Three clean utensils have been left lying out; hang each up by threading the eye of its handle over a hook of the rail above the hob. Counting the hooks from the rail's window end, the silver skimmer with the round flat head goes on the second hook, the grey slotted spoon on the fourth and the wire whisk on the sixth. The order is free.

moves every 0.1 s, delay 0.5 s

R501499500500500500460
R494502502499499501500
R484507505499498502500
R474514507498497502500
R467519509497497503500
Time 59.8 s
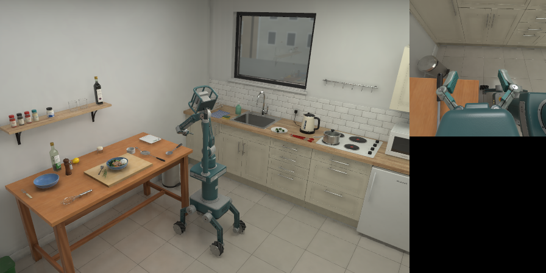C523 R462820999551550570583495444070

R462524509497496504500
R458529508496496504500
R457532507496496504500
R459532506496496504500
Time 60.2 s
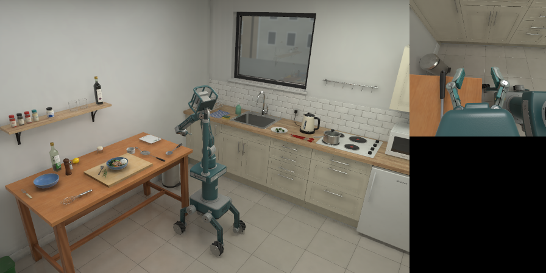C523 R457822999548551571584496446040

R464531504497496504500
R469529503497496504500
R476528502497497503500
R483527501498498502500
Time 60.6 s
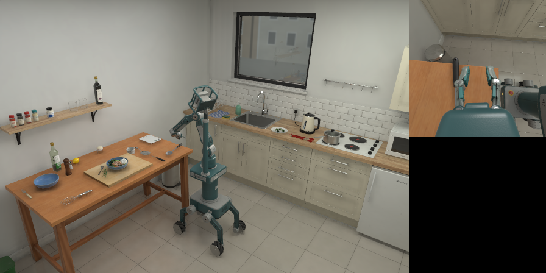C523 R439834999542557570587497450030

R490525500499498502500
R495522500
R499517500
R501512500
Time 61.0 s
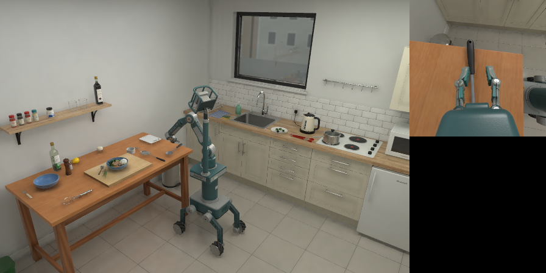C523 R424848999536563569589499455030

R502507500
hold
hold
R501499500
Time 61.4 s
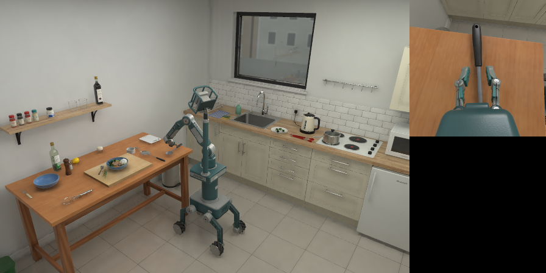C523 R419859999533564569590500456030

hold
hold
R502498500
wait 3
R502499500
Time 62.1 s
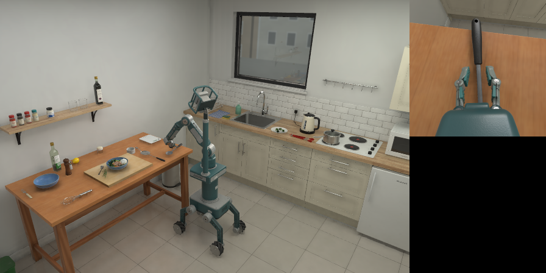C523 R419862999533564569590500457030

R502501501
R502503501
R502504501499500500500
R502504500
R501504500
R501504500
R501504500
R501503500
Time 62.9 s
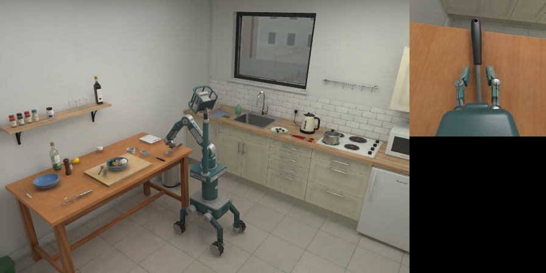C523 R420863999533564569590500457030

R501502500
R501502500
R502502500
R502502500
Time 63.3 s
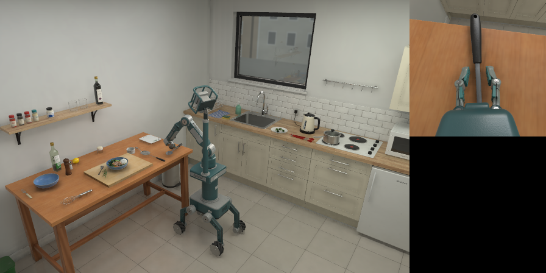C523 R420866999533565569590500457030

R501499500
hold
hold
hold
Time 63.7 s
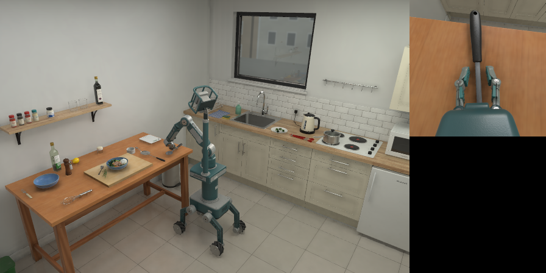C523 R420867999533565569590500457030

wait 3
R502498501500500500470
hold
hold
R501499500
hold
hold
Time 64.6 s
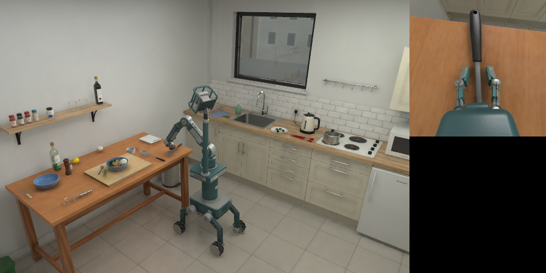C523 R420868999533565569590500457030

hold
hold
R501485500
R500469501500499501500
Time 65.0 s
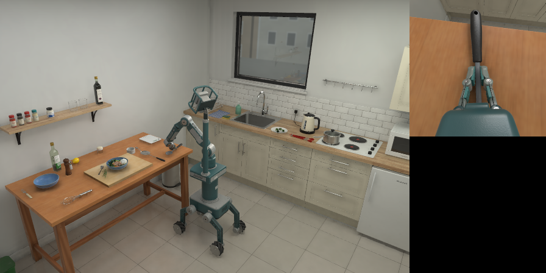C523 R420867999533564569590500457008

R497455503498497502500
R494449507497494504500
R485450514495487510500
R477455520494480514500
R475452522497477516500
R477446521500476516500
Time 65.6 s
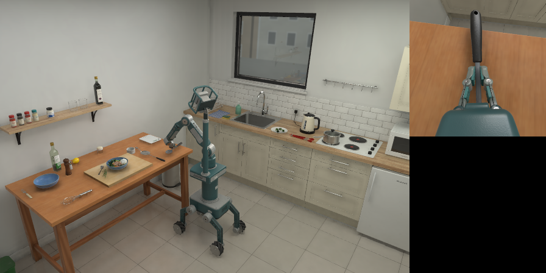C523 R419861999532565569590500457008

R480439518504475515500
R485436516508476514500
R491434513511479513500
R496434511513481511500
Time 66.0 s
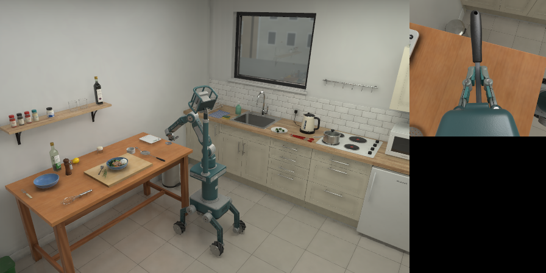C523 R413841999511572568596510474008

R502433509515483509500
R505433506516485508500
R503433501517484510500
R500435495518483511500
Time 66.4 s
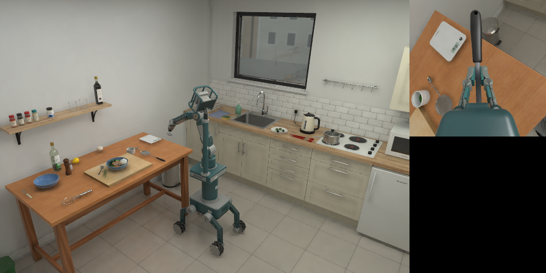C523 R404816999471567569595531510008

R498435488519482512500
R499437484519482513500
R506438484520485511500
R515438486521490509500
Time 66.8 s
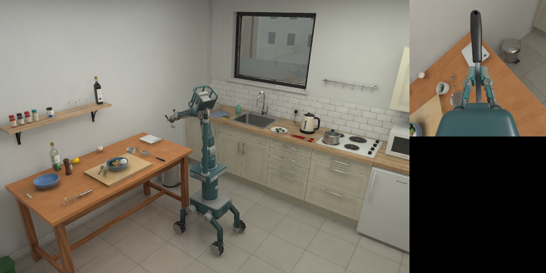C523 R404788999445546570583537541008

R520442486521494507500
R523446486520496506500
R522453486518497505500
R520459487517498504500
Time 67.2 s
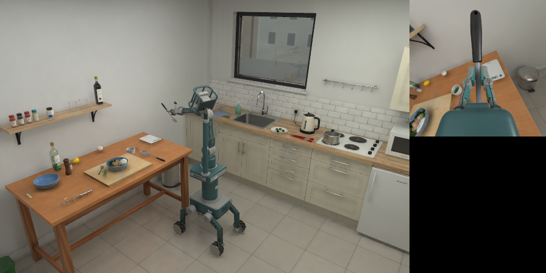C523 R403761999422516561562534571008

R517465487515498504500
R516470488513498504500
R513476489510499503500
R510481491508499502500
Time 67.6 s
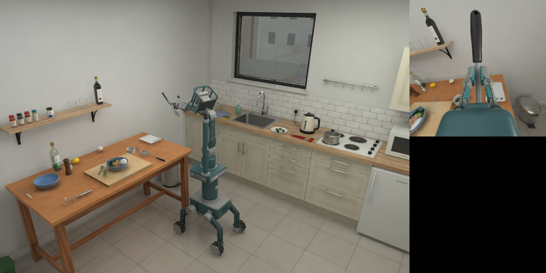C523 R410736999416489553551515585008

R506489496
R503495499
hold
hold
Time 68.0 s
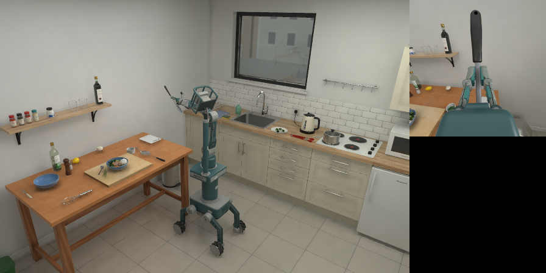C523 R418721999415473546548498588008

B499498498
B497494493
B493486485
B489479477
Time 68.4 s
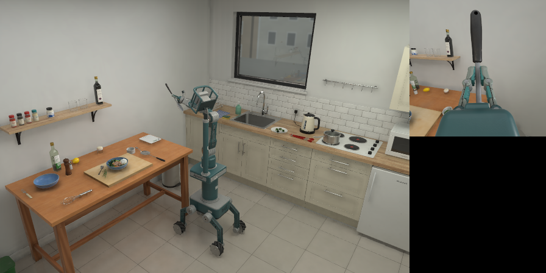C523 R420717999415469543547492588008

R505499503500500501500 B485471469
B481465462
R503498502 B478460455
B475455449
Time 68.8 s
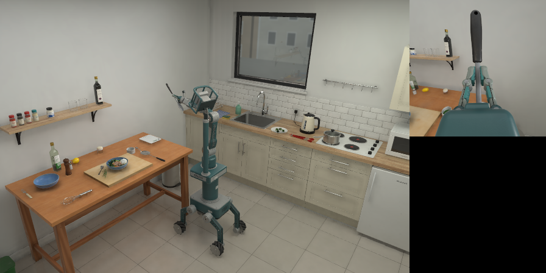C523 R422717999416469544548492587008

B472450443
B470447439
B468444435
B466442432
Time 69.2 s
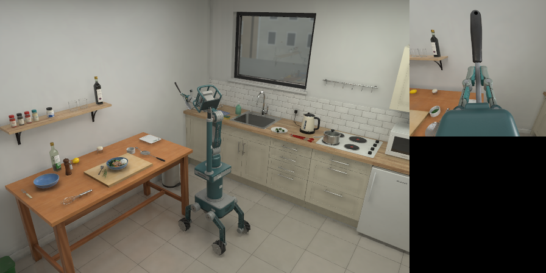C523 R445717999421468552557493582008

B464439430
B464438429
B464438429
B464439430
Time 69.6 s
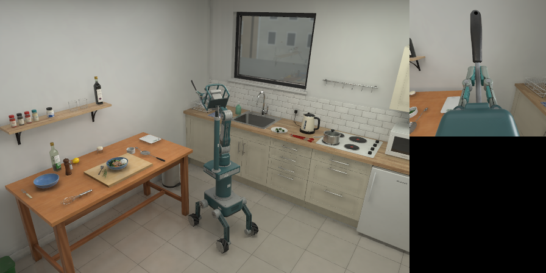C523 R487717999431468565570493571008

B465440431
B467442433
B469446438
B471450442
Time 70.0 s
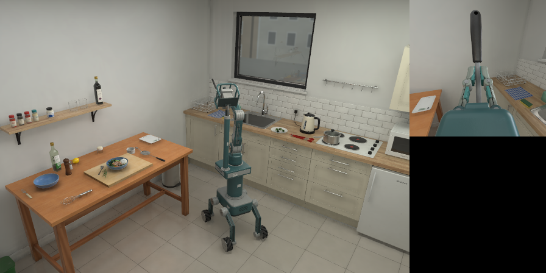C523 R542717999446468578584493555008

B474454447
B478459454
B481465461
B485472468
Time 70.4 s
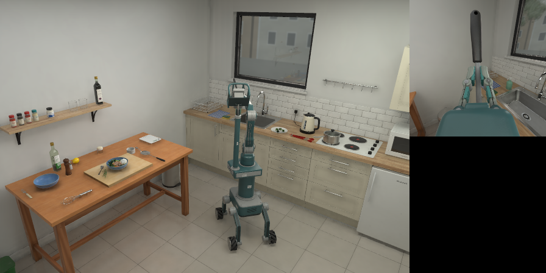C523 R596717999463468587593493537008

B489478475
B492485482
B496492490
B500495495
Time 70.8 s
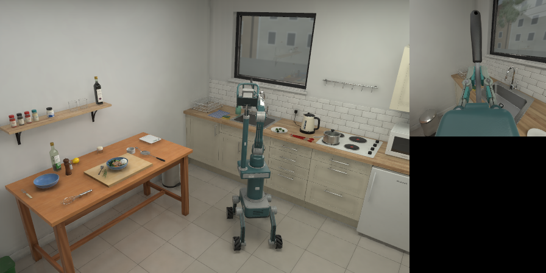C523 R637717999477468592597493522008

R498499500 B504492493
B507484486
B511474477
B514465469
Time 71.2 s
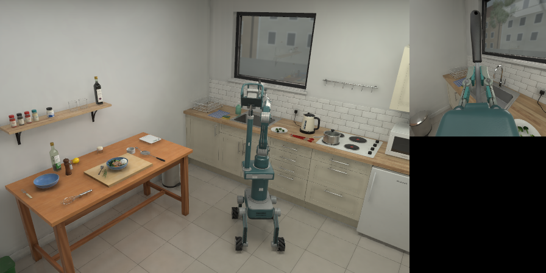C523 R654717999483468593599493515008

B517457461
B519452455
B521448450
B523443446
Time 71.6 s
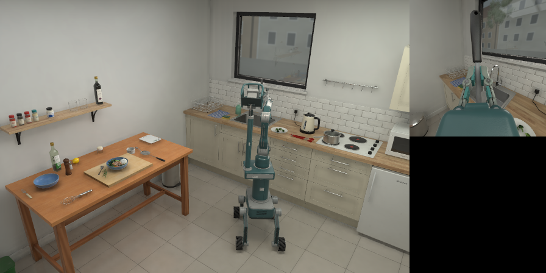C523 R661717999486468594599492512008

B524440443
B525437440
B525436439
B525435439
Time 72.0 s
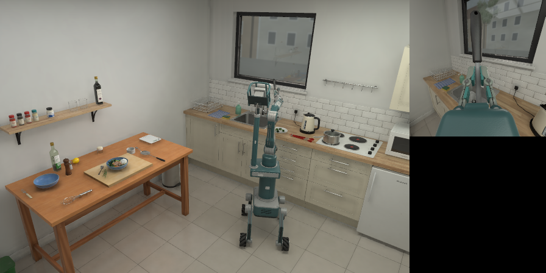C523 R697717999498468595600493500008

B524437441
B523439443
B522444448
B520450452
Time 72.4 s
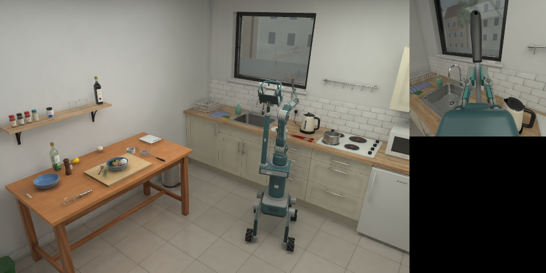C523 R746717999515468594598493482008

B518456457
B516463464
B513470472
B509478479
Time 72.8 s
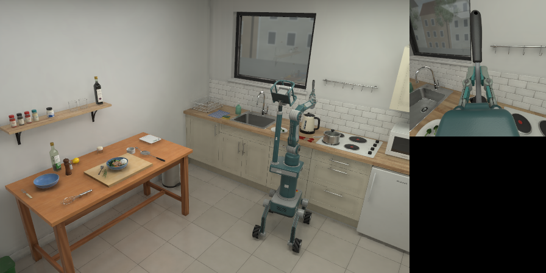C523 R795717999531468590594493465008

B505487487
hold
hold
hold
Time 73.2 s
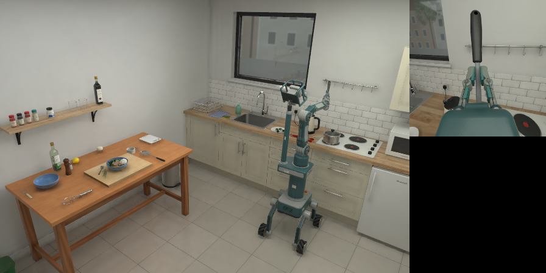C523 R827717999541468585589493454008

hold
hold
hold
hold
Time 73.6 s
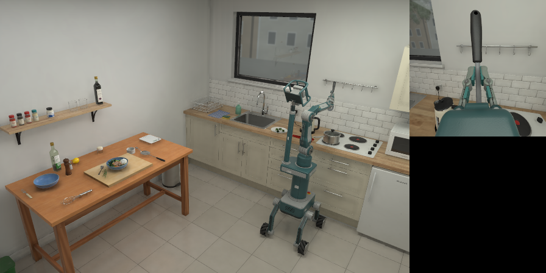C523 R835717999544468584587493452008

hold
hold
B502500500
B511500500
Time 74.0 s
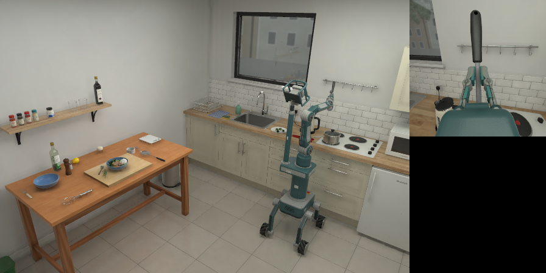C523 R834717999544468584587493452008

B526500500
B541500501
B549500501
B549500500
B542500500
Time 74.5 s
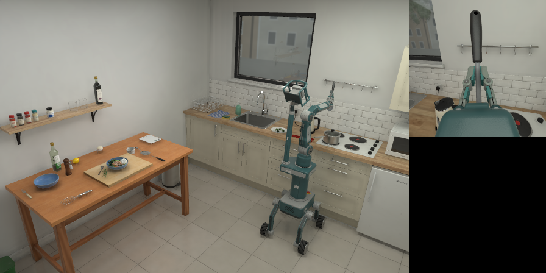C523 R834717999544468584587493451008

B529500500
B512500500
hold
hold
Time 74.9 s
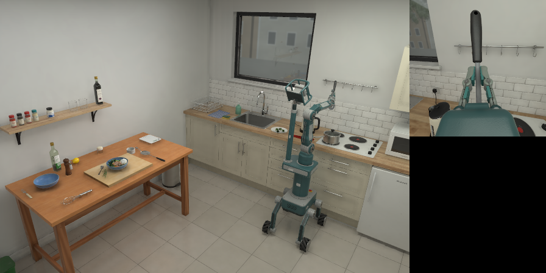C523 R844717999544468584587493452008

hold
hold
R506494506498498501500
R513490514497497502500
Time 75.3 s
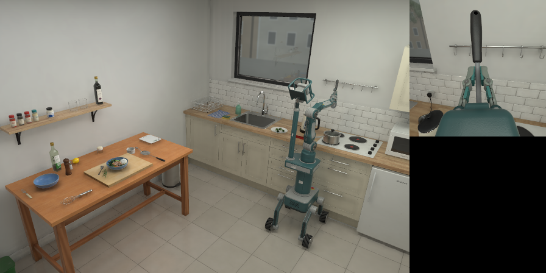C523 R852717999544469584587493452008

R521489519495496503500
R526489521494496503500
R531490521493498504500
R535492520493500505500
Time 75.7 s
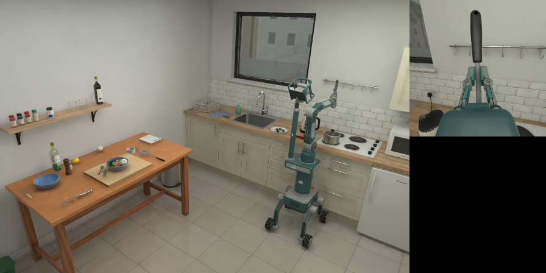C523 R852717999544468584587493452008

R539494517493503506500
R540496514494504506500
R537497510496506505500
R536498507497507504500
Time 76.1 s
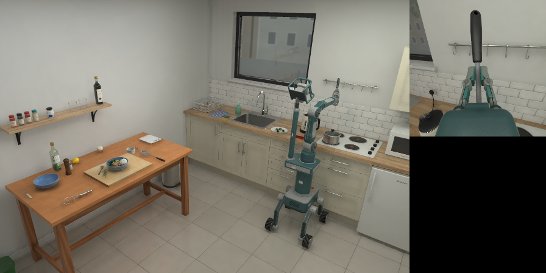C523 R860713999540477588590493457008

R532498503497507503500
R529498501498507503500
R523498499499506503500
R519498499500505502500
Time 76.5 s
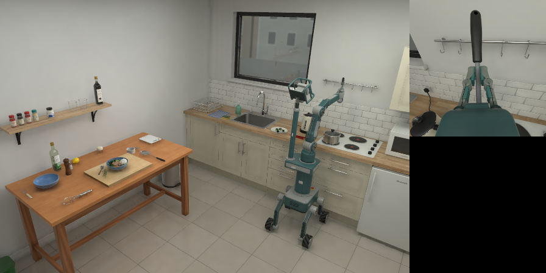C523 R876711999544490589589496455008

R514498498500505501500
R510499498500504501500
R505498498
hold
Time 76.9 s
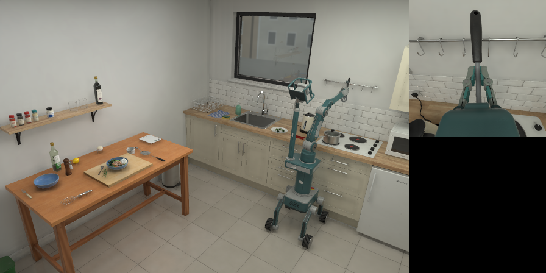C523 R890711999553497585585498447008

hold
hold
hold
hold
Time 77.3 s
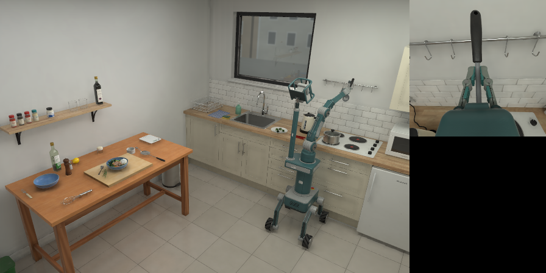C523 R897711999559499581581500441008

R498498499
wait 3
R498505498497500502500
R496512498493500505500
R496514499490500507500
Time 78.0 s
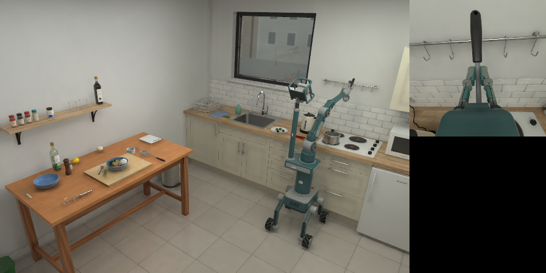C523 R898711999559499581581500441008

R498514499489500508500
R500513498489500508500
R500511498490500507500
R500508499492500506500
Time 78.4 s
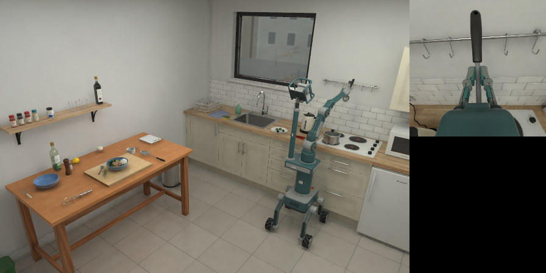C523 R897713999559502581581500441008

R500507500493500505500
R500504499495500504500
R500503499497500503500
R500500499498500501500
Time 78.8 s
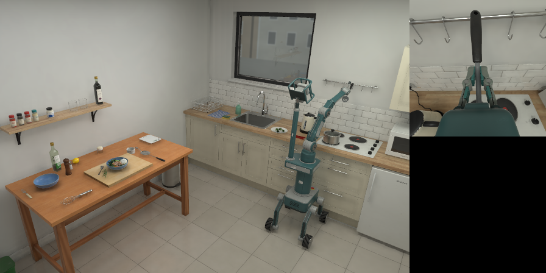C523 R897719999558522579581500441008

R500499499
hold
hold
hold
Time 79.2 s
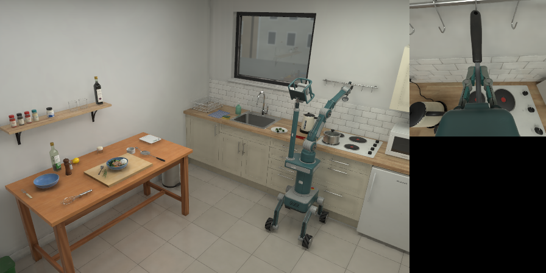C523 R897723999556533576580500441008

R499499499
R499501499500500501500
R499502499499499501500
R500502498499499501500
R500502498499500501500
R500502498
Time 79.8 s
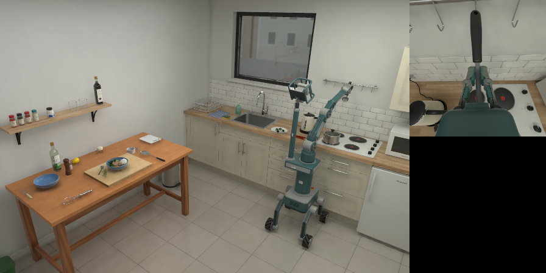C523 R897723999556534575580500441008

R499502499
R499502499
R500503499
R500503499500499500500
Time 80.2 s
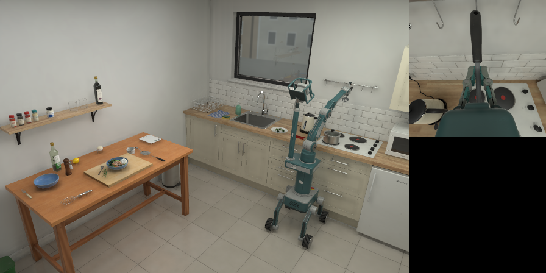C523 R897724999555536576581500441008

R499501498
R498500497
hold
R499498498
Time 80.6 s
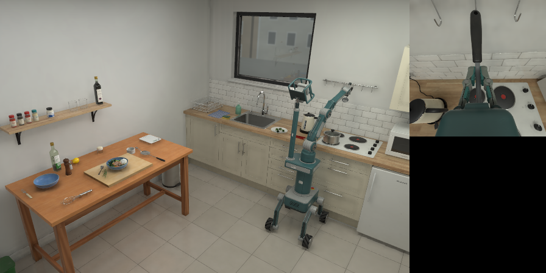C523 R897726999555537575581500441008

R499497498
hold
hold
hold
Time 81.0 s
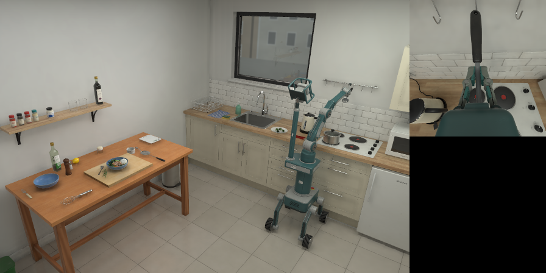C523 R898727999554536576581500442008

hold
R501503499502499497500
R503508500504498495500
R505511500507498493500
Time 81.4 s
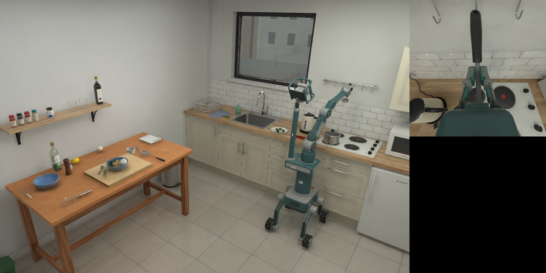C523 R898727999554537576581500442008

R506513500509497491500
R507514501510496490500
R508515502510497491500
R507513503509498491500
R507512503509498491500
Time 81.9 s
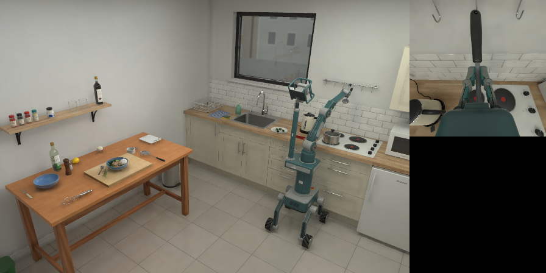C523 R898729999554533577582499443008

R507511505510499491500
R506511506510500491500
R505510508510501492500
R505510509511501492500
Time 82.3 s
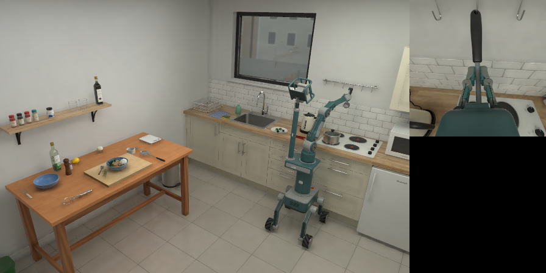C523 R902736999554514583584495447008

R506509510512501491500
R507509511512502491500
R507508511512503492500
R506508512513502493500
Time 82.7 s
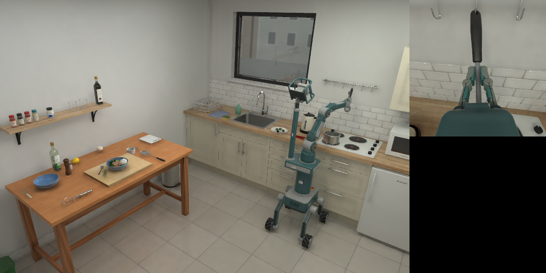C523 R905742999553495585584492447008

R506507513513502493500
R507506514512502493500
R507505514512501493500
R508504515513501493500
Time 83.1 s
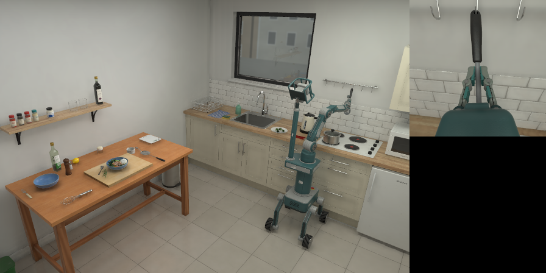C523 R908747999553475581582490444008

R508503515513501493500
R508502514512501493500
R506501513511500494500
R505500512510500495500
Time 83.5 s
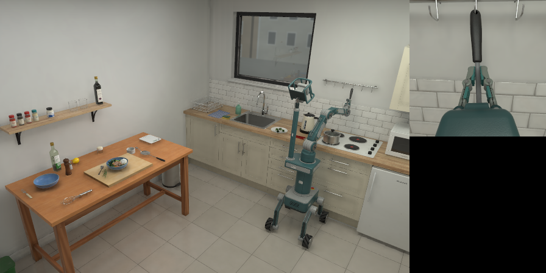C523 R911751999551455573580493440008

R505500509508500496500
R503500507507500497500
R502500504504500498500
hold
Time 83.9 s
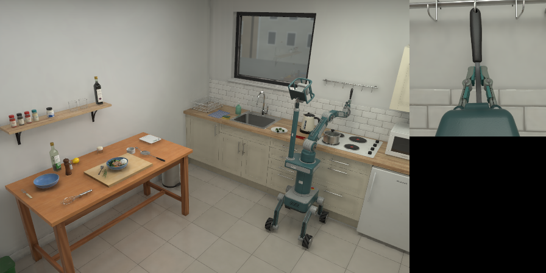C523 R915754999546437562578496438008

hold
hold
R499498499500500500529
R498498498
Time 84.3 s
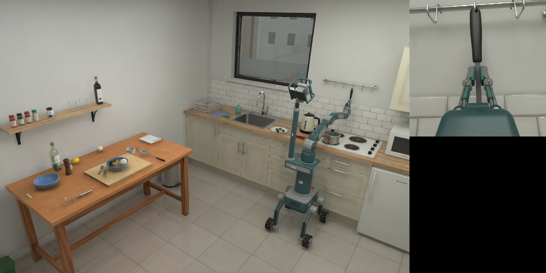C523 R917754999542427554578499438008

R494498491
R488497483
R479493473
R472490468500500501500
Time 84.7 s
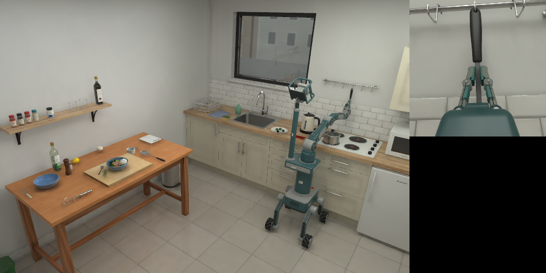C523 R917755999541426553578499437008

R464485473498496505500
R459483485495492510513
R458488508492488517500
R459496529489486523500
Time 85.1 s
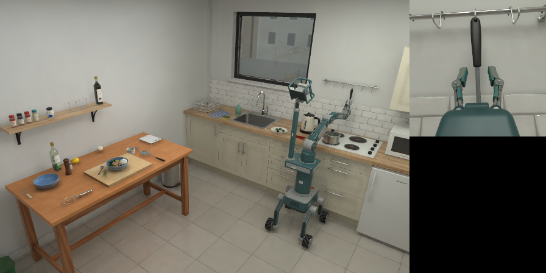C523 R914754999541426553578499437037

R458502535487486526500
R454504530486487527500
R449507524486488528500
R444508518486490528500
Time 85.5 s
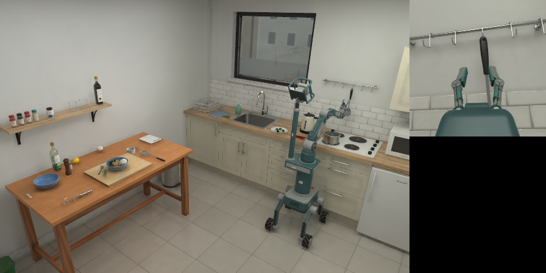C523 R898749999545433560582505444042

R442507509487492527500
R444507503488495526500
R462513498488499521500
R482522496486502517500
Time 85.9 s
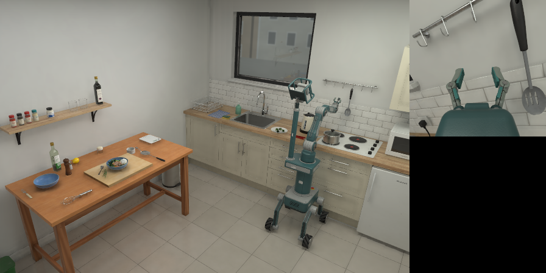C523 R879751999550465579586529458050

R492527496485504515500
R492530497484507517500
R491534499483511521500
R490534499483515523500
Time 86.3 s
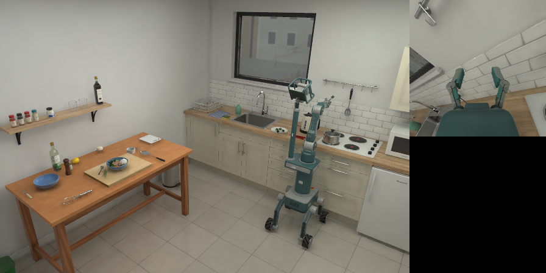C523 R856755999549500587574554458050

R489533498484517522500
R488529492484520520500
R488526486484522517500
R486521481483524515500
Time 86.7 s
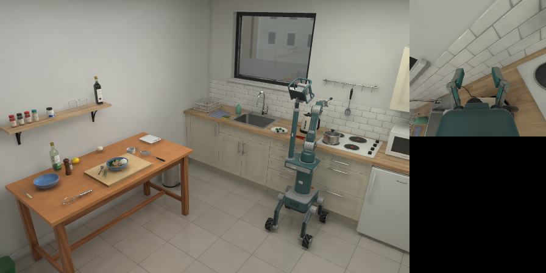C523 R852768999552532579555559440050

R485517477483526512500
R483510475484527509500
R483506475485526507500
R483502476487524504500
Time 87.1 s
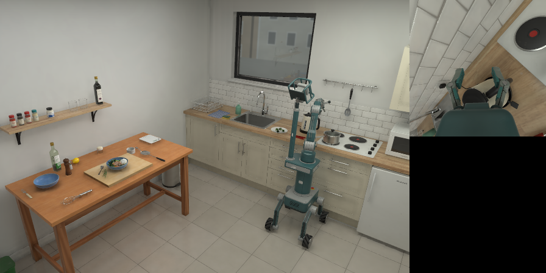C523 R847782999554565553517553417050

R484499478488522502500
R485496480489520500500
R486495483491518499500
R488495485493515499500
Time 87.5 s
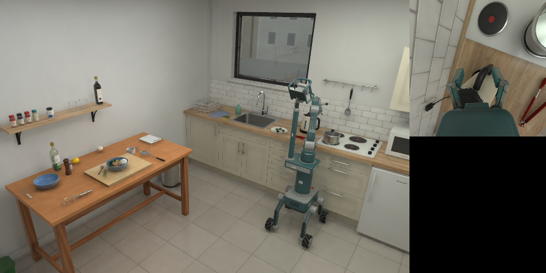C523 R840789999555582514475532409050

R490495488494511499500
R494496492496507500500
R498498496498503500500
hold
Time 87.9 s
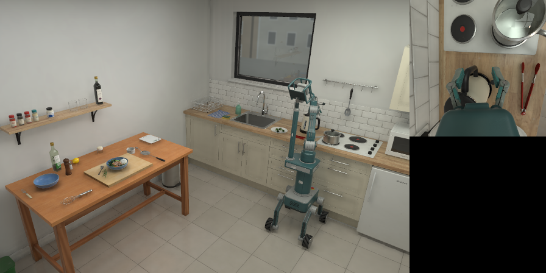C523 R833789999553583483446517418050

hold
hold
hold
R502499498
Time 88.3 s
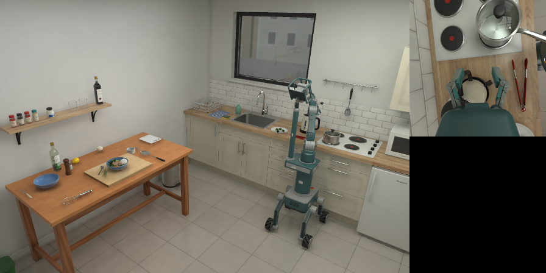C523 R829788999550581470435512425050

hold
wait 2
B499501501
B496504506
B491509515
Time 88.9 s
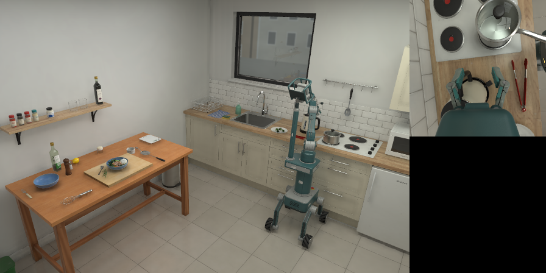C523 R829788999550581470435512425050

B486515524
B480521533
B475526541
R497498500 B470530549
B466533555
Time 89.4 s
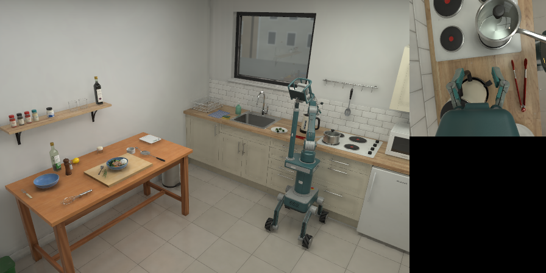C523 R828788999550581470435512425050

B462536562
B458539568
B455542573
B453545576
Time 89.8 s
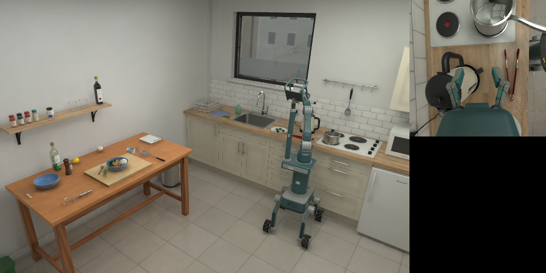C523 R805788999553581475443512419050

B450546579
B449547581
B448548583
B449548582
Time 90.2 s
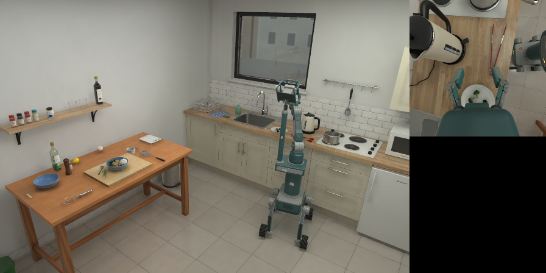C523 R759788999557581485459512410050

B449547582
B450546580
B452545578
B455542572
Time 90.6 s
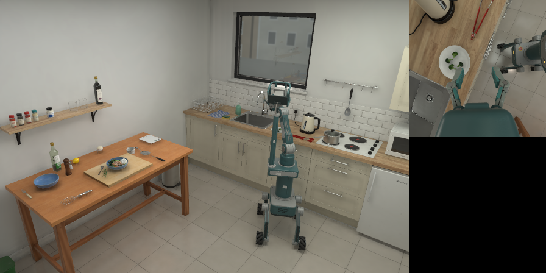C523 R701788999559581499481512403050

B458540567
B461537563
B466533556
B471529549
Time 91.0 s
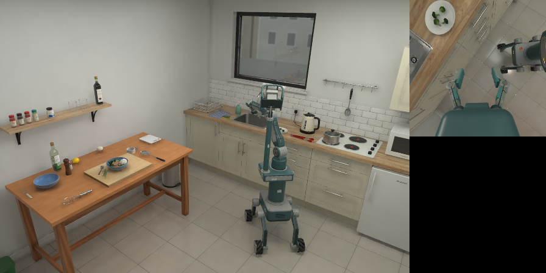C523 R645788999557581513505512401050

B475525542
B480520533
B486515524
B492509516
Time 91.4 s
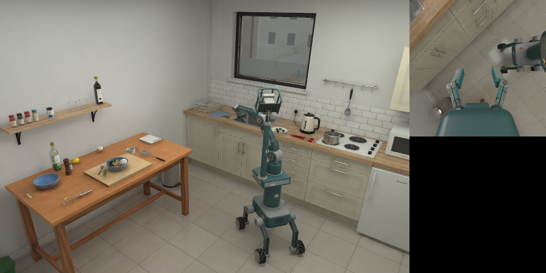C523 R605787999553581525526512404050

B497504507
B500502501
B501505500
B501509502
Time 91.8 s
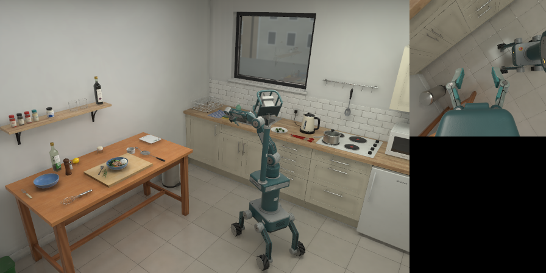C523 R584787995550581531538512408050

B502514503
B503518503
B503522504
B503525505
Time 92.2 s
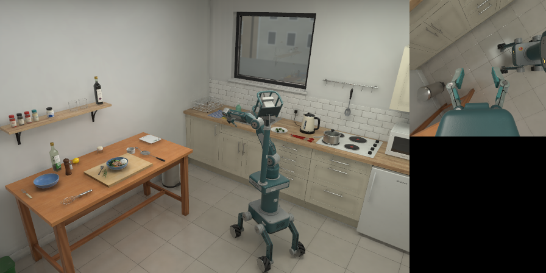C523 R579788990549581533540512409050

B504528506
B505532507
B506536508
B506539509
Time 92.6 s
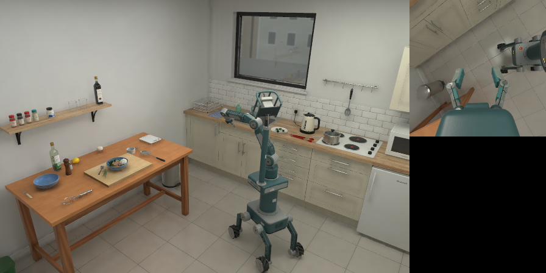C523 R574788987548581533541512410050

B506542509
B507546510
B507549511
B508552511
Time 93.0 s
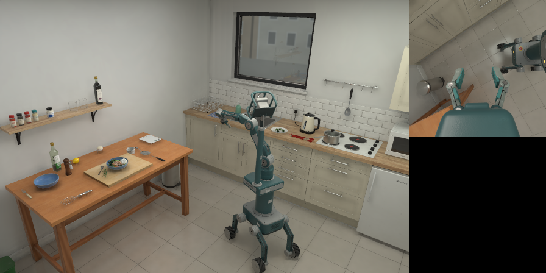C523 R560788982548581534543512410050

B508555512
B508558512
B509561513
B509562514
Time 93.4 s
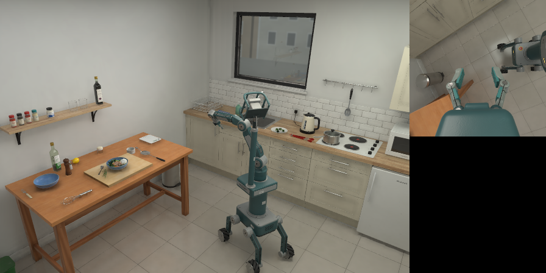C523 R540788973547581535545512412050

B509564514
B509567514
B510568515
B510570515
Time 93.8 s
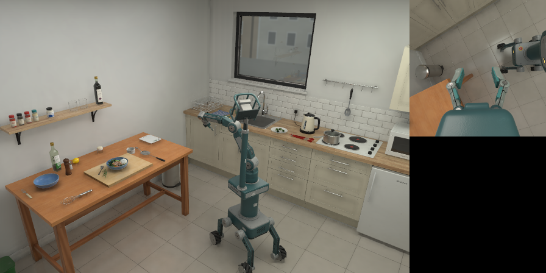C523 R514788961546581537548512413050

B511572516
B511573516
B510573516
B510575516
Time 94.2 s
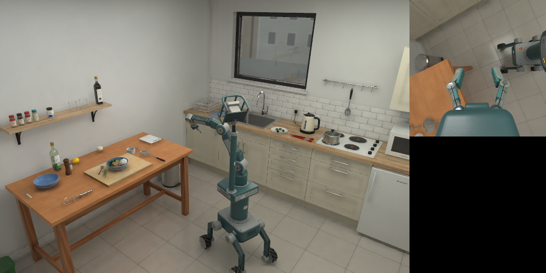C523 R485788945544581539552512415050

B510575516
B511576516
B511576517
B511576517
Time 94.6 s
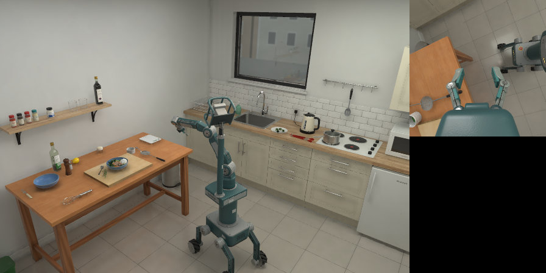C523 R452788926542581541556512418050

B511575516
B511575516
B510574516
B510574516
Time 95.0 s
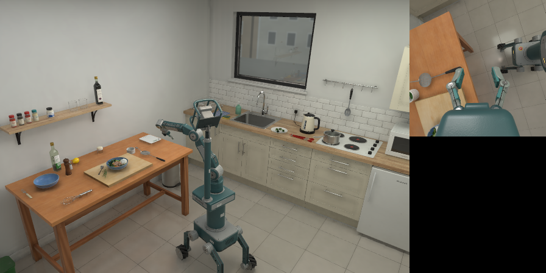C523 R420788904540581543560512421050

B510573516
B510571516
B510569515
B510568514
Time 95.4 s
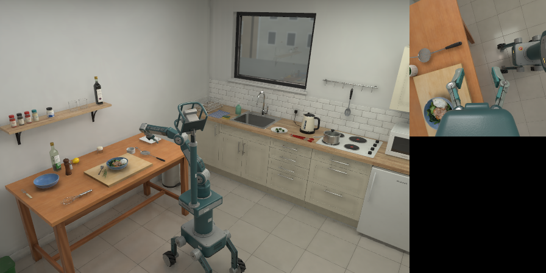C523 R387788881538581545564512424050

B510566514
B509564514
B509561513
B509559513
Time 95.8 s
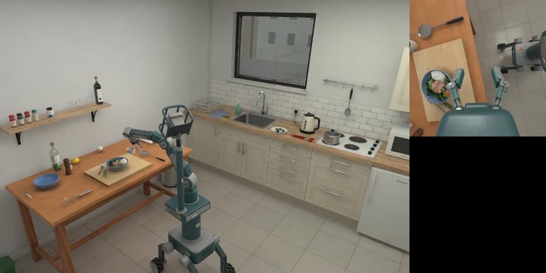C523 R357788857536581547567512427050

B508557513
B507554512
B507551511
B507548510
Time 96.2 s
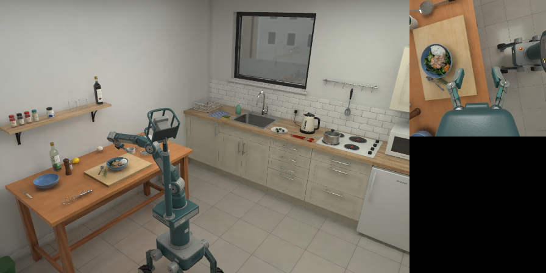C523 R331788834534581548570512430050

B507545510
B507542509
B506539508
B505535508
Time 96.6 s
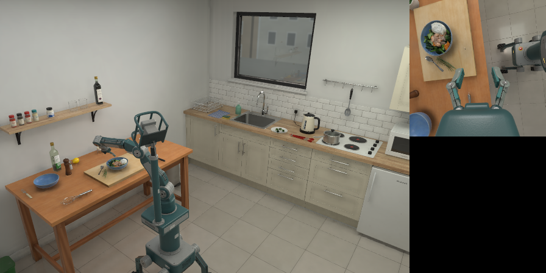C523 R310788814532581549573512433050

B504531507
B504527506
B504523505
B503519504
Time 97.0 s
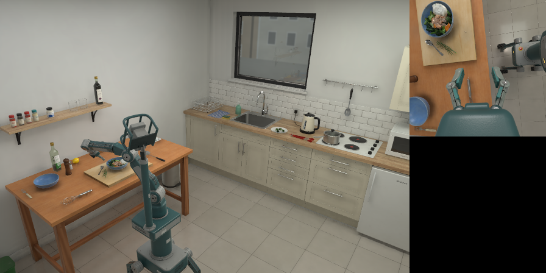C523 R293788797530581550575512435050

B503516503
B502512503
B501508502
B500504501
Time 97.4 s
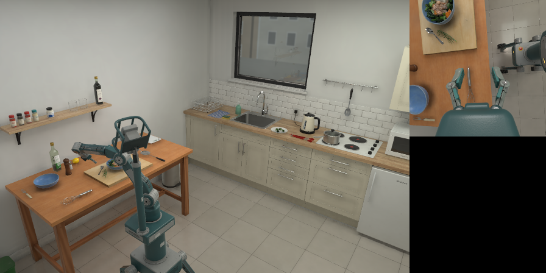C523 R282788784529581551576512436050

hold
hold
R494508504500500498484
R486518508499499495500
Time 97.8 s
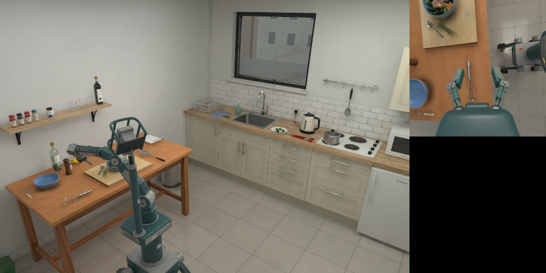C523 R276788778529581551577512437050

R480529512499498492500
R478534514499498492500
R477542516499498491500
R478547517499498490500
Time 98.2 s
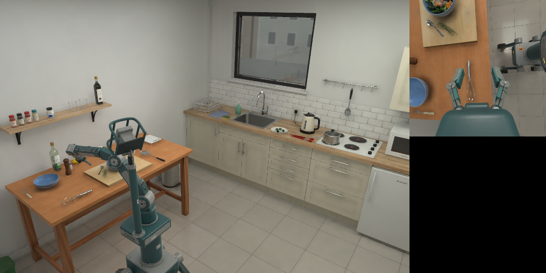C523 R275788777529581551577512437050

R480552518498498490500
R483552517498498490500
R487552516498498490500
R490549514498498491500
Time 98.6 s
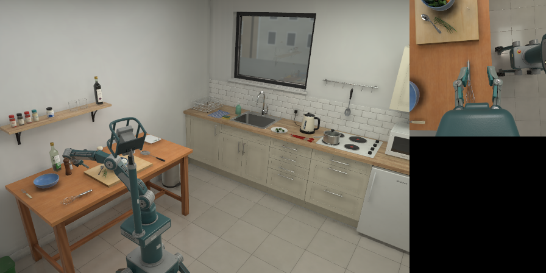C523 R267799782536579551579503439034

R493546512498498492500
R496542510499499493500
R499537508499499495500
R500533506499499497500
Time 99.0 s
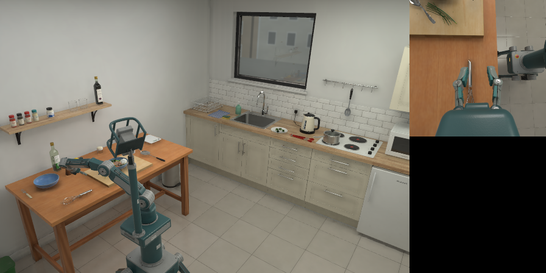C523 R258821789546574550580489441034

R501527503
R502522501500500499500
R502516500
R502511500
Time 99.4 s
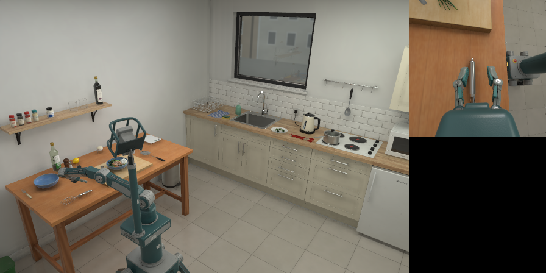C523 R254842795554568549579478443034

R502505500
R501501500
hold
hold
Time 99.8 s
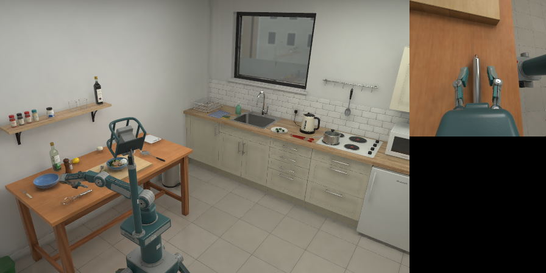C523 R253855796557567548579474444034

hold
hold
hold
R501498499
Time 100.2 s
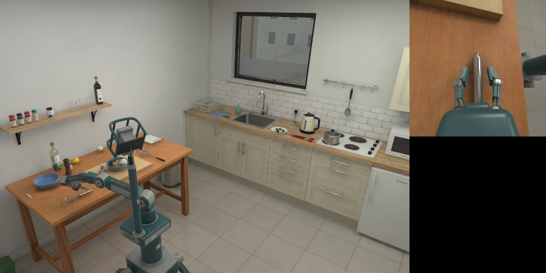C523 R253859796557567549579474444034

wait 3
R502499501
R503501501
R503503501
R503503501499500501500
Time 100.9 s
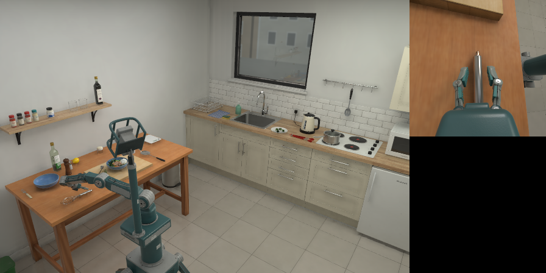C523 R253859796557567549579474444034

R503504500
R503503500
R502503499
R502503499
R503503499
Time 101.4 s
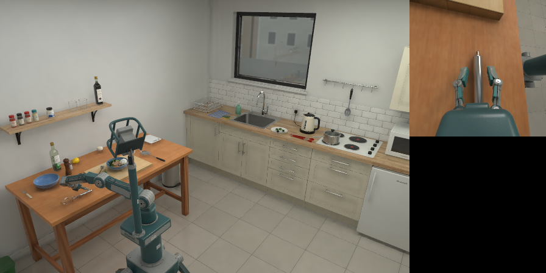C523 R254860796557567549579474444034

R503503499
R502503499
R502503499
R502503499
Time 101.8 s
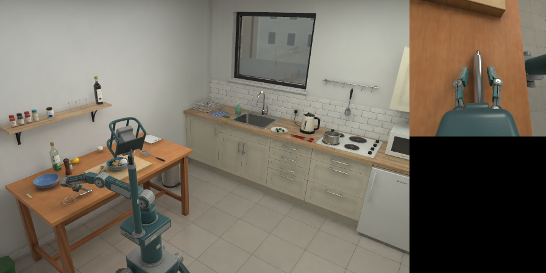C523 R254862796556567548579474444034

R502502499
R502502499
R502501500
R502502500
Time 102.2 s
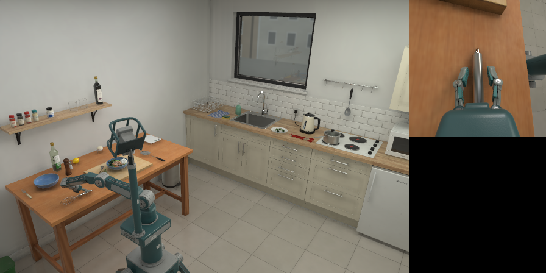C523 R254864796556567548579474444034

R501498500
hold
hold
hold
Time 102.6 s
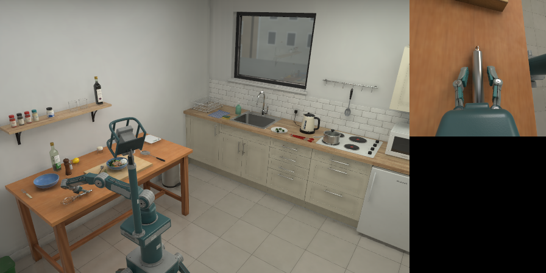C523 R255866795556567548579474444034

hold
hold
hold
hold
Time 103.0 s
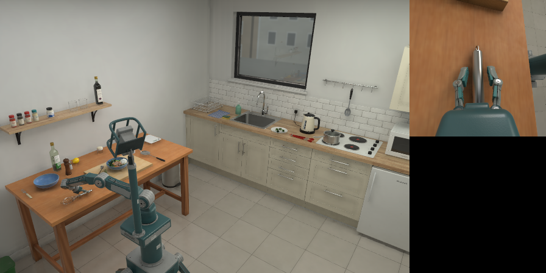C523 R255866795556567548579474444034

R502498500500500500466
hold
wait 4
R501485501
R501471501
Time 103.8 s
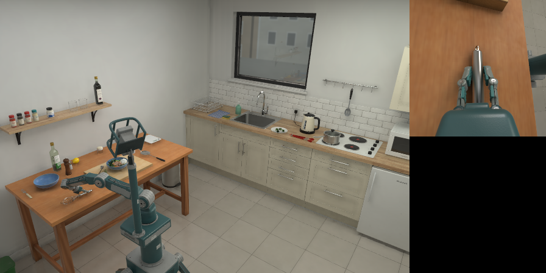C523 R255866795556567548579474444021

R500458503500499502500
R499453507500496504500
R496450519500490509500
R492451531501484514500
R491450536502480516500
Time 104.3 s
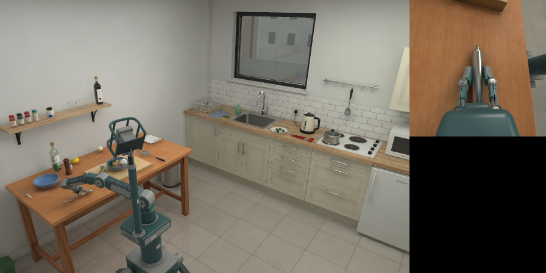C523 R255864795556567548579474444020

R492448535503478517500
R493446530505478517500
R496443527507478516500
R499441522508478515500
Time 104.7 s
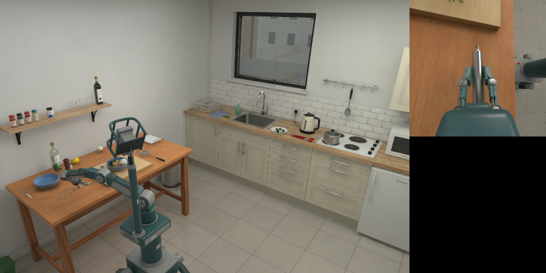C523 R253845799548571552584479450020

R501438519509478515500
R504438514511478513500
R507438509512479513500
R511438504513480512500
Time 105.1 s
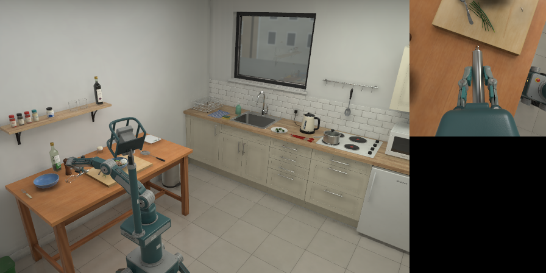C523 R249824814513575565597503478020

R514437500514480511500
R518439495515482510500
R522441492515483510500
R527443488516485508500
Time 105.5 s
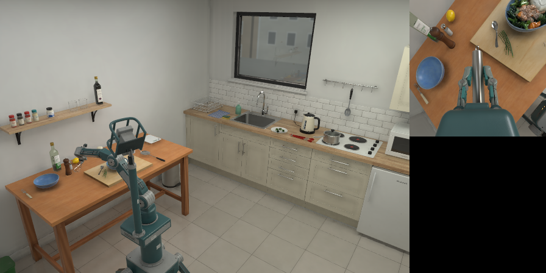C523 R249798822476564573597523512020

R530446486516486507500
R527449480517485508500
R521451477517485510500
R514457474515485510500
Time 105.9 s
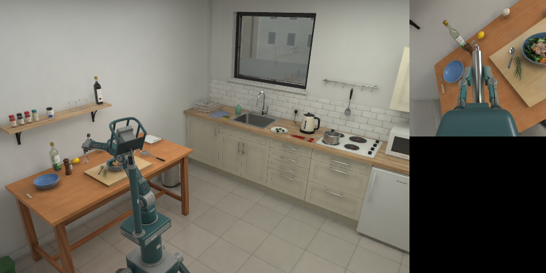C523 R255772822446542573584532544020

R510463473513485510500
R513466473513487509500
R523466472515489508500
R531468471516491507500
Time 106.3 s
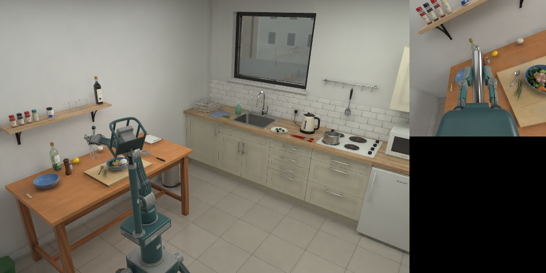C523 R266749816427517566568527569020

R532473473515493506500
R529478476513494504500
R525482479511495503500
R520486481509496503500
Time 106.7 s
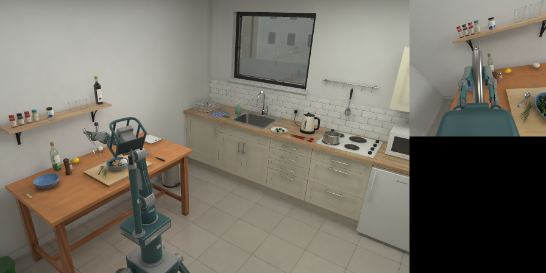C523 R271733804414493550548518586020

R516489484507497503500
R511492489505498502500
R506495495
hold
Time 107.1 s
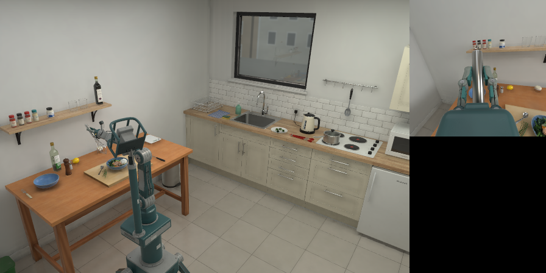C523 R284721792410476536537501593020

hold
hold
hold
hold
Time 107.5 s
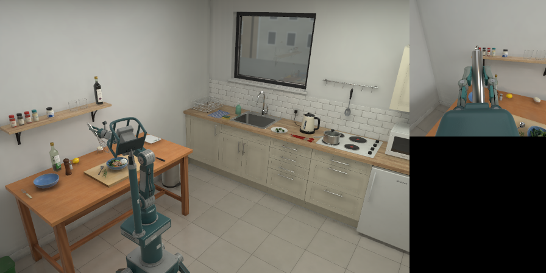C523 R290717785409469529533492594020

R501499501
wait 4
B500497499
B499493498
B498489497
B498485496
B498481494
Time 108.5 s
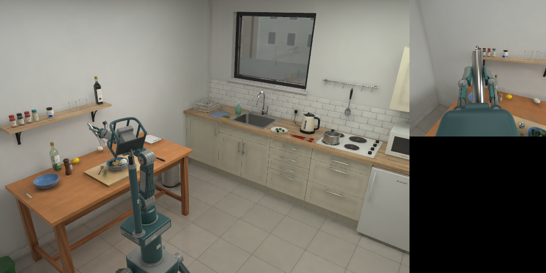C523 R291717785409469529533492594020

B497477493
B496474492
B496471491
R501499500500499500500 B495467490
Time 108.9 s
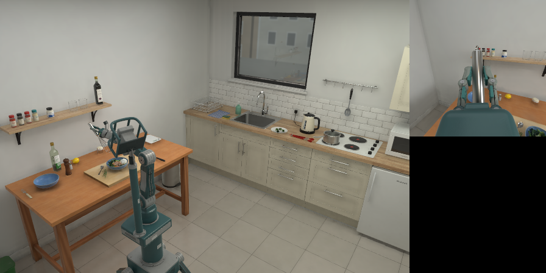C523 R293717787410469529533492594020

B495464489
B494460488
R502498501 B494457487
B493454486
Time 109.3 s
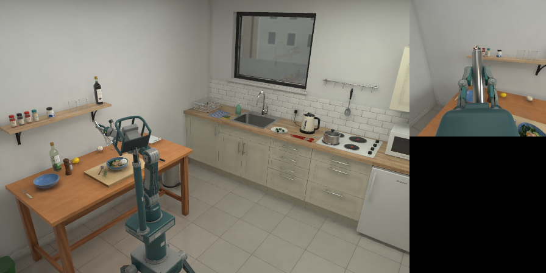C523 R301717796410469531535492593020

B493451486
B492448485
B492445484
B491442482
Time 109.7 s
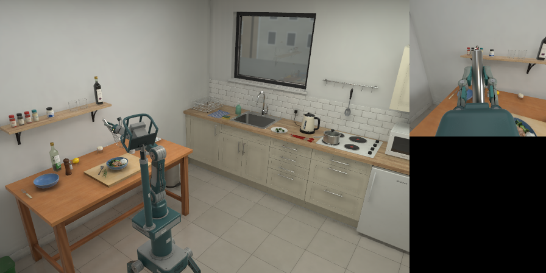C523 R314717810411469533537492592020

B491440482
B491438481
B490436480
B490434480
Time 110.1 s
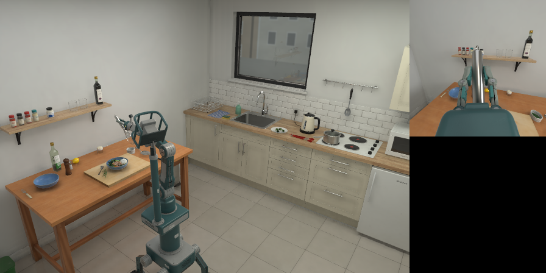C523 R333717829412469537541492591020

B489432480
B489430479
B489429478
B489428478
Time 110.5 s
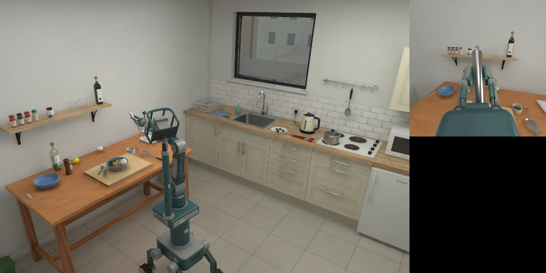C523 R358717851415469542546492588020

B489427478
B489426478
B489426478
B488425478
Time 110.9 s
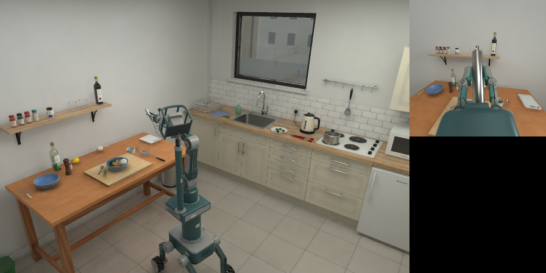C523 R387717874417469547551492585020

B488425477
B488424477
B488423477
B488424477
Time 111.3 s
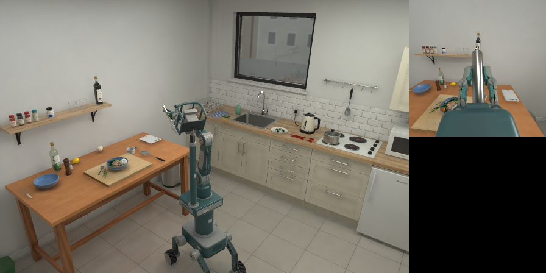C523 R420717897421469552557492582020

B488425477
B489426478
B489427478
B489427478
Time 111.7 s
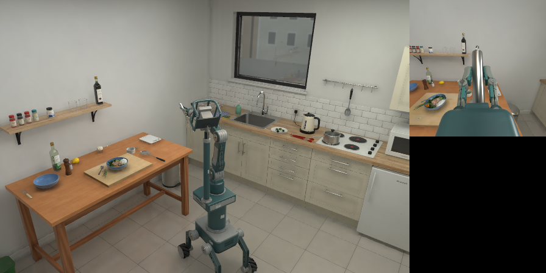C523 R456717918424469558563492578020

B489428478
B489430479
B489432479
B490433480
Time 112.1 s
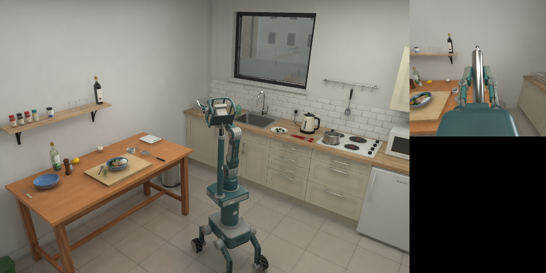C523 R493717937428469563568492573020

B491435481
B491438481
B491440482
B491442483
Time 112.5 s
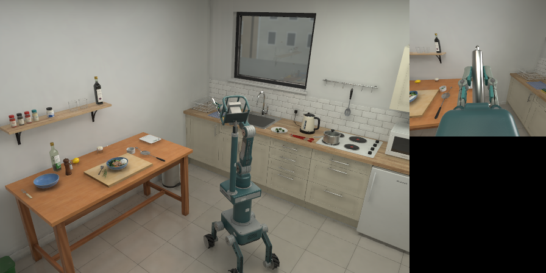C523 R530717952433469567572492569020

B491445483
B492448484
B493450485
B493453486
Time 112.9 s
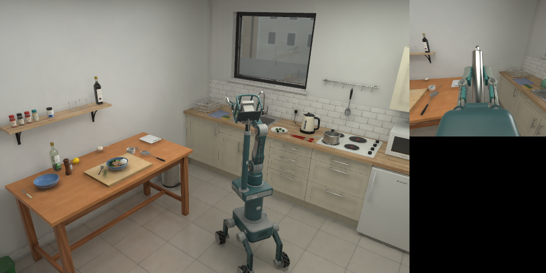C523 R564717964437469571576492564020

B493457487
B494460488
B495463489
B496466490
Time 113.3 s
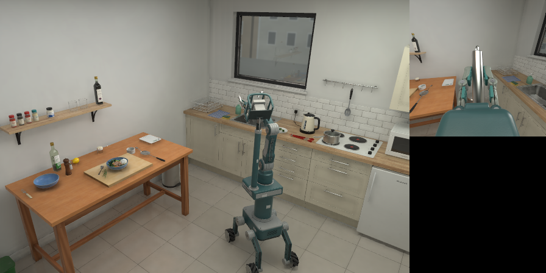C523 R593717972441469574579492560020

B496470491
B496474492
B496478493
B497481494
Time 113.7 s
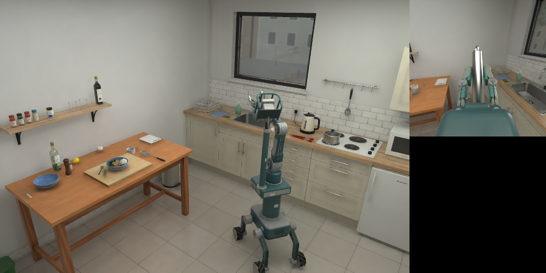C523 R617717978444469576582492557020

B498484495
B499488496
B499492498
hold
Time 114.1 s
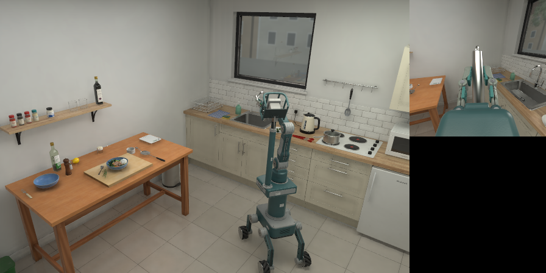C523 R634717982446469578583492555020

B501497497
B504493491
B507485482
B510476472
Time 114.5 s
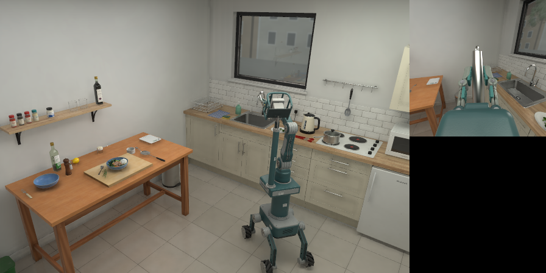C523 R643717983447469579584492553020

B513468463
B516462455
B519456448
B520451442
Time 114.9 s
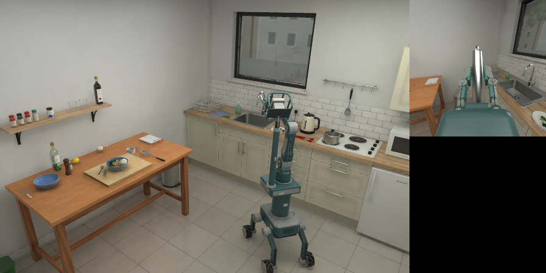C523 R645717984448469580585492552020

B522446435
B523442430
B524438426
B525435423
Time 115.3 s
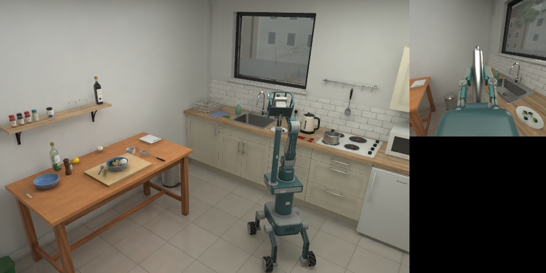C523 R669717996457469585590492543020

B525434422
B526434420
B525435422
B525436424
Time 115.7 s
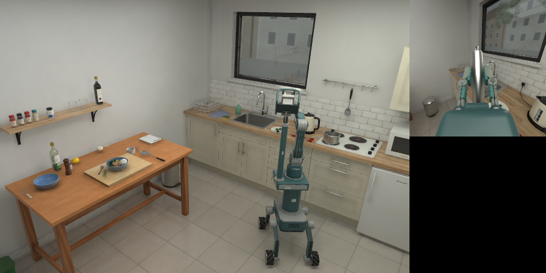C523 R715717999473469591596492525020

B524438426
B523441429
B521446435
B520451441
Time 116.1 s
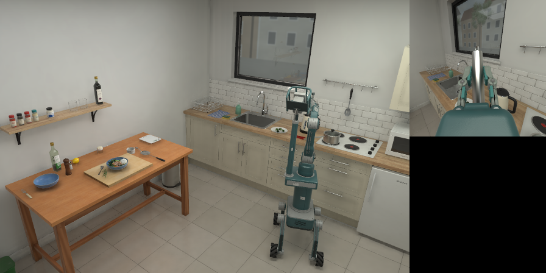C523 R775717999496469595600492502020

B519456447
B516463456
B513470464
B510477471
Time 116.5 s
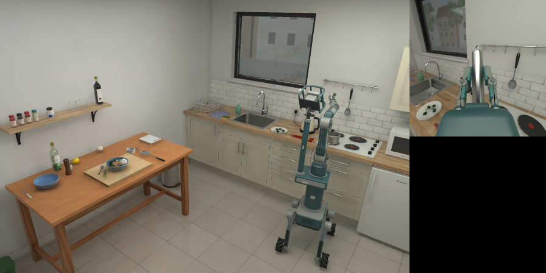C523 R831717999517469594598492480020

B507484480
B503492490
hold
hold
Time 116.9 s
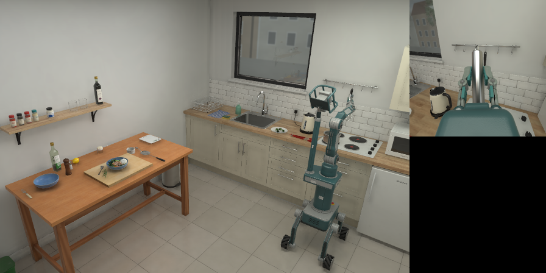C523 R870717996532469590593492464020

hold
hold
hold
hold
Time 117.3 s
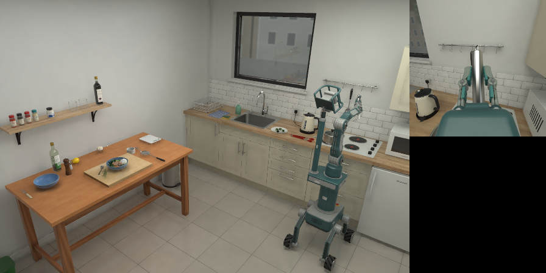C523 R884717989537469587591492459020

hold
hold
B504502501
B515507504
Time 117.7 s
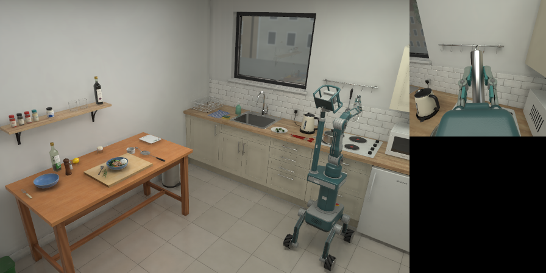C523 R883717989537469587591492458020

B530513508
B543519511
B549523513
B550523513
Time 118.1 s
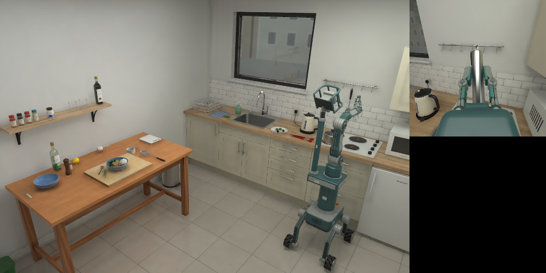C523 R883717989537469587591492458020

B546520512
B537516510
B524510507
hold
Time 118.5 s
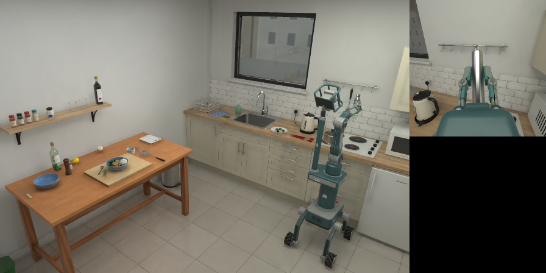C523 R885717999536469588591492460020

hold
hold
hold
hold
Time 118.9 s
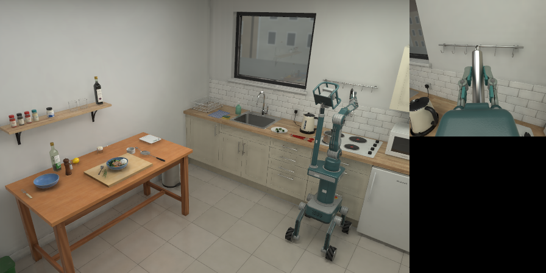C523 R887717999532469589593492464020

R500498501 B500500500
R504495506500498503500
R510492512500496507500
R515491518499495510500
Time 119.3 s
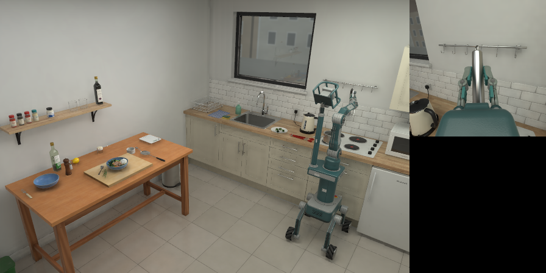C523 R887717999532469590593492464020

R518489522499494512500
R522490524499495514500
R524491523499496514500
R526492522499497515500
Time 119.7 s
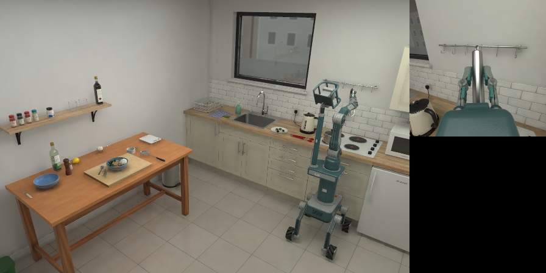C523 R888716999531469590594494465020

R527494521500499515500
R528496520500500515500
R529496519501501516500
R530497516501502516500
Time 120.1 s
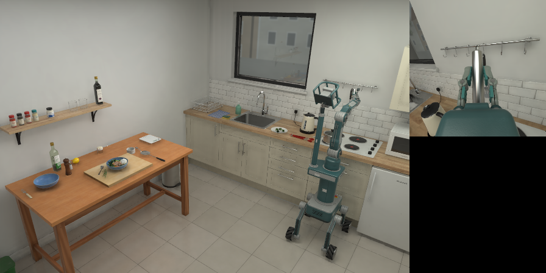C523 R895713999529476593596509473020

R531498515502503515500
R531499514503504515500
R530500513504505515500
R528499510504505513500
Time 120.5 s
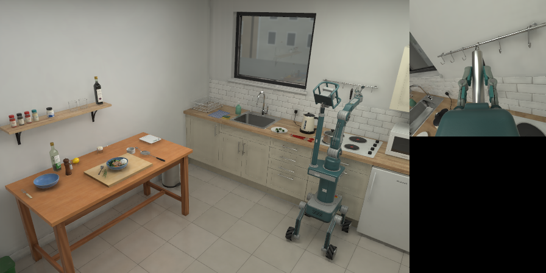C523 R907711999531484594592530475020

R527499507505506512500
R524499505505505510500
R520500504505504509500
R516500502504504507500
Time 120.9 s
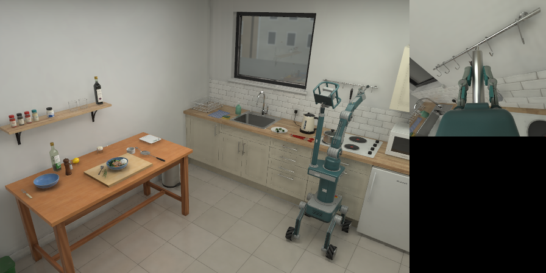C523 R921711999537490592582550472020

R513499501504504506500
R510499500503503504500
R507499500502502503500
R503498499
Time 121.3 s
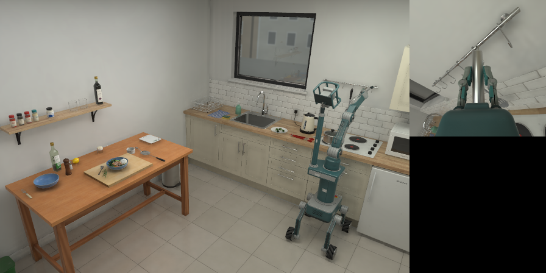C523 R932711999546492589569566470020

hold
hold
hold
hold
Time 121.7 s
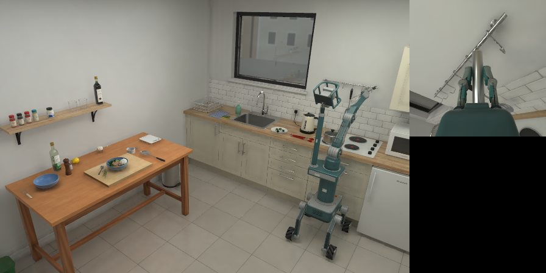C523 R938712999551491586562573471020

R499499498
hold
R499498498
hold
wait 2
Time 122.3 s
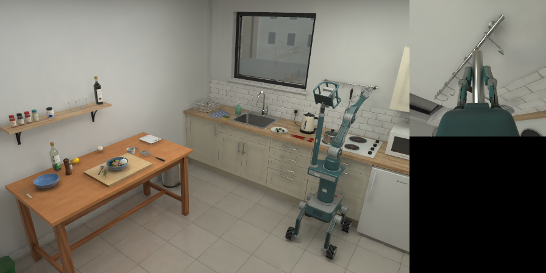C523 R939712999552491585560574471020

R501502498502499503500
R503506498504497507500
R505507498506496510500
R508507499506495511500
R509506500506495511500
R508505499506496510500
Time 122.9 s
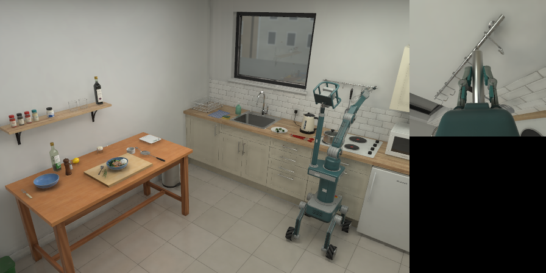C523 R939712999552491585560574471020

R506503498506497508500
R505503499504498507500
R504502500503499505500
R502500499502499504500
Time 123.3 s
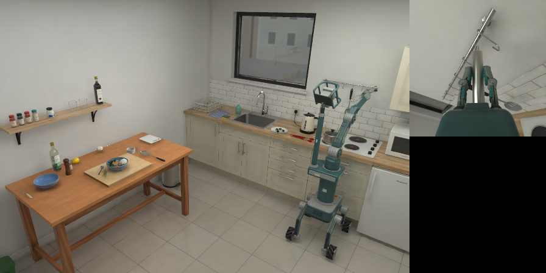C523 R941715999548491587551583480020

R501499498
hold
hold
hold
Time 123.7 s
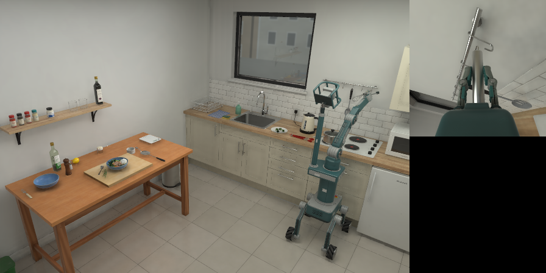C523 R945718999545491589541590489020

hold
R499500499
R500502499500500501500
R500503499
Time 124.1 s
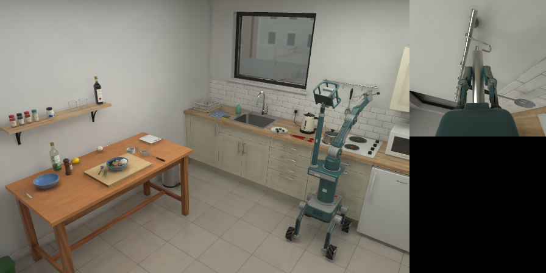C523 R945718999544491589538592491020

R500502498499499501500
R499502498
R500503498
R500504498
R500504498501500498500
R499498498500500500500
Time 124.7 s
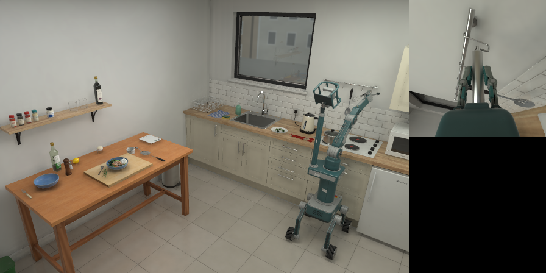C523 R946719999544491589537592491020

R499495498
hold
hold
hold
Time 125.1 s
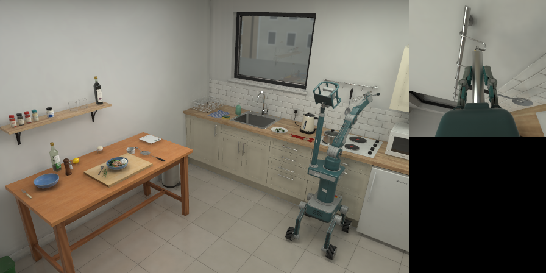C523 R946721999544492590537592490020

hold
hold
R500500498
R500502498500500499500
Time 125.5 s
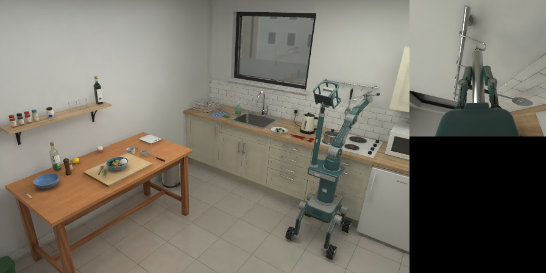C523 R946721999544492590537592490020

R500502497501499498500
R498500497
R497500497500500500500
R496499497
R499498498
hold
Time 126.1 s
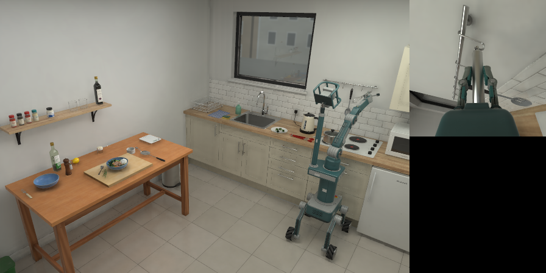C523 R946722999543491590538592490020

hold
hold
hold
hold
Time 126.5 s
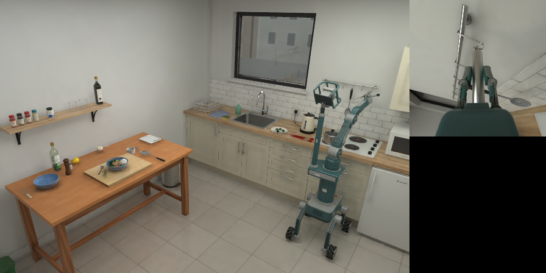C523 R946723999543491590539592491020

R500499498501499497500
R501501498502498493500
R502504498502498490500
R502507499503499488500
R502508499504499487500
R502507500504500486500
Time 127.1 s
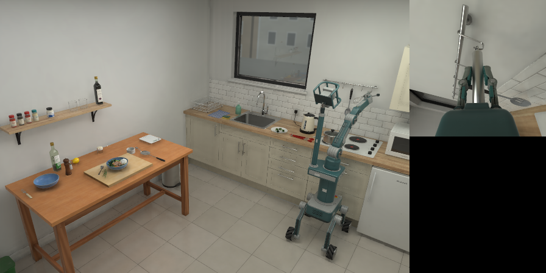C523 R946723999543491590539592491020

R503505500504501486500
R503505501504502486500
R504505501504503486500
R504505502504503486500
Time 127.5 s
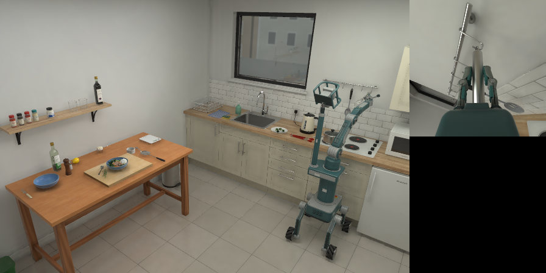C523 R947726999538481590553585495020

R504504502504503486500
R504503502503504486500
R504502502503504486500
R504502502503504487500
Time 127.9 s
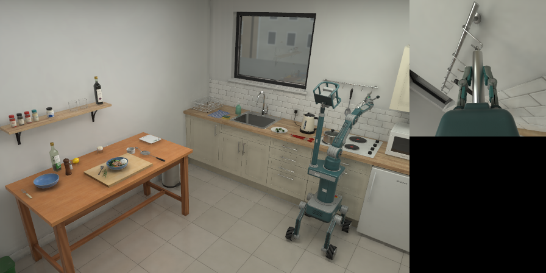C523 R948728999535468588569572499020

R505503502503504487500
R504502502503505487500
R505502503503506487500
R505501503503506487500
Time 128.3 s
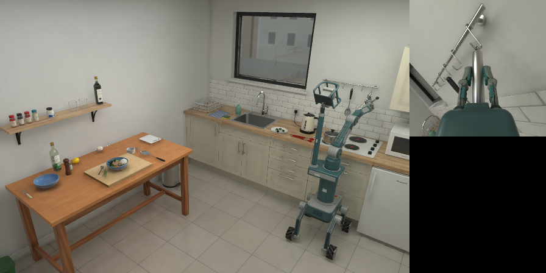C523 R951731999531457585583556498020

R505501502502506487500
R504500502502508488500
R504500502502509489500
R504500502502508490500
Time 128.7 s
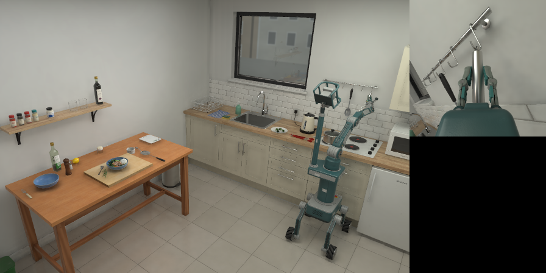C523 R953733999527447580592539494020

R503500501501507491500
R503500500501507492500
R502499500501506494500
R502499499500504496500
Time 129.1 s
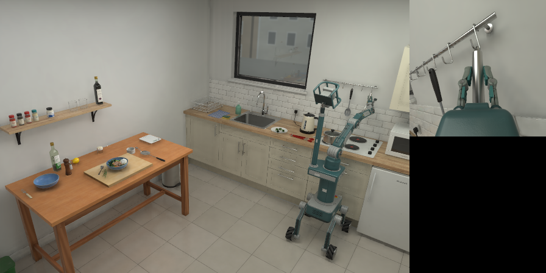C523 R955734999525440576597521484020

R501499498500502498500
hold
hold
R500498498500500500529
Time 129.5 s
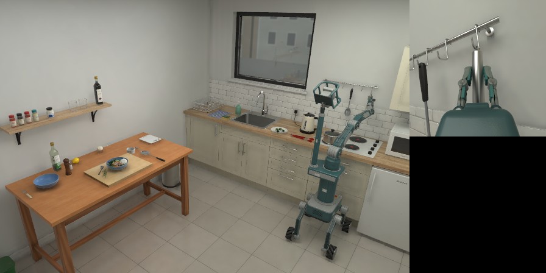C523 R957734999525435572596508474020

R499498497
R497496489
R493494480
R487490468
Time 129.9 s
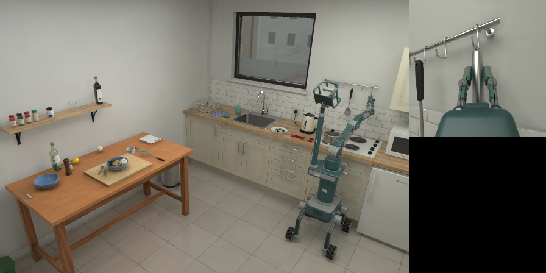C523 R957734999525435572596505472020

R481488462500500502500
R480488459499501507500
R484494464497501515500
R498504475495501523500
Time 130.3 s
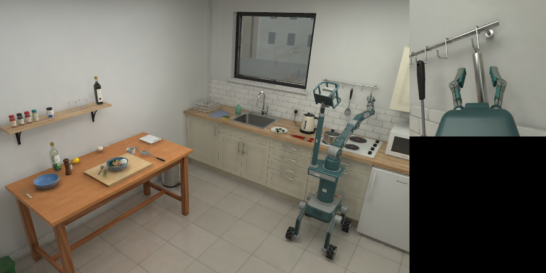C523 R956734999525435572596505472049

R512515486495502530500
R517524490495503533500
R513525487497504533500
R509526484499505533500
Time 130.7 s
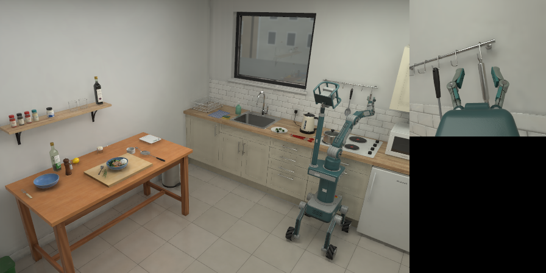C523 R949730999530437572595512471049

R505527482500506533500
R501528479501507533500
R499530476501509532500
R499535475498511531500
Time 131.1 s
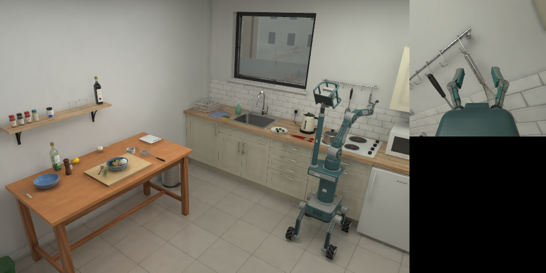C523 R954738999555461574580549466049

R498540474494513530500
R493540471494514529500
R487536468497516529500
R484534468500517529500
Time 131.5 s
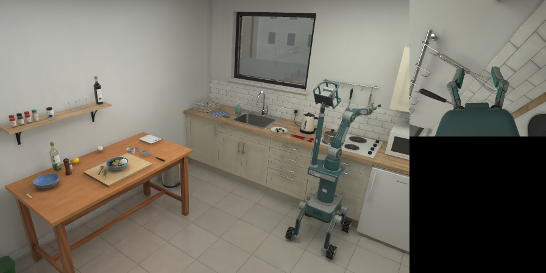C523 R956751999573492568544581462049

R483531471503518527500
R483531472503520527500
R483532473501521527500
R480530473499521526500
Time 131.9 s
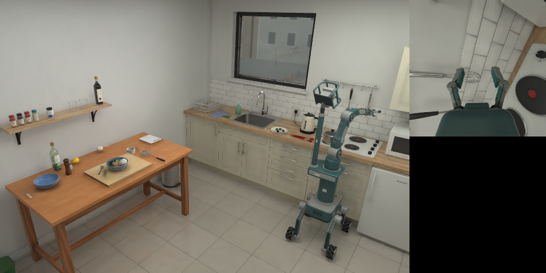C523 R954768999580530552497588453049

R477528473498522525500
R474524472497523523500
R472521471495524523500
R468517471494524522500
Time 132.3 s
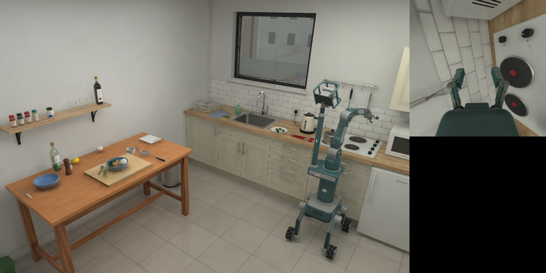C523 R946783999573561533450579464049

R466515471493525521500
R464510471492525520500
R462506472490525519500
R462502474489525518500
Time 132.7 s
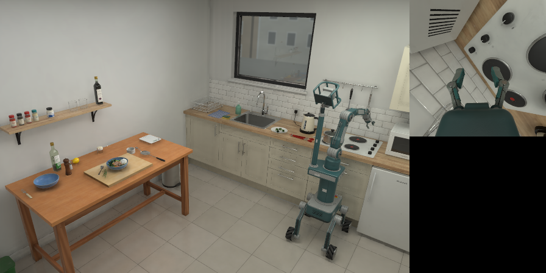C523 R936795999553584509417554485049

R464498476488524516500
R467494478487521514500
R470492482488518512500
R474491485489516511500
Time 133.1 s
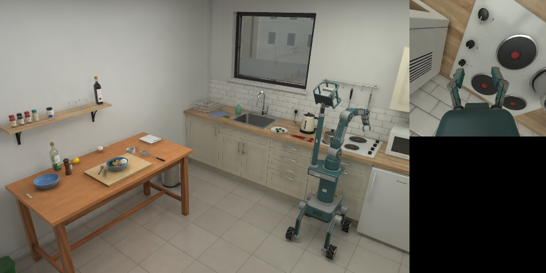C523 R921801989524596485405526515049

R478491487490513509500
R482491490491511507500
R485492492493509506500
R492495495496505503500
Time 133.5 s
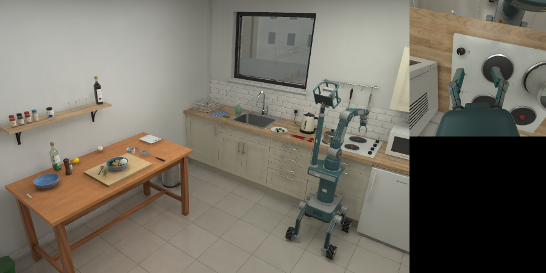C523 R906801979495594465411511543049

hold
hold
hold
hold
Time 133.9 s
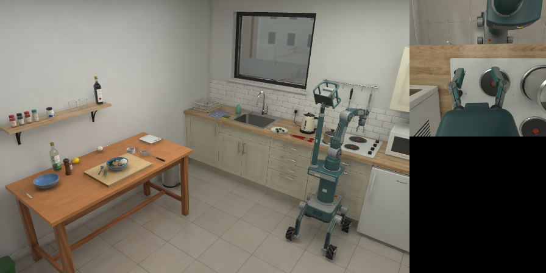C523 R897798974476586456419508559049

hold
R500499500
hold
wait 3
B499503502
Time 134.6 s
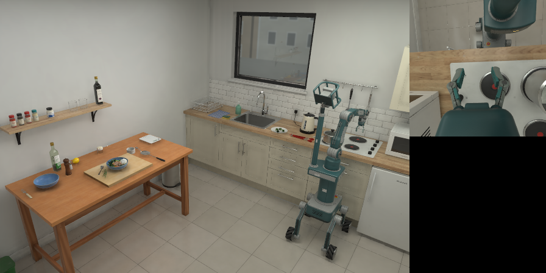C523 R895797974473585454421508561049

B498507504
B496511505
B495514507
B494516509
B493520511
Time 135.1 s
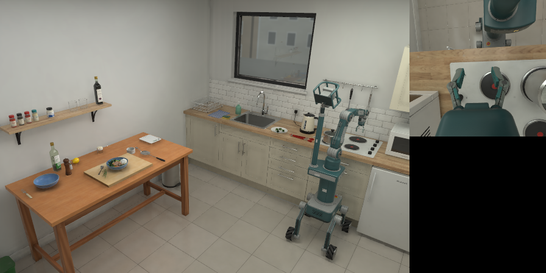C523 R895797974473585454421508561049

B492523513
B491526514
B490529516
B488532518
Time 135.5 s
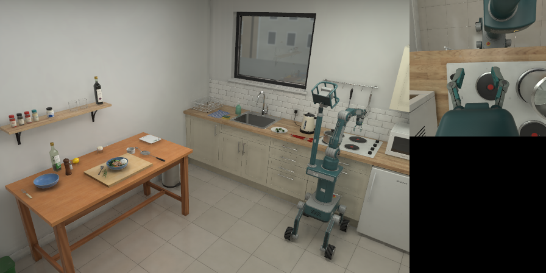C523 R890797977474585454420508559049

B487535520
B486539521
B485542523
B484544524
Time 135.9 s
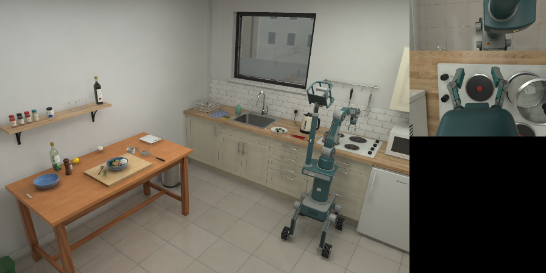C523 R877797983476585453417508556049

B483546525
B482549527
B481551529
B480553530
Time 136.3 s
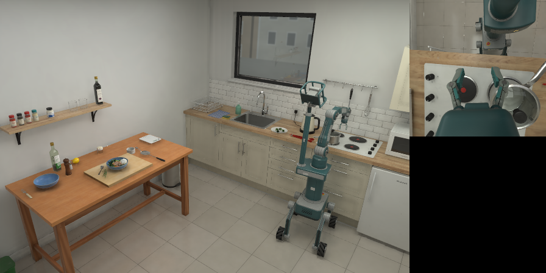C523 R857797992479585452414508551049

B479556531
B478558532
B478560533
B477562534
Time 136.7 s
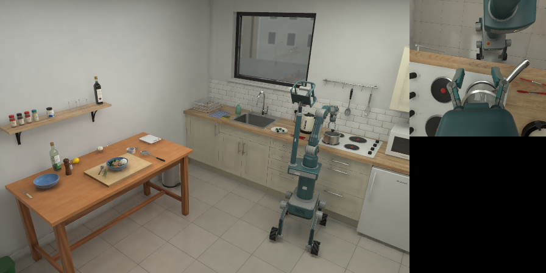C523 R831797999483585450410508544049

B476563535
B475565536
B475567538
B475567537
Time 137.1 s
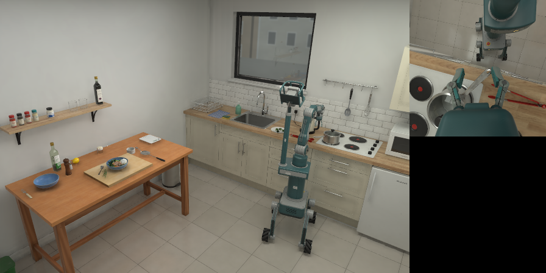C523 R799797999488585449407508535049

B474568538
B473569539
B473571540
B473571539
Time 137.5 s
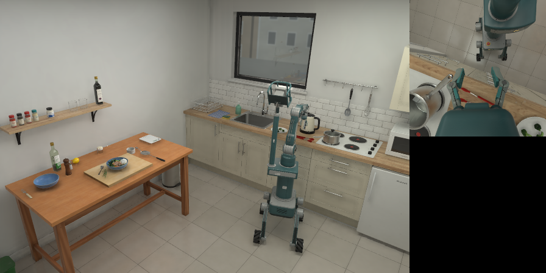C523 R761797999493585448403508525049

B473571539
B473571540
B473572540
B472572540
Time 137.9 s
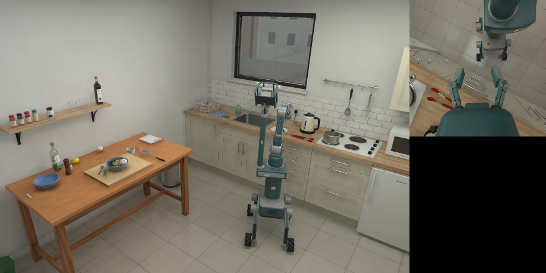C523 R720797999499585447401508513049

B472572540
B473571540
B473571540
B473570539
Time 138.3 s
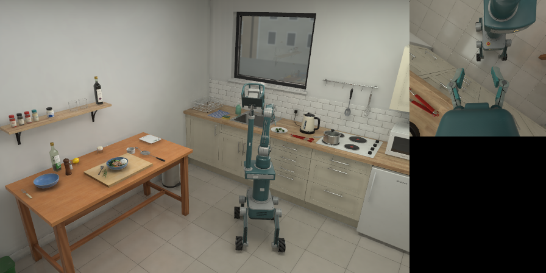C523 R677797999506585447400508501049

B473570539
B474569538
B475568537
B475567537
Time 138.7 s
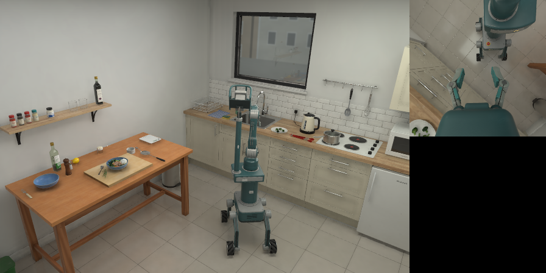C523 R635797999512585449401508489049

B475565536
B476563536
B477561535
B478560533
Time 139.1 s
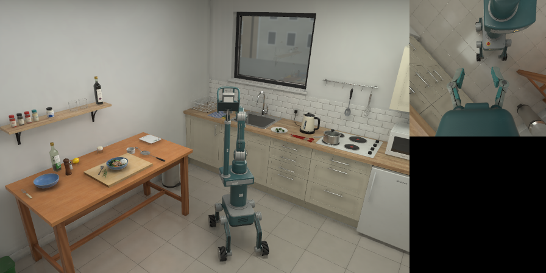C523 R596797994518585450403508478049

B478558532
B479557531
B480554530
B481551529
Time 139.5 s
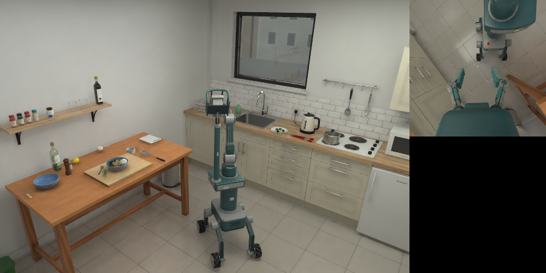C523 R560797978523585453406508467049

B482549527
B483547526
B484544525
B485541523
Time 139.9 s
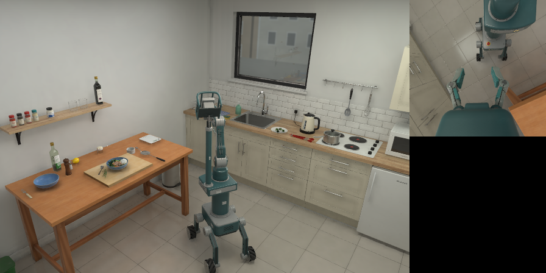C523 R530797961528585455409508459049

B486539521
B487536520
B488533518
B489530516
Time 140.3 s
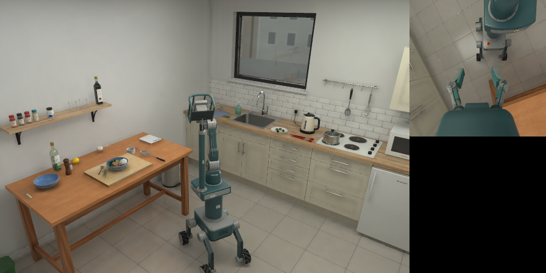C523 R507797944532585458413508451049

B490527515
B492524514
B493521512
B494517509
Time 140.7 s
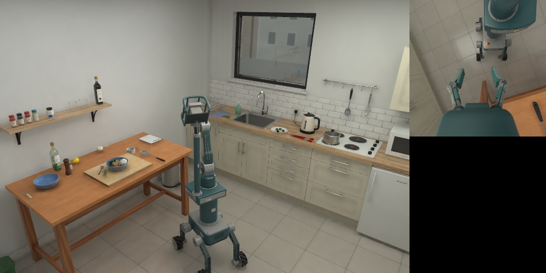C523 R489797930534585460416508446049

B495513507
B496510506
B497507504
B499504502
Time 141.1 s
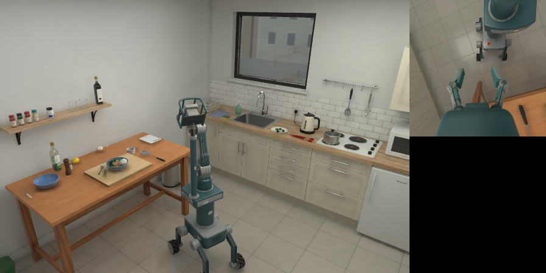C523 R478797919536585461419508442049

B503502502
B512503506
B525507513
B538512520
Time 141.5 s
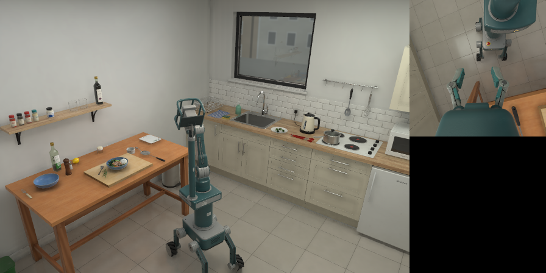C523 R473797914537585462420508440049

B547515526
B554517530
R499498498 B559518532
B560519533
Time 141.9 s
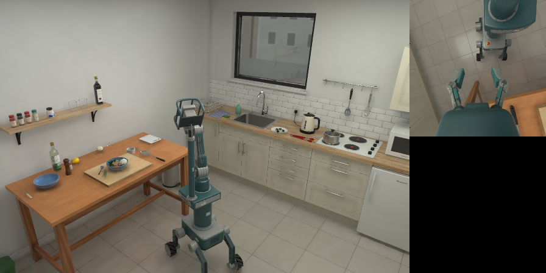C523 R469797916537585462421508439049

B559518532
B555517530
B546514526
B536511521
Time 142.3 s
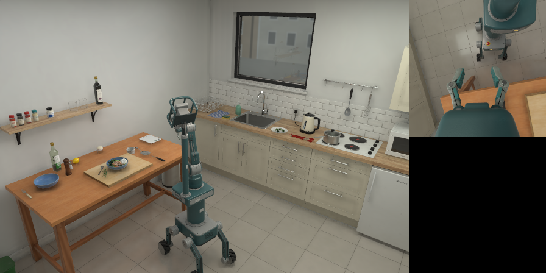C523 R444797926540585465426508433049

B525507514
B513503507
hold
hold
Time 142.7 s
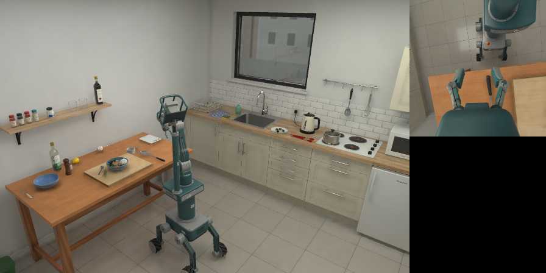C523 R413797935543585469433508427049

hold
hold
hold
R494506507498500499481
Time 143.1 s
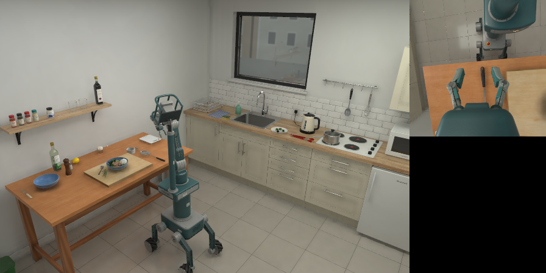C523 R402797938544585471435508424049

R486514515497500498500
R480522521496499497500
R477527523495499496500
R474535525494499496500
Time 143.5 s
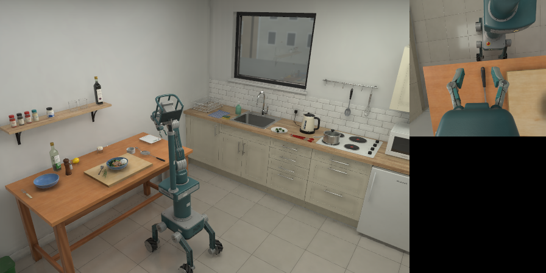C523 R402797938544585471435508424049

R473541525494499496500
R473545523493499495500
R475547520494499495500
R477548517494499496500
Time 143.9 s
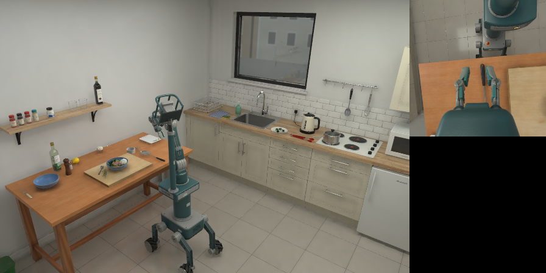C523 R395804945547582467436506423030

R480547514495499496500
R484544510495500496500
R486542507496500496500
R490537504497499498500
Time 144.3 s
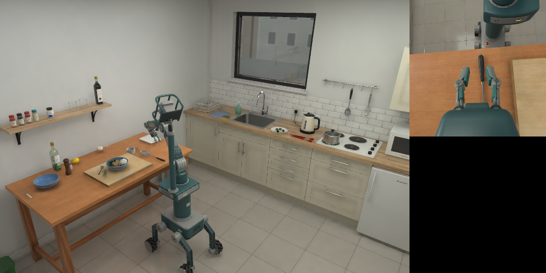C523 R383823956554574460437503422030

R494532502498499499500
R498527500
R500522500
R501516500500500500500
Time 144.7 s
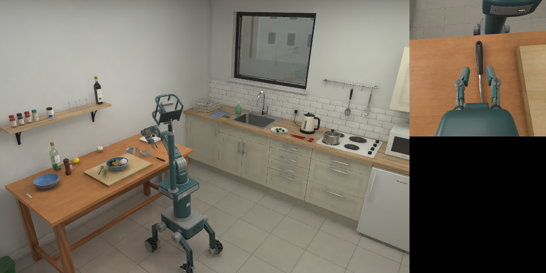C523 R375843961559567454438501422030

R501512499
R501506499
hold
hold
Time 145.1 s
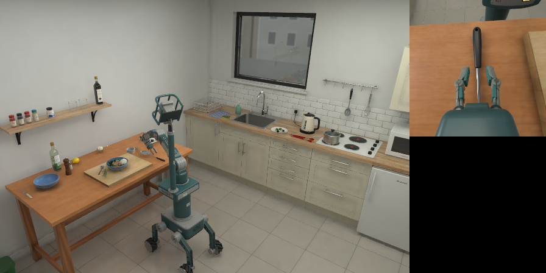C523 R372857962561564453439500421030

hold
R500500500
R500503500
R500504500
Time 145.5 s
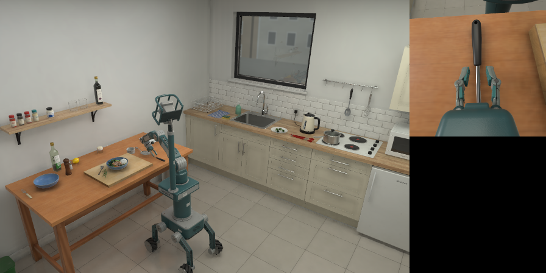C523 R372862962561564453439500421030

R500503500
R500503500
R500504500
R500504500
R501503499
R501503499
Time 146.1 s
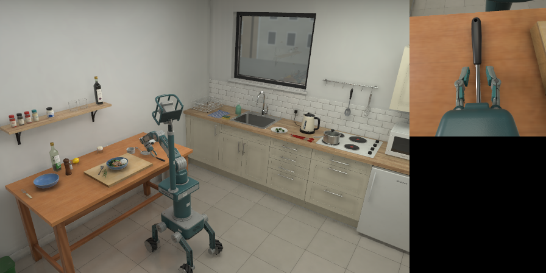C523 R372863962561564453439500421030

R501502499
R501502500
R501502500
R501502500
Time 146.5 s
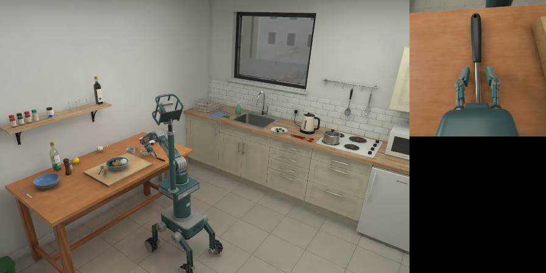C523 R371866963561564453439500421030

R501502499
R501499500
hold
hold
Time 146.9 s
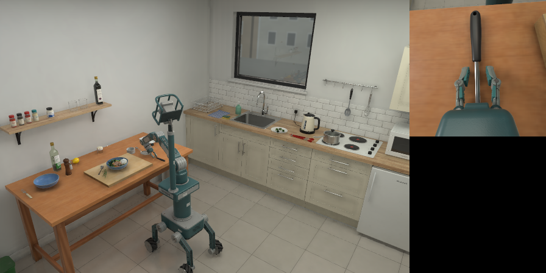C523 R372867962561564453439500421030

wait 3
R501498499
R501498499500500500490
R501498499500500500470
hold
R501499500
hold
hold
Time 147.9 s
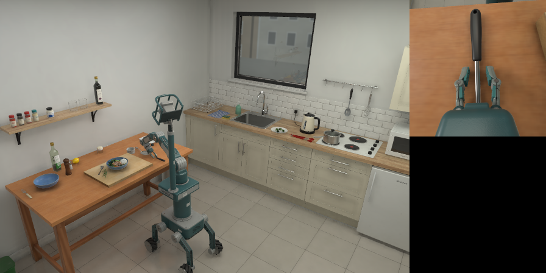C523 R372868963561564453439500421030

hold
hold
R501485500
R501470500
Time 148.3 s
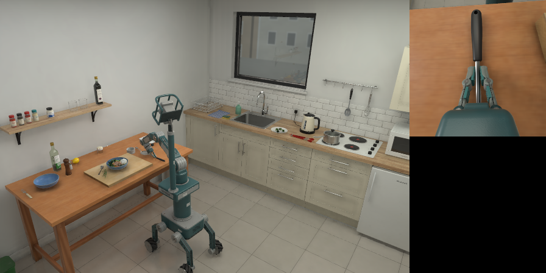C523 R372868963561564453439500421009

R502457501502500502500
R505450503503498504500
R513444507506495509500
R520442510510493514500
R525441510513491516500
R527442508515489515500
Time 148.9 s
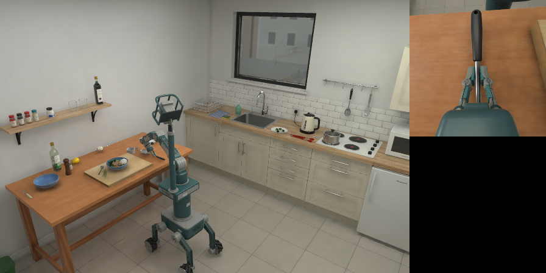C523 R372862963561564453439500421008

R527446506515487514500
R527449507516485513500
R519460513516482512500
R509473519516479510500
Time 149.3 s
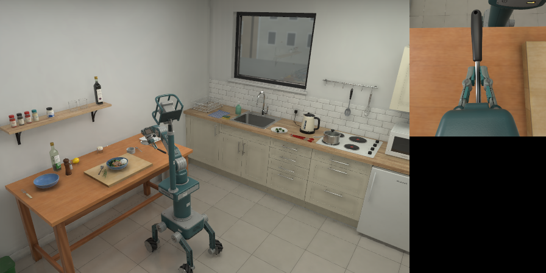C523 R376839966554575463444500417008

R502478524516478507500
R499478525517477505500
R498477524517476504500
R497475522517476503500
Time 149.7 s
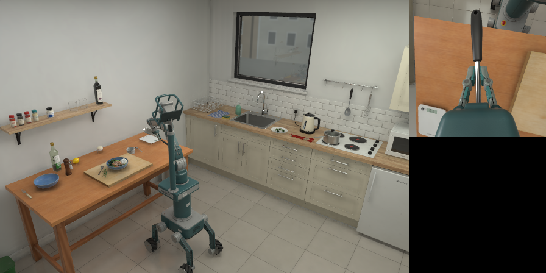C523 R388816969540591492460509409008

R497472520517477501500
R496469519518477500500
R495467516518478498500
R495466514518478497500
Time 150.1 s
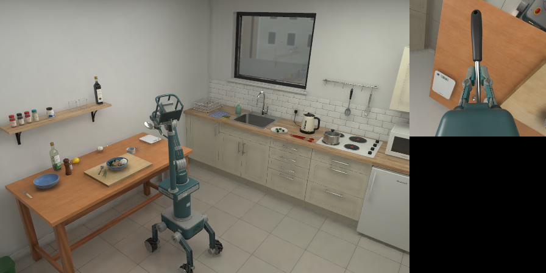C523 R390806979527593525489529405008

R494465511519478496500
R495462508520479495500
R494461504520480494500
R494461502520480493500
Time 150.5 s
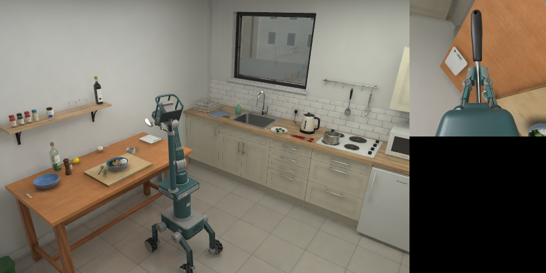C523 R389794988512583554520552417008

R495461499520482492500
R497460495520483491500
R497460491520483489500
R498462489521484488500
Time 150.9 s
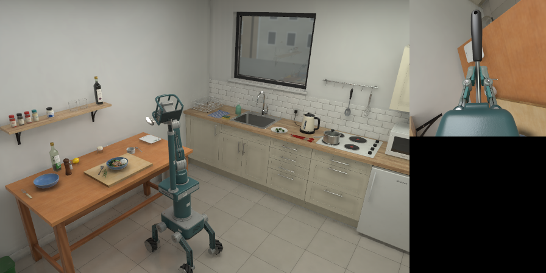C523 R386779993495564576547569445008

R497462487521485489500
R495462484522485490500
R490460482523485493500
R486461480522484496500
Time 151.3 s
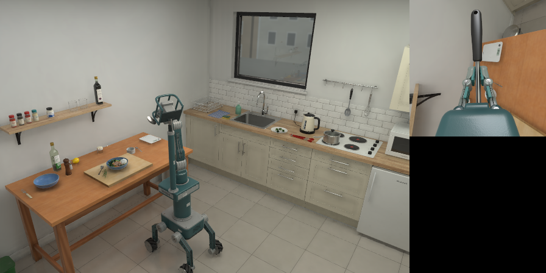C523 R383763993479541589567573482008

R486462477523484497500
R490463474524486496500
R495467472524489493500
R498474472522492491500
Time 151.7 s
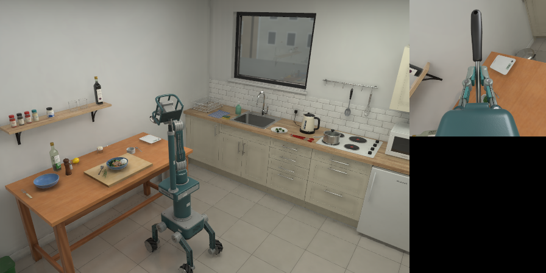C523 R381747987463517591578559521008

R500478474519494491500
R501481476517495492500
R501484478516495493500
R501487481514496494500
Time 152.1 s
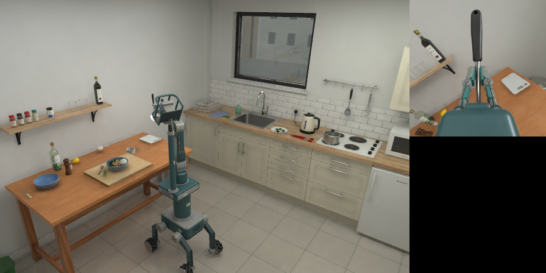C523 R376731977443490582573540556008

R501489484511497496500
R500491487508498498500
R500494493504498499500
R501497498
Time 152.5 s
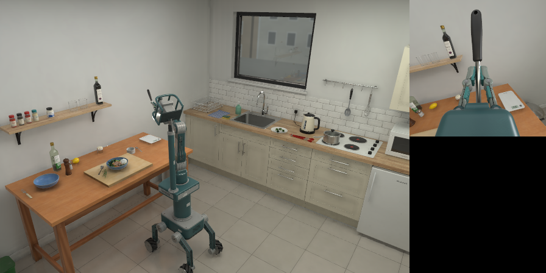C523 R375721966433475570570511570008

hold
hold
B498498499
B493492494
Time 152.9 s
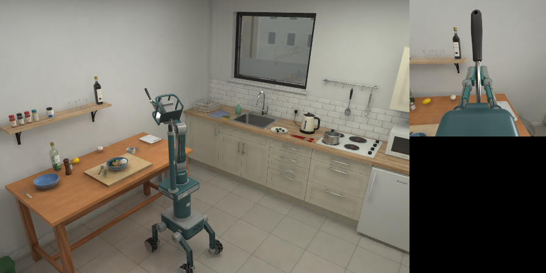C523 R375717958428469562567494574008

B486483488
B478474482
B471466476
B465460471
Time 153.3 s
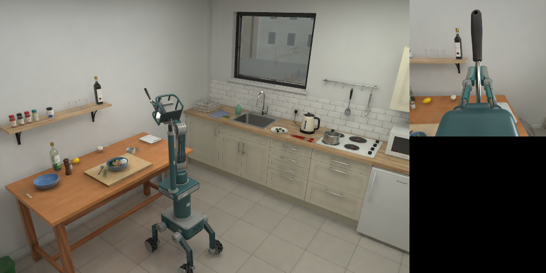C523 R374717958427468561566493575008

B461456468
B458454466
B456452464
B455451463
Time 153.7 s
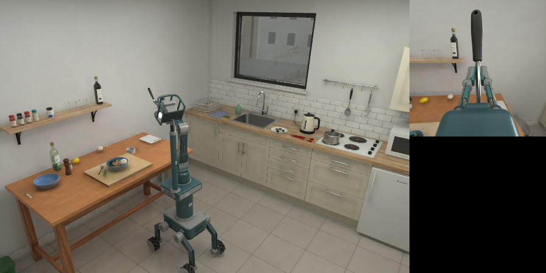C523 R385717961430468564569493572008

B457453464
B460456467
B464460470
B469465474
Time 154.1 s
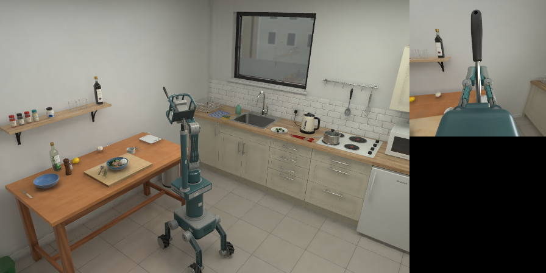C523 R421717970436468570575493566008

B476472480
B483481486
B491489492
B498496496
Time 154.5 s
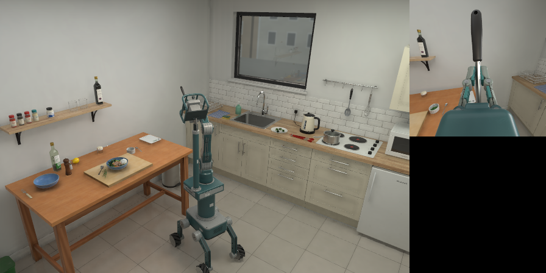C523 R461717974444468576582493557008

B503497497
B506493494
B509487489
B512482484
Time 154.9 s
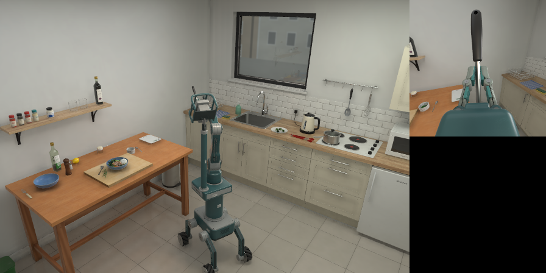C523 R486717975449468580585493552008

B514479481
B517475477
B520472473
B523468469
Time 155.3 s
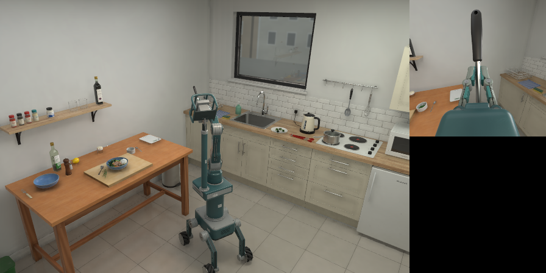C523 R487717976450468580586493551008

B525465466
B527461463
B529458460
B531455457
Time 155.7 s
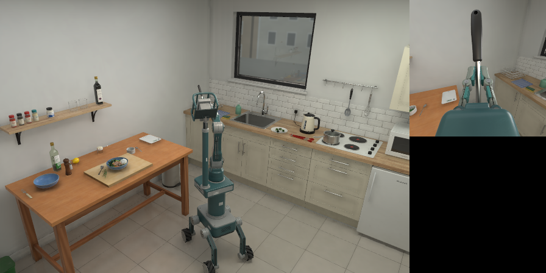C523 R499717988454468583589493546008

B533451454
B535448452
B536446450
B538444448
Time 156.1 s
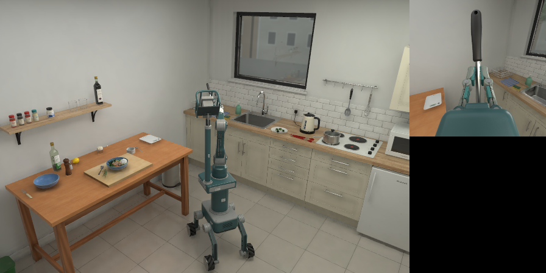C523 R520717999463468587593493537008

B538443446
B540440444
B541439443
B541438442
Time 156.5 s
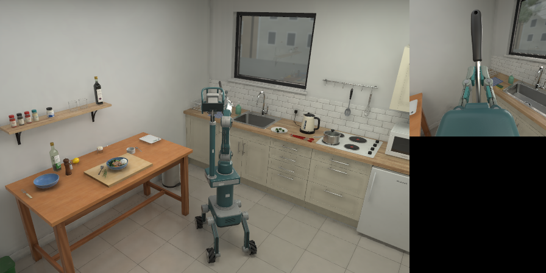C523 R552717999475468592597493524008

B541437441
B541437441
B541437442
B542437442
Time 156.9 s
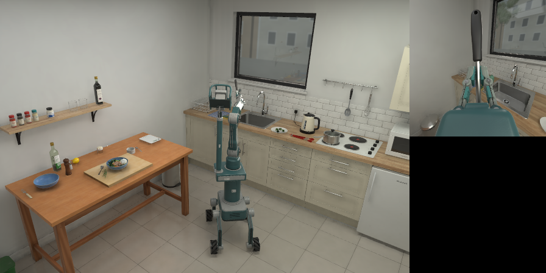C523 R593717999490468594599493508008

B542438442
B540440443
B539441444
B539442445
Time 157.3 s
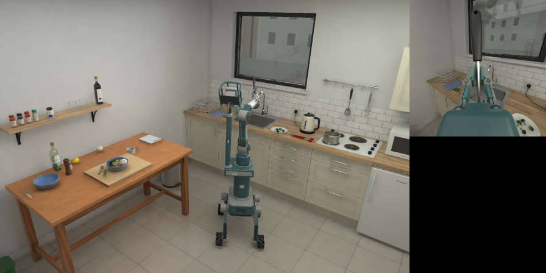C523 R641717999507468595599493490008

B538444448
B536446450
B534448452
B532451454
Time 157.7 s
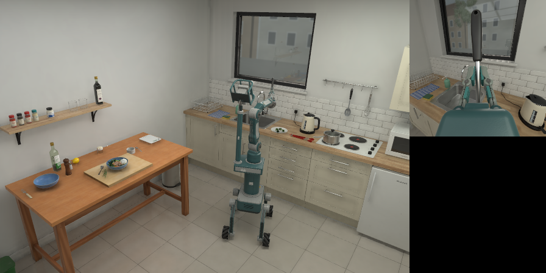C523 R690717999523468592596493473008

B531454456
B530457459
B528461463
B525464466
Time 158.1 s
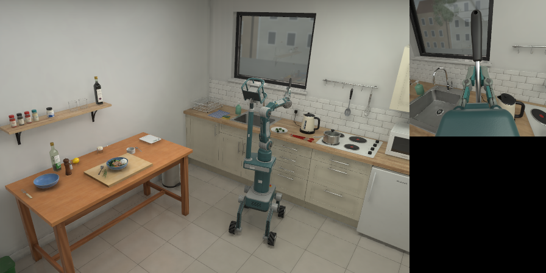C523 R736717999538468587591493458008

B522468469
B520471472
B518475476
B515480481
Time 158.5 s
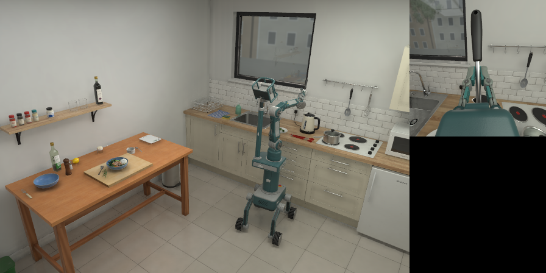C523 R773717999549468581584493447008

B512484485
B509488488
B506492492
B502496496
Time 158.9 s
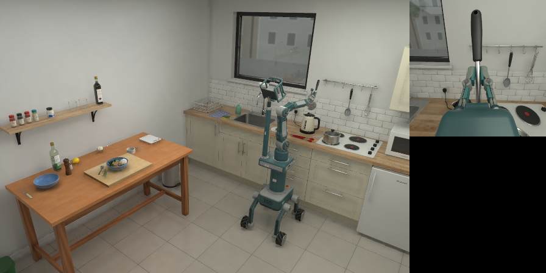C523 R798717999556468576579493439008

hold
hold
hold
hold
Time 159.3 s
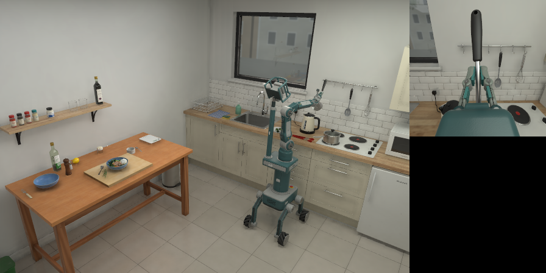C523 R812717999560468573576493435008

hold
hold
B506500502
B520500506
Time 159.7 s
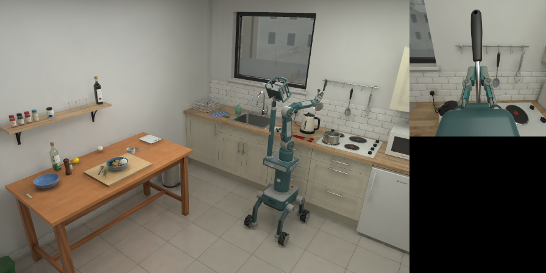C523 R813717999561468573575493434008

B536499511
B547499514
B549499515
B544500513
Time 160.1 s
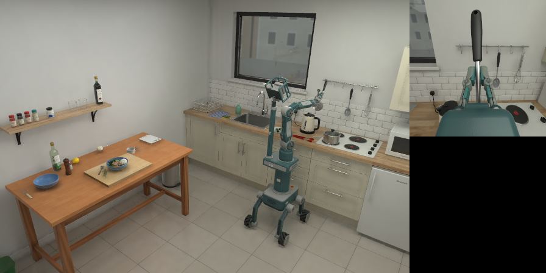C523 R813717999561468573575493434008

B531500510
B514500505
hold
hold
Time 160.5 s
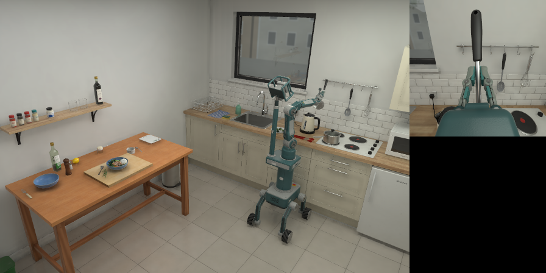C523 R821717999558468575577493437008

R504495509499497501500 B501500500
R509490519497494502500
R515488527495493504500
R517487529494493504500
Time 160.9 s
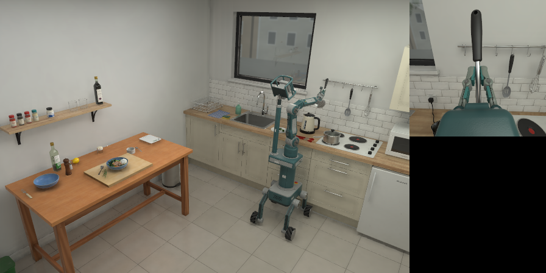C523 R826717999556468576579493439008

R521490531494494505500
R522491530494495506500
R524493528493498506500
R526495525494500505500
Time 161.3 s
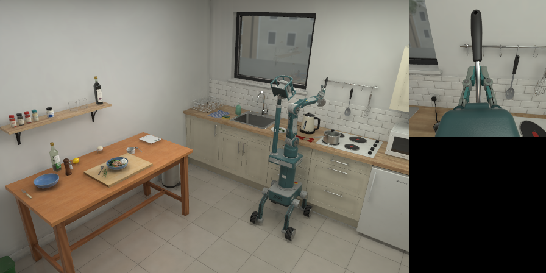C523 R829714999553472580582493444008

R526497522495502505500
R524498518496503505500
R521497513497504504500
R519498511498504503500
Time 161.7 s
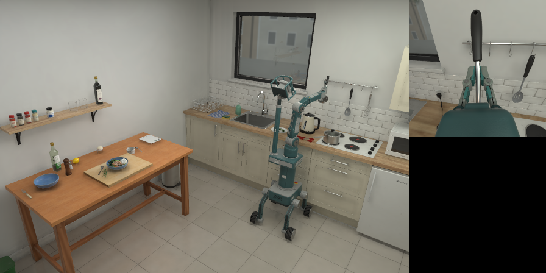C523 R838711999548485587587494451008

R516498508499504502500
R513498506499504502500
R509498503500503502500
R506498502500502501500
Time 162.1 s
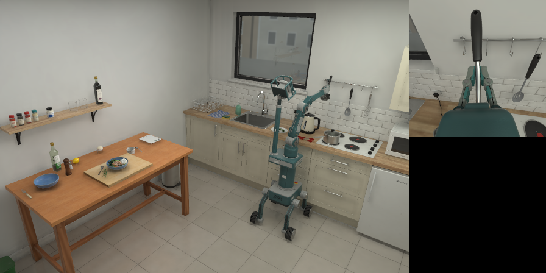C523 R849710999551495586586497449008

R503498500
hold
hold
hold
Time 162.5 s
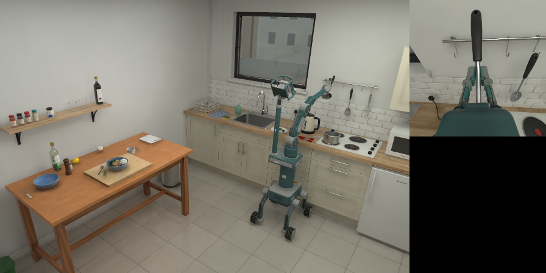C523 R856710999556499583583499444008

hold
hold
hold
hold
hold
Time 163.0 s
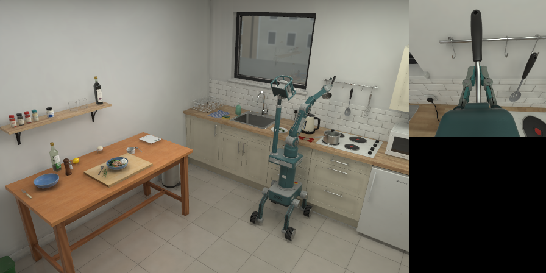C523 R857710999557500582582500443008

R500505499497501502500
R500513499493501505500
R500516499490500507500
R500514499489499508500
R500513499489500508500
R500511499490500507500
R500508499491500506500
R501507499493500505500
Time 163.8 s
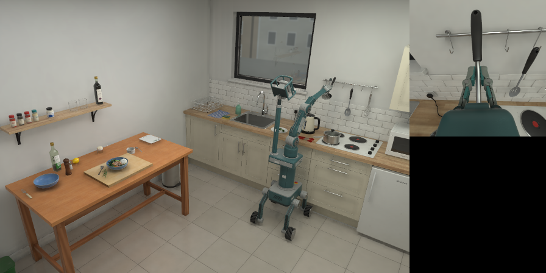C523 R857714999558508581582500442008

R500504499495500504500
R500502499497500503500
R500501499498500501500
R499499499
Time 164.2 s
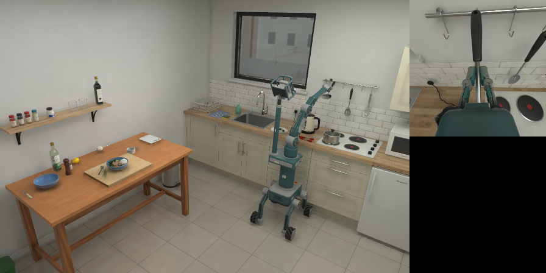C523 R858720999555527579582500442008

hold
hold
hold
R500499498
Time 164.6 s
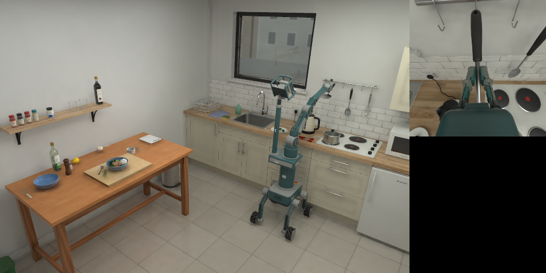C523 R858723999554535577582500442008

R500500499500500501500
R500501499
R500502499499500501500
R499502498
R499502498499499501500
R499502498
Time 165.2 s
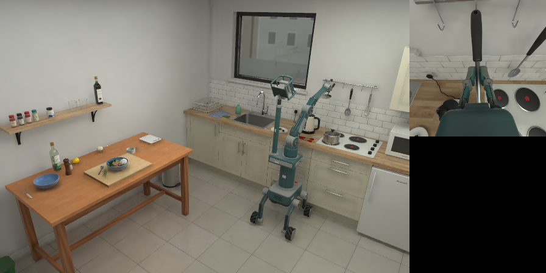C523 R858723999554535576582500442008

R500503499499500500500
R500503499
R500503499
R500502498
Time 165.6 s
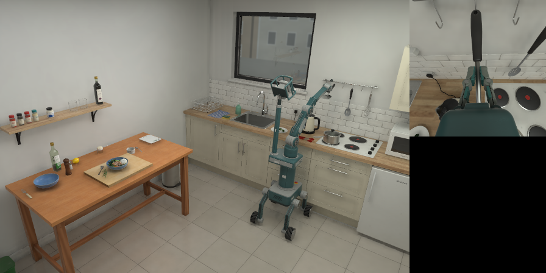C523 R858724999554537576582500442008

R499500497
R498499497
R498499497
R498499497
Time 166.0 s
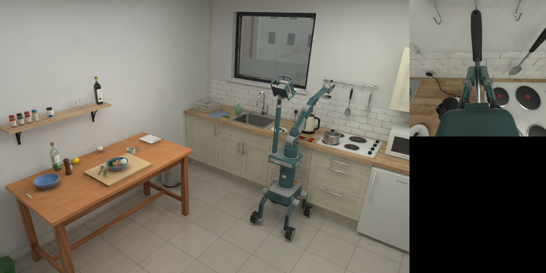C523 R858726999553538576582500443008

R498499497
R499498499
hold
hold
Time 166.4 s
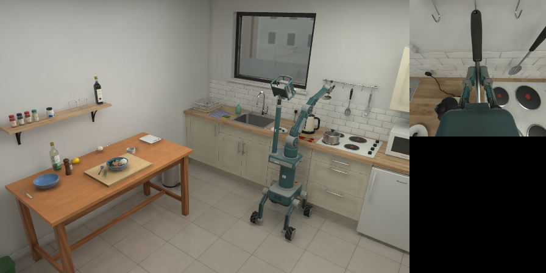C523 R858727999553538576582500443008

hold
hold
hold
R501502500503498498500
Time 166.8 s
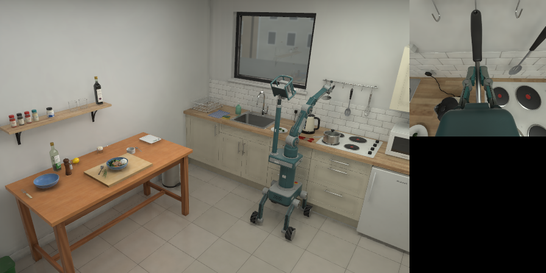C523 R858727999553538576582500443008

R504506501505497495500
R506511500507497493500
R506514501509497491500
R506514501510497491500
R507515502510497491500
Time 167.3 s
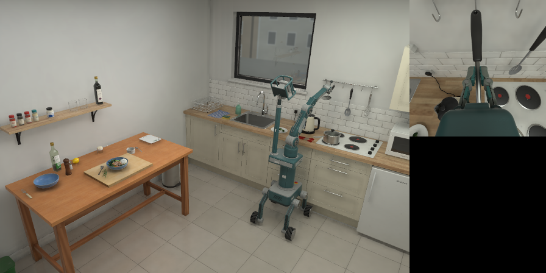C523 R858727999553537576582500443008

R508514503510497491500
R508513504510498491500
R507511505510499491500
R506511507510500491500
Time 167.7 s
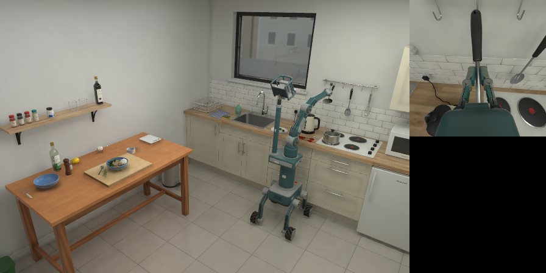C523 R861733999552522582585497447008

R505511509511501491500
R505510510512502492500
R505510510512502492500
R506509511512502492500
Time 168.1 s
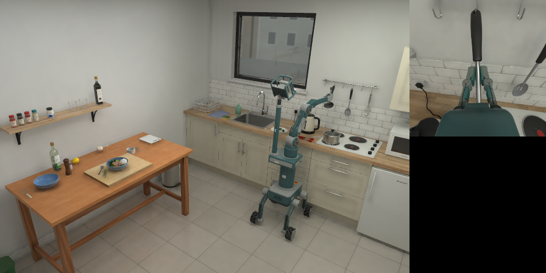C523 R865740999551503586586493450008

R506508513513502492500
R507507514513502493500
R507506514513502493500
R507504514513502493500
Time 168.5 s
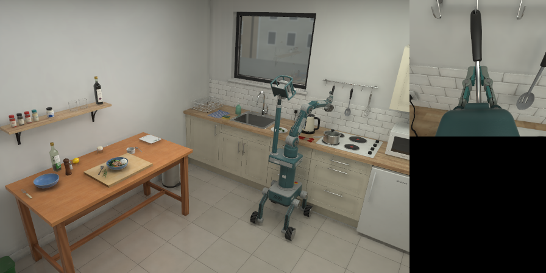C523 R867745999551483584584491447009

R507503515513502493500
R507502515512501493500
R507501515513500494500
R507501515513500494500
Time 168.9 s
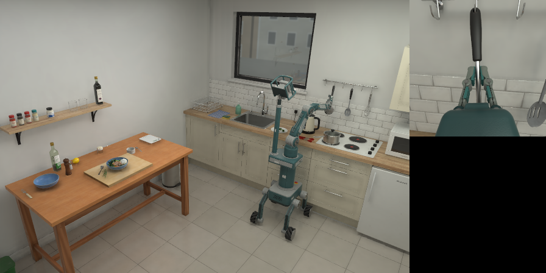C523 R870750999550462577582492443009

R506500514512501494500
R506499512510500495500
R504498510508500496500
R503498507506500497500
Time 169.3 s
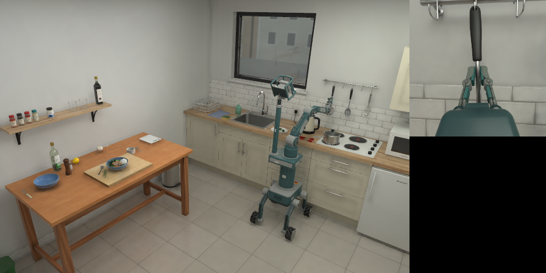C523 R874753999547443567580495440009

R501498504504500499500
hold
R500498499
hold
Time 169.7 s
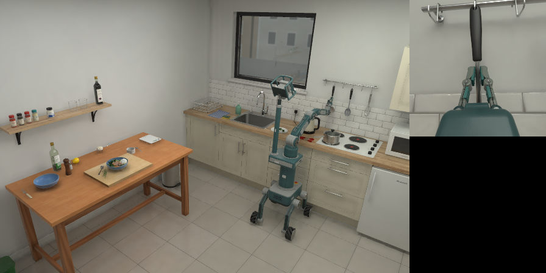C523 R877755999542429556580499439009

hold
hold
R499499499500500500529
R499498498
R494498492
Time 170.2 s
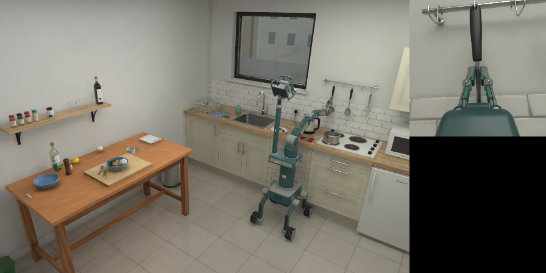C523 R878755999540425553579500439008

R489498484
R482494475
R477491469
R471484464499499500500
R466477463498497500523
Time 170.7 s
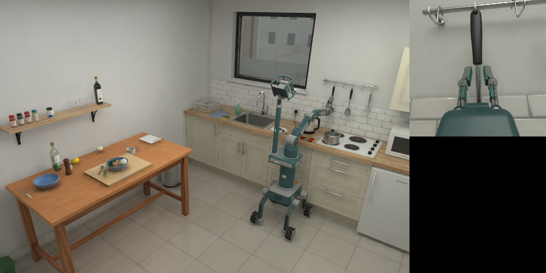C523 R877755999540425553579500439029

R463466471495494501500
R463460481491491503500
R462458484488490504500
R462462483487492504500
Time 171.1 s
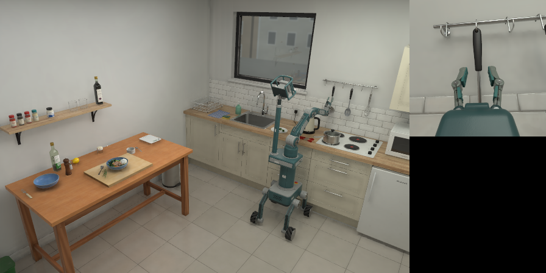C523 R869753999541426553579500439038

R463466480488494504500
R465472479489496505500
R468478478489498504500
R472482478490500503500
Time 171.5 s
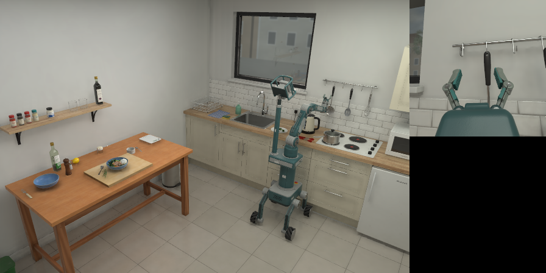C523 R853738999537432564585497448061

R477486479492501503500
R481489481494502503500
R484491483495502502500
R487493486496501502500
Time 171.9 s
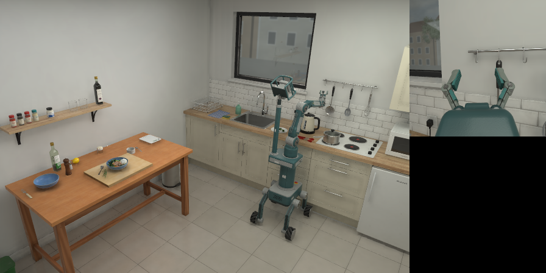C523 R838725999535447577589494455061

R493495492
hold
hold
hold
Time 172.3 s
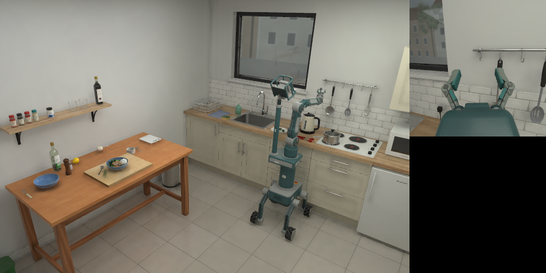C523 R828721999539458582589493454061

hold
R501499499
hold
hold
hold
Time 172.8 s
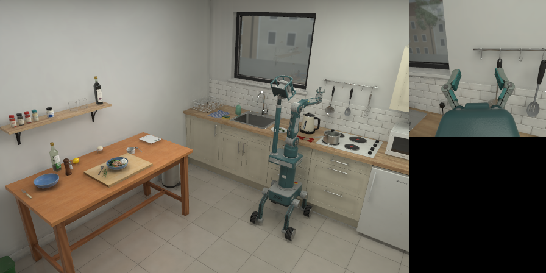C523 R826719999540461583589493454061

hold
hold
hold
hold
hold
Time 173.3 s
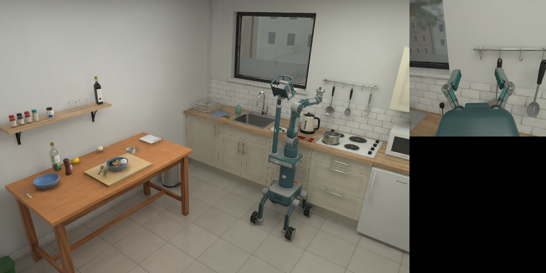C523 R826719999540461583589493454061

hold
hold
hold
hold
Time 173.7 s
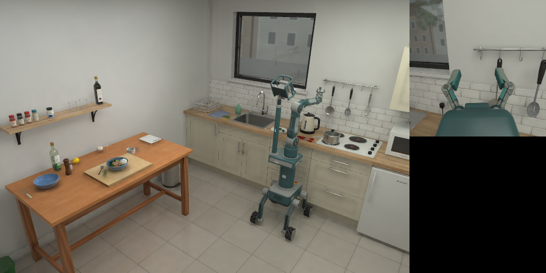C523 R826719999540461583589493454061

hold
hold
hold
hold
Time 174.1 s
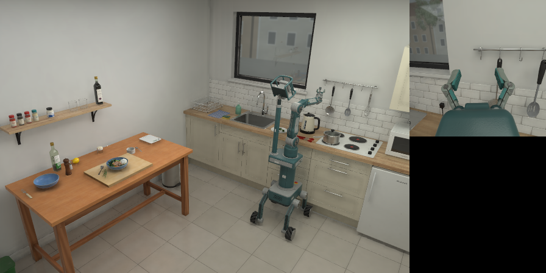C523 R826719999540461583589493454061

done
